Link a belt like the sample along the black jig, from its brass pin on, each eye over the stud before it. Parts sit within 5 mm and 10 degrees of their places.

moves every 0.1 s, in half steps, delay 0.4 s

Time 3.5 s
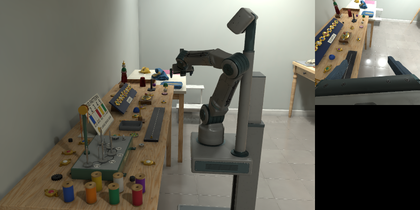C517 R537591697501556583599490506110e588557577

hold
R500496500
R500486500e500486500
R500474500e500472500
R500462500e500460500
R500452500e501456502
R500446500e501454502
R500450500e501456502
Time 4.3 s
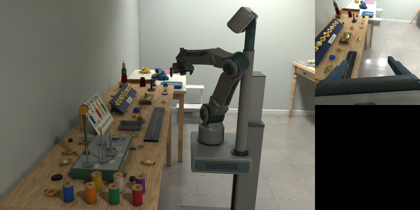C517 R537589697501556583599490506110e588556577

R500456500e501458502
R501462502e498458501
R501458502e498458501
R500458500e500458500
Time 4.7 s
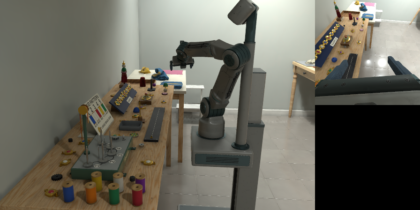C517 R537577697501556583599490506110e589544577

R500458500e500458500
R500458500e500458500
R500460500e500458500
R500460500e500458500
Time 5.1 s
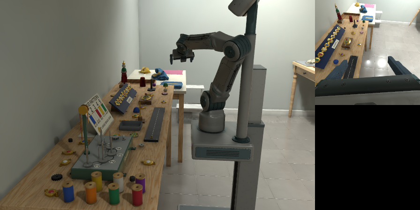C517 R537568697501556583599490506110e589535577

R500460500e499458498
R500464500e497458499
R500476500e496464497
hold
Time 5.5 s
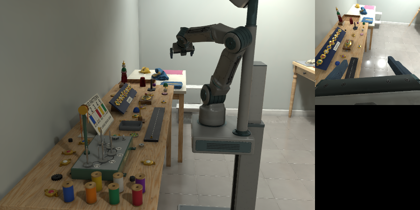C517 R537559697501556583599490506110e589526577

hold
hold
hold
hold
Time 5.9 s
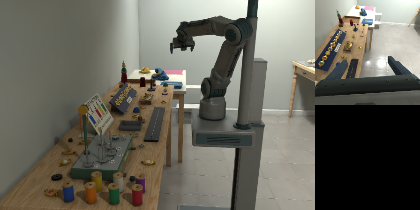C517 R537554697501556583599490506110e588520577

hold
B500500497
B500500491
B500500483
B500500476
B500500469
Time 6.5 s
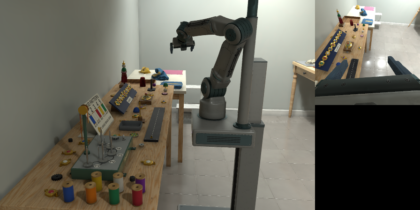C517 R537554697501556583599490506110e588519577

R501498502 B500500463
B500500457
B500500452
B500500446
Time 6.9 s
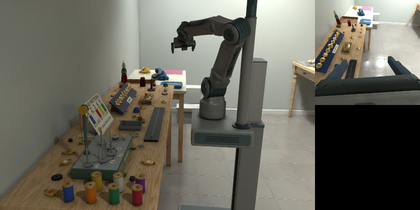C517 R540554699504556583599490502110e586519577

B500500441
B500500436
B500500432
R501500501 B500500427
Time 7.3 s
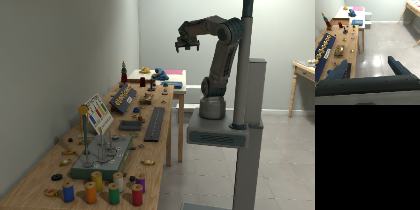C517 R549554705514556582599490490110e579519578

B500500423
B500500420
B500500418
B500500416
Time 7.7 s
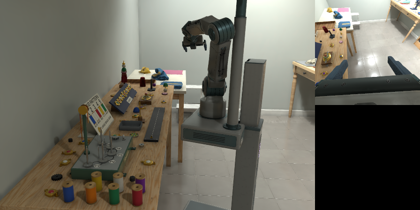C517 R565554712531556577594490469110e567519583

B500500415
B500500414
B500500413
B500500413
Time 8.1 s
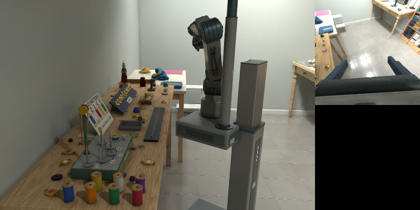C517 R585554716549556567584490447110e556519590

B500500415
B500500417
B500500418
B500500420
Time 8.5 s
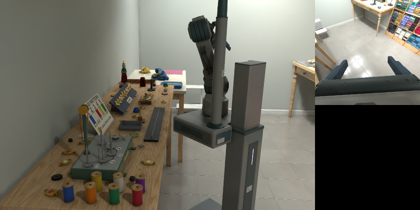C517 R607554715564556552568490428110e546519600

B500500424
B500500428
R500500500 B500500432
B500500437
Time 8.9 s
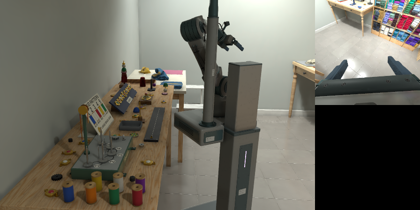C517 R625554709574556537551490415110e541519609

B500500442
B500500447
B500500453
B500500459
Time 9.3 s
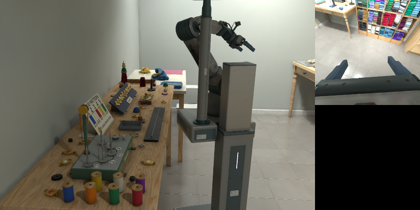C517 R641554700580556520531490406110e538519621

B500500466
R498500501 B500500472
B500500479
B500500485
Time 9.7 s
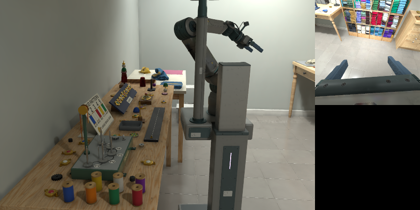C517 R651554691582556507515490402110e537519629

B500500493
B502500498
B510500501
B520500501
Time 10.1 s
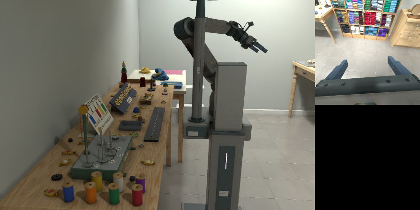C517 R656554686583556500507490401110e537519634

B531500501
B541500500
B549500500
B556500500
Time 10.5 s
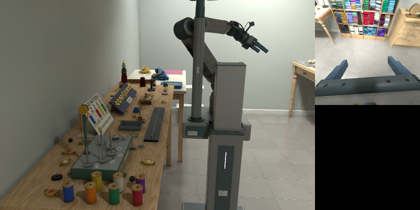C517 R657554687583556499505490401110e537519639

B561500501
B565500501
R501500502 B568500501
B568500500
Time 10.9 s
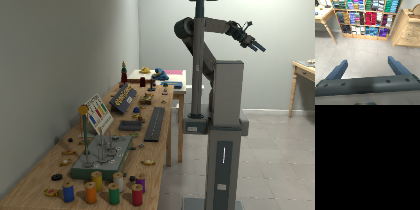C517 R659554706583556499505490401110e539519659

B567500500
B564500500
B559500500
B553500500
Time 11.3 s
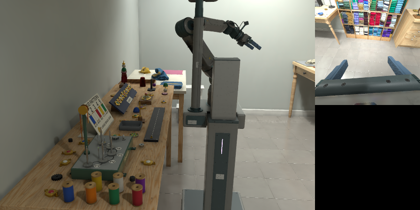C517 R662554735583556499506490401110e542519688

B545500500
B536500501
B526500501
B516500500
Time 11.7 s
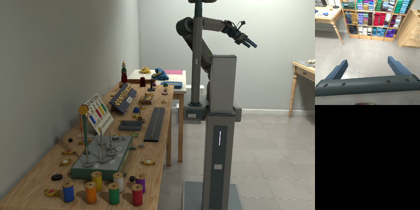C517 R665554762583556499506489401110e545519713

B507500500
hold
hold
hold
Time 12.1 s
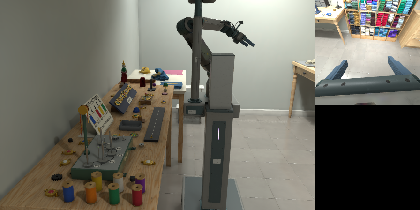C517 R666554776583556499506489401110e546519726

hold
E502500
E514501
E536502
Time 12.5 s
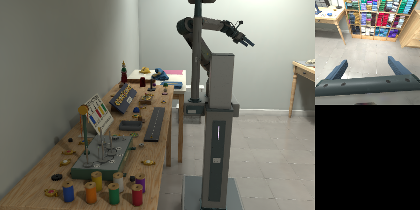C517 R666554776583556499506490401110e546519726

E565503
E594504
E620505
E642506
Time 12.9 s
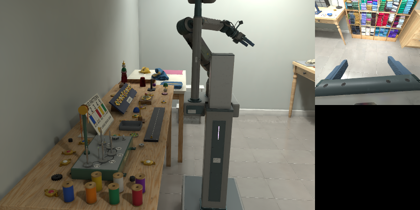C517 R666554776583556499506490401110e546519726

E658507
E668508
E671508
E666508
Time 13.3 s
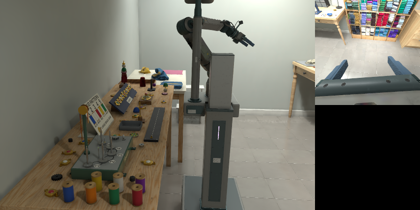C517 R666554777583556499506490401110e546519726

E655507
E638507
E615505
E587504
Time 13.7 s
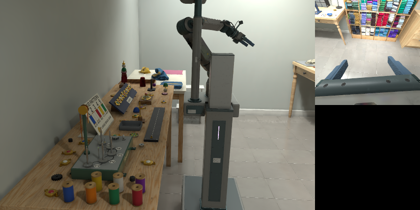C517 R666554777583556499506490401110e546519726

E556503
hold
hold
hold
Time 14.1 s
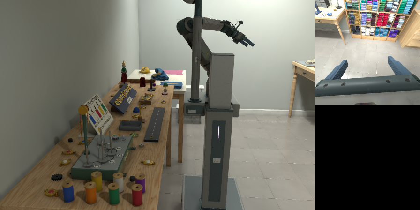C517 R666554777583556499506490401110e546519726

hold
hold
hold
hold
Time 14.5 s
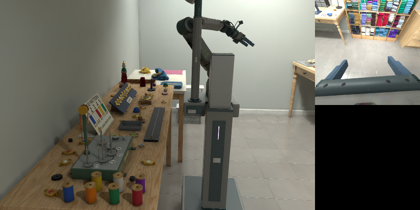C517 R666554777583556499506490401110e546519726

E510499
E536496
E569493
E596491
E606490
E595492
E565494
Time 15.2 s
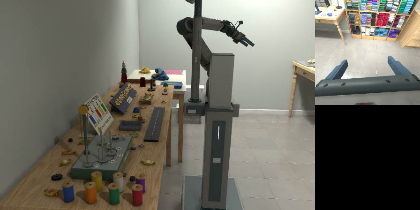C517 R666554777583556499506490401110e546519726

hold
hold
hold
hold
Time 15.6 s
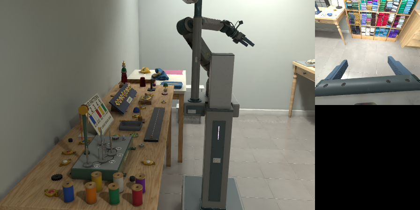C517 R666554777583556499506490401110e546519726

hold
hold
R496504531500496500460
R493510564500490500460
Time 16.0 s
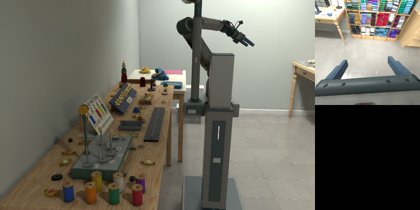C517 R666554777583556499506490401110e546519726

R490514593500486500475e525480530
R487516605500484500500e527478539
R486516613500484500500e533476541
R486516613500484500500e538476544
R488516614500482500500e539478546
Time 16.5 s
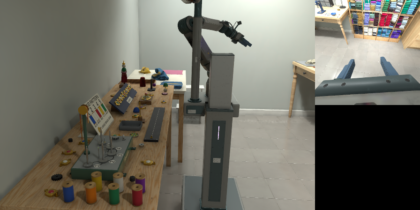C517 R665555786583556503510490401068e548518727

R486516613500482500500e538480550
R486516615502482501500e539484553
R484514614502482501500e539486553
R478508612503478499500e536490545
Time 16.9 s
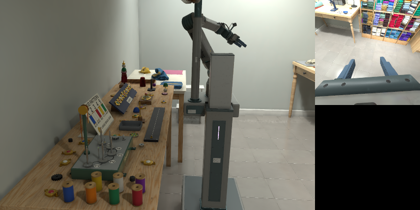C517 R662559810582556512522489403068e555513737

R467498607505472498500e528492533
R452482591508468497500e517494505
R440468573510464497500e511492479
R433462559512462498500e509492463
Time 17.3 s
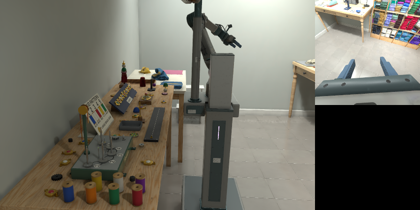C517 R658562837579556525536490407068e565509751

R429462551512462498500e510492461
R427464548512462498500
R424466544512462498500
R421468541512462498500
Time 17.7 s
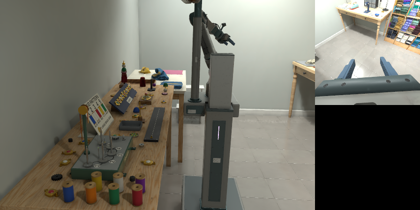C517 R648558853572553544555494417068e568508750

R418472538509462499500
R415476534509462499500
R413478534509462499500
R410480530508462501500
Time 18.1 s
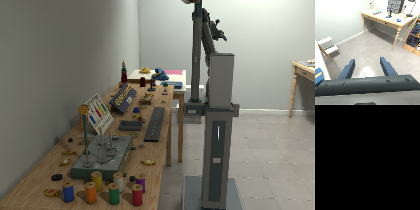C517 R629549864555546570579500438068e571505740

R407484527506462500500
R405488522506462500500
R400492518506460500500
R397496514506460500500
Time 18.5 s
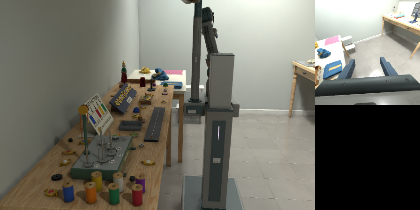C517 R610544871533542585593503463068e578503735

R397498510504462500500
R394502505504462500500
R394506500504462502500
R410508498502468501500
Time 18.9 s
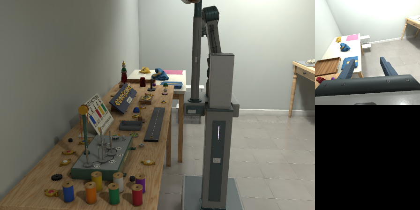C517 R588542875507538592600504491068e587502734

R428506497500474500500
R438506494502478501500
R435508491502476501500
R432510487501476498500
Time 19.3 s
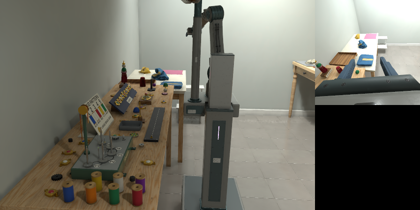C517 R569543875485536592599504515068e593501736

R428512486501476498500
R423514482500474500500
R407518473499468497500
R395522466499462497500
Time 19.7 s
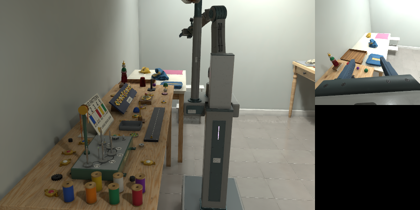C517 R555544873469534589595503532068e598500740

R390526457501462498500
R392528452501462498500
R396528447502462496500
R400530442500464496500e484504524
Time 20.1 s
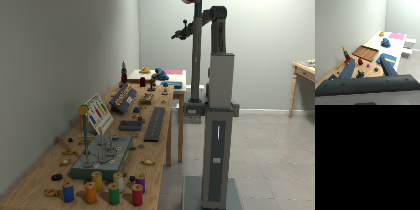C517 R533548868449535578584502554068e598501745

R405532437500464496500
R402534428500462496500
R411536427500464496500
R419536424500466496500
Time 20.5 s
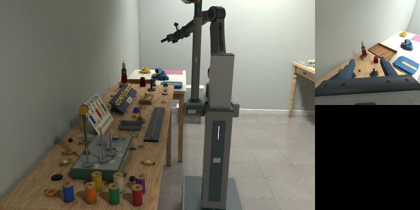C517 R512555857431537562567500574068e597501751

R421536418500466494500
R424536415500466494500
R430538411500464494500
R436538409500464494500
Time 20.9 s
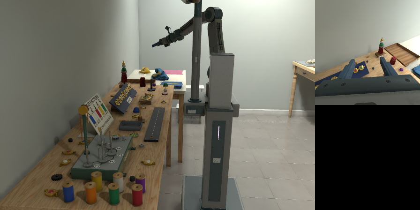C517 R492562841418539542544498590068e593503756

R442538405499466493500
R445538402499466493500
R450540400501466492500
R457540398501466492500
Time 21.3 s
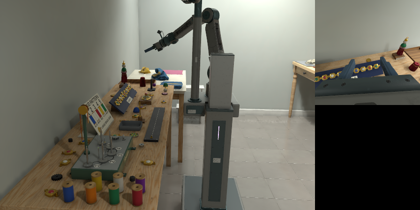C517 R476570822412543520519495598068e589504761

R463540394501466492500
R468540392501466492500
R473538392501466492500
R479538392502464490500
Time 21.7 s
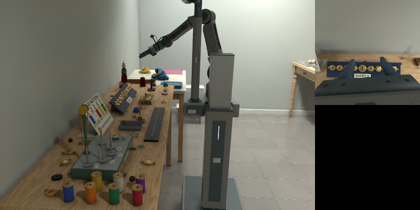C517 R465579800413549497494495600068e583506765

R486538391504464491500
R491538389504466491500
R498538389504466491500
R504538389504464491500
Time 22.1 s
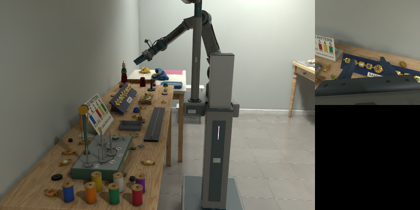C517 R459587777420554476468495595068e577509767

R510538390505464489500
R517536390505464489500
R523536391505464489500
R528540395505464489500
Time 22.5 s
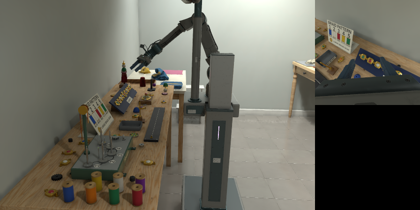C517 R458595756430560461448495585068e572510767

R530548400505466489500
R529562413506468490500
R524580436505476493500
R516590461502486496500
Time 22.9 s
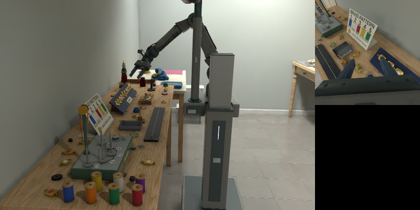C517 R462603732448567447427497568068e565512765

R509580484501494498500
R504560495
R503530499
hold
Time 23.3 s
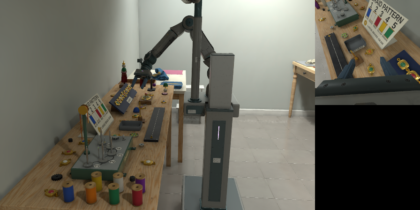C517 R467618716464571440414500551068e555517764

hold
hold
R495526502500498500500
R492556503
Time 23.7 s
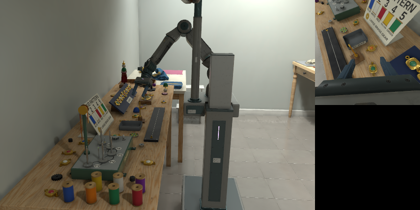C517 R468629714465572440413500550068e548524769

R487584505501498498500
R486596507501498498500
R487596505500496500500
R489588506
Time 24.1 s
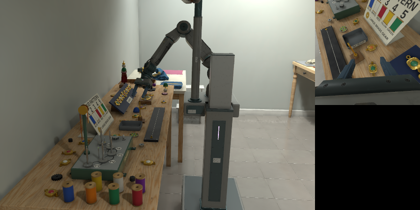C517 R467634714466572439413500549068e544528772

R493568501
R496546498
R499528497
R499520497
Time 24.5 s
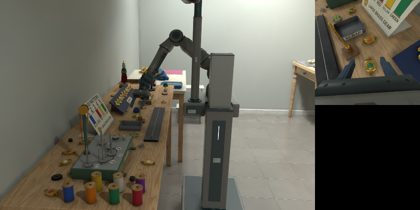C517 R465652716467572439412501547068e535541777

hold
R500502500
hold
hold
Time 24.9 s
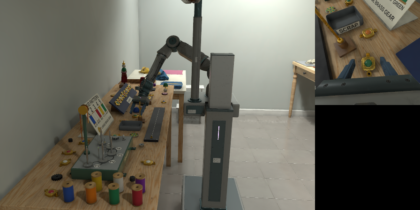C517 R464662715467572439412500547068e530551782

R499506502
R499512502
R499510502
hold
hold
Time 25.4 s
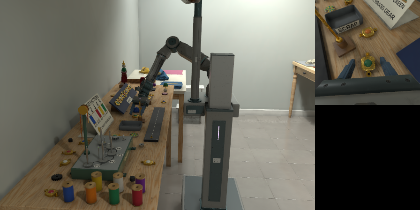C517 R463663715467572439412500547068e530553782

R500500500500500500460
R500500500500500500460
R501500498500500500460
R501500498500500500490
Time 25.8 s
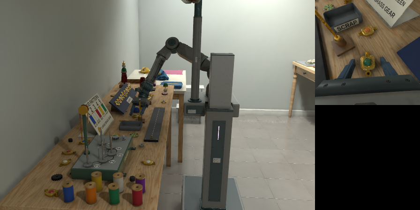C517 R463664716467572439412500548068e529554783

R500500500500500500490
R500500500500500500490
hold
hold
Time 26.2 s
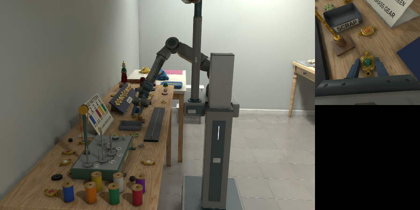C517 R463664715467572439412500548039e529554783

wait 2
R500484500
R500462500
R500434500
R503412499
R500396500
R497394507501504498500
R493416527502516496500
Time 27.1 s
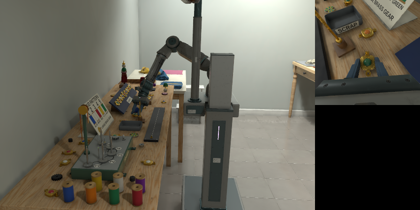C517 R463661716467572439412500548039e530551781

R487444547502528496500
R485474563500534496500
R485496569500536494500
R487506570502538494500
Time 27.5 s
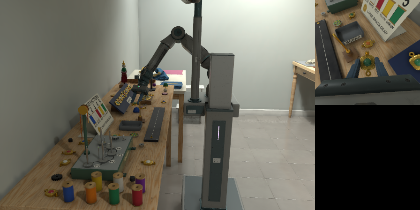C517 R463637717466572440413500550039e542529770

R491506570502538494500
R495504571500538494500
R496504574502538494500
R500504574502538496500
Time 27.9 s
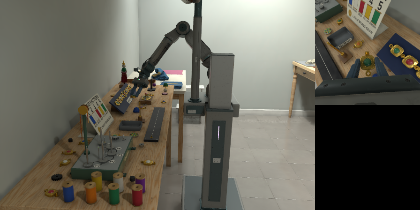C517 R460633730455574451429504570039e547526770

R505504573500538496500
R508504575500540496500
R510504575502540496500
R515504575502538496500
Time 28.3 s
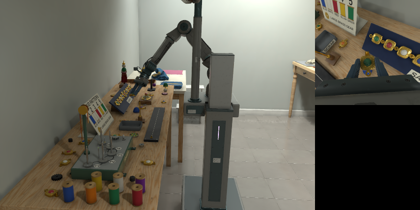C517 R458634744447577464449505586039e549524772

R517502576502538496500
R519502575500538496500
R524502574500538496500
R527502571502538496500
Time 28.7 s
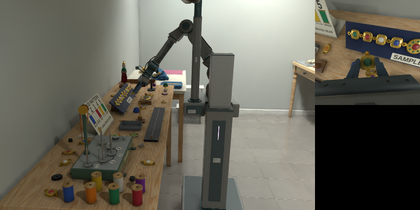C517 R460635762441579483480506598039e555524779

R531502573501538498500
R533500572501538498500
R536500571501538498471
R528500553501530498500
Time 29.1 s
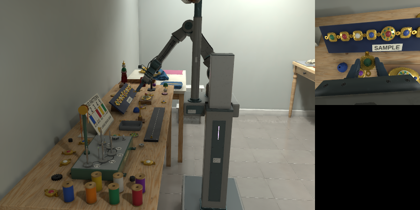C517 R465635778441580500508506599039e561525787

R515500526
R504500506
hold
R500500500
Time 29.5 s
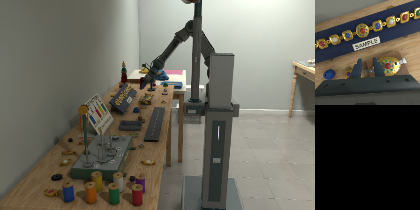C517 R472636793444581516536506593000e566525790

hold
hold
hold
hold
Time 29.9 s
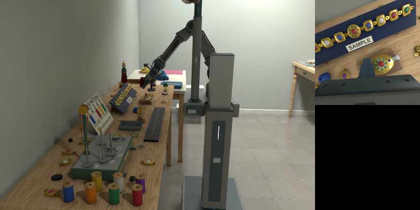C517 R473636795445581518538506592000e566525790

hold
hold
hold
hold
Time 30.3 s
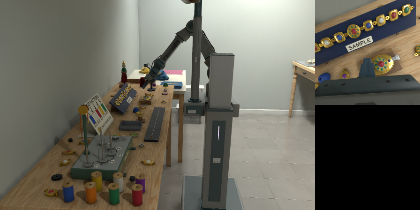C517 R473636795445581518538506592000e566525790

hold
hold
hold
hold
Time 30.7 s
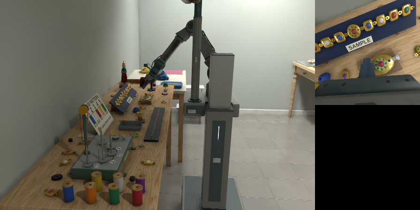C517 R473636795445581518538506592000e566525790

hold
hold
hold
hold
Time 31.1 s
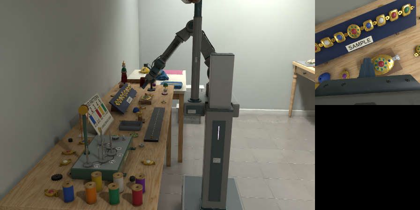C517 R473636795445581518538506592000e566525790

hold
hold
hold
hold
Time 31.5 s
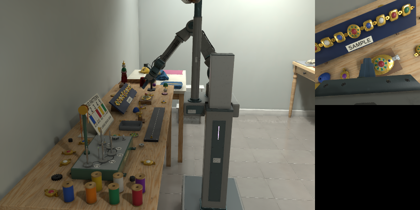C517 R473636795445581518538506592000e566525790

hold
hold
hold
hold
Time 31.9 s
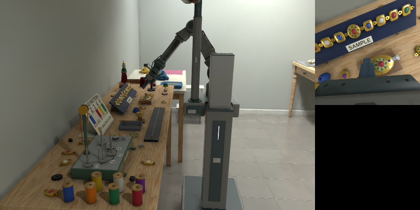C517 R473636795445581518538506592000e566525790

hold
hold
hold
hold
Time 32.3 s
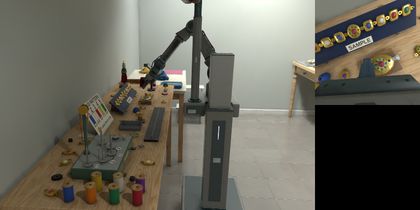C517 R473636795445581518538506592000e566525790

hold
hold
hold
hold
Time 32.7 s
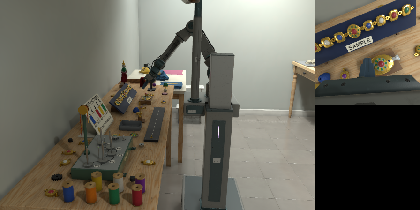C517 R473636795445581518538506592000e566525790

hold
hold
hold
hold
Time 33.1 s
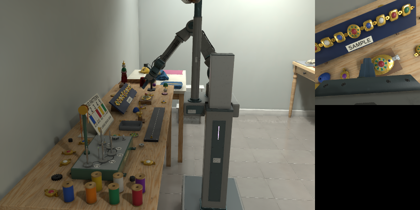C517 R473636795445581518538506592000e566525790

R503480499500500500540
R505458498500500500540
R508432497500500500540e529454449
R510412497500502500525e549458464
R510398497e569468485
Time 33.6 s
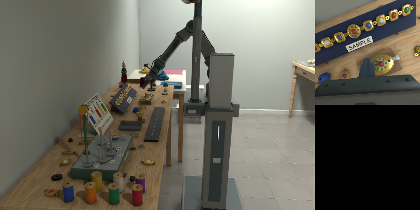C517 R473635795445581518538506592000e567523789

R510398491496502500500e571478501
R496418479485506505500e551490508
R481444468475512509500
R469472464469516511500
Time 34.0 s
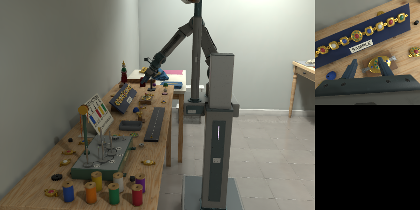C517 R474622795445581518539506592058e573516782

R468488463469518513500
R466496462469518513500
R465496464468518511500
R467496465468518511500
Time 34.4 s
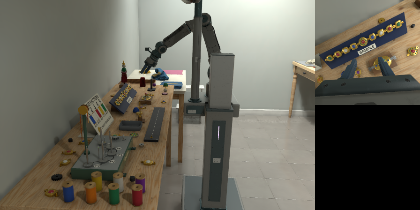C517 R474604791443581513543516589058e584514782

R466494467468520511500
R466492467470520509500
R466492471470520509500
R467490474468520511500
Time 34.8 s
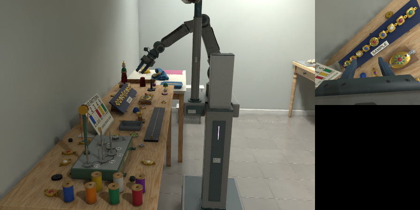C517 R466602783437577503552540576058e581516785

R467490476468520509500
R466490477470520509500
R466492477470522509500
R468490478469522507500
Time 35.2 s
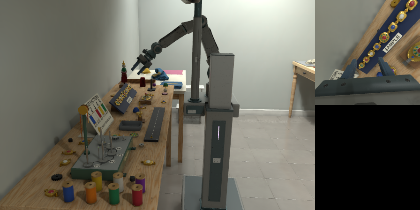C517 R459601776431572495558559556058e577517785

R469490481469522507500
R469490485469522507500
R469490485469524507500
R469492485471524508500
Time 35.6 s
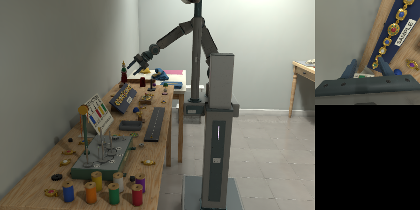C517 R450599770424565490560575527058e571518783

R470492488472524506500
R471494491470524505500
R473496493470524505500
R473498493472524506500
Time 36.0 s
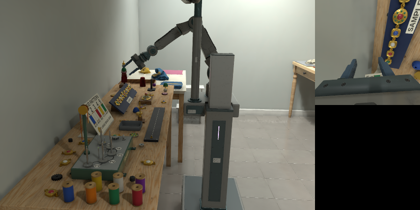C517 R444597767419558489559581498058e566518779

R472496495472524506500
R476498496472524504500
R477502499472526504500
R477502497472526504500
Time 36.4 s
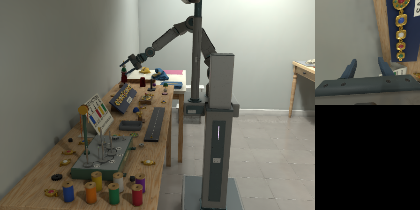C517 R437596765415553491553580470058e561518774

R479502498472526504500
R481506503472528504500
R482508501473528502500
R483510500473526502500
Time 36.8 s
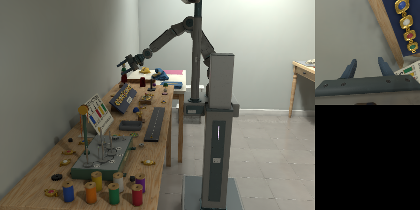C517 R432596764413549495544573448058e557518770

R484510502473526502500
R487512505473528502500e479506478
R488514502473530502500e480506475
R490516503475530503500
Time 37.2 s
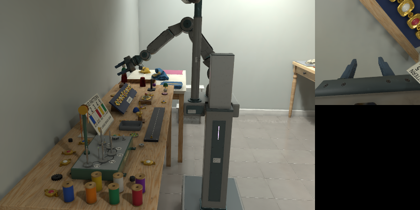C517 R427597764412546504528559424058e551519763

R492518503476528501500
R495518502476530501500
R497522501476530501500
R500522500477530499500
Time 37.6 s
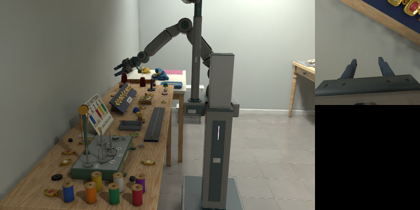C517 R424600765413547513509542410058e546521758

R501524503478530500500
R504526500478532500500
R507528499478532500500
R508528497478532500500
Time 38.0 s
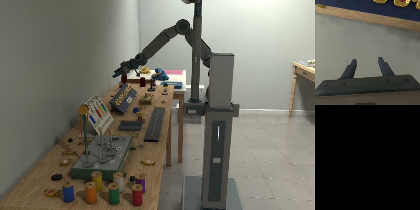C517 R423605765416549523488525404058e542523751

R512530496478532500500
R515532495479534498500
R518532492481534499500
R519532490482534497500
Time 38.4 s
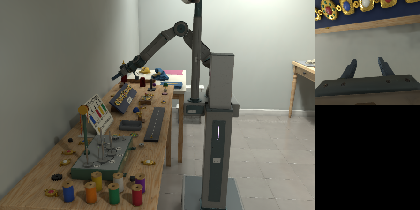C517 R424610765423554534466509406058e539525744

R522534489482534497500
R525536486482534497500
R528534485484534498500
R531534482484534496500
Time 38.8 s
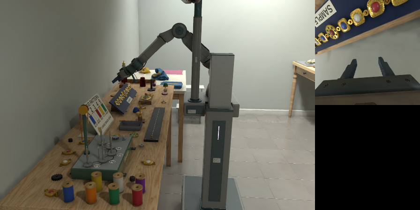C517 R427616764432560542446497416058e536527741

R532534479484536496500
R536534476486536497500
R537534472487536495500
R540532471487536495500
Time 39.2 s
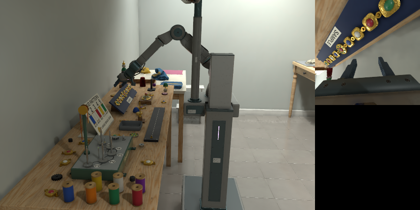C517 R432624761445567549427488433058e533530740

R543530470489536495500
R546530467490536494500
R546530461490536492500
R550528458490536492500
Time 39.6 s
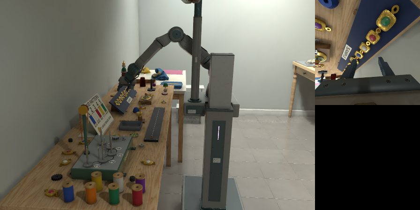C517 R440632755463575555410485460058e530534737

R550528456492538493500
R552524452493538491500
R555522449493536491500
R556520447495536491500e493514475
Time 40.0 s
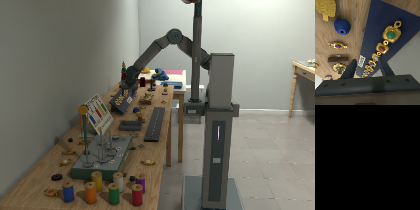C517 R450639748482581556402487487058e527537734

R554518447496534490500
R546514452497530490500
R536510465497522492500
R521504480498512495500
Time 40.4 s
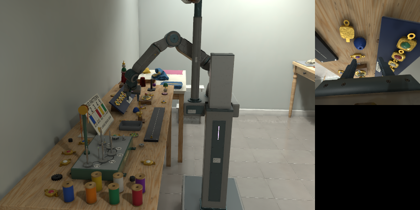C517 R460644739500584554401492511058e525540732

R507502492
hold
hold
R498520504
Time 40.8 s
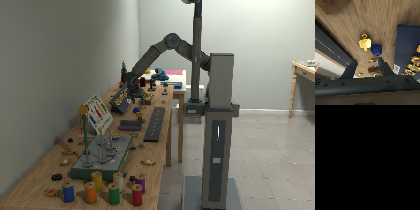C517 R471647728518585550406500534058e523543728

R497544503
R492558503
R493558501
R497548501e486528492
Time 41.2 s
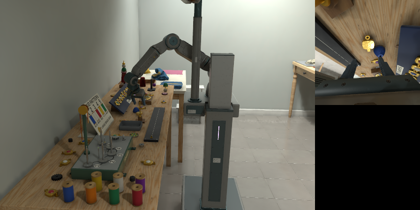C517 R471647727518585550406500534058e523544727

R500536500499498502500e492518488
R500524500
R500514500
R500508500
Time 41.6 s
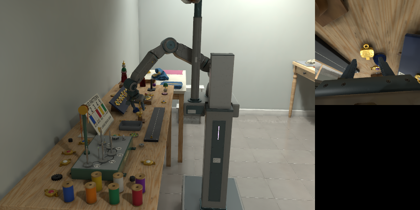C517 R469659728519585550406501535058e518552726

hold
hold
hold
R500498500500500500460
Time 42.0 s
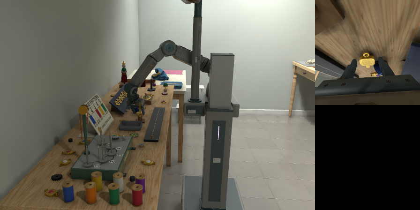C517 R469664728518585550406500534058e517554726

R500498500500500500460
R500500500500500500460
R500500500500500500490
R502500501500500500490
R502500501500500500490
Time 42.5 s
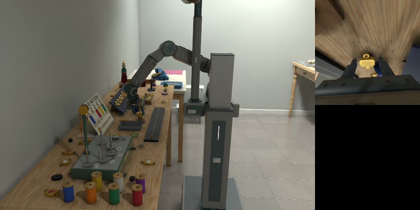C517 R469664728518585550406500534042e517554726

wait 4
R500482500
R500460500
R500432500
R500410500
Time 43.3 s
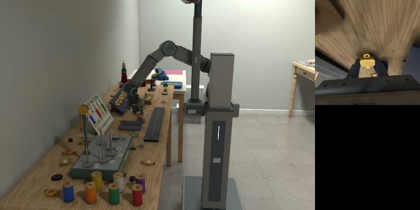C517 R469664728518585550406500534039e517554726

R499396502e535442505
R494396504501498503500
R474416515504490510500
R452444528506480517500
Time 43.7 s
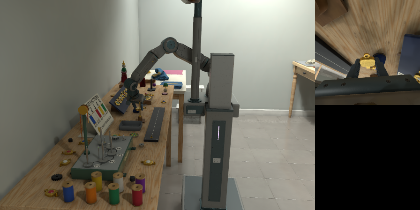C517 R469651728518585550406500534039e521546728

R438472535506474522500
R435488532507470525500
R437494526507470525500
R437494522505468524500
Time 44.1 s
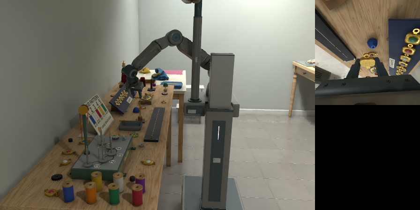C517 R466634730511585552404494529039e527538728

R439492516504468521500e509490499
R442490509503466519500e510490497
R445488502503466519500
R449488499503466519500
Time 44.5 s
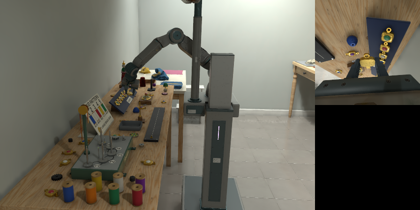C517 R450631737481581555403475504039e530534730

R453486494502464516500
R458486487501464513500
R462488482502464512500
R466490477502462512500
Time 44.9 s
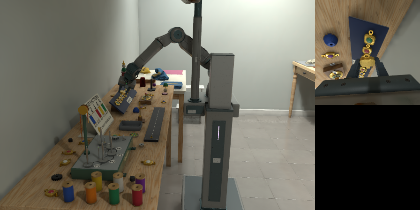C517 R438629738457576549410462480039e531533730

R471490475502462512500
R477490471501462509500
R483492467501462507500
R488492467502464505500
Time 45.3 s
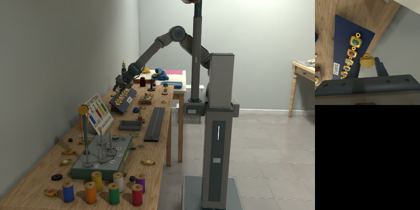C517 R430627735441571538421456458039e532531731

R495496465503462503500
R500498463503462503500
R506500464502462501500
R511500461503462499500
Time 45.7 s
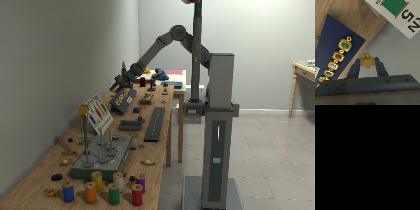C517 R425625729428566520438452437039e534530731

R516502461503460499500
R521504463503460499500
R527508466505462498500
R533510466506462496500
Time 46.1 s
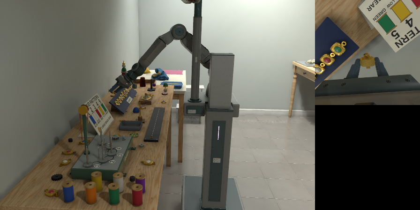C517 R426625720424566498462453420039e535528739

R539514468505462493500
R541514474506462491500
R546514478507462492500
R550516479507464492500
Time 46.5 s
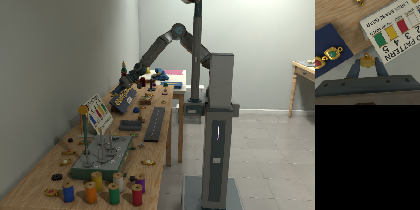C517 R432626712429567479485457411039e535529750

R554518485508464490500
R556520490511464489500
R559520494511464489500
R561520499512466487500
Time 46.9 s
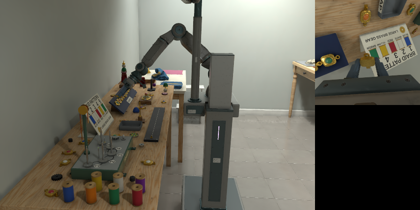C517 R441630707441573465508462408039e536529756

R563520504512466487500
R565520509514466486500
R565520516514468486500
R565520520516468487500
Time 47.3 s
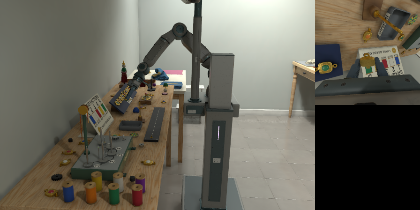C517 R452633706455579458527467410039e538529758

R565520526517468485500
R564520533519468486500
R563518536519470486500
R562516543521470487500
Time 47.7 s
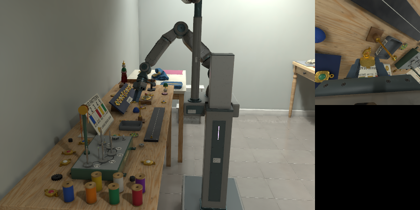C517 R466638708474587458546473416039e540527758

R560514548521470485500
R557510551521472485500e509488478
R553508556523474486500
R553506561525474486500
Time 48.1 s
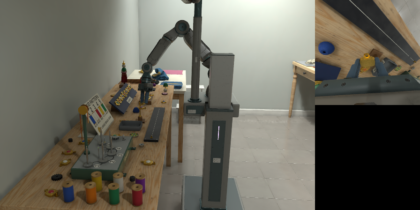C517 R480642715492594466563479425039e542524756

R549504565527474487500
R544502568526474489500
R541498569526474489500
R538492572529476488500
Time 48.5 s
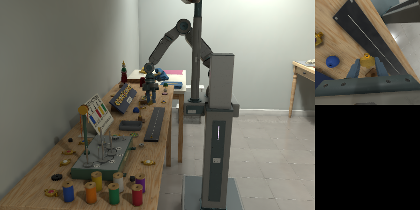C517 R493645729509598485577483438039e545521752

R533490574531476489500
R528486574530478491500
R524482574530478491500
R521478576532478491500
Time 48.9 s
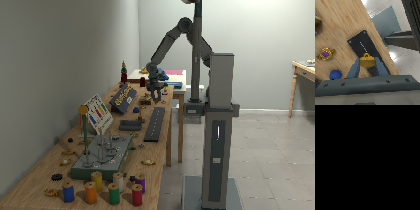C517 R501645742517598504585487449039e546519749

R517476576533478492500
R511470574533480494500
R509466573535482495500e507492477
R506462569534482497500e508494475
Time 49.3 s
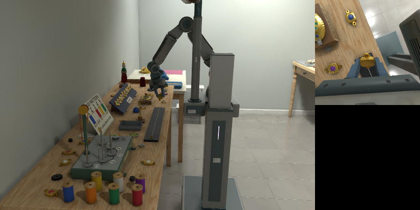C517 R508641760522592532593491463039e549517745

R501458565534482497500
R498456564536482497500
R494456562535482499500
R493468555534484501500
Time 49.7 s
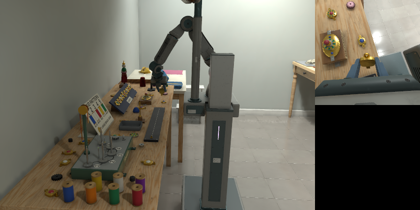C517 R510634776519580557597495475039e551516741

R496514542526488500500
R496564524517492500500
R497578512
R499564502
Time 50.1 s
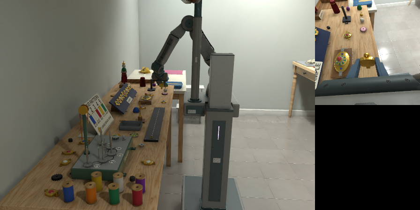C517 R509625789511563577599499487039e551515738

R503536499
hold
hold
hold
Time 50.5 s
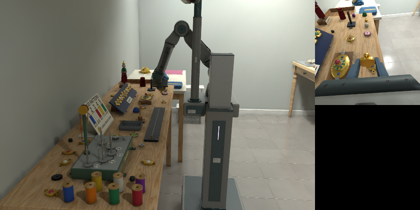C517 R508639793508557582600500490039e538525737

hold
R500500500 B499500500
B492500500
B478500500
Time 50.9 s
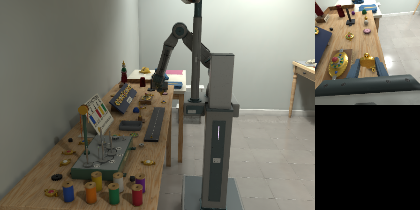C517 R508640792508557582600500490039e537526737

B462500500
B450500500
B445500501
B444500500
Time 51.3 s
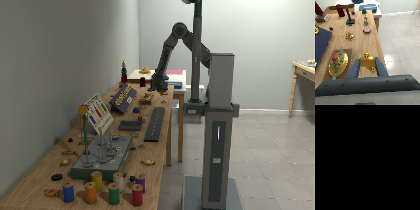C517 R508641791508558581600500490039e537526736

B449500500
B458500500
B472500500
B488500500
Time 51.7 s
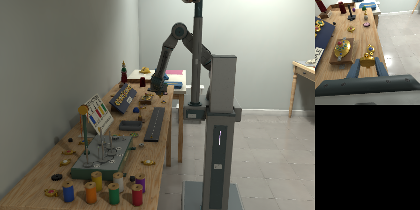C517 R505640766508557582600500490039e535526711

hold
hold
R503514519500500500508 B499500500
R503528536
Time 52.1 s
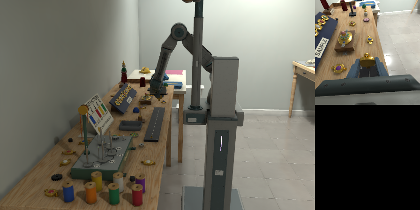C517 R504640752508557582600500490039e533526697

R503544551
R505552552
R504550532
R501540509
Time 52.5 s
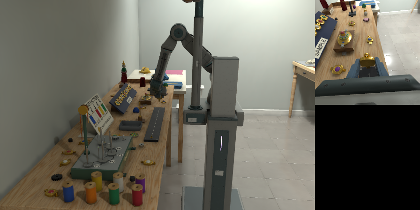C517 R504642755508557582600500490039e532527698

R500530500
R501520498
R500510494
R498502488
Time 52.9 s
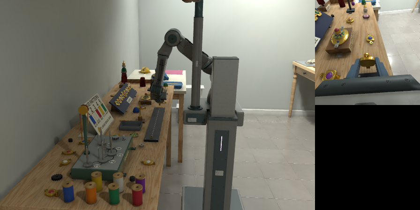C517 R505654764508557582600500490039e524536703

R498500484
R498500484
R500500485
R500502485
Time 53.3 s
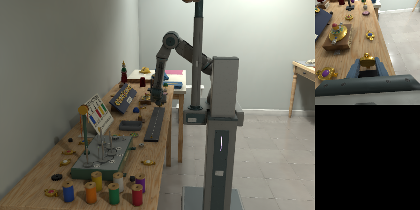C517 R505657763508557582600500490039e522539702

R500502485500500500508
R499504487
R499506487
R498508488
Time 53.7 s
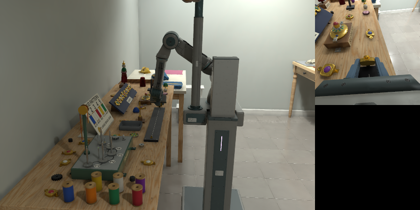C517 R504657760508557582600500490040e522539701

R498510488
R500510489
R500506489
R500502489
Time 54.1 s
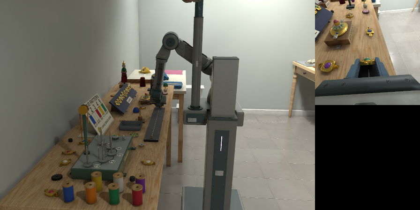C517 R504658756508557582600500490040e521540699

hold
hold
R500500500
hold
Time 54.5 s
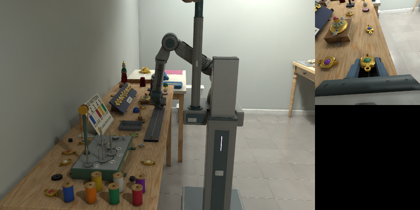C517 R504659754508557582600500490040e520541698

R500500500500500500518
hold
hold
hold
hold
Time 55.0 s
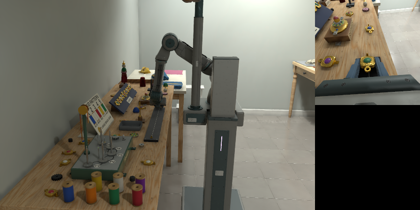C517 R504659754508557582600500490040e520541698

hold
R500506504
R501510507500502500500
R502508505
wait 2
R502502501498500499460
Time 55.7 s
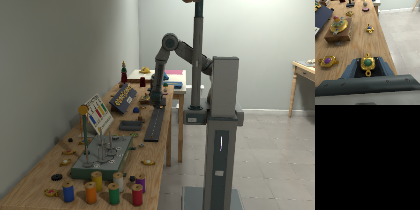C517 R504660754508557582600500490058e520541698

R502502501498500499460
R502502501500500500460
R502502501500500500490
R502502501500500500490
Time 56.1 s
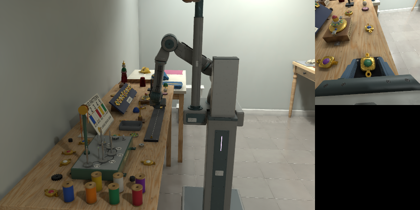C517 R504661755509557582599500490058e519542698

R502502501500500500490
hold
hold
hold
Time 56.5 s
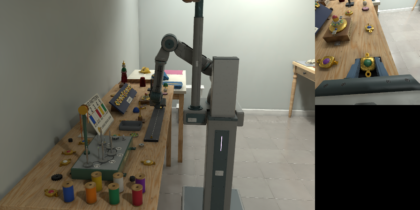C517 R504661755508557581599500490039e519542698

hold
R502488501
R502470501
R502448494498500499500
R502436484
R499458470e527466481
R498488458
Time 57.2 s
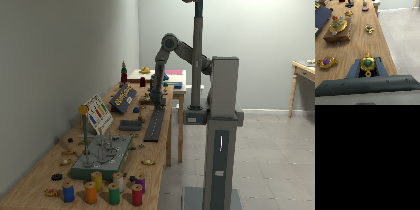C517 R504659755508557581599500490039e520541699

R495502470501498498500
hold
hold
R500500500
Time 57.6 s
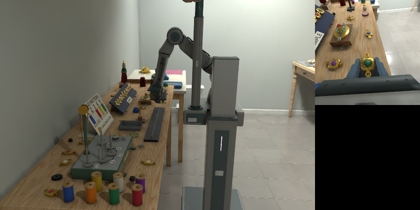C517 R504649750508558581599500490039e527532697

R501500498
B498500500
B493500500
B486500500
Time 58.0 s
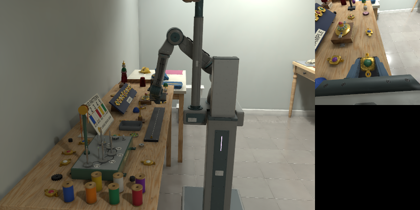C517 R504650748508558581600499491039e527532695

B478500500
B471500500
B464500500
B457500501
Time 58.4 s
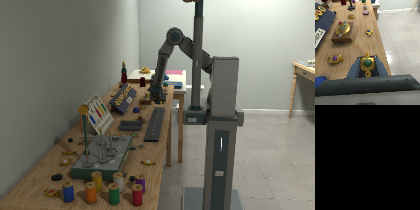C517 R504650745508558581600499491039e527532692

B451500501
B446500501
B442500500
B437500500
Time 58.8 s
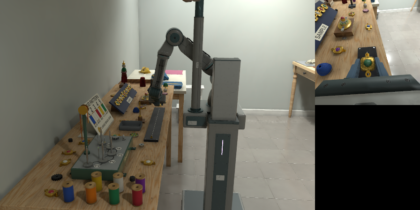C517 R502650730508558581600499491039e525532677

B433500500
B431500500
B429500500
B428500500
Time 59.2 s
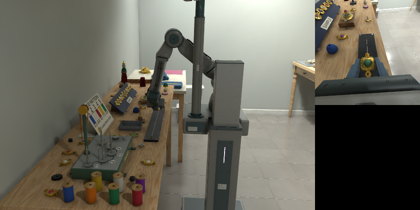C517 R500650709508558581600499491039e523532659

B427500500
B428500501
B429500501
B431500501
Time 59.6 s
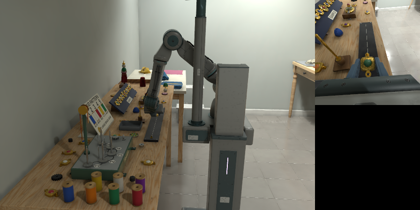C517 R497650679508558581600499491039e520532630

B434500500
B438500500
B442500500
B447500500
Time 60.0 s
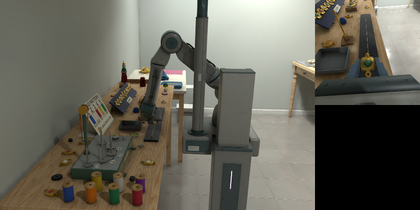C517 R493650644508558581600499491039e516532591

B452500500
B458500500
B464500500
B472500500
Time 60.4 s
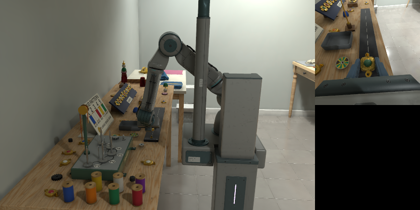C517 R491650621508558581600499491039e514532572

B479500500
B486500500
hold
hold
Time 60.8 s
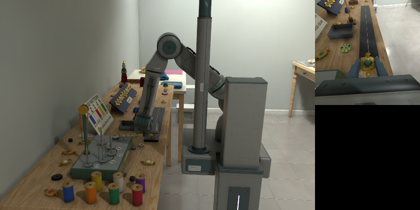C517 R489650604508558581600499491039e513532553

hold
hold
hold
hold
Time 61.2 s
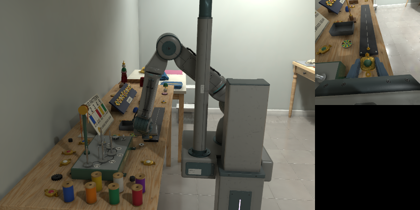C517 R489650599508558581600499491039e512532546

hold
R508502527
R516506556
R524512583
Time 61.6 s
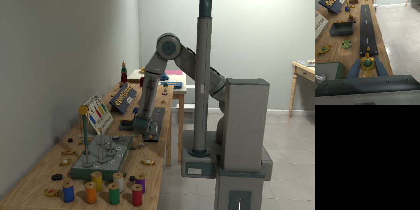C517 R489650599508558581600499491039e512532547

R528512594
R526514584
R520516567
R513516547
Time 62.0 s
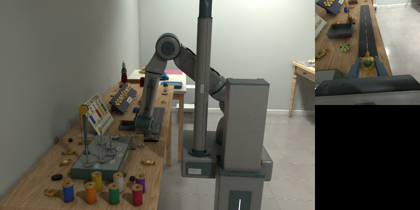C517 R491651607508558581600499491039e512533549

R509514530
R505510513
hold
R501498498499500502500
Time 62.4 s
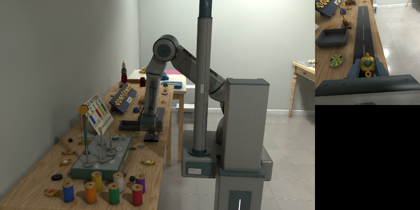C517 R496655625508558581600499491039e509536560

hold
hold
R490502502
R482502506
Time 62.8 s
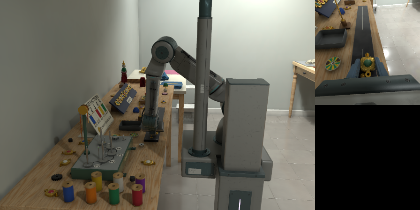C517 R497656626508558581600499491039e509537561

R482504506
R486506503
R491506501
hold
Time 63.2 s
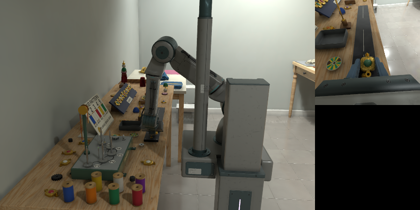C517 R495656627507558581600500491039e508538561

hold
hold
R500502500
R500506500
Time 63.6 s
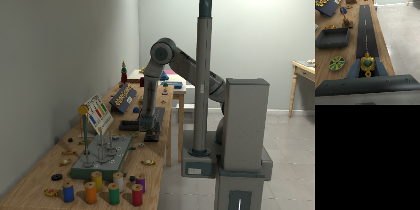C517 R493657627507558581600500491039e507539561

R500508500
R499506502
R499504502
R501504503
R501504503
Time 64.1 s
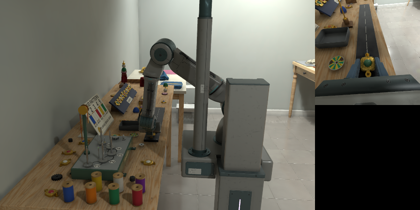C517 R493658627507558581600500491039e507540561

R501504503
R501504503e494506493
R502506501
R500508500
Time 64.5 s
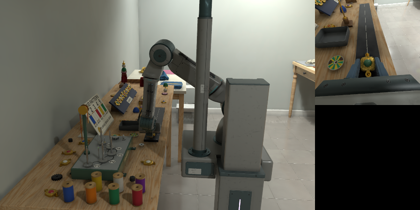C517 R493659628507558581600500491039e506541562

R500510500
R500506500
hold
hold
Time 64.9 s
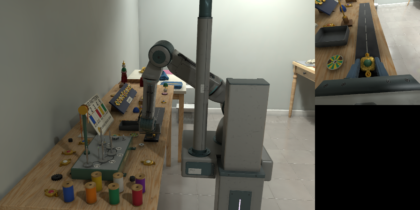C517 R493661628507558581600499491039e505542561

R500504500499498497522
hold
hold
hold
hold
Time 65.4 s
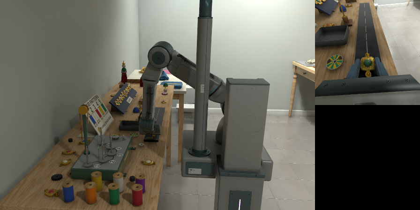C517 R493661628508558581600499491047e505543561

hold
R497492501500500500508
R498476499
R502448496
R501426492
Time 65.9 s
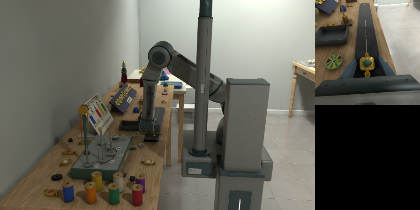C517 R493661628507558581600499492060e505543561

R499410491
R499402491498500499500
R500400489
R500400489
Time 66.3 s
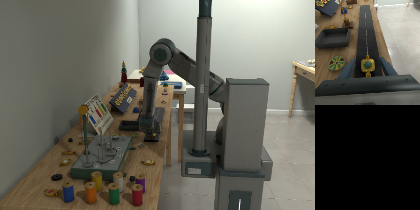C517 R493653627507558581600499492068e511534560

R498400490
R493404491500500500500
R470424488496496500500
R445448486489490500500
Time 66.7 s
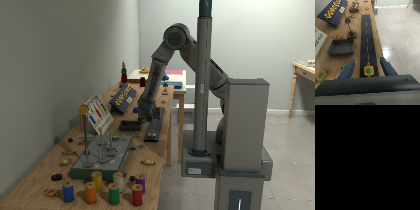C517 R493632625507558581600499492068e527519558

R437476489488488502500
R447500491489490500500
R470506494494494500500
hold
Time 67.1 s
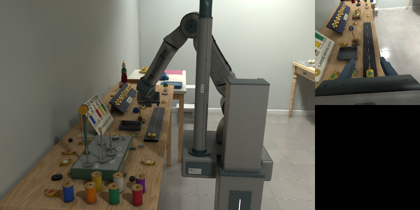C517 R488614622505560580600499495068e539511557

R500500500
hold
B499500501
B492500510
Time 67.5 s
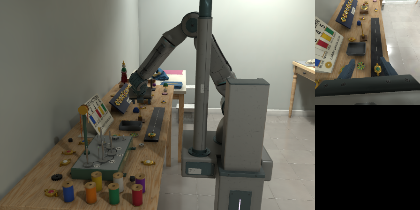C517 R479613621501565576600499500068e538512558

B478499526
R499498493 B462498545
B451497559
R499498493 B445497564
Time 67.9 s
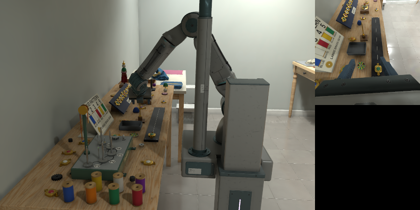C517 R479613621500565576600499501068e538512556

B445497563
B450497556
B460498546
B475499528
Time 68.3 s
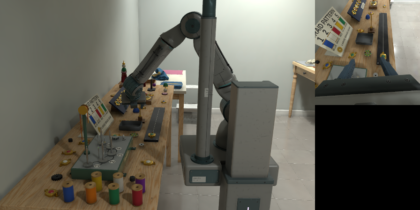C517 R467613588489565575599499515068e534512530

R501500508 B491500509
hold
hold
hold
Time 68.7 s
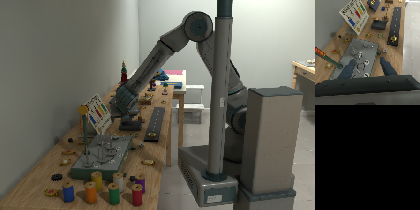C517 R460612548477565573595499531068e535512505

hold
hold
R497500500 B500500500
R474504494496502492500
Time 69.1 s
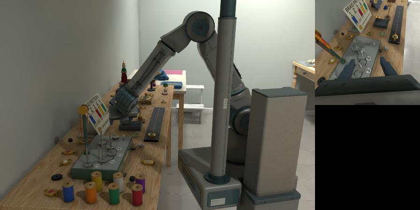C517 R460613548477565572595499531068e535512506

R447508489492504485500
R420516480488504480500
R406520468484500479500
R404524456478496479500
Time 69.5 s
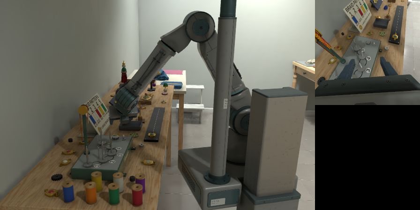C517 R459613548478565572595499531068e533513506

R408526448477490481500
R410526440474484484500
R413524432473480485500
R418522426475476489500
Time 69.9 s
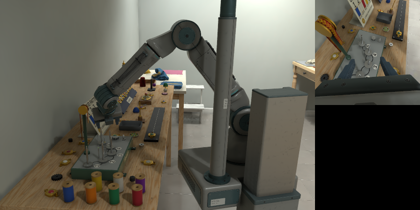C517 R444615543488573567595488529068e522520508

R424522423474474494500
R431520421475472495500
R438516422477470496500
R442514420477468499500
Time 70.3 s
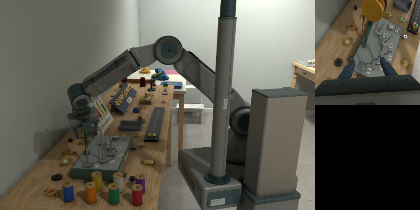C517 R425621531493586551589482541068e508534511

R448514419477468499500
R455522420479468500500
R461534425483470501500
R474562447487478503500
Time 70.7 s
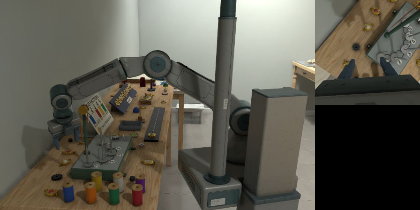C517 R409625514490594533578487561068e499547511

R488586471493488502500
R496584492
R500564497
R502534501
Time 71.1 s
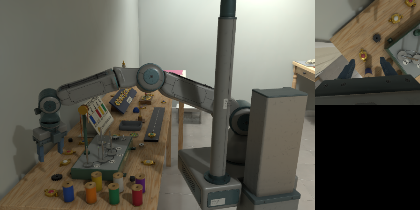C517 R399630497484598516561497579068e493559509

hold
hold
R500498500
hold
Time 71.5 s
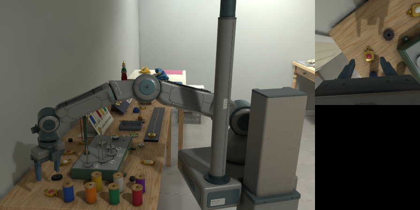C517 R397648493483598512557500582068e490568508

R500504500
R502522501500496500500
R503542503500494500500
R503558503500492500500
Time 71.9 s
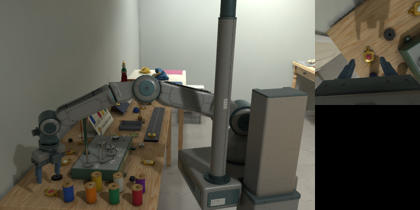C517 R397648494483598512557500582068e490568508

R503562503500492500500
R503550503
R500534503
R499524502
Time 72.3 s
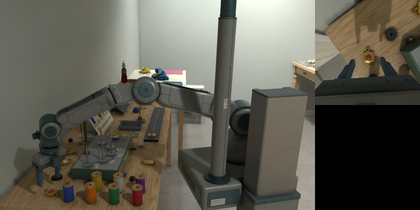C517 R398654494483598511555500584068e489571509

R497516500
R499508502500498500500
hold
R500504500500500500500
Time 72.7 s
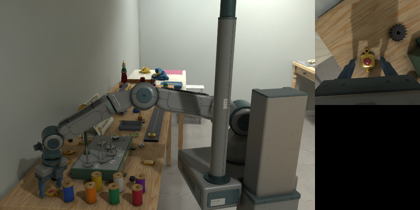C517 R398664494482598511552500585068e488576509

hold
R502504501500500500460
R502504501500500500460
R500504500500500500460
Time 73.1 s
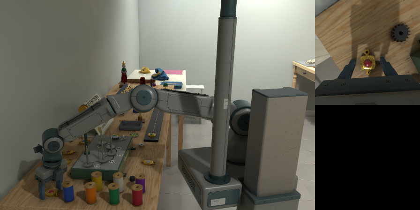C517 R397665494482598510552500586068e487576509

R500504497501500498490
R500504500500500500490
R500504500500500500490
hold
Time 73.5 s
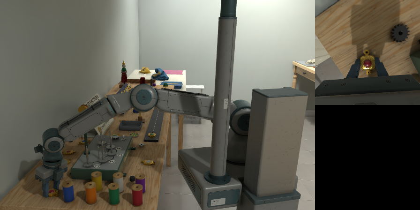C517 R398665495482598510552501586039e487576510

hold
hold
hold
R501486498
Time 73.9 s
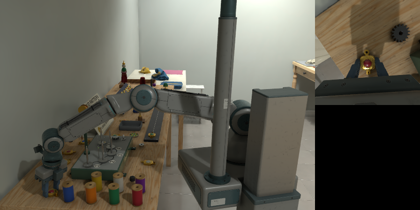C517 R397665495482598511552500586039e487577509

R501466498500502500500
R503436500497506500500
R505420504496512499500
R510438506493522499500
R515468507490532499500
R515486507489536501500
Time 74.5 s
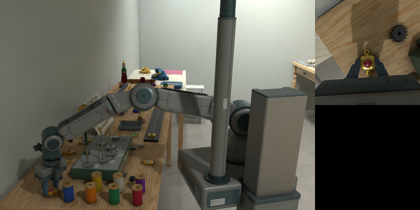C517 R398661494482598511553500585039e488572510

R516490506489538501500
R517490504490538499500
R519490505490536499500
R519490505488536498500
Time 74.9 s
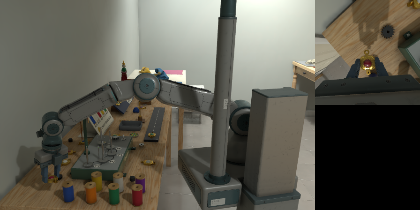C517 R400650495484598508567505574039e491564512

R518490507488536498500
R517490504490536499500
R520492504491536498500
R519490505491536498500
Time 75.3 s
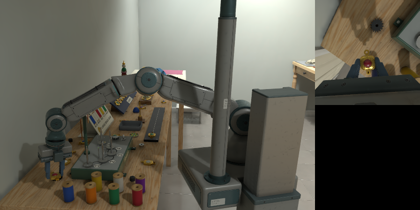C517 R404648497485599504585511552039e493559514

R519490505490538497500
R520490504490538497500
R523490504491536498500e513474497
R523488504493536496500
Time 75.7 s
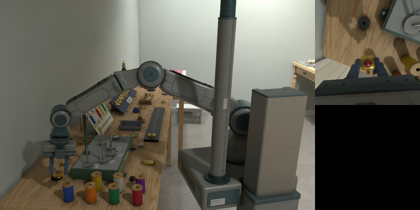C517 R407646497487599501595513529039e494555516

R522488502493536496500
R520490504493536496500
R523490504491538495500
R523488504491538495500
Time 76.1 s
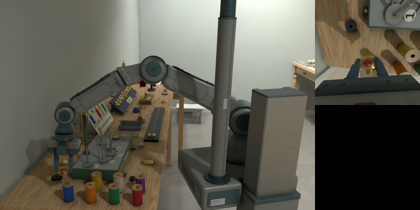C517 R411644498488599497599512501039e497550517

R523490504493536496500
R524490502494536495500
R524490502492536494500
R524490502492538494500
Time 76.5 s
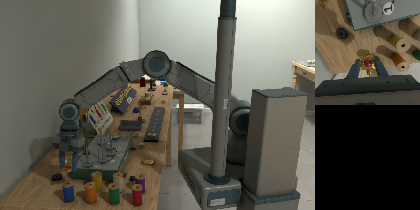C517 R416642499490599493595507469039e501544517

R526490503494538495500
R526490501494536495500
R526490501495536493500
R526490503494536492500
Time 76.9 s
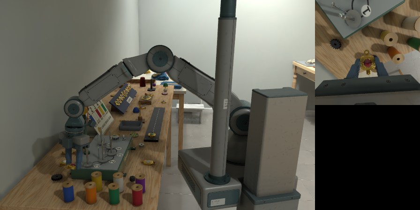C517 R421640500491599490583502444039e504540517

R527490502494536492500
R527490502495538493500
R527492502495538493500
R528492500495536493500
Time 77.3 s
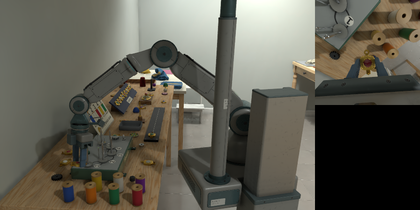C517 R427638500493599488564496424039e507535517

R528492500495536493500
R528492500496536492500
R528492500496536492500
R530492502496538492500
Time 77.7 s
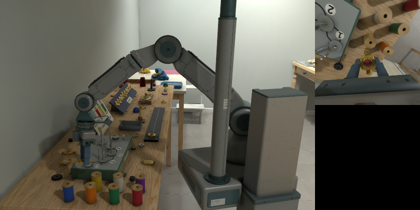C517 R433636500494599486540489409039e511531516

R530492502496538492500
R530492502496536492500
R530494502496536492500
R531494500496536492500e517484486
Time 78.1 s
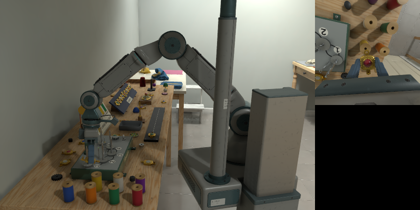C517 R439634500496599484513485402039e515527514

R531494500498536490500
R533494501498536490500
R531494503498538490500
R531494503498538490500
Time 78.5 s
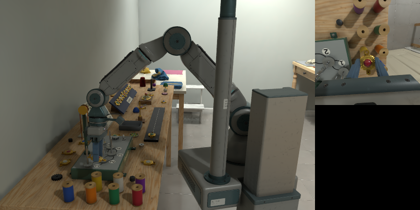C517 R444633501497598483488482402039e518524514

R534496500498536490500
R533496501498536490500
R533496501499536489500
R533496501501536490500
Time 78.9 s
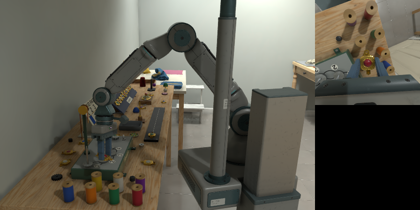C517 R452632501499598481457483411039e523520511

R533498501501536490500
R533498501501536490500
R534498503501538490500
R536498501501536490500
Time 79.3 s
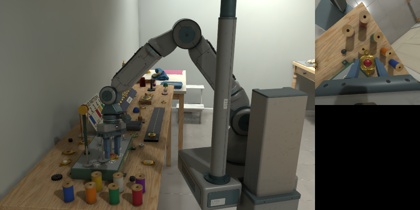C517 R459631501501598480433486427039e527517509

R536498501501536490500
R533500501501536490500
R533500501501534490500
R527500502502528491500
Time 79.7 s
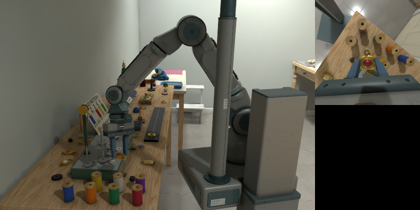C517 R465631502502598480417491445039e530515508

R522500502501522493500
R511500499500512497500
hold
R500498500500500500500
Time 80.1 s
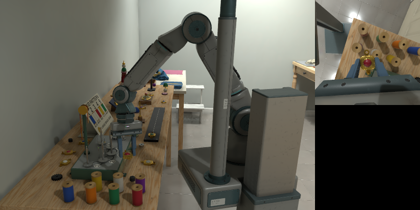C517 R473631502504598480404498472039e535512507

hold
B501500499
B506500492
B517500479
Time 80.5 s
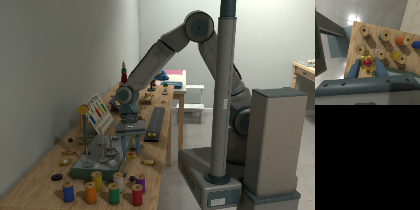C517 R475631502504598480402500479039e535512507

B529499462
R501500508 B541498447
B549497437
B555497432
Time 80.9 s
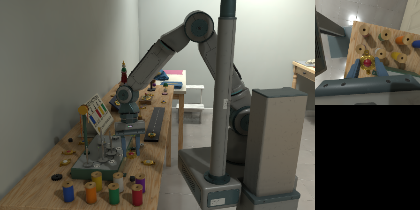C517 R475631503504598480402500480039e535512508

B558496428
R502500501500502500500 B558496427
R501500503 B555496430
B550497438
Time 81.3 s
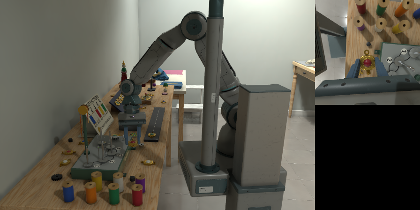C517 R475631541501598479400500496039e536512539

B543497448
B533498460
R499498496 B522499475
B510499492
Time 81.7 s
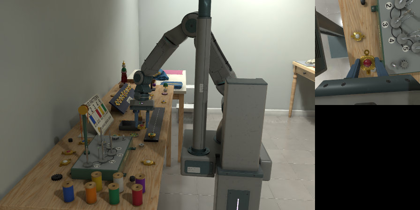C517 R485631588496598479402500519039e543512572

R497498493502498500500 B508499503
R499500496 B516500510
B531500516
R503500507498500500500 B545500523
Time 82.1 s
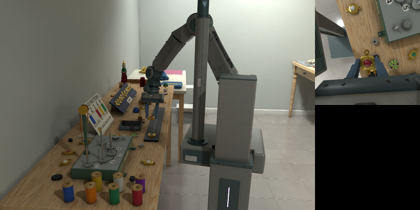C517 R493631611494598480404500529039e548512586

R502500502 B555501528
B560501533
B562502534
B560502532
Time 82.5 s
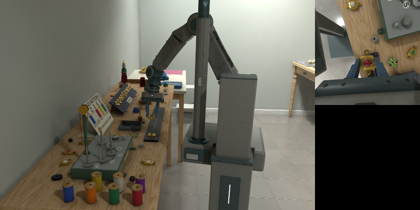C517 R494631616495598480403500526039e550512596

B555502530
B547501525
B537501520
B524501513
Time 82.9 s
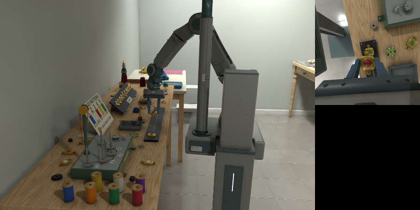C517 R495631633497598479401500517039e553512617

hold
hold
hold
hold
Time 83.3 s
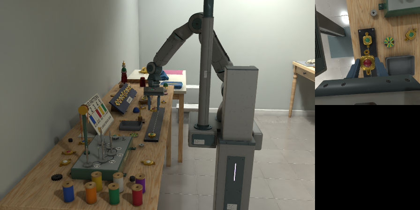C517 R495631645498598479401500510039e553512631

R500500504
hold
hold
hold
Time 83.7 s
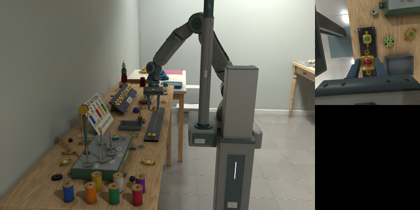C517 R495631644498598479400500509039e553512631

R500526496 B500500500
R499554491
R496580488
R497590486500498500500
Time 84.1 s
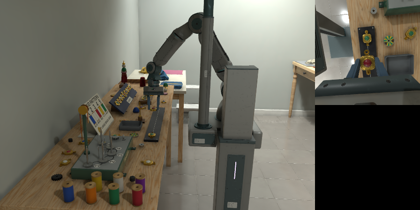C517 R495631645498598479400500510039e553512631

R499582487
R498564488
R498544488
R499528491
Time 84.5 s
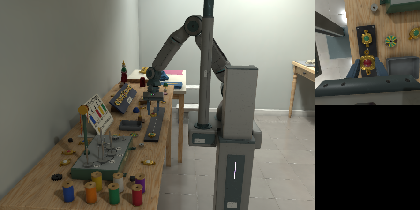C517 R494644643499598479400501509039e543518634

R500514496
hold
hold
hold
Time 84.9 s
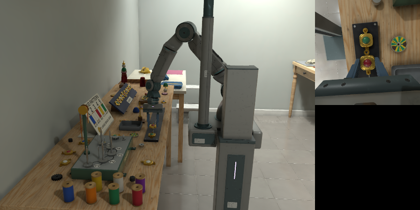C517 R494656640499598479400501509039e537524636

hold
R500502500
R500506500
R500508500
R503508499
R503508499
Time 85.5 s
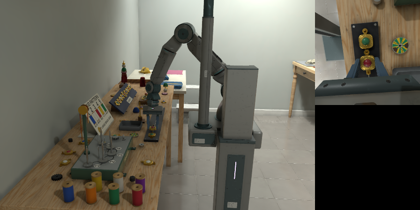C517 R494658640499598479400500509039e536524636

R500508500
R500508500
R500510500
R502510501
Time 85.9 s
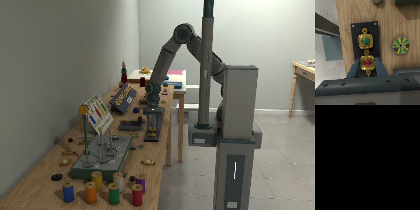C517 R494659640499598479400500509039e535525637

R500510500
R500508500
R500504500
hold
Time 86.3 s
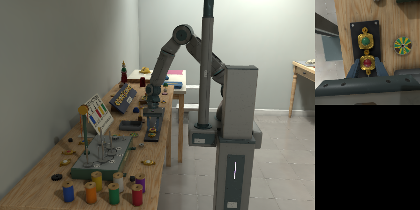C517 R494662640499598479400500509039e534527638

hold
R500504500500500500522
hold
hold
hold
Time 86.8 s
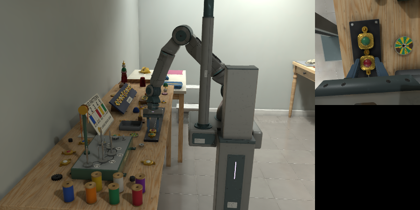C517 R494662640498598479400500509039e534527638

hold
hold
R500488500498500499508
R499470502
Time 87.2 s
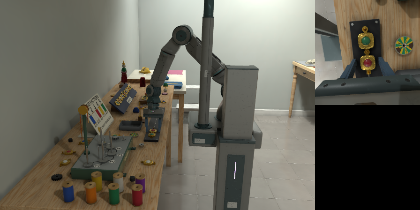C517 R494662640498598479400500509060e534527638

R501442503496504500500
R503426503493510501500
R504448506486518503500
R504480506479524504500
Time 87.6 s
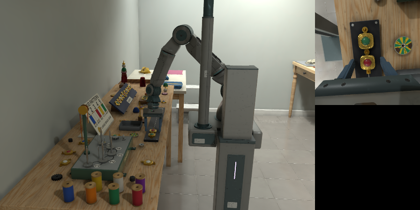C517 R494661640498598478400500509068e534526638

R501498509476528505500e511502541
R498502510477530508500
R495502511478530511500
R495500517480530511500
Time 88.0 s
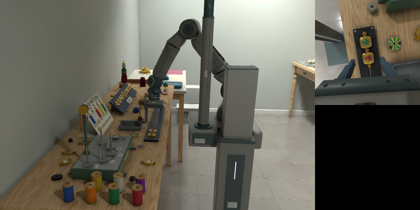C517 R495649641493595469402499521068e543520641

R493498523481530509500
R490496524483530510500
R490496528484532513500
R490494535486532514500
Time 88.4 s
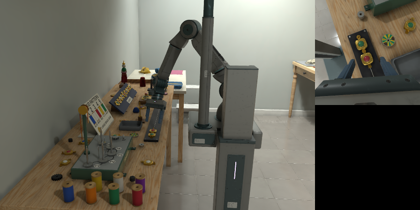C517 R494649643481589459408498540068e545521648

R490492539487534512500
R491492542487534512500
R494494547488534513500
R496494552490534513500
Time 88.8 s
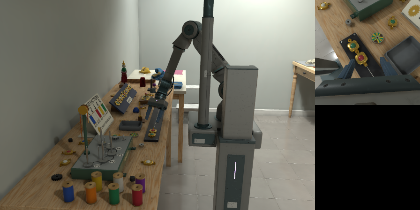C517 R492648649463581455420498560068e549522658

R499494554493534512500e518504525
R502494557494536510500e516504519
R505494562494536510500e516504519
R507494566495536511500
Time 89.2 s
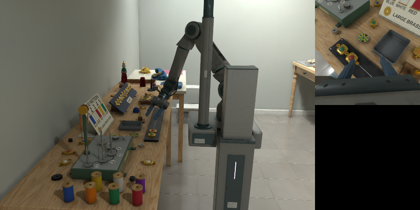C517 R490647660443572460441498581068e555524669

R514496566496536509500
R517498568497536507500
R523498570497536507500
R527500572500538506500
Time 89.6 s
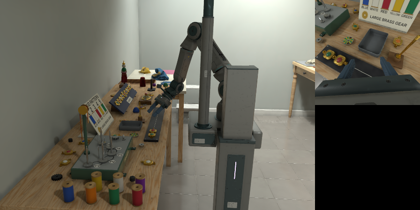C517 R491645674429565474464498593068e559525673

R533500572500538506500
R538502570498538504500
R543502568498538504500
R546504567499536502500
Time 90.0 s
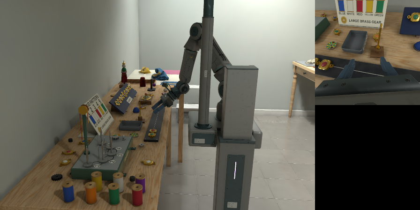C517 R495645687421561491488499599068e562525675

R540504555500528500500
R532504539500522500500
R518502520
R506500507500504500500
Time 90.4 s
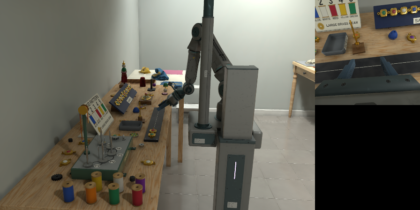C517 R505646704420559516519500598068e565526679

hold
hold
hold
hold
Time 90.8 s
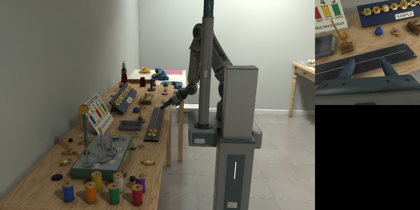C517 R509646709422559523529500596068e566526679

B498500500
B493500501
B486500501
B478500502
B470500503
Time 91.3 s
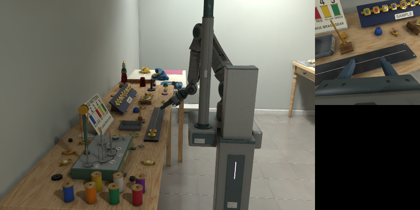C517 R509646709423559523529500596068e566526679

B463500504
B457500504
B451500504
B446500505
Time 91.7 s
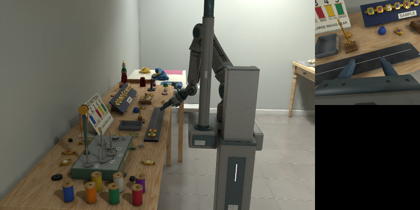C517 R508646700422559523528500596068e565526670

B441500505
B437499506
B433499505
B431499505
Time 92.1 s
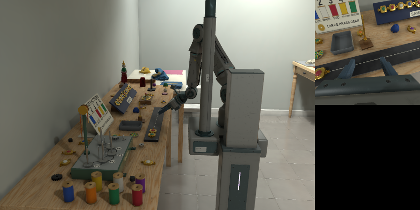C517 R505646682422559522528500596068e563526656

B429500503
B428500504
B427500505
B428499506
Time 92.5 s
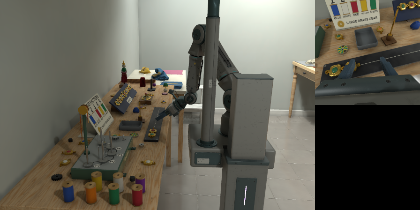C517 R501646648422559521526500597068e559526621

B429499506
R500500500 B432500505
B435500503
B438500504
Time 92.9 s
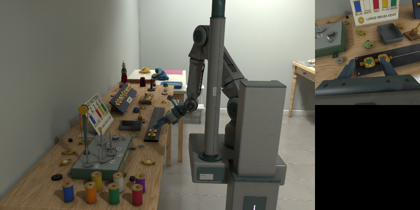C517 R498646620422559520525500597068e557526597

B442500505
B448500505
B454500504
B460500503
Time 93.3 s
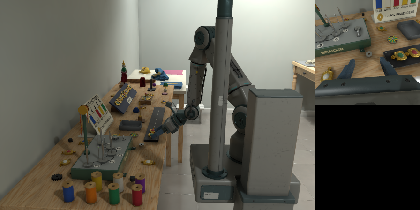C517 R495646589421559519523500597068e554526567

B467500502
B474500502
B481500502
B488500501
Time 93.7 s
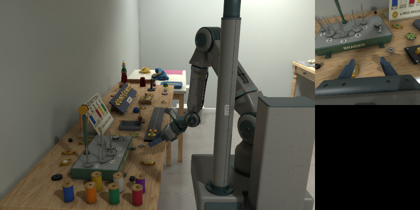C517 R493646566421559518522500598068e553526543

hold
hold
hold
hold
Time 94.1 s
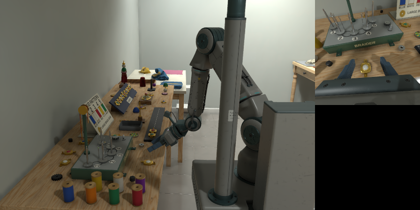C517 R492646555421559517521500598068e552526530

hold
hold
R500504500
R495522497500502500500
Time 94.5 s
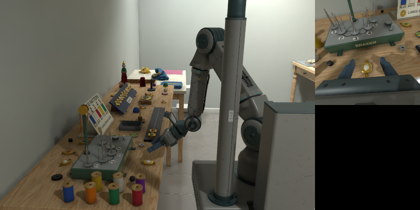C517 R492646555421559517521500598068e552526530

R487542495
R482558495500502500500
R482562495500504500500
R487552498
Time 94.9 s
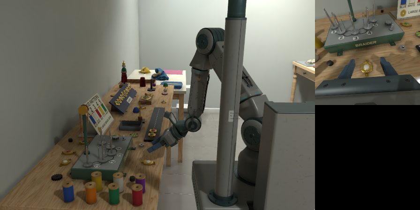C517 R492648555421559518522500598068e551527531

R492538498
R496524500
R498516499
R500508500
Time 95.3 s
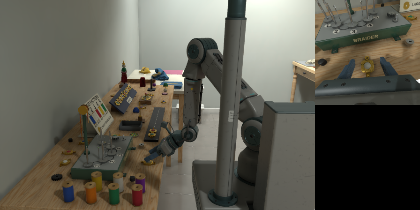C517 R488660554421559519524500597068e542538536

hold
hold
R500500500
R500500500500500500460
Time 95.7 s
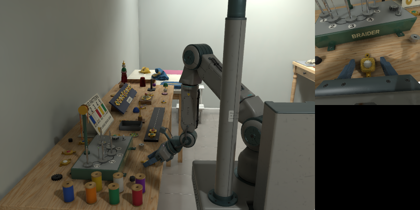C517 R488664554421559519524500597068e540542538

R500500500500500500460
R500500500500500500460
R500500500500500500490
R500500500500500500490
R500500500500500500490
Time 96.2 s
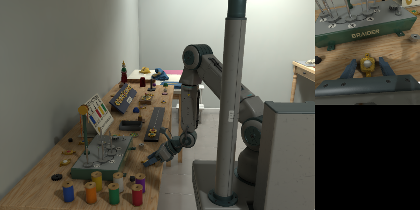C517 R488664554421559519524500597039e540542538

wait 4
R500486500
R500468500
R504444497500498500500
R510430494497492501500
R521444486495480502500
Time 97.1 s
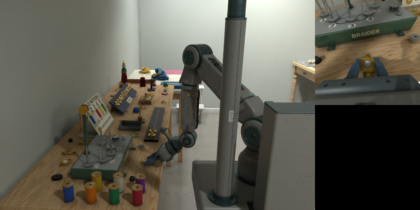C517 R487663554421559519524500597039e541541538

R535468480492470503500
R545486478492466503500
R552494477494464504500
R559498476495464502500
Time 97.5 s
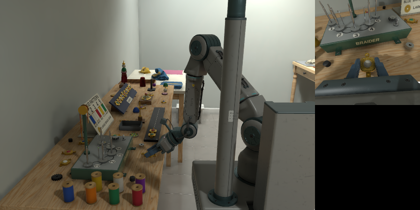C517 R489652553420559515520501598039e546532533

R567500478496464503500
R574500477501464503500
R580500480504464502500
R584500484505464498500
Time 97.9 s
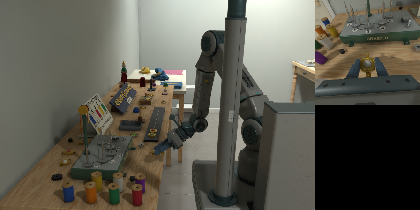C517 R499649548418557492495506600039e557529537

R587502488507466499500e521500506
R573504492507472499500
R555504494507480499500
R529502497
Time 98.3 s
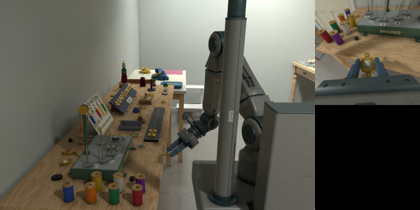C517 R518649543424557470466504594039e567530541

R510500498
hold
hold
hold
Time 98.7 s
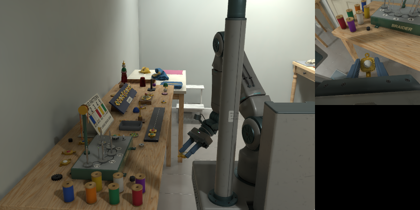C517 R530650542429559462453500588039e570530542

R500500500
B503500500
B508500500
B514500500
R501500503500498500500 B519500499
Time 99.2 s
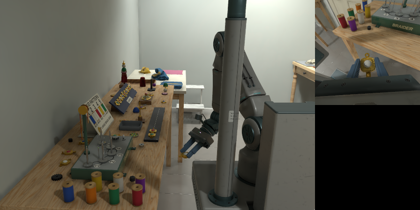C517 R530650542429559462453500588039e570530542

B524500499
R500500500 B529500499
B535500499
B540500498
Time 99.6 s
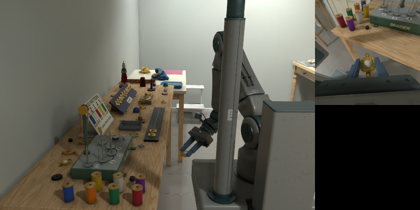C517 R530650547429560462452500588039e570530547

B545500498
B549500498
B553500498
B556500498
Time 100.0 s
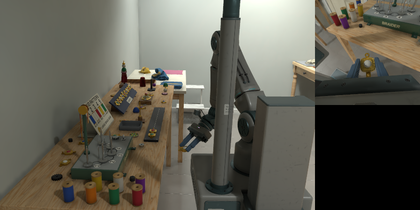C517 R531650559429560462452500588039e570530557

B560500498
B563500498
B566500498
B569500498
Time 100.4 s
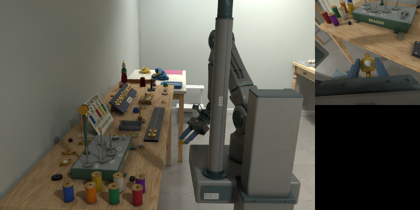C517 R532650585429560462453500588039e571530584

B571500498
B572500498
B573500498
B575500498
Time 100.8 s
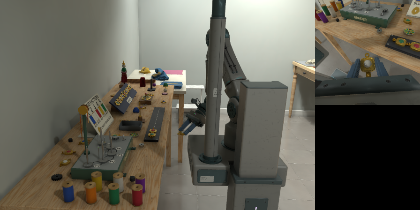C517 R533650613429560462453500588039e573530613

B575500497
B575500497
B575500497
B574500498
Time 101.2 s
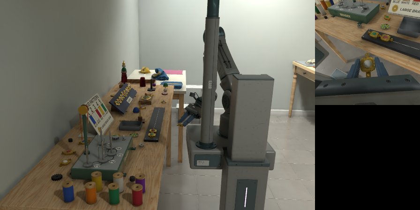C517 R535650645429560463454500589039e574530644

B572500498
B571500498
B569500498
B566500498
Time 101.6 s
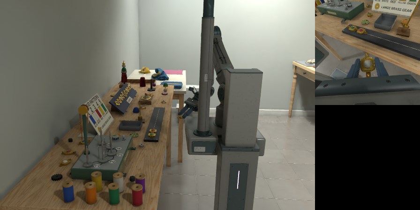C517 R537650678429559463454500589039e576530677

B563500498
B561499498
B557499498
B553500499
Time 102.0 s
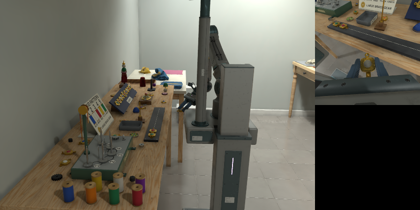C517 R539650705428559464455500589039e578530700

B549500501
B545500500
B540500499
B535500499
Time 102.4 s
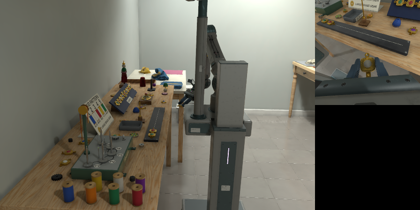C517 R541650731428559464455500590039e580530726

B530500499
B525500499
B520500500
B514500500
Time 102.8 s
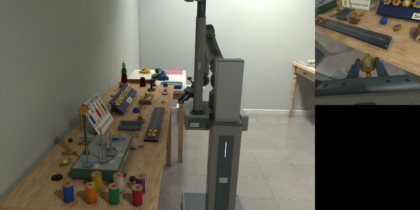C517 R542650750428559464455500590039e581530746

B508500500
B503500501
B500500506
B500500515
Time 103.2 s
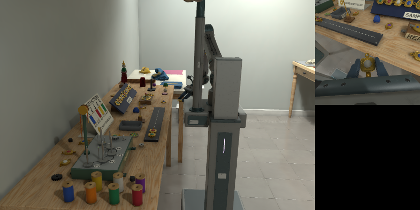C517 R543650760428559464456500590039e582530757

B500500526
R498500499 B500500536
B500500544
B500500551
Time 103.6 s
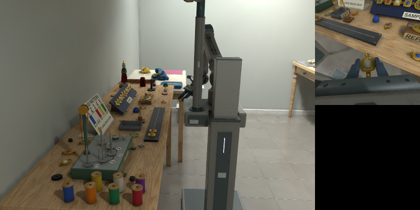C517 R542650760428559463454500589039e581530759

B500500558
B500500565
B500500571
R498500499 B500500576
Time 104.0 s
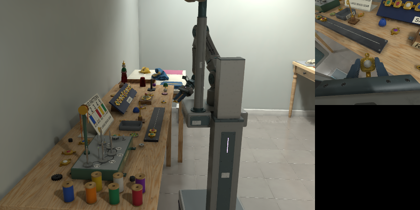C517 R531650753434559455444500583039e571530756

B500500580
B500500582
B500500583
B500500583
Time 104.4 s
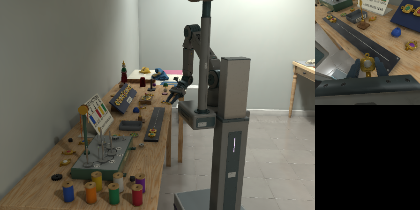C517 R517650738444559442428500569039e555530749

B500500582
B500500579
B500500575
B500500570
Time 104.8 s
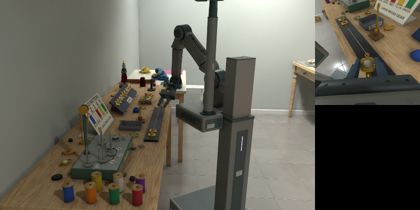C517 R505650716460560430413500550039e539530737

B500500565
B500500558
B500500550
R500500502 B500500541
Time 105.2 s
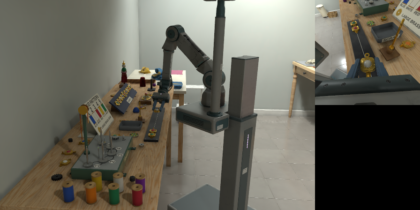C517 R499650694477560423404500529039e527530722

B500500533
B500500524
B500500514
R500500502
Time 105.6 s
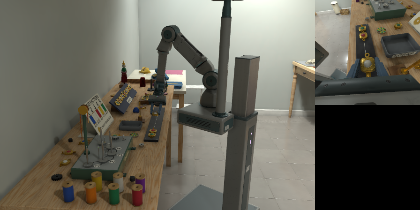C517 R497650679489560420401500514039e521530711

hold
hold
hold
R500504480
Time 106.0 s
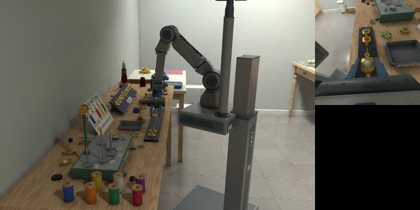C517 R497650674493560420400500509039e519530707

R497508458
R495512440500502500500
R494514432
R495516442
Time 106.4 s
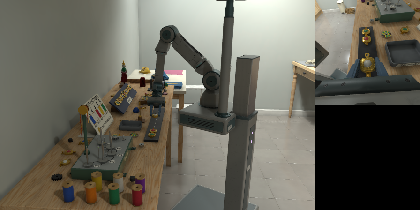C517 R497650673493559420400500509039e519530707

R497516456
R498514470
R500512480
R501506490
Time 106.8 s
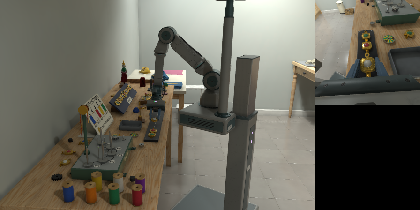C517 R496653661492559420400500509039e517531703

hold
hold
hold
R498504498
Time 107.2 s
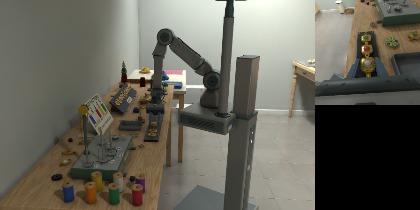C517 R496656655492559420400500510039e514534700

R498508496
R499510494
R499510494
R499508494
R499508494
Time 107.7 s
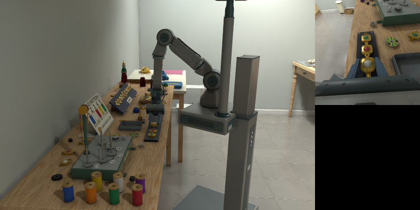C517 R495656655492559420400500510039e513534700

R500508498
R500510502
R500512502
R500510500
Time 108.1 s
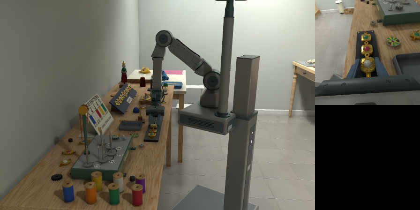C517 R495658653492559420400500510039e512536700

R500506500
hold
R500502502502500500500
hold
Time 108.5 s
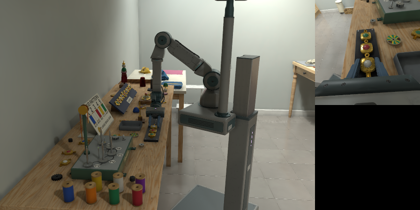C517 R495661653492559420400500510039e510538701

R500502500502500500522
hold
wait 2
R504502500
hold
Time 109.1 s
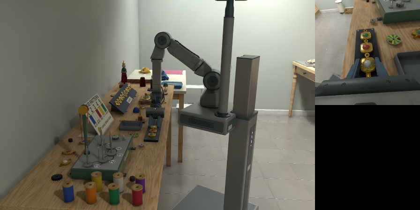C517 R495661653492559420401500510059e510538700

hold
R504490501500500500508
R504472501
R502448504
R501428506
R501412510e568428480
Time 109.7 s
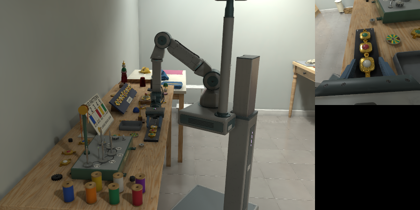C517 R495660653492560420401500510068e511538700

R501404510
R503400508
R501402508
R499404508
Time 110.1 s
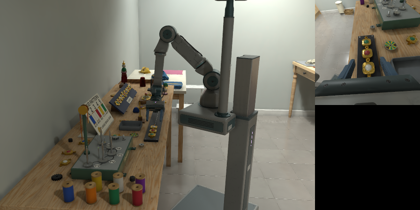C517 R495648654492560420401500510068e518529699

R499408508498498500500
R499424508500496502500
R497446506
R496470502
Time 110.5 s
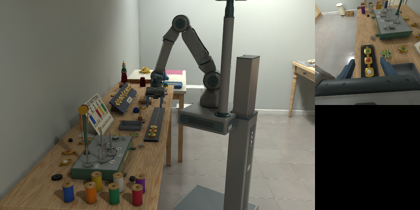C517 R496627657492560420401500510068e536514695

hold
hold
hold
R500500502 B499500504
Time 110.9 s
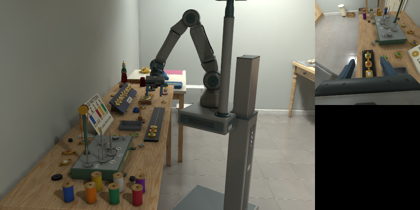C517 R495612658492560421400499509068e551506692

B495500514
B490500530
R502500496 B485499545
B481499558
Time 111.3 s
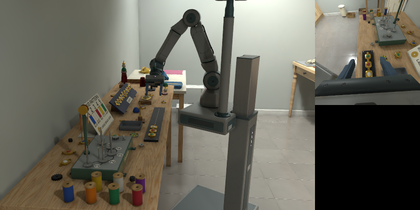C517 R495612658493560420400499508068e551507692

R502500498500498500500 B478499565
B476498570
B475498574
B475498573
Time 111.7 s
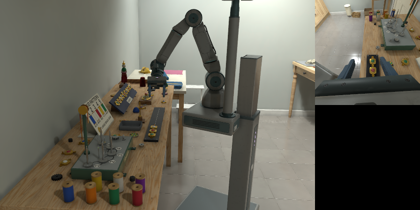C517 R503612643502560420400499496068e555507684

R500500500 B476498567
B479499560
B483499550
B487499537
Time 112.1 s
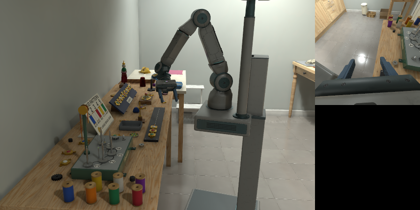C517 R520612621518560422403499477068e561507673

B492499523
R497500503 B498500508
B509500501
B523500499
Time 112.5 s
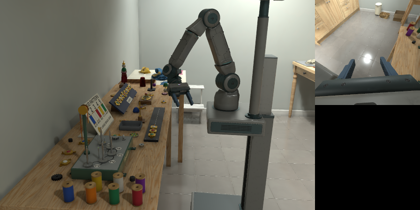C517 R539612603532560427409499459068e572507660

B538500500
B549500502
B557500502
B560500502
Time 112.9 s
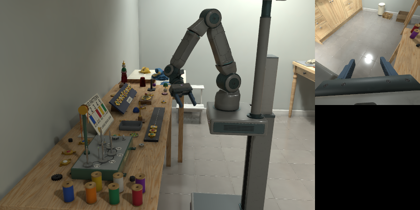C517 R539612602533560427409499458068e571507659

B558500502
B553500502
B543500502
B531500501
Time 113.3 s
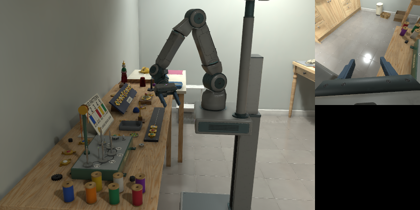C517 R516612605533560427409499458068e552507661

B516500501
hold
hold
R502500501500502500500
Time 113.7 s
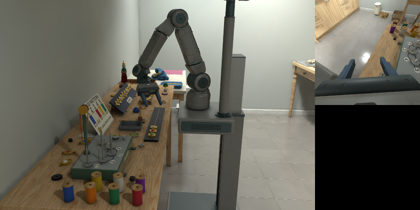C517 R494612607533560427409499458068e526507664

hold
hold
hold
R498500499 B500500500
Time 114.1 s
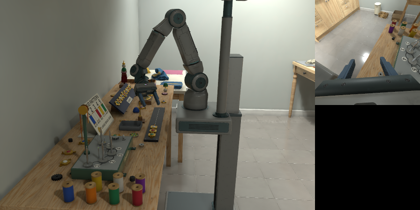C517 R494612606533560427409499458068e525507664

R486502498500492506500
R472506495499482513500
R457510493499474517500
R449514492498470521500
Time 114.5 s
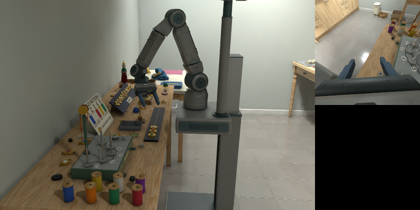C517 R493612607533560427409499458068e525507664

R445514492498468521500
R444514494498468521500
R444518494498468521500
R445520497500468522500
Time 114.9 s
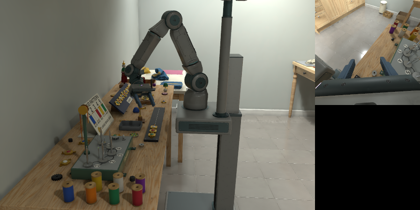C517 R485614605538564433419488443068e518510661

R445520497500468522500
R445520497500468522500
R442522498500468522500
R442524500501468520500
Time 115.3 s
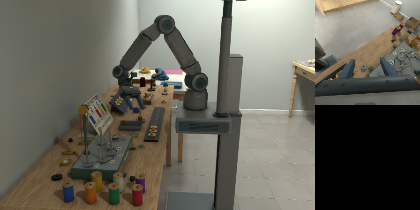C517 R474617604543568441435478427068e510515658

R441526502501466520500
R441526502501466520500
R440526503503468519500
R440526503503468519500
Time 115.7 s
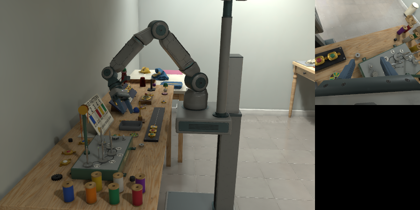C517 R460623604545576453462469413068e499523654

R439528505503466519500
R439530505505466519500
R439530507505466519500
R439528507506466518500
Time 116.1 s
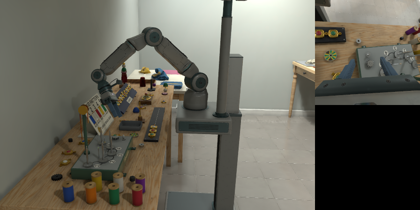C517 R447628604544583466489467406068e491532650

R438528509506466518500
R438530509508466518500
R440528510508466516500
R438528509508468516500
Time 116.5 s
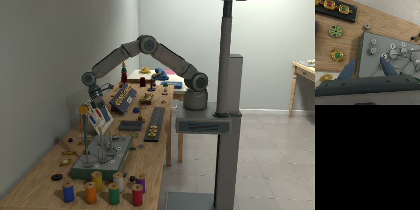C517 R434634606540590480518471406068e484543646

R437526511510468517500
R438526513512466518500
R440524514513466516500
R444524516514470514500
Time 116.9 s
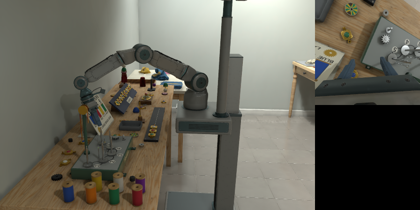C517 R422640607533594492542478412068e480551642

R453518513511474511500
R466512510509480510500
R481506505
hold
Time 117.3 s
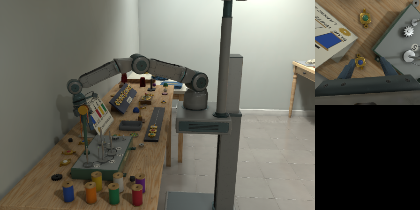C517 R409645610521597508564492424068e476564638

R500500500500500500500
hold
R500504500
R498524499
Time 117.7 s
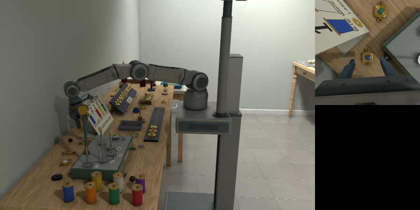C517 R403648612515598515573500431068e474573636

R498546499500498500500
R498560499
R499562497
R498552499
R499540502
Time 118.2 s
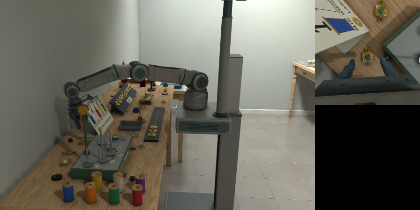C517 R402651612515598515573500431068e473577636

R501526503
R502516501
R502508501
hold
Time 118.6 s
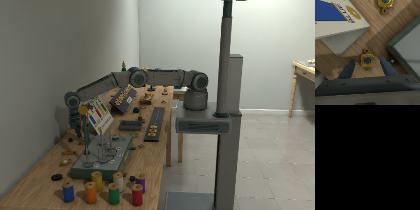C517 R402663612515598515573500432068e472584636

hold
R502504501500500500460
R502504501500500500460
R502504501501500498460
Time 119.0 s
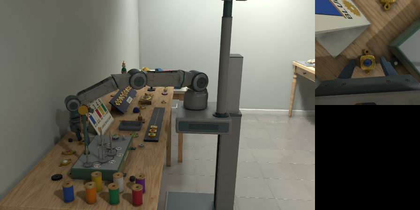C517 R402666612514598515573500432068e472584635

R498504504501500498461
hold
hold
hold
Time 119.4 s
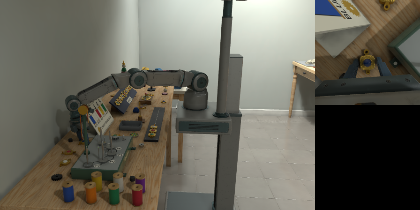C517 R403666612514598515573501432039e472584635

R499488502
R499468502
R500434500
R502410501
R500394500
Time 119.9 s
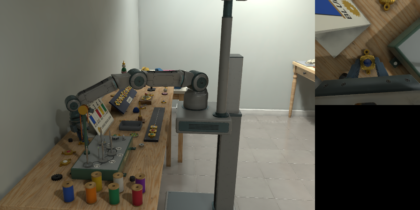C517 R402666612514598516573500432039e472584635

R500390500
R500388500
R503388499
R506392490498502499500
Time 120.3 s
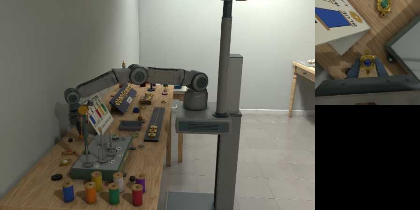C517 R402653612514598515573500432039e473576636

R514402476497506501500
R531438446497518501500
R551476419497528503500
R565504410497532503500
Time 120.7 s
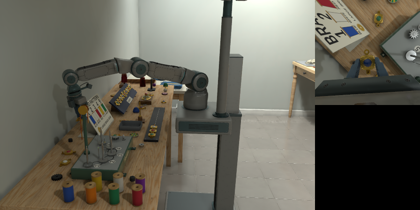C517 R402629612514598515573500432039e475568637

R574510416497534503500e556430465
R581514425495536502500e559430468
R588516433496538500500
R595516444496538500500
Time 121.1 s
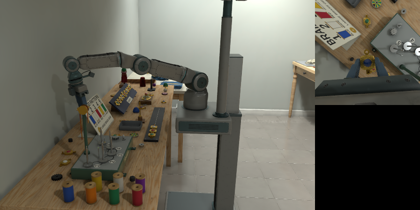C517 R410616598514598511562500422039e482558631

R597516454496538498500
R599514465497538497500
R599516474497538497500
R602516484499538497500
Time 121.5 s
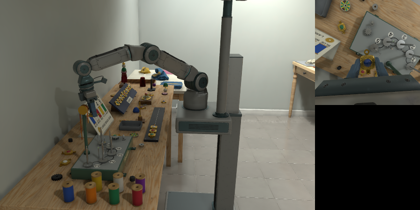C517 R429619582515599504539498408039e495544626

R603516491500538496500
R602516499500538496500
R601516507502538496500
R600516513502538494500
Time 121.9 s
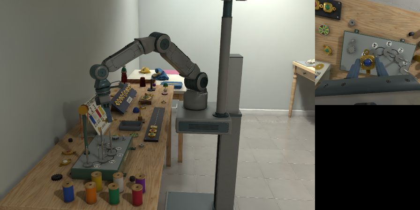C517 R447622575517599498515495401039e504534625

R600516520502538494500
R596516529504538495500
R592514534503536497500e554466520
R576514531503530497500
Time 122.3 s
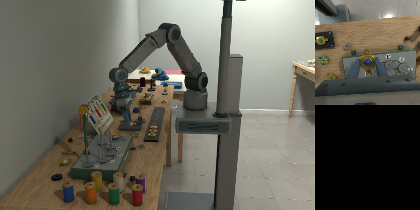C517 R472626575518598492482496402039e520521629

R557510524503522497500
R529506514503512497500
R508500506
hold
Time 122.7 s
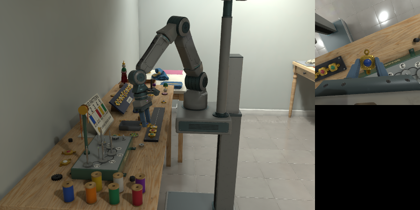C517 R492630581518598489456498410039e531514633

R500500500
hold
B499500496
B496500488
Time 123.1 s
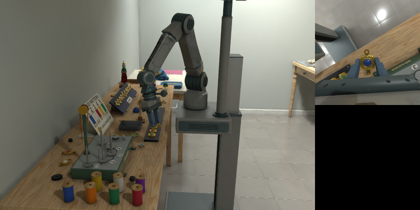C517 R498631584518598489449500414039e533513634

B493500477
B490500467
B488500459
R497500501 B485501452
B483501445
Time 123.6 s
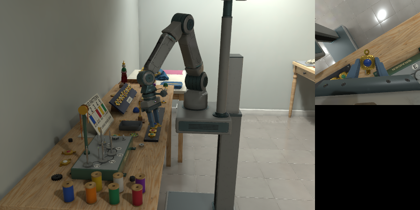C517 R497631585518598489447500415039e533513635

B481501439
B480501434
B478502428
R500498502 B476502423
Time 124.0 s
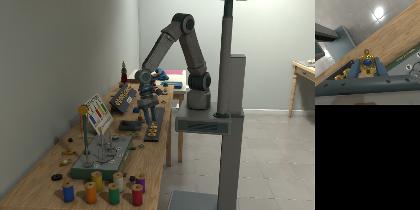C517 R492631595517598487437500422039e534513640

B475502420
B475502419
B475502418
B474502417
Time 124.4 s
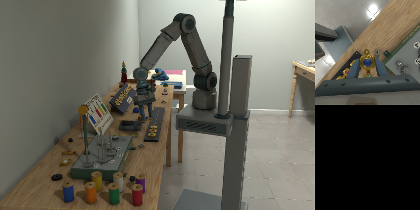C517 R486631611514598484422500437039e537513647

B474502418
B475502420
B476502423
B477502426
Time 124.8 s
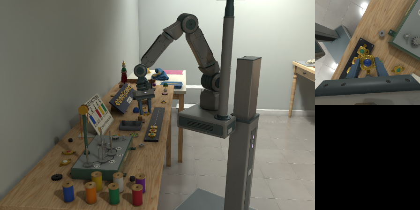C517 R485631632509598481409500458039e543513655

B479502431
B481502438
R500500500 B482502444
B484501451
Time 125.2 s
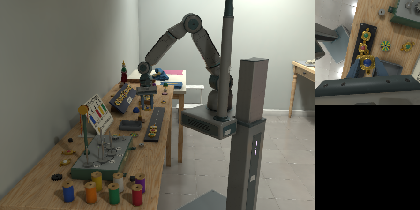C517 R487631650505598479403500478039e548513659

R500500497 B487501458
B490501466
B492501473
B494501483
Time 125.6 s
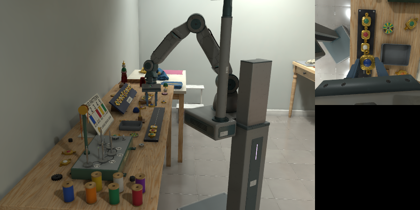C517 R494631667501598479400500499039e555513663

R500500497 B497501492
R499500499
hold
hold
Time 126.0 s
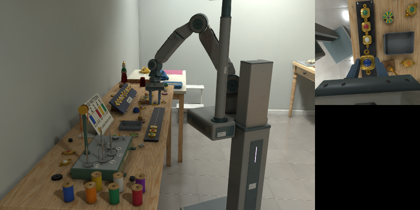C517 R497631673499598479400500509039e558513664

hold
R500524497 B500500500
R499554493
R496578490
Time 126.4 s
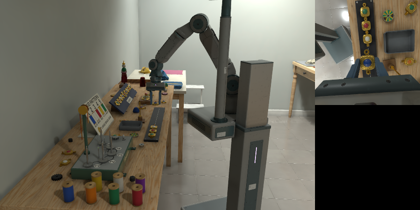C517 R498631673498598479400500509039e558513664

R496588487
R498580489499500501500
R499564490
R499544490
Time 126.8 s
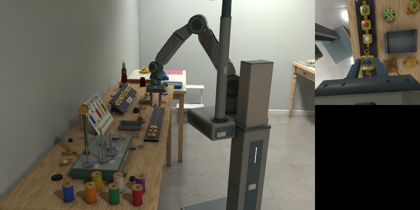C517 R497639672499598479400501509039e552517665

R498528491
R499512496
hold
R501500501
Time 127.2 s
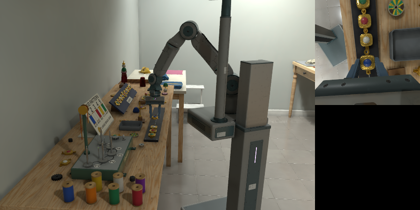C517 R497655670498598478400500509039e543524668

hold
hold
R500504500
R500508500
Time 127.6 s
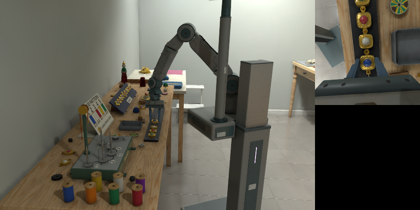C517 R496657669498598478400500509039e542525668

R500510500
R500508500
R501508499
R501508499
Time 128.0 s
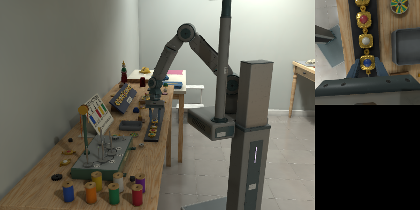C517 R496659669498598478400500509039e541526668

R503508500
R501508501
R500510500
R500512500
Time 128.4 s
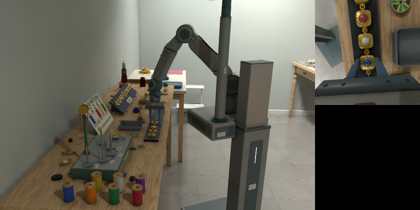C517 R496660669498598478400500509039e540527669

hold
R500506500
hold
hold
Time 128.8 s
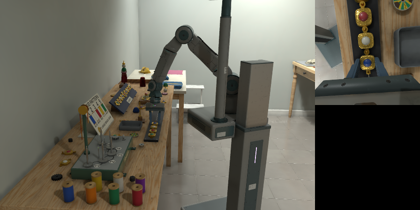C517 R497662669498598478400500509039e539528669

R500506500500500500522
hold
hold
hold
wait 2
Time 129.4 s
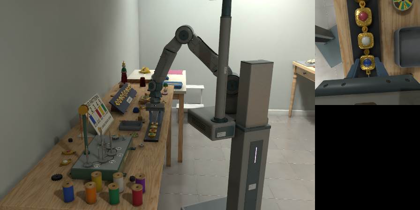C517 R496662669497598478400499509046e539528669

R506490500500498500524
R506472500500500500500
R494442503500504503500
R484426503501510504500
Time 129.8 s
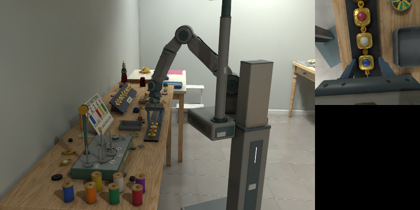C517 R496662669497598478400499509060e539528669

R467442503501520510500
R453472499502530514500
R446490500502534517500
R446494500502534517500
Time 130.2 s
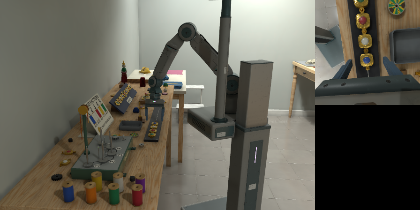C517 R495652670495598479401498512084e546522667

R450494502501534516500
R452492503501534516500
R453490508499534517500
R456490508499534517500
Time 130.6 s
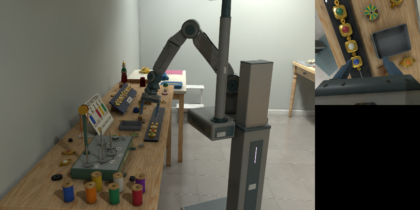C517 R484647670479596483407486535084e547521665

R458490511499534517500
R460488509498534515500
R464486511498534515500
R465484512498534515500
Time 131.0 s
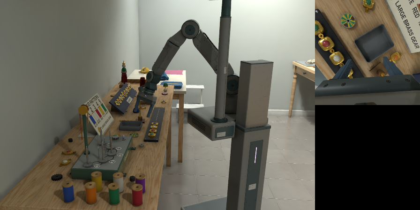C517 R475646671466593488419478555084e547521665

R467484514495534515500
R470484514495534515500
R472484517496534514500
R475482517496534514500
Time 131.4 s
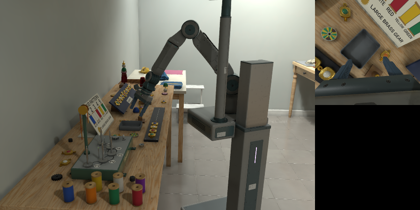C517 R466643673453588499442470575084e546521666

R477482516495534515500
R479482519495534515500
R483482520495534515500
R485480519495534515500
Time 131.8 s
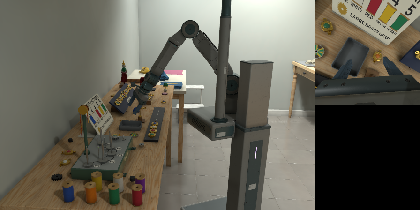C517 R460639676445583509466468588084e547522670

R486482521495534515500
R490482522495534515500
R493482519495534515500
R496482520495534515500
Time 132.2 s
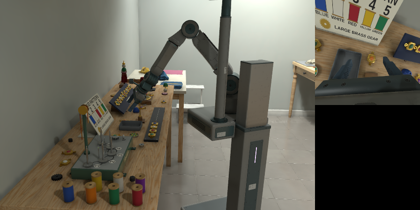C517 R456635681439577521494469595084e547522675

R499482523495534515500
R502484523495534515500
R503482521495534515500
R506482522494534514500
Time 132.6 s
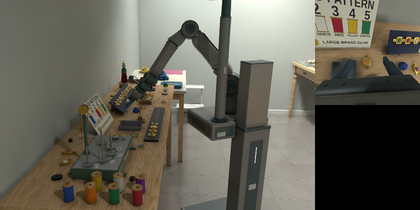C517 R454632685438571532518473595084e547523675

R510482520496534514500
R513484520496534514500
R515484519495534515500
R516484521495534515500
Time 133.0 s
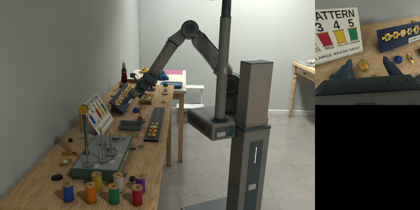C517 R454628689440566545544481588084e546523674

R520484519496534514500
R520484517498532513500
R518486514499528511500
R515490511500520508500
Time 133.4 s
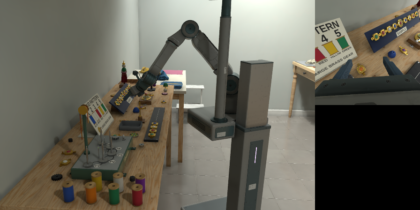C517 R458624694447561558569492572084e546522672

R508496506498510504500
hold
hold
hold
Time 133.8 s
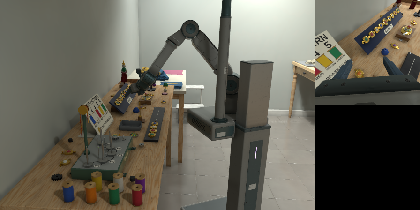C517 R461622697454558567582499557084e546522671

B504500497
B514500489
B528499477
R500502508500502500500 B542499464
B553498457
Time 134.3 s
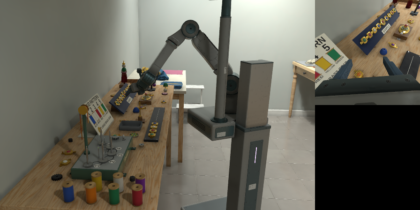C517 R462621698455558568583500555084e546522672

B558497454
R501500501 B559497454
B555498458
B547498465
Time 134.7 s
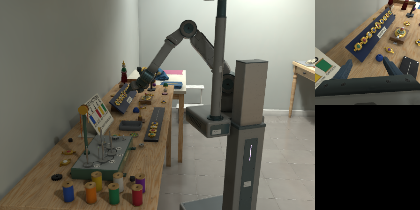C517 R462621721461558572588500548084e543522693

B535499473
R501498496 B520499485
R500498493 B509499495
B511499493
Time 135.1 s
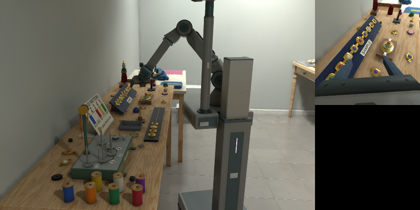C517 R466621760470558576593500537084e543522717

B524499485
B540499475
R502502511 B551498468
B558498464
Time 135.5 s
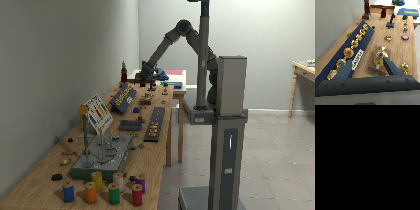C517 R469621778474558577595500532084e544522733

B559498464
B556498467
R500500500 B548498471
B536499478
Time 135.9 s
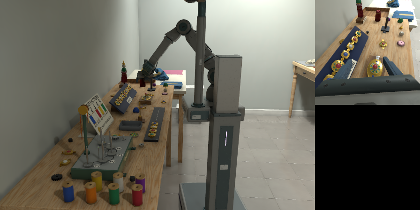C517 R476621806480558579597500524084e548522758

R500498496 B522499488
hold
R499498493
hold
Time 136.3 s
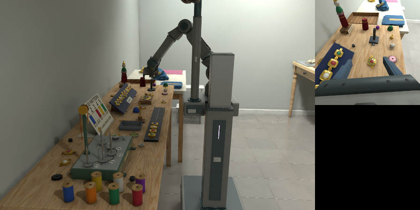C517 R486621839488558581599500515084e552522779

hold
hold
hold
hold
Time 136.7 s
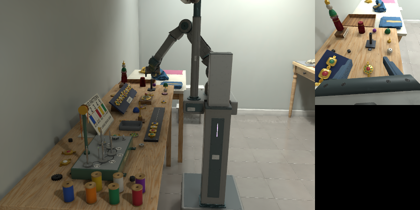C517 R488621845489558581599500514084e553522785

hold
hold
hold
R498520504 B500500500
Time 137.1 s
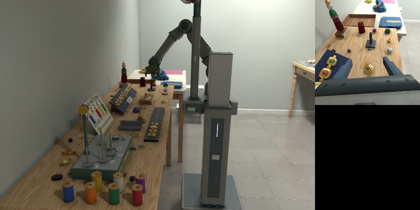C517 R489621846489558581599500513084e553522786

R496542509
R494566515
R493578517
R493580517
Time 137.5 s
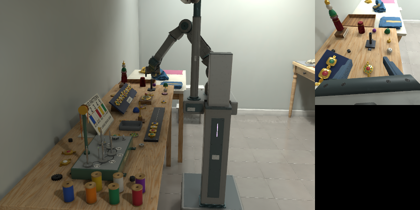C517 R489622846489558581599500513084e553523786

R494576515
R495562513
R498546510
R500524506
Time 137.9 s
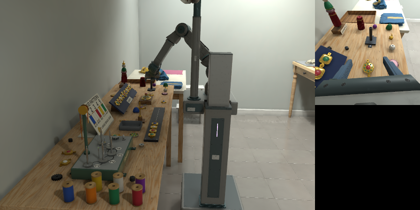C517 R488634849489558581599500513084e547530791

hold
hold
hold
hold
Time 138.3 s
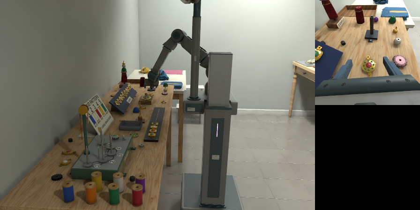C517 R487649852489558581599500513084e540541796

R499518508
R499538517
R499550523
R498548521
R499540513
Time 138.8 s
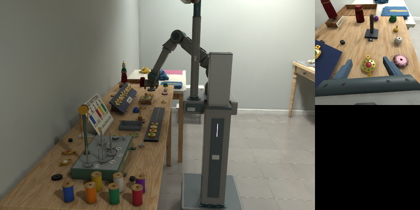C517 R486649852489558581599500513084e540542797

R500530506
R500520504
R499514502
R499506502
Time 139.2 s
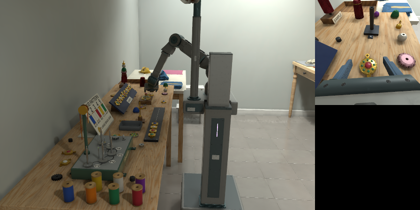C517 R486659856490558581599500513084e536550801

hold
hold
hold
R501500498500500500460
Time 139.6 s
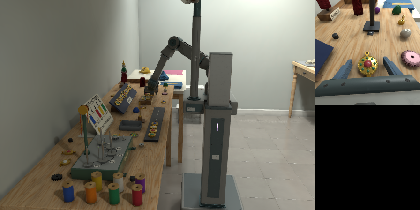C517 R486663857489558581599500513084e535553802

R501500498500500500460
R500500500500500500460
R500500500500500500490
R500500500500500500490
R500500500500500500490
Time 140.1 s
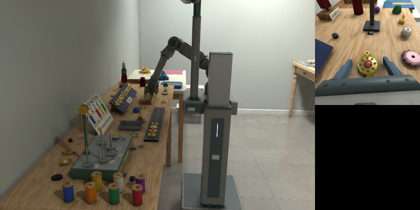C517 R486664857489558581599500513060e535553802

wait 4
R502482501
R502462501
R500434500
R501414498
R499400497500498500500
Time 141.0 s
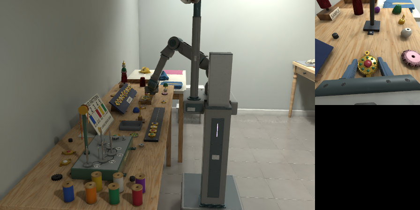C517 R486664857489558581599500513054e535553802

R495396496500496500500
R476416484500486500500
R455442468500474500500
R442474457500466500500
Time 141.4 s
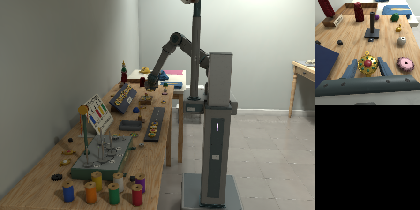C517 R486651857489558581599500513054e540544799

R439496449500464500500e496492483
R439508442500462500500e490500487
R441508439499462502500
R446508437499462502500
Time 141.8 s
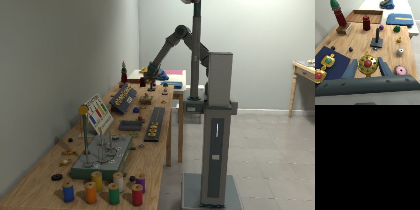C517 R479632852478558579596500527054e548531793

R449508434500462500500
R452508428500462500500
R455508425500462500500
R459508422500460500500
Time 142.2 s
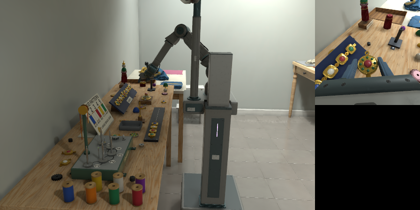C517 R466633840457558569585500552054e546531791

R463506422500462500500
R466506419499462502500
R470508416497462501500e499506508
R475508414498462499500e498506506
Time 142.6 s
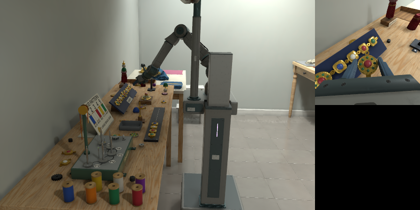C517 R456635824440558555567499574054e546532792

R479508409500462500500e498508510
R485508410500462500500e500512515
R489508411500462500500e500512515
R494506411500462500500e499514517
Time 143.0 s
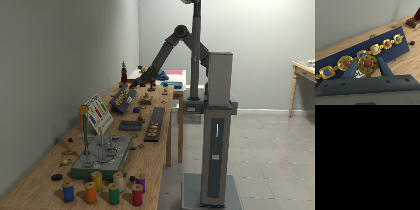C517 R449637806427558535543500590054e545533793

R499506409500460500500e499514517
R503508408498460499500e499516519
R508508408497462501500e498520521
R514508408499462502500
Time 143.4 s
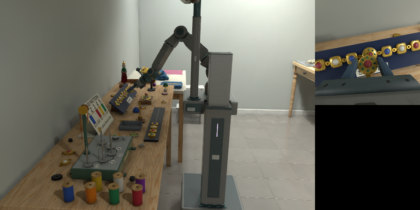C517 R446638789420558516520500598054e545535795

R518506408500462500500
R523506412500462500500
R527508414500462500500
R533508414498462499500
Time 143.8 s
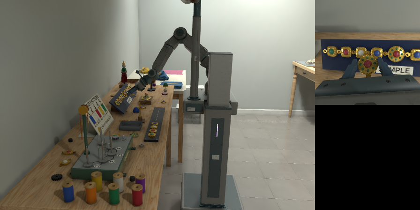C517 R447640767419558490488500599054e544539799

R537506416498462499500
R540506419500462500500
R544508421500460500500
R549508423500460500500
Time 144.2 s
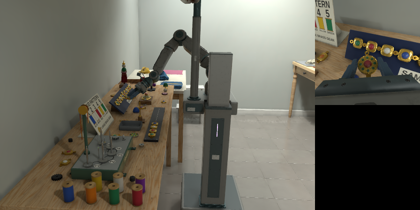C517 R451642750424558471464499593054e544543802

R553508429498462499500
R556506432498462499500
R559506436500462500500
R563508437500462500500
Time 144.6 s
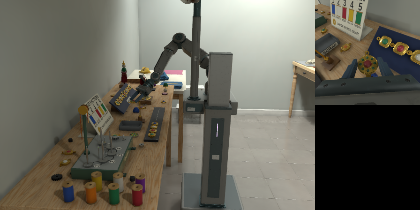C517 R461644730438558448436499577054e542551808

R566508441500462500500
R567506448498462499500
R570506451498462499500
R572506456500462500500e494546515
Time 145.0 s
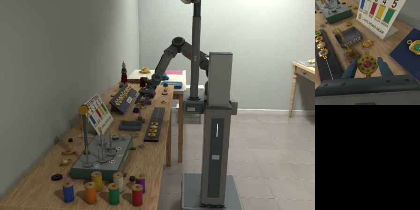C517 R471645717452559435419500559054e542557811

R570508462500462500500e493544512
R557506472500470500500e494536508
R543504479498478499500e494526504
R524500488500488500500e498512504
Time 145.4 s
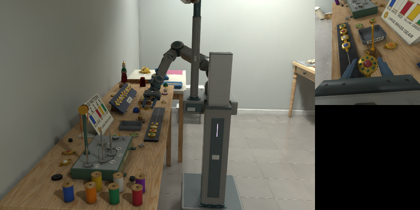C517 R486647705472558424406500534054e540564813

Re499506502
R502500501
hold
R499502497
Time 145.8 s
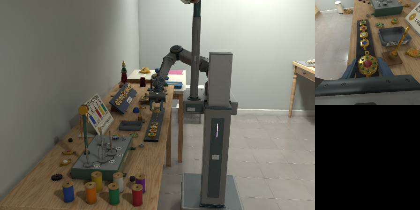C517 R499648698491558419401500511054e538572815

R498508480
R494516461
R493520454
R493522458
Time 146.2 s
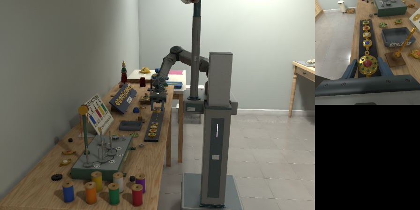C517 R499648698492559419400499510054e538573815

R495520470
R498516480
R499508491
hold
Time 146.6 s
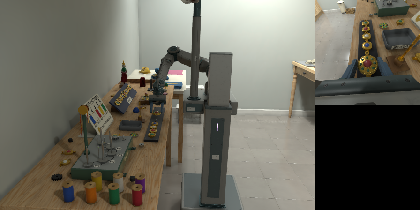C517 R498651692492559419400500510054e532573809

hold
hold
R500504496
R501508492
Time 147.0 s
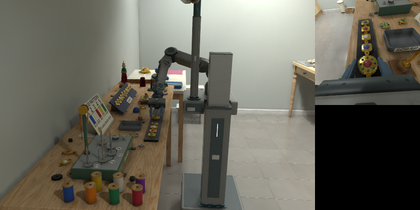C517 R497655687492558419401500510054e528574804

R502510490
R501510492
R500508494
R500508494
R500508496
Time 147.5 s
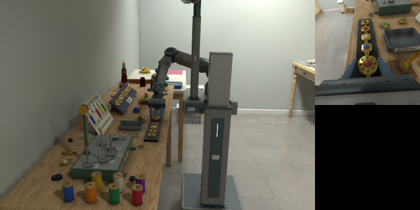C517 R498656686492558419401499510054e527574803

R500508500
R501510503
R500510500
R500506500
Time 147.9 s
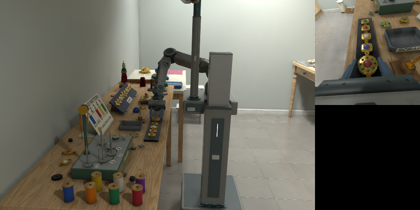C517 R498658684492558419401500510054e525576801

hold
hold
R500502500501500498500
hold
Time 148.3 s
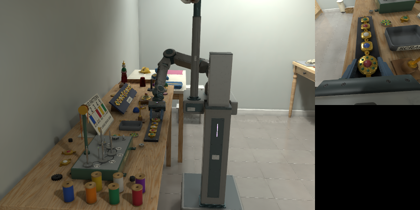C517 R498660684492558419400499510054e525577801

hold
R500504500
R500506500
R500508500
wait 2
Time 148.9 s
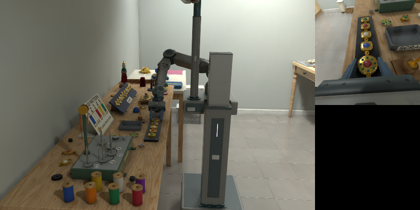C517 R498660684492558419400499510054e525577801

R500508500503500499522
hold
hold
hold
hold
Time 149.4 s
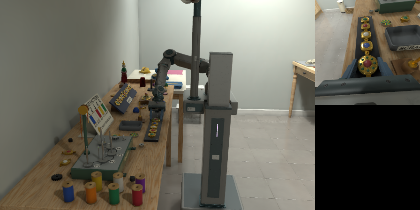C517 R498660684492558419400499510056e525577801

hold
R505490498
R505472498
R503444499
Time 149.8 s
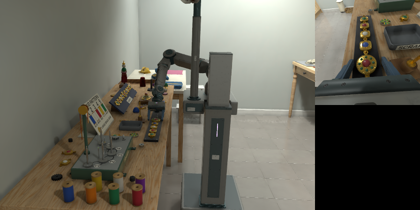C517 R497660685491559419401500510075e525578801

R500422500
R500406500
R500398500
R501394498e538444513
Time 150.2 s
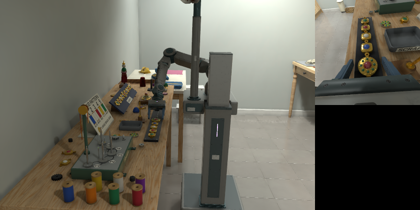C517 R497654684492559420400500510076e526572801

R501396498e538452513
R500398500e537454511
R500402500e536456508
R500418500e530466506
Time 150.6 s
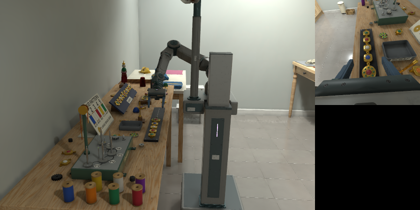C517 R497636684492559420400499510076e532561802

R501440498e521478502
R501468498e510490502
Re502498501
hold
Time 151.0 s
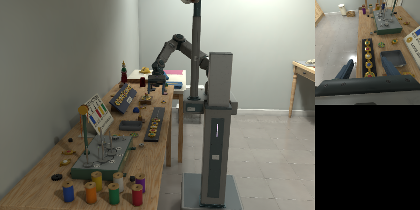C517 R498613684492559420400499510076e541548804

hold
hold
R501502503502498501500
R504510506504492506500
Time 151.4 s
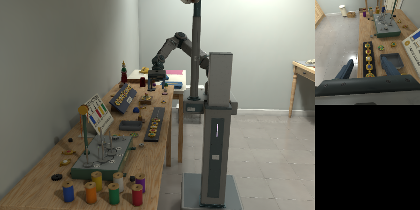C517 R498608684492559420400500510076e543547805

R510522513508486512500
R516534519513478516500
R518544529519472521500e502494496
R521552537523464527500e502492494
R527560546526454530500e502494496
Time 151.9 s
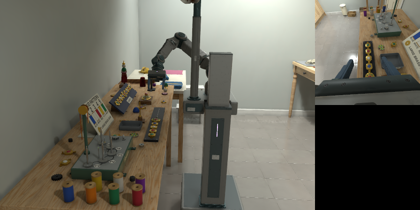C517 R498610685493561421400496506076e543547805

R528568557530446532500
R529574571534438533500
R529576581536432532500
R529574592537426531500
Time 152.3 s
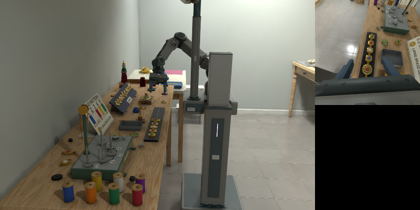C517 R502620692499571430404480481076e543547805

R529572603539418527500e500492494
R527568613538412522500
R521558621541410517500
R518550629541408510500
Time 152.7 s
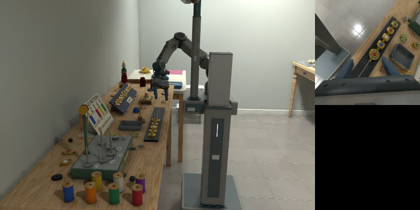C517 R508634705507585448426470440076e543547805

R516540630542408504500e500494496
R511528630540408497500e499498497
R507516629541410491500e500496496
R503506624541416484500e499496493
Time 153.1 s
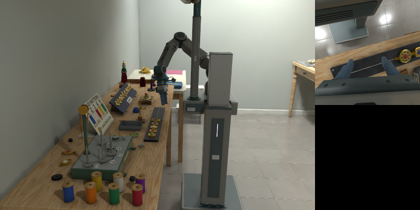C517 R514650733514598487491488401076e543546804

R499496617541422480500e499496493
R497486607540428477500e499496493
R495480595539434475500e498498495
R493478584535442473500e499498497
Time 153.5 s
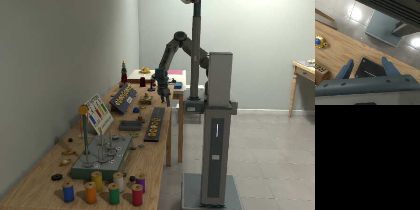C517 R516656760513596526556515418076e544545804

R494476573533450473500e499498497
R494474560530458475500e497498497
R495476548526466478500e499498497
R495480537520474482500e499500497
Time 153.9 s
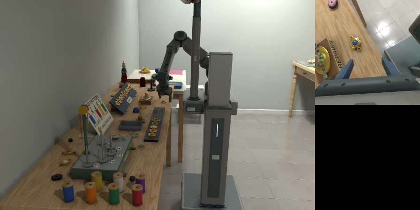C517 R515653783507582557591519463076e544544804

R495484528515480485500e499500497
R497488518510488491500e498500499
R499494508506494496500
hold
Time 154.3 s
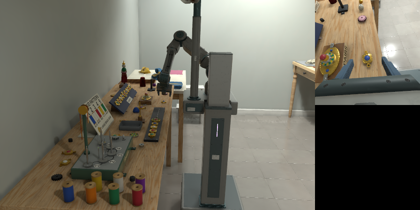C517 R514648795501568574600506494076e544544804

R502500501
hold
hold
R498524506500502500491
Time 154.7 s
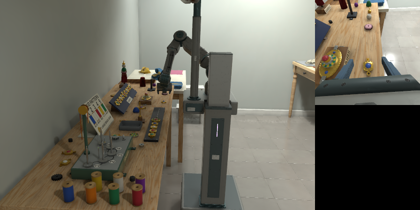C517 R513646798499563578600500502076e544544804

R498548510
R497564514500502500500
R497564514e474558515
R498554510
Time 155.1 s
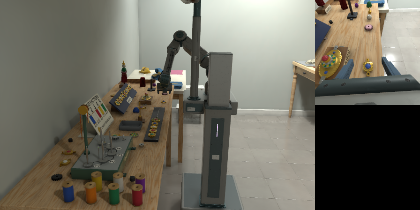C517 R513646799499563578600500502076e543545804

R501540509
R500526504
R501516503
R500508500
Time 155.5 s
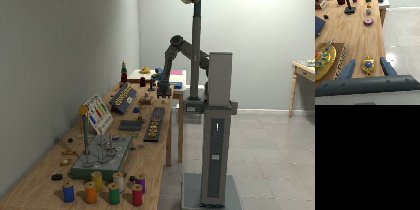C517 R513658801500562578600500500067e538554806

hold
hold
R500506500499502497460
R502506501499502497460
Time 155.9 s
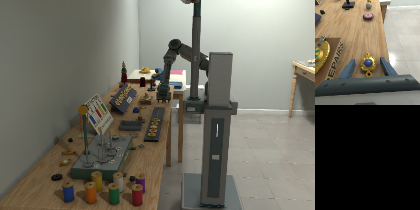C517 R513664802500562578600500500067e536560807

R504506502499500497460
R508506501497500497490
R506506502497500497490
R504506502499500497490
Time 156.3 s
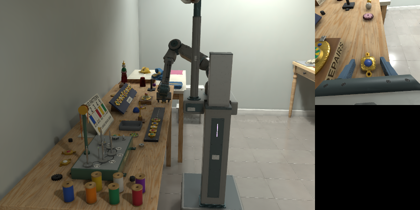C517 R512664802499562579600501500042e536560807

hold
hold
hold
hold
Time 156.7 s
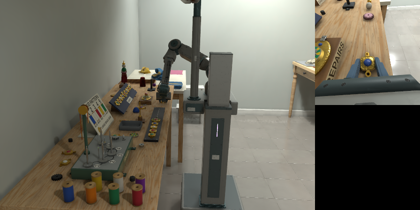C517 R512664802499562578600501500039e536560807

R504492502
R506476502
R505448498498502499500e526456500
R510428491500504500500e533442494
R523420481500508500500e536434487
R539420468499512497500e534434480
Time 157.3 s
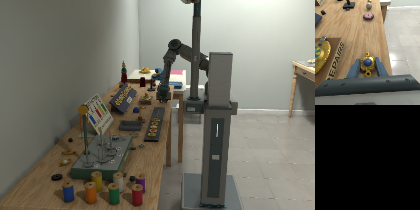C517 R512664802500562578600500500039e536559807

R554428457499514497500e530440475
R564436451501518498500e522448472
R569444453503520499500e520454472
R568450455502520501500e520458472
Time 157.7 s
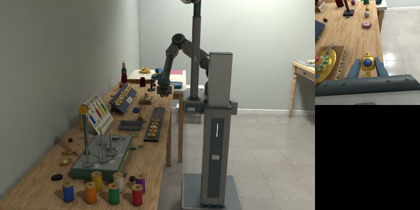C517 R515650800502563578600500497039e543548805

R558460463502516501500e519466475
R544470473502512501500e512476481
R525484487503508499500e506488490
Re502496496
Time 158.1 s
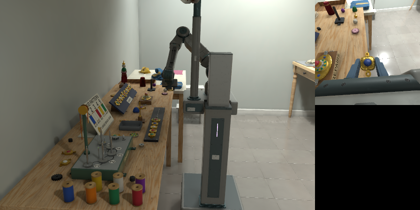C517 R528636790512563577599499486039e548536799

hold
hold
hold
B495500501
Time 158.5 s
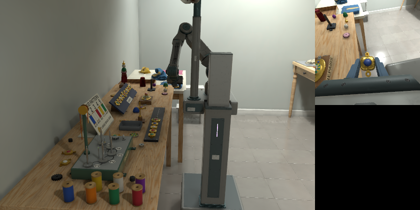C517 R537629784518562576597500477039e552530795

B487500502
R500500496 B478500504
R500500496500500500500 B469500506
B460500508
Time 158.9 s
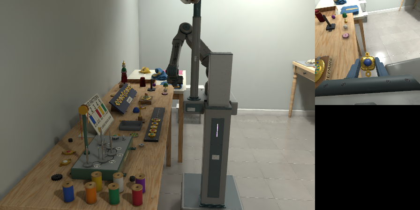C517 R537630784519562576597500477039e551530795

B453499510
B447499511
B441499511
B436499509
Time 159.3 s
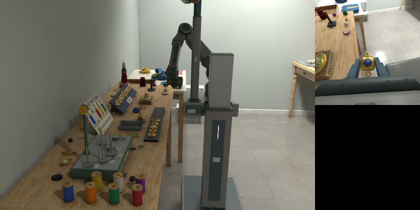C517 R536630773518562576597499478039e550530786

B433499511
B431499512
B430499512
B430499512
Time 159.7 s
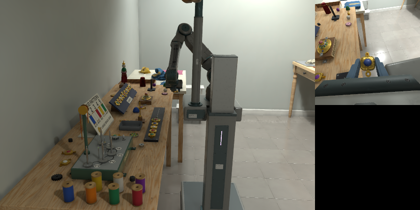C517 R533630747515562577598499481039e546530762

B432499512
B435499512
B439499510
B444500509
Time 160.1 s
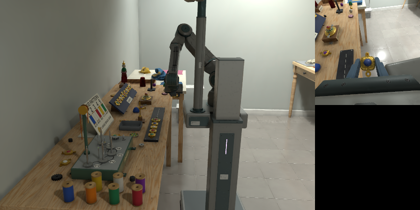C517 R529630711512562578599499485039e542530723

B450500508
B457500508
B465500508
B473500506
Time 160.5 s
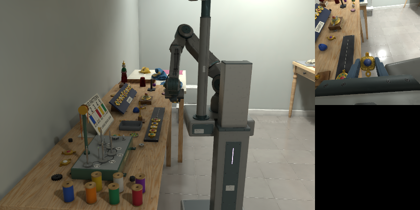C517 R528630681510562578599499488039e541530694

B482500504
B492500502
hold
R501500503
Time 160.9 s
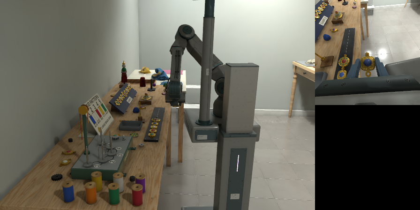C517 R528630664508562578600499490039e540530677

hold
hold
hold
hold
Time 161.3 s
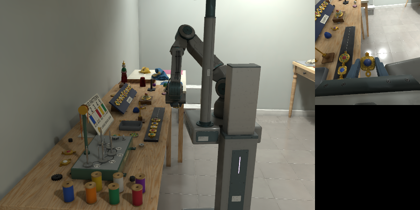C517 R528630662508562578600499491039e540530675

R503512511
R505526524500498500500
R506536534
R507540535500498500500
R508536530
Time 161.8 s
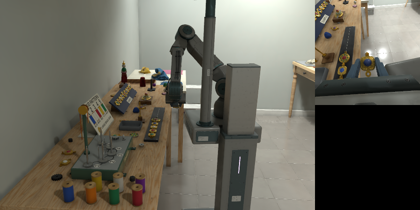C517 R528630662508562578600500491039e540531675

R506528525499498502500
R503514514
hold
R500500500
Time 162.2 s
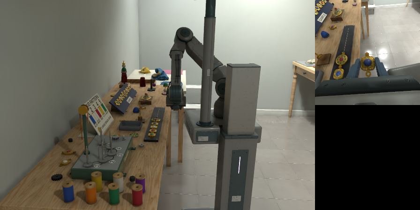C517 R529638669507562578600499492039e538536680

hold
R498502503
R482508522
R465518544e509516531
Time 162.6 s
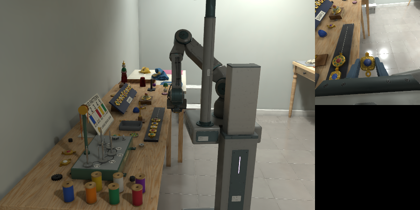C517 R530640672506562578600500493039e538537681

R448528564e510526541
R439534575e509528543
R433536581
R436536581500498500500
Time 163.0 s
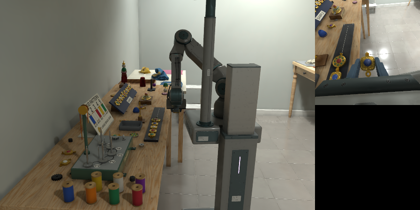C517 R527642675506562578600500492039e538538684

R445534570
R453528556
R466524538
R480518523
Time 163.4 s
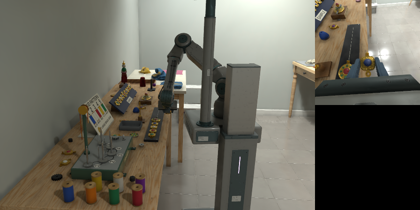C517 R516648689507562578600500492039e540543691

R492510509
hold
hold
hold
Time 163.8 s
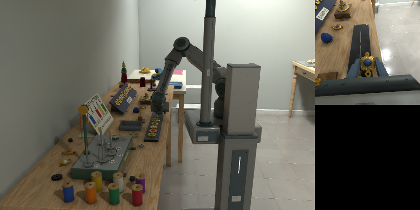C517 R505655702506562578600499493039e539550696

R500500500
R495502501e500506504
R485504502498500499500e497510505
R479504504e495510501
R479504504e494508499
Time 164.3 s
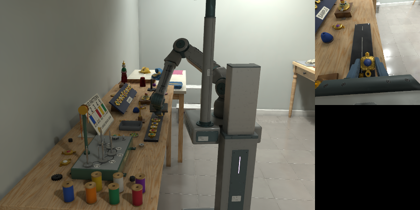C517 R504656703506562578600500493039e539550696

R486504501500498500500e496506500
R493502500
hold
hold
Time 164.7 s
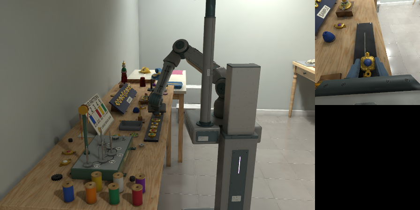C517 R501657704506563578600499493039e538552696

R500502500
R500504500
R499506502
R499508502
R500508500
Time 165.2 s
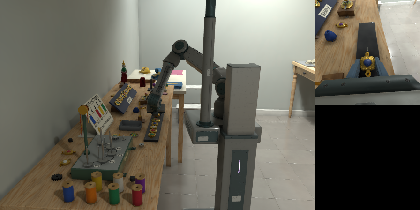C517 R500657704506563578600499494039e537553696

R501508498
R501510498
R500512500
hold
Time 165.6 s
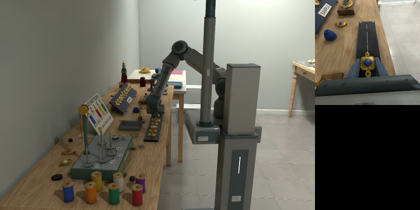C517 R499659704506563578600499494039e537554696

hold
R502504501500500500522
hold
hold
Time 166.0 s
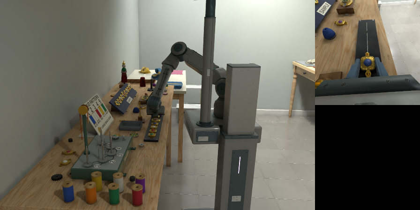C517 R499661704505562578600499494039e536555696

hold
hold
hold
R497488501
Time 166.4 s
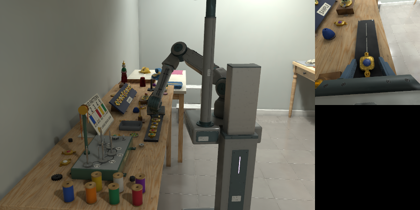C517 R500661704506562578600500493060e535555696

R496468500
R500440496498500499500
R501416491e538436487
R501400491e545428483
R501394491e550424474
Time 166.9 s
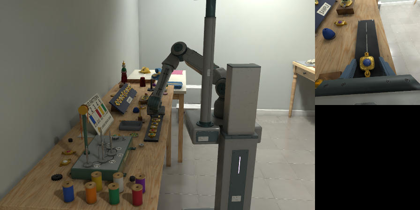C517 R499659704505562578600500494061e537553696

R499392490e553424466
R499392490e554428464
R494394494499500502500e556432464
R485402502498496503500e557442466
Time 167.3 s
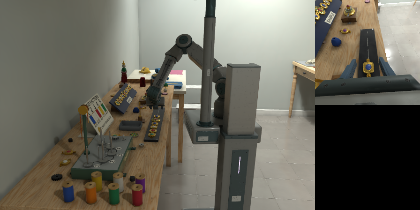C517 R499640702505563578600499494061e546537692

R458432524493488512500e548466489
R430464547489480519500e537492515
R416488567488476523500e527510532
R414496570490474524500e523520539
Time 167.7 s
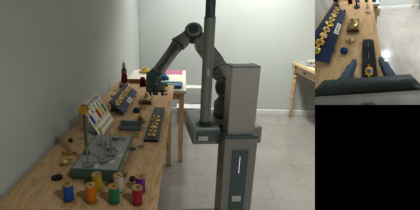C517 R498617700504563577600500494061e558523684

R420494571493470524500e524522542
R426490574496468523500e527522544
R432484576498468522500e530524543
R439480575501466522500e531526542
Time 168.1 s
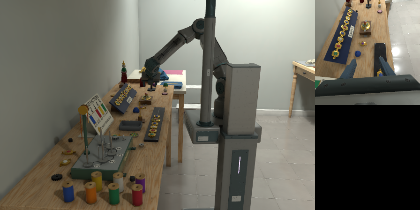C517 R484610711485568572599514508061e565524689

R448476576505466519500e535524539
R460472576507466516500e535524539
R469472575510464515500
R480472572511464513500
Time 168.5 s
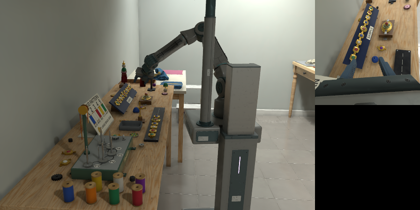C517 R468607727459565563591529529061e571528698

R491474569513464510500
R500476567514466508500
R512480565515466506500
R523484563517466503500
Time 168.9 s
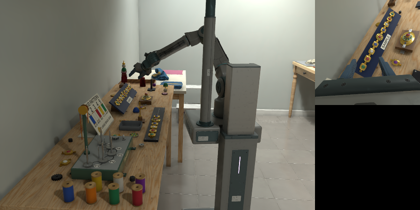C517 R460600743437556553577536553061e579533705

R533486559516466500500
R539488556517466499500
R549494550516466496500
R564502549516468493500
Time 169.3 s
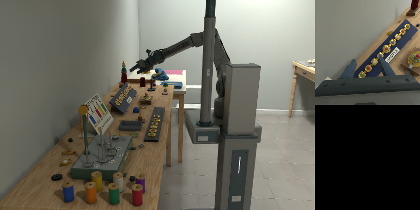C517 R461595757422548541559532574061e586535709

R576508545517468491500
R582514542516468489500
R590520537514470488500
R594524533512470484500
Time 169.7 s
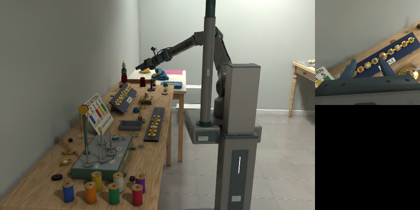C517 R471594769415546526539520590061e587532707

R599526529509472485500
R597528525509476485500
R580526517505480487500
R560518512503486490500e502506504
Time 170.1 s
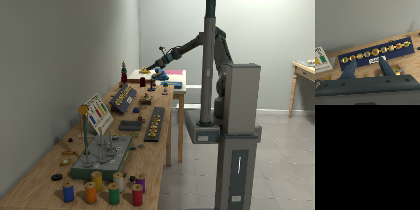C517 R489597778415551512518507598061e593534709

R531508507501492494500
R509502501
hold
R500500500
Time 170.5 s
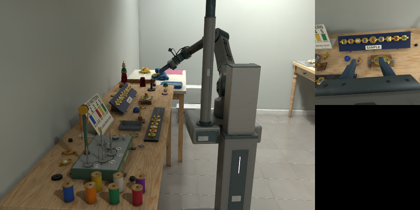C517 R507602782419559502503501600061e596536710

hold
hold
B496500500
B485500500
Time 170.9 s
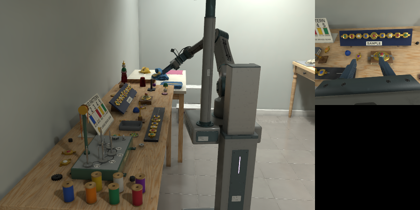C517 R511604783421561499499500600061e596536710

B469500500
B455500500
B447500500
B444500500
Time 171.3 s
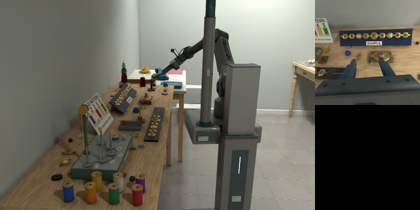C517 R511604781421561499499500600061e596536708

B447500500
B456500500
B470500500
B486500500
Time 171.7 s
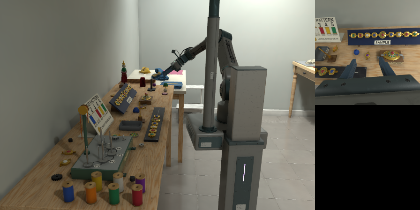C517 R512603762421561499499500600061e597536693

B498500503
B503500510
B503500520
R498498496 B502500529
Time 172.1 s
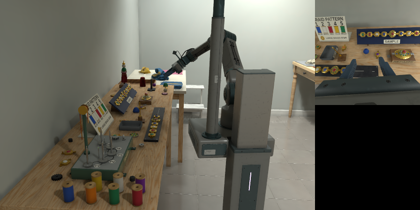C517 R513603745421561500499500600061e597536674

B503500537
R498500499 B504500545
B505500552
R498500499 B506500558
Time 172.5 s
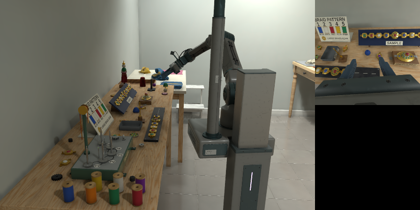C517 R505603742421561495494500600061e593536674

B506500563
R499500499 B507500569
B507501574
B508501578
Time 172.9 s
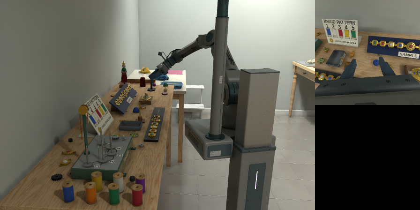C517 R485603730422561485482500598061e583536674

B508501581
R500500500 B508501583
B508501584
B508501584
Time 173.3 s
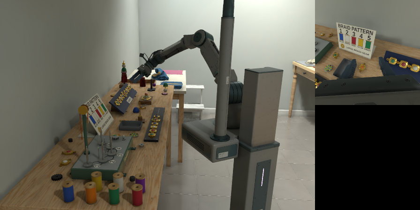C517 R453603702428561467459500591061e560536670

B508501584
B508501582
B508501579
B508501575
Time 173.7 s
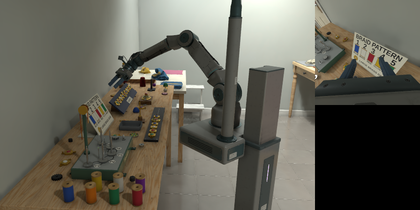C517 R430604670437561453440500580061e544536664

B507501571
B506501566
B506501560
B505501554
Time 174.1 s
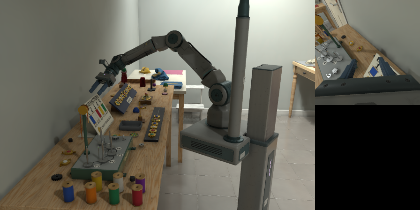C517 R412604626452561437421500561061e522536648

R500500502 B505501547
B504501539
R500500504 B503500531
R500500504 B502500523
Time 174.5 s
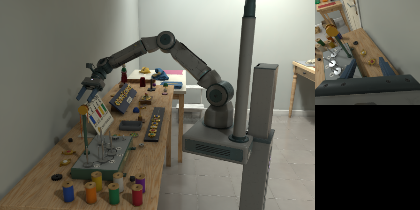C517 R408603596463561430412500547061e513536638

B501500515
R502498502
hold
hold
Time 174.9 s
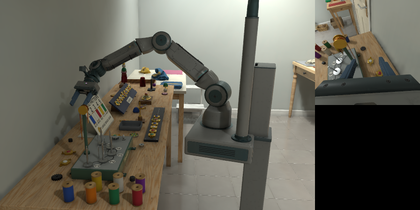C517 R407604576471561426407500537061e506536628

hold
hold
R493526491500500500495
R485556479
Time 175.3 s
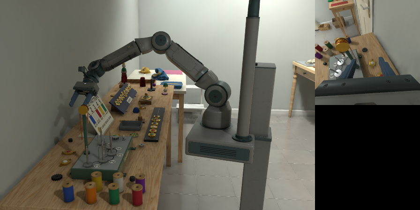C517 R407603574472561426407500536061e506536627

R477582468
R474594461500498500500
R472600459
R472602461
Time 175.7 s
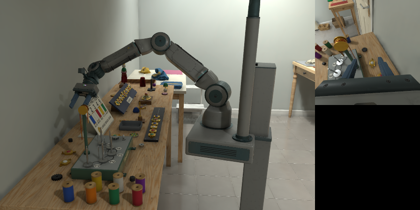C517 R407607573472561426407500536056e505537627

R472600461e457572469
R474594463
R479578468
R485560479500500500500
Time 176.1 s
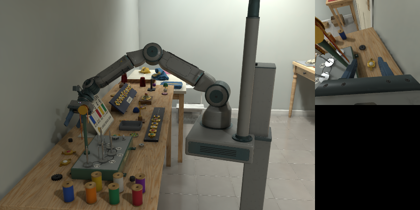C517 R401627565473561426406500535056e495550624

R492530489
hold
R500498500
hold
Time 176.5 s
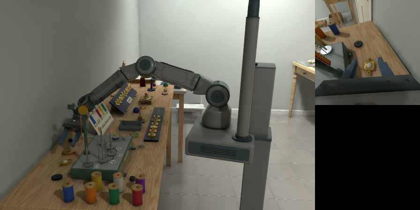C517 R395647557473561425406501534056e486568617

R500504500
R499520496
R495538491500498500500
R494552487
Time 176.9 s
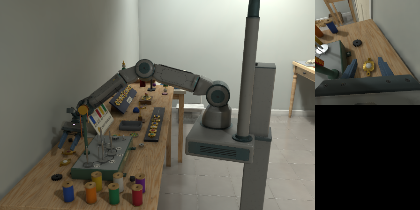C517 R395649556473561426406500535056e485569616

R496554487
R497544491
R499532496
R501522496
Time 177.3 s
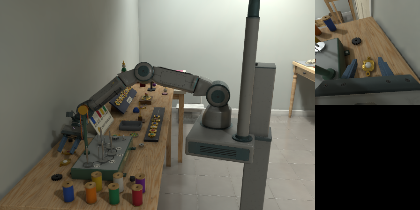C517 R394656555474561425406500534056e483575615

R498514498
R500508498
hold
hold
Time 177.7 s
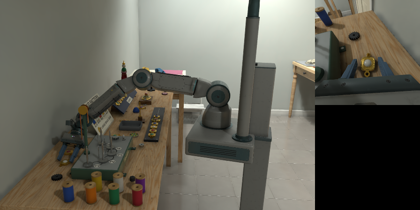C517 R394664553474561425406500534056e482581613

R500504500500500500460
R500504500502500500460
R500504500502500500460
hold
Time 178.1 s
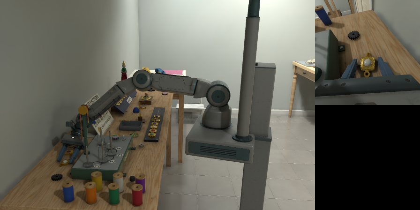C517 R393664553473561425406500534056e482582613

hold
hold
hold
hold
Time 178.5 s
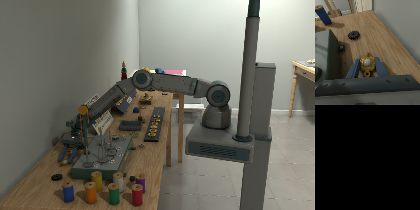C517 R393664553473561425406500534040e482582613

R500488500
R500466500
R500434500
R502410500e513438504
R500394500e518430503
R498392502498504498500e520430499
R494408509499514496500
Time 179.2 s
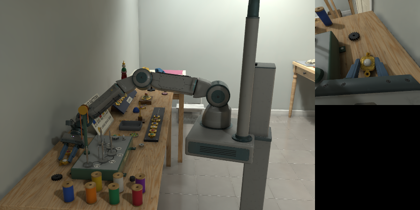C517 R393659553473561426406500534040e483576613

R491434517497526493500
R488460522497534491500
R490480525497536491500
R493490527497538491500
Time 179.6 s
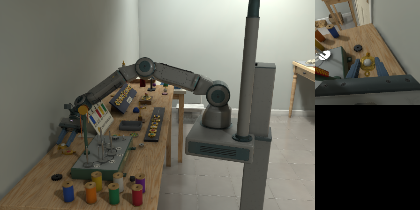C517 R393637553472561426407501536040e488561613

R495492532497538491500
R498494534497538491500
R502496537497538491500
R508496540497538491500
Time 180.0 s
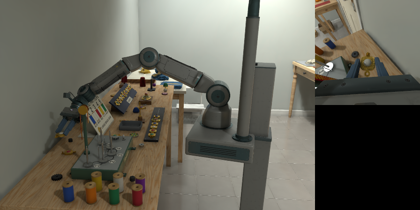C517 R391630558458562433419507558039e492551614

R509496544497538491500
R513498547499538492500
R517502547499538492500
R520500548499538492500
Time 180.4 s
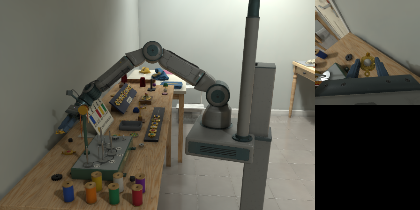C517 R391629565445563446439513578039e497544615

R524500551501536492500
R529502556501538494500
R533502556501538494500e525478520
R537502559501538494500e526476512
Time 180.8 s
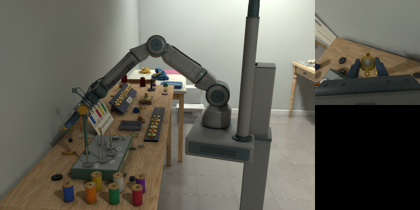C517 R394629575435566462464517592039e502537616

R541500557503538494500e525474506
R545500560503538494500e527476509
R548502563503538496500e526476504
R552500563505538497500e526474500
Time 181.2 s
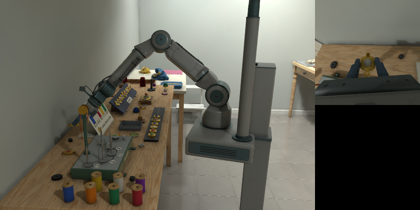C517 R400629587431570482492518598039e507532619

R559498562507538497500
R563498563507538497500
R567496564507538497500
R570494564508538499500
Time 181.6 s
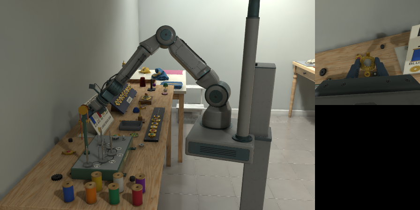C517 R410629600431572503521516596039e513527621

R574492565510538500500
R578490566510538500500
R581488562510538500500
R585484561514538500500
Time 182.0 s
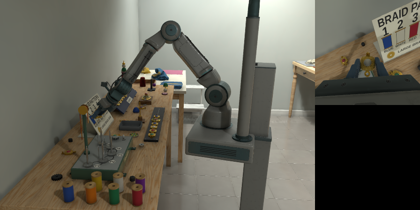C517 R424628614436572525547512587039e519521619

R590484559514536500500
R594486558516536503500
R590498555516534503500
R565538539512526500500
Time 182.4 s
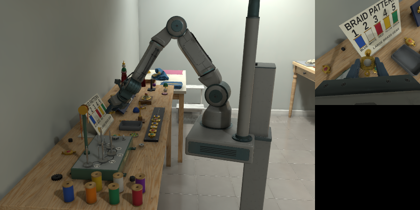C517 R439626626444570545567507574039e524517617

R535576520506514499500
R513584508502506500500e429554525
R506566503
R502536500500500500500
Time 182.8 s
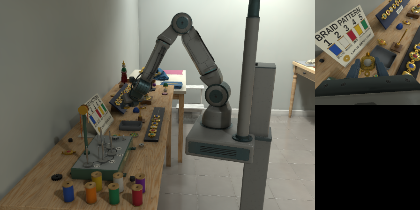C517 R460624640459562567586501552039e527515615

R500512498
hold
hold
hold
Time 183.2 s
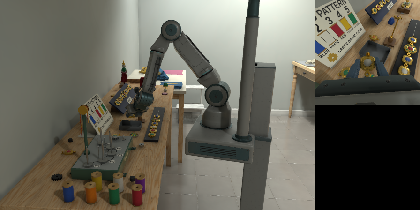C517 R463640642462561569588500548039e515524619

B497500493
B493500480
R502500502 B488500463
B483501449
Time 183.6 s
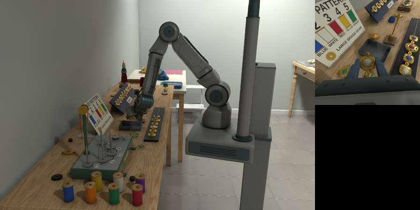C517 R463641641462561569588500548039e515524619

R502500502 B479501438
R502498502 B477501432
B476502428
B475502425
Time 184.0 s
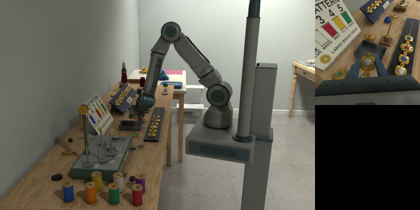C517 R470641649467561572591500542039e522524624

B475502427
B477502434
B480501442
B484501453
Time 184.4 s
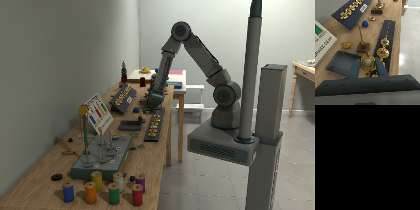C517 R489641667480561577597500525039e534524631

R499500498 B488501465
B493501478
R497500499
hold
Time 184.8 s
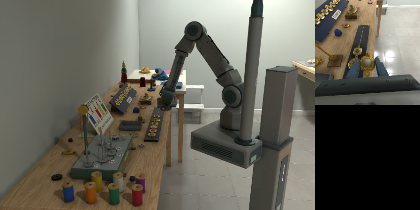C517 R517641682498561579600500503039e555524638

hold
hold
hold
R485510523
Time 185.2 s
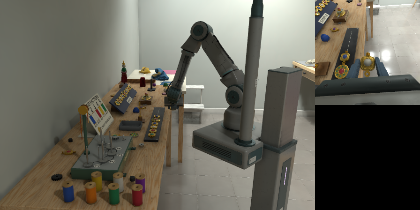C517 R525641685502561579600500497039e558524639

R471520547
R459528571
R452532582500498500500
R449534586
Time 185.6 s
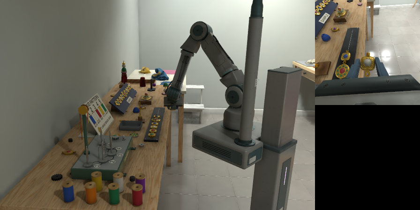C517 R524641685502561579600500498039e557525640

R449534586
R455532573
R464528558e489546532
R474524540501498502500
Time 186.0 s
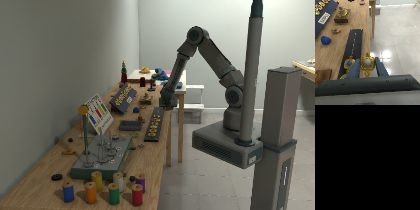C517 R515647701502561579600499498039e553534648

R486518525
R493508511
R499502503
hold
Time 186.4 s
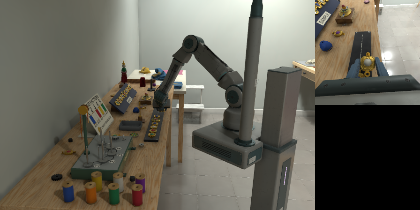C517 R506654716502561579600500498039e550544655

hold
R491502499
R483504500499498498500
R481504501
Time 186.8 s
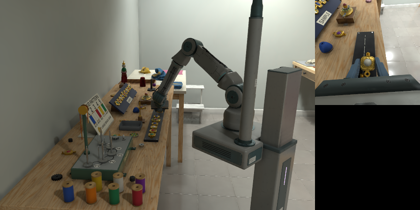C517 R505655718501561579600500499039e549546656

R485504501
R491502499
hold
hold
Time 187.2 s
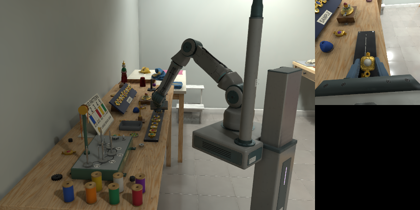C517 R502656718501561579600499499039e548547656

hold
R501502502
R499506503
R499508503
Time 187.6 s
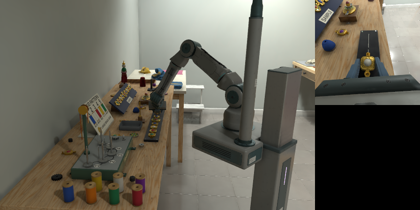C517 R501657718501561579600499500039e547548656

R498508501
R500510500
R500510500
R500510500
R499510498
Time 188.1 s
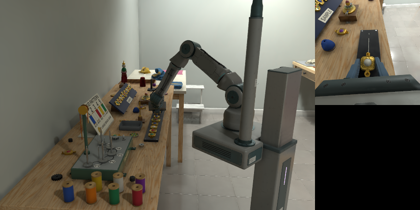C517 R501658718501561579600499499039e546549656

hold
R500502500
hold
hold
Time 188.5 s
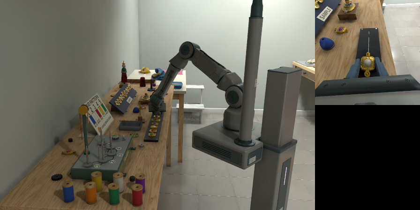C517 R501660718501561579600499499039e546550656

R501502502500500500522
hold
R500502500
hold
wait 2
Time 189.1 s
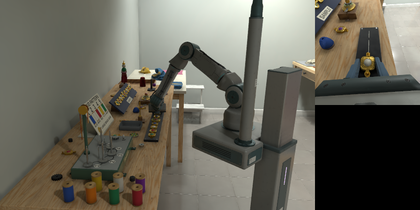C517 R501661718501561579600500500061e546551657

R499486498498500501507
R498466494
R501434491
R499412487
R498398484e534430466
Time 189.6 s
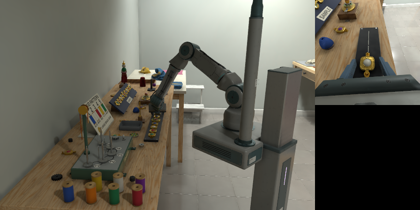C517 R501661718501561579600500499061e546551657

R491396482499496498500e538432464
R467408474497488499500e529446463
R439426468496480500500e516462468
R412450461494472500500e500482478
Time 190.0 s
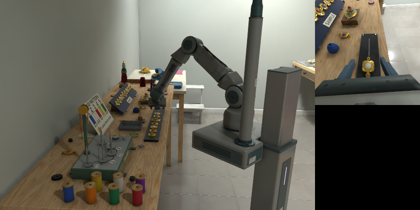C517 R500645716500562579600500500068e551537650

R398470455493468498500e491496486
R395480448493464498500e486504490
R397480443491464499500e486504492
R402480439490464497500e486506492
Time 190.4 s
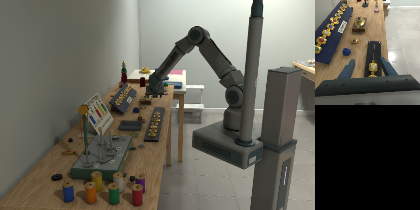C517 R494628711494563578600500508068e556529645

R404480434492464497500e485508495
R408480428492464497500
R412478426492464497500
R414480421492464497500
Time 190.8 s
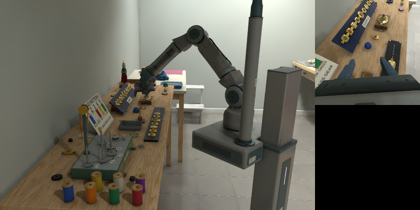C517 R469622698474568569593500536068e552530642

R419480417494464496500
R424478413494464496500
R427478410494464496500e480520503
R431478409493464494500e477526507
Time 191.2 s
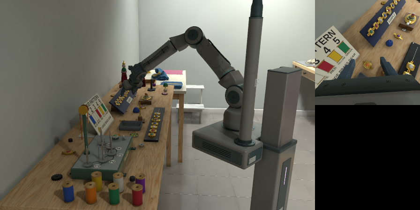C517 R452618685461572557582499557068e549531641

R437478406495464493500
R442476402495462493500
R445476399495462493500
R449476400495462493500
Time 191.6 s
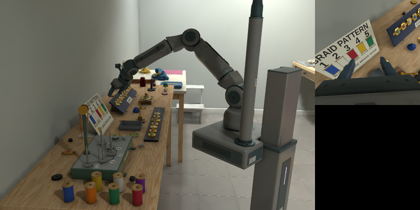C517 R435613666450576542564500576068e545535640

R455478399497464493500
R466482417498470494500
R476486436499478496500
R488490468499488498500
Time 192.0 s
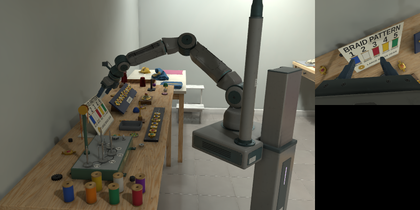C517 R420608643445580523538500592068e537542639

R496496491
hold
R500500500
B500500501
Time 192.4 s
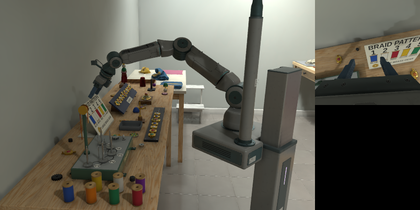C517 R413604626445583511519500598068e532545635

B505500510
B514500526
R499502496 B525501543
B532501549
R498502501 B535501552
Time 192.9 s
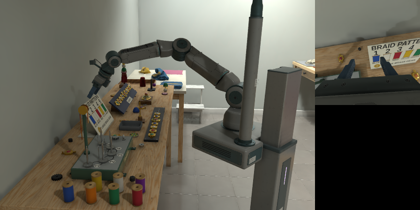C517 R413604626445583510518500598068e530546635

B535501553
B532501551
B525500540
B516499524
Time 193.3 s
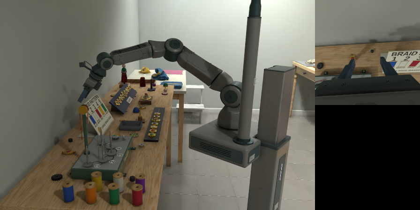C517 R401604602444583502503500600068e514546629

R502496504 B506499508
R502496506
R502498502
hold
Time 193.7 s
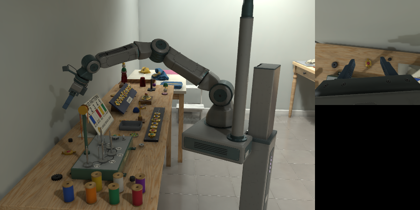C517 R390605578445583493488500599068e500546623

hold
hold
hold
hold
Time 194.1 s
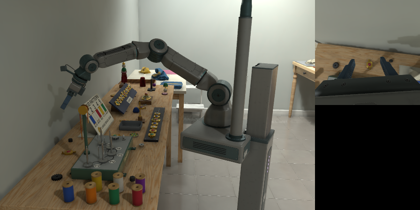C517 R390604579445583493488500599068e500546624

hold
hold
R500526502 B500500500
R498554502
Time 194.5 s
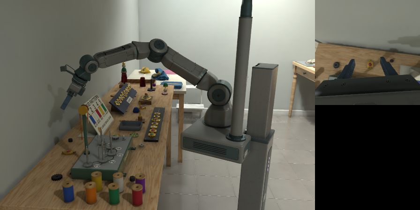C517 R390604578445583493487500599068e500546624

R496582504
R496594504500498500500
R496602504
R494602504
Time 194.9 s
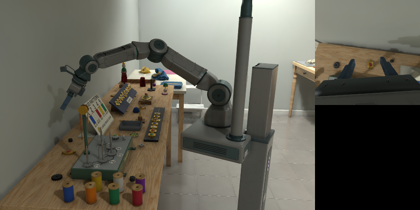C517 R390606578445583493487500599068e500546624

R496602504500498500500
R498596504e480548503
R498578504
R498558502
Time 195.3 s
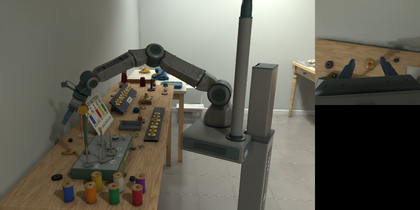C517 R389625579445583493486500599068e496553624

R498530500
hold
hold
hold
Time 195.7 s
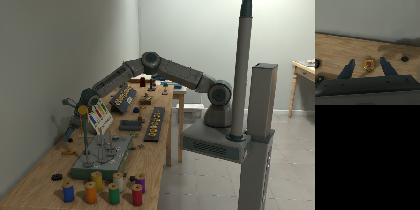C517 R388647580445583492485500599068e491564623

R504518502500498500500
R506538502
R506550502
R504550500
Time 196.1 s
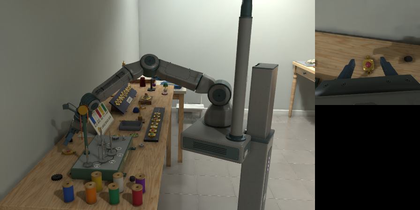C517 R388650580445583492485500599068e491564623

R502540500500498502500
R500530500
R500520500
R498512500
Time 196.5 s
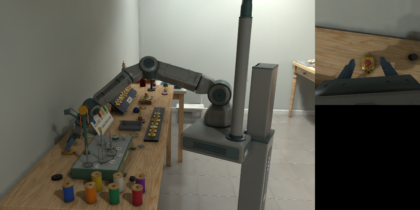C517 R389659580445583492485500599068e489568622

hold
R500502502
hold
hold
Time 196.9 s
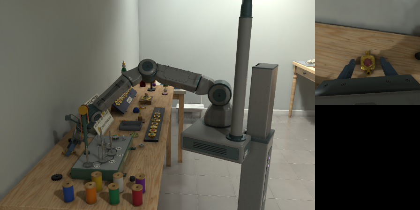C517 R389664580444583491484500599068e488571621

R500500500500500500460
R500500500500500500460
R500500500500500500460
R502500500500500500490
R502500500500500500490
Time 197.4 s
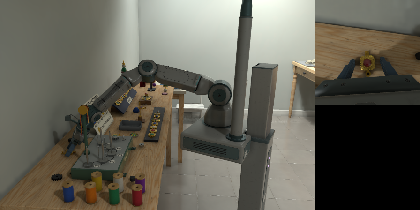C517 R389664580444583491484500599060e488571622

R500500500500500500490
hold
hold
hold
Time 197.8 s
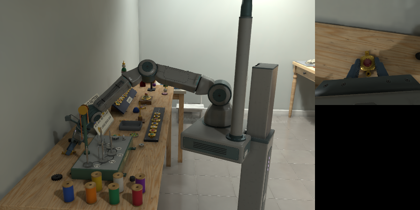C517 R389664580444583491484500599039e488571622

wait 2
R500484500
R500466500
R500438500
R500418500
R500404500e519458519
R502398500
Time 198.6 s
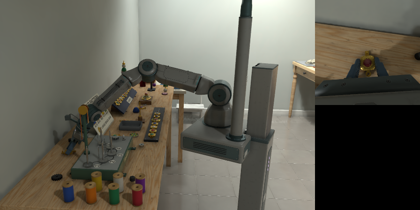C517 R389662580444583491484500599039e488571622

R500394502
R500392500
R504392502498502498500
R512402507498506498500
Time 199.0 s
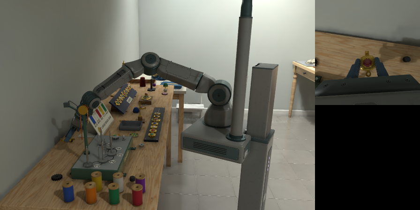C517 R389642580444583491484500599039e493560625

R539438522500516500500
R566480539502528500500
R582512550500536500500e552428504
R589530552500538500500e550436496
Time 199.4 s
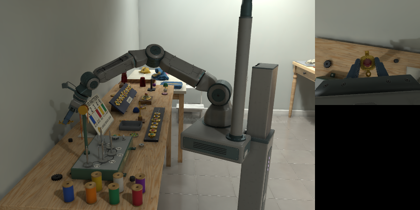C517 R390619581445583492486501599039e498550626

R590538550500536500500
R592538548502536500500
R594536548502536498500
R592536548500536498500
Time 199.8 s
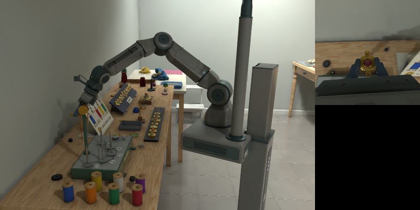C517 R404618589444583503506501600039e506538627

R594534546500534500500
R596534542500534500500e527476489
R596534541500534500500
R596534541500534498500
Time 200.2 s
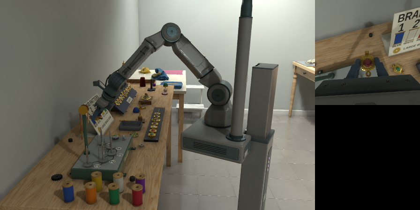C517 R424626599446583518532500595039e516526623

R596532540500532498500
R592530536502532500500
R577526528502526500500
R557518521500518500500
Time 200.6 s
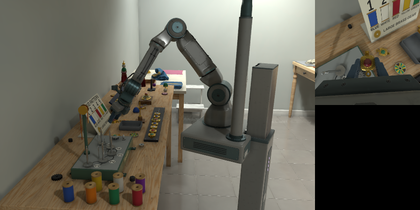C517 R447635609453583531557501582039e524519619

R531510511500510498500
hold
hold
hold
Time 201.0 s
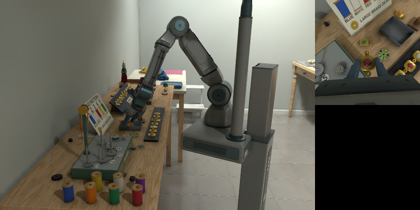C517 R464640615460582540571500571039e526517618

hold
B500500494
B500500485
B500500472
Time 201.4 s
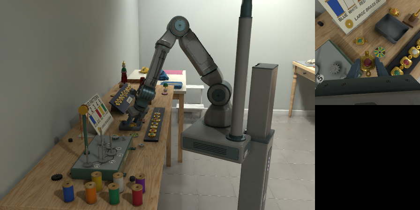C517 R465641616461583541572500569039e526517618

R502500502 B500500461
B500500451
R500500504 B500500443
B500500435
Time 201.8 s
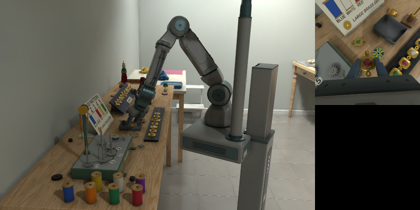C517 R466641619462583542574500567039e526517619

B500500429
B500500424
B500500421
B500500419
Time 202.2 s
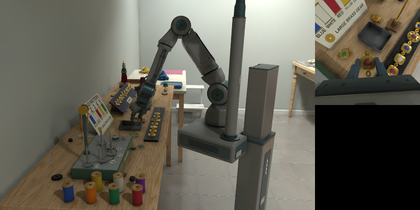C517 R471641641470583548585500553039e531517631

R503498501501502502500 B500500419
B500500421
R500500500500500500500 B500500424
B500500429
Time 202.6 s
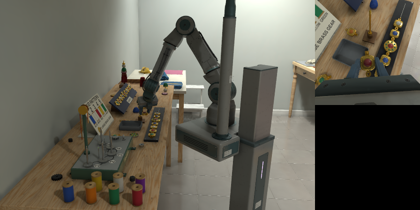C517 R485641668482583553595500532039e541517644

B500500435
B500500443
R500498497 B500500452
B500500462
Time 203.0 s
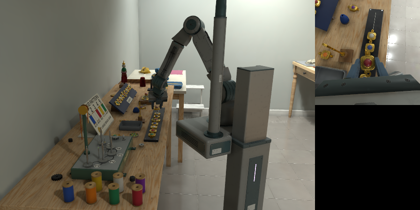C517 R504641691495583556600500510039e553517655

R499500499 B500500472
B500500483
R498500499
hold
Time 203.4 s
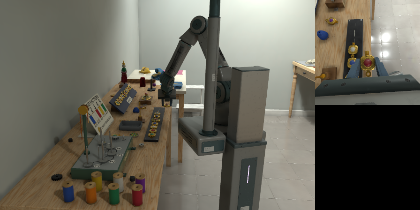C517 R517641702502583556600500496039e560517659

hold
hold
hold
R489510520
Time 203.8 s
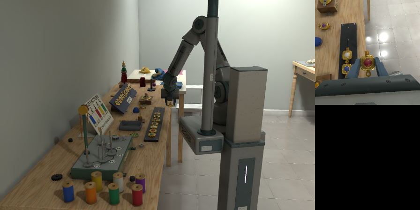C517 R522641705505583556600500491039e563517661

R479520542
R468530564
R461534577
R457536578
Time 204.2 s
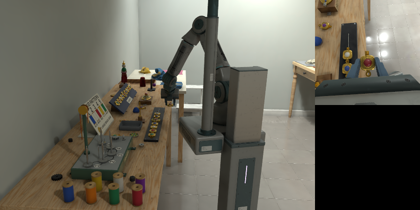C517 R520641706505583556600500492039e563518662

R460536578
R467532566503500500500
R477526551
R484520533
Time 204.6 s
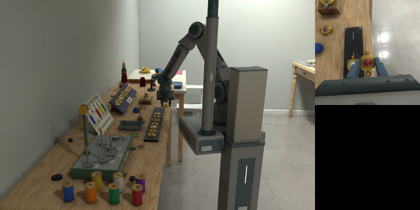C517 R513649721505583556600500491039e558528672

R489514520
R494508511
R496502502
hold
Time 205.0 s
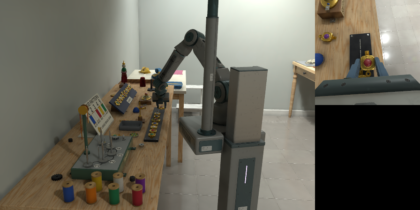C517 R507655733506582557600499491039e554537679

hold
hold
hold
hold
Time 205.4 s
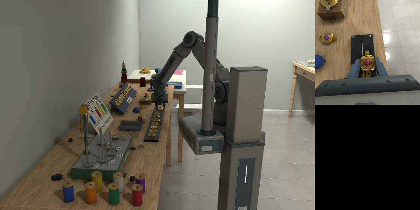C517 R506656734505582557600499491039e553538680

R503500500
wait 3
R490502500
R481504498
R480506496
R484504497
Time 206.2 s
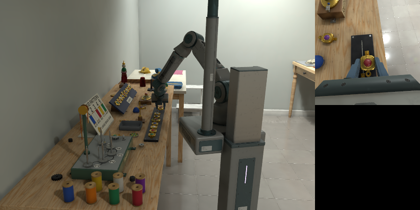C517 R506656734505582557600500491039e553538680

R491502498499500502500
hold
hold
R498504499
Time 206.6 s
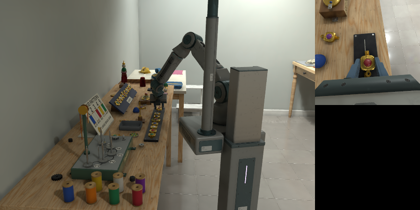C517 R503657733505582557600499491039e551540680

R498508499
R498510499
R498508499
R500508500
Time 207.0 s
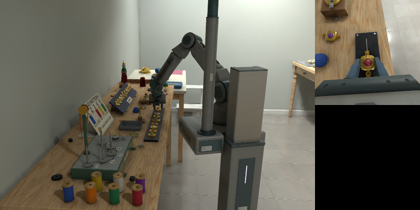C517 R502657733505582556600500491039e551540680

R502510501
R500510500e501510508
R501510498
R501508498
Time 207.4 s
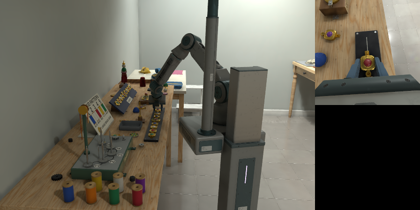C517 R502659733505582556600500491039e550542681

hold
hold
R500504500498500499522
hold
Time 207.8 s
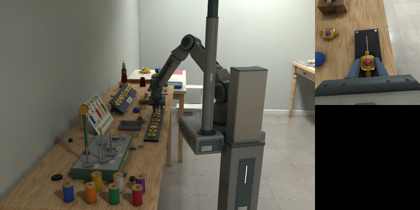C517 R502661733505582556600500491039e550543682

hold
R496504502
hold
hold
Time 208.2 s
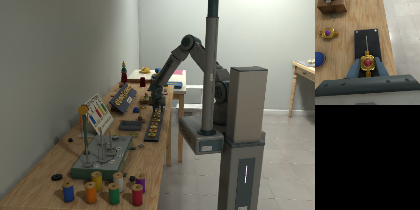C517 R503661733505583556600500491061e550543682

R498488499500500500508
R497468497
R499440494
R500416490
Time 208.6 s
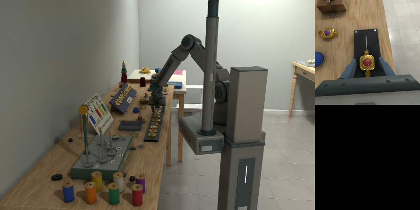C517 R502661733505583556600500491060e550543682

R500402490
R496398489500496500500
R476408488502488501500
R453426488503478505500
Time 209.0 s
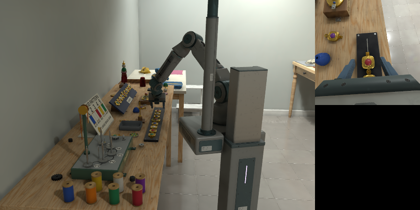C517 R502649732505582556600500492068e553535677

R434454486504470508500e511484486
R429476483505466509500e503496497
R425486481505464509500
R426488477505464509500
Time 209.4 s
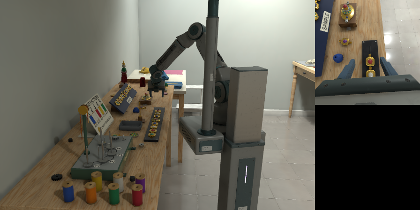C517 R497630729498582558600502500068e559525669

R427486469505464507500
R430486466505464507500
R432486463504462508500
R435486460504462508500
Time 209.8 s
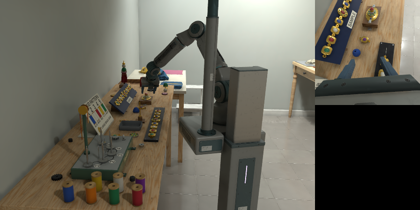C517 R483626725481579558597507523068e559524669

R438486455505464507500
R440486454505464507500
R443488449503464505500e497504503
R447486447503462505500e499506504
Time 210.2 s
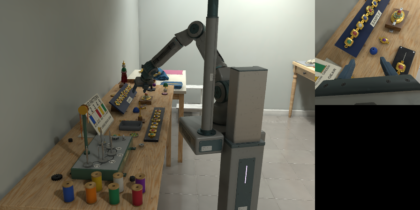C517 R466623717459575551585511552068e557524668

R450486444503462505500e496504502
R453488441505464504500
R456488436505464504500
R460488435503462503500
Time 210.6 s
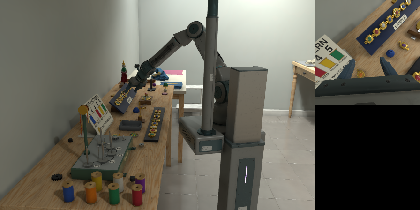C517 R454620706444572540567511573068e556525668

R464490433503462503500
R467490432505464504500
R473492432503462503500e476486463
R476492431503462503500e463474431
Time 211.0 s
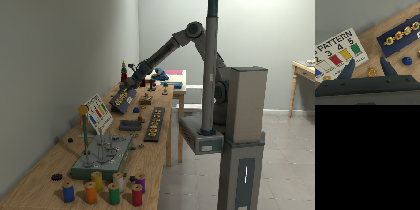C517 R445618694434570528547510587068e555525667

R478488428503464503500e466480437
R485494426504464501500e479490460
R491496431503464500500e486494476
R495498429503462500500
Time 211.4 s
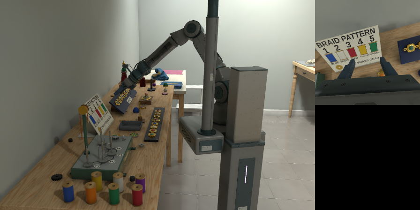C517 R439616680427568510521508597068e551524662

R498498429504462498500
R503498430504462498500
R507498428504464498500
R510500431504464498500
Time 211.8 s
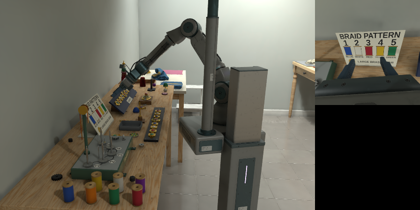C517 R435614662427568489490505599068e545520652

R513500433504462498500
R517502434504462498500
R522512435504464498500
R524528442503466497500
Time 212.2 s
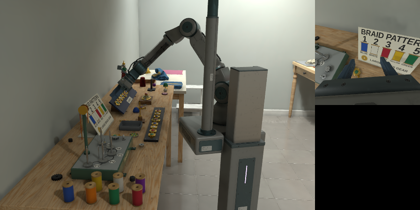C517 R436614646433569472463502593068e544520648

R516560461503476497500
R508586481501486498500
R503584493
R503562500
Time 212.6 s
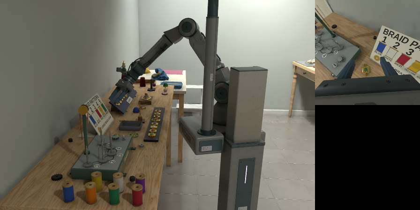C517 R441617633444571458440500580068e541520647

R503532500
hold
R500500500
hold
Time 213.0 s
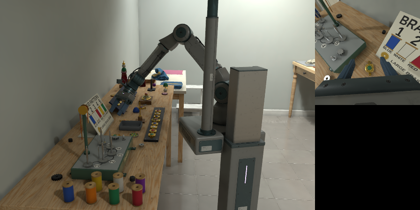C517 R442634630447572455435500576068e535529654

R500504500
R498524499
R497548497
R494572498
R493586497
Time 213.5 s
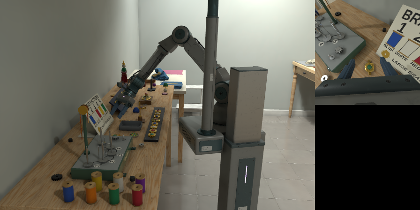C517 R442635630447572455435500576068e534530655

R493586497
R494574498
R495554496
R497538497
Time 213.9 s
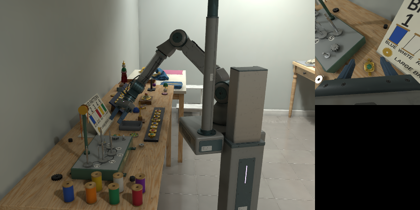C517 R441644630447572455435500576068e531537660

R498526496
R498518499
R500508500
hold
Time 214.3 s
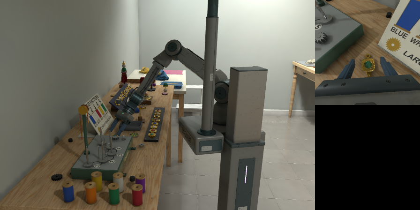C517 R439660629447572455435500576068e526551668

hold
R500502500501500498460
R500502500501500498460
R500502500500500500460
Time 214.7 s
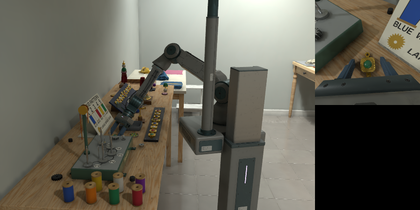C517 R439664629447572455435500576068e525555670

R500502500500500500461
hold
hold
hold
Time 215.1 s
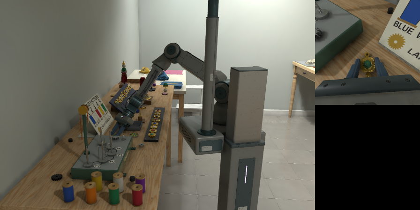C517 R439664629447572455435500576039e525554669

hold
R500486500
R500466500
R500436500
R501412498
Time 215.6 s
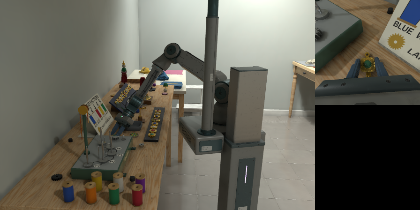C517 R439664629447572455435500576039e525555670

R500396500
R500390500
R500388500
R500388497
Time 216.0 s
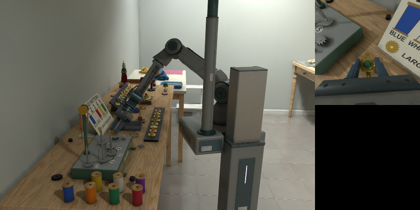C517 R439652629447572455435500576039e527543663

R503390487499498502500
R510402472499494502500
R524444442500486500500
R536486411500478500500
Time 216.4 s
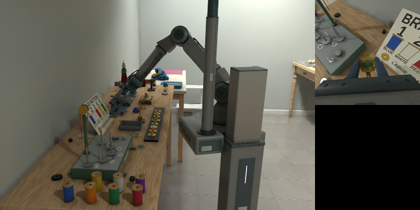C517 R439631629447572455435500576039e533530652

R545514397500474500500
R550522399500472500500
R555526403498472499500
R560526404500474497500
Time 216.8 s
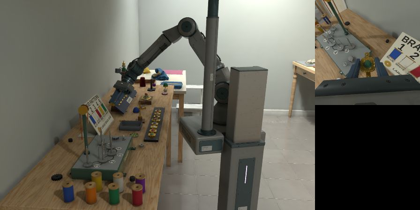C517 R443615620451572452430500571039e541519642

R564526405501472498500
R569526409500472500500
R574526415500472500500
R575526419500472500500e492506501
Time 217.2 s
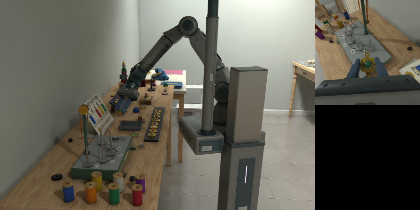C517 R455620595463572442416500554039e541517638

R580526420500472500500
R583526426500470500500
R588528430498470499500
R591528435500470500500
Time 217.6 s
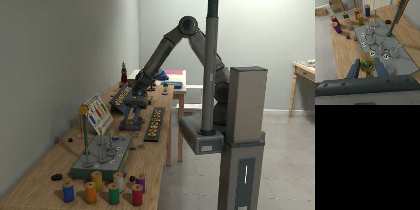C517 R471626576476573436406500535039e539518637

R595528440500470500500
R596528444501470498500
R599528451501470498500
R596526457500470500500
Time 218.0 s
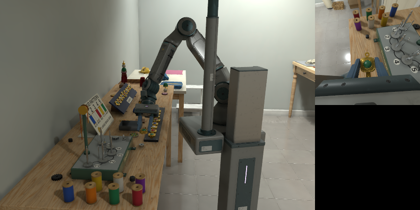C517 R489632561490573432401500514039e536520636

R583522467500474500500
R562518478500482500500
R534510489500490500500
R513502497
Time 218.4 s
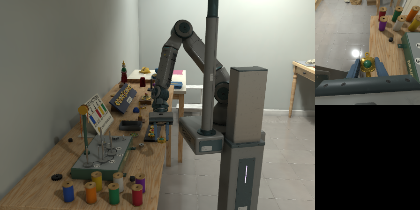C517 R510638550506573432400500491039e530524635

hold
hold
hold
hold
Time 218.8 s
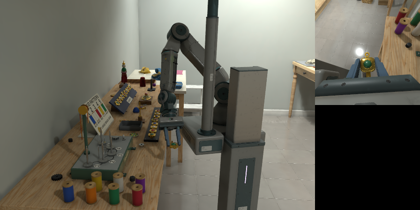C517 R519641547512573433402500483039e527527636

hold
R497500500
hold
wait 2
B502500498
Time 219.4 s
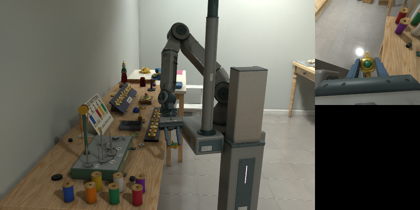C517 R519641547512573433402500483039e527526635

B510500492
B521500484
R501498506498500499500 B532499475
B542499467
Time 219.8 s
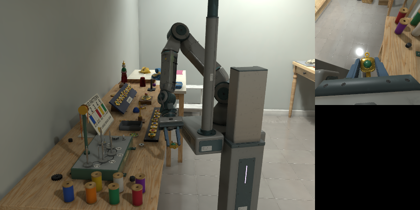C517 R518641547512573433402500483039e527526635

R500500503 B550498461
B557498457
B562497453
B566497452
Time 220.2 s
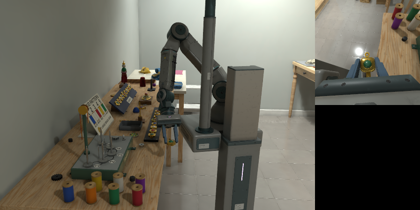C517 R515641557509573432401500487039e528526645

B567497451
B567497452
R500500500 B565497452
B561497455
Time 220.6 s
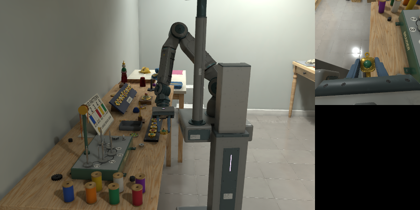C517 R507641591501573431400500499039e531527677

B555498459
B548498465
B539498471
B530499479
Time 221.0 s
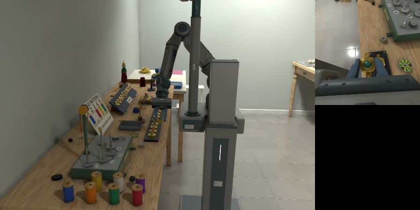C517 R504641633490573432401500514039e540527714

B519499488
R501500494 B509499496
B506499500
B513500504
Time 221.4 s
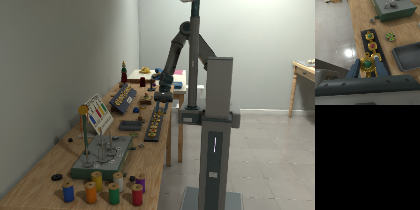C517 R506641664483573433403500525039e551527740

B525500508
R501498506 B536500512
B545500515
B553501518
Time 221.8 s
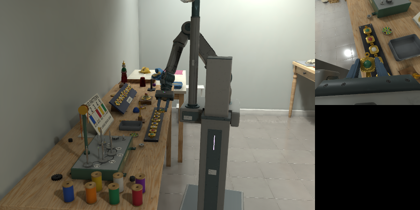C517 R507641671481573434404500527039e554527748

B560501520
B564501521
R500500500 B567501521
B568502522
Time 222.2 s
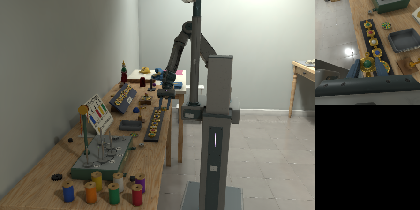C517 R512641685483573433403500524039e556526764

B567502522
B564502520
B559501517
B553501515
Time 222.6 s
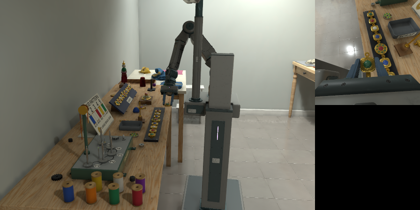C517 R518641707487573433402500519039e558527790

B546501513
B537501512
B526501507
B515501503
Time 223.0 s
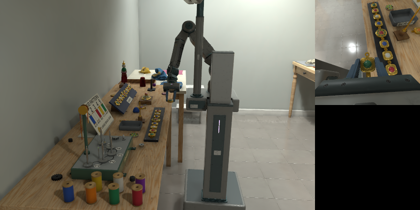C517 R524641729491573432401500513039e559527813

hold
hold
hold
hold
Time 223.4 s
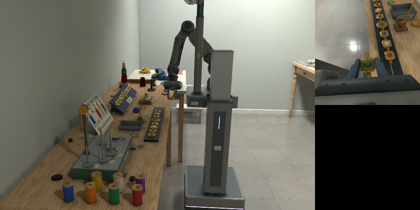C517 R526641740493573431400500510039e558527822

hold
hold
R479514504 B500500500
R453530508
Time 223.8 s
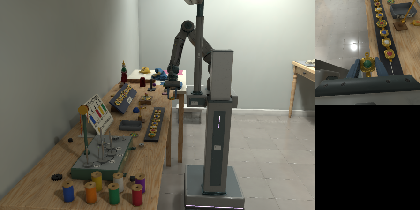C517 R526641741493573432400500510039e558527823

R431542509500502500500
R423548513
R432546512
R443538510
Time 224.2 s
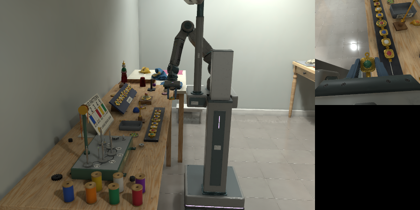C517 R524642741493573432401500510039e557528823

R462528508
R476518505
R488508502
hold
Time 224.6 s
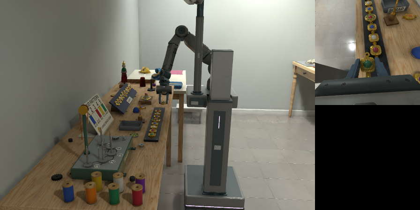C517 R508653744493573432401500511039e544538821

hold
hold
hold
hold
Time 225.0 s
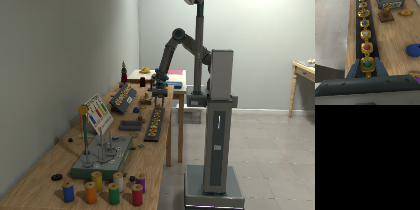C517 R503656744493573432401500511039e542541820

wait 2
R501504498
R500510496
R500510496
R500510496
R502508496
R502508496
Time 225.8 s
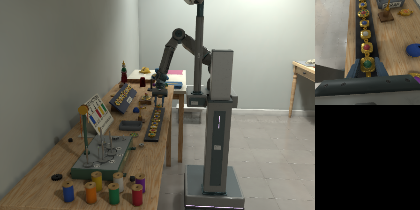C517 R503657744493573432401500511039e541542820

R501508498
R501508498
R500510500
R500512500
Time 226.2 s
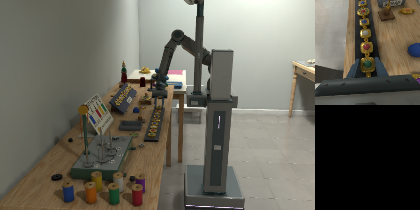C517 R503659743493573432401500511039e540544821

hold
hold
R502506501500502500522
hold
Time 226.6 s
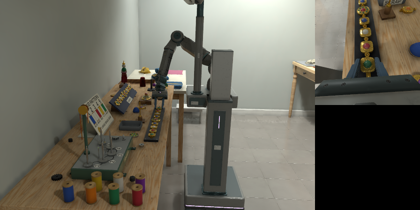C517 R503660743493573432401500511039e539545821

hold
R508506497
R508506497503498499500
hold
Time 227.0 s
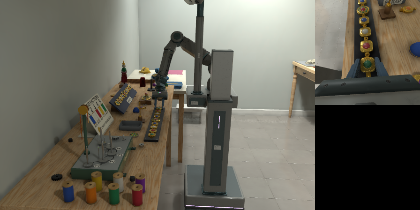C517 R503661743492572431401500511040e539546823

hold
hold
R504492500500498500530
R504476500
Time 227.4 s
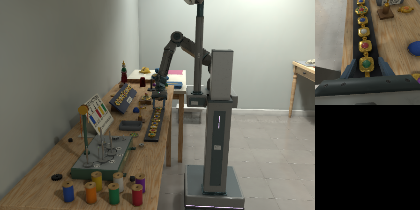C517 R502661743491572431401500512059e539546822

R502448505500500500500
R501430513
R502424536
R506430557
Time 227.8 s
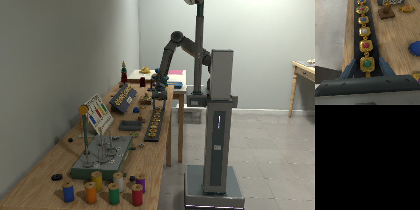C517 R503660743492572431401500511089e541544821

R508438573
R509448576
R506462566
R504472547
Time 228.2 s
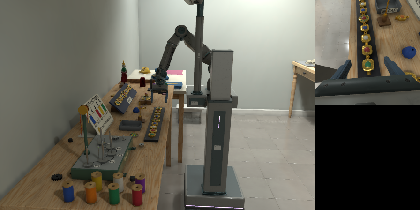C517 R504645749492573432401500511090e552529818

R502486525
R501496507
hold
hold
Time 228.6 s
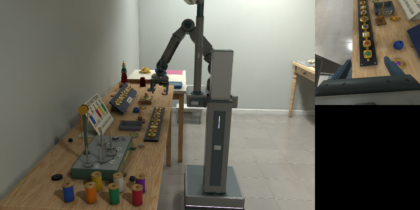C517 R505635764492573432401500511090e561522819

hold
R500500500
hold
hold
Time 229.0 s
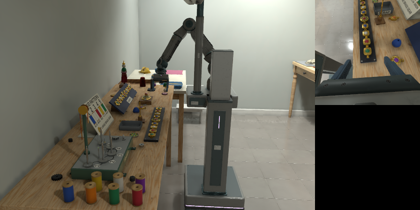C517 R505634766492573432401500511090e562521819

hold
hold
hold
hold
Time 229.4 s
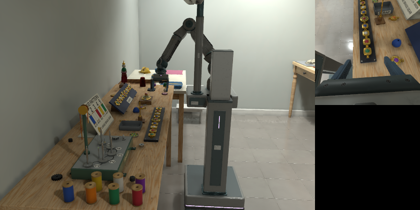C517 R505634766492573432401500511090e562522819

hold
hold
hold
hold
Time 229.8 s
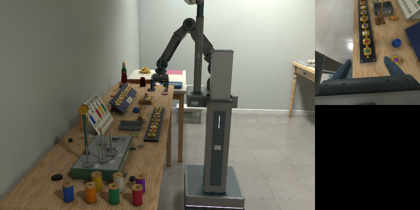C517 R505634766492573432401500511090e562522819

done
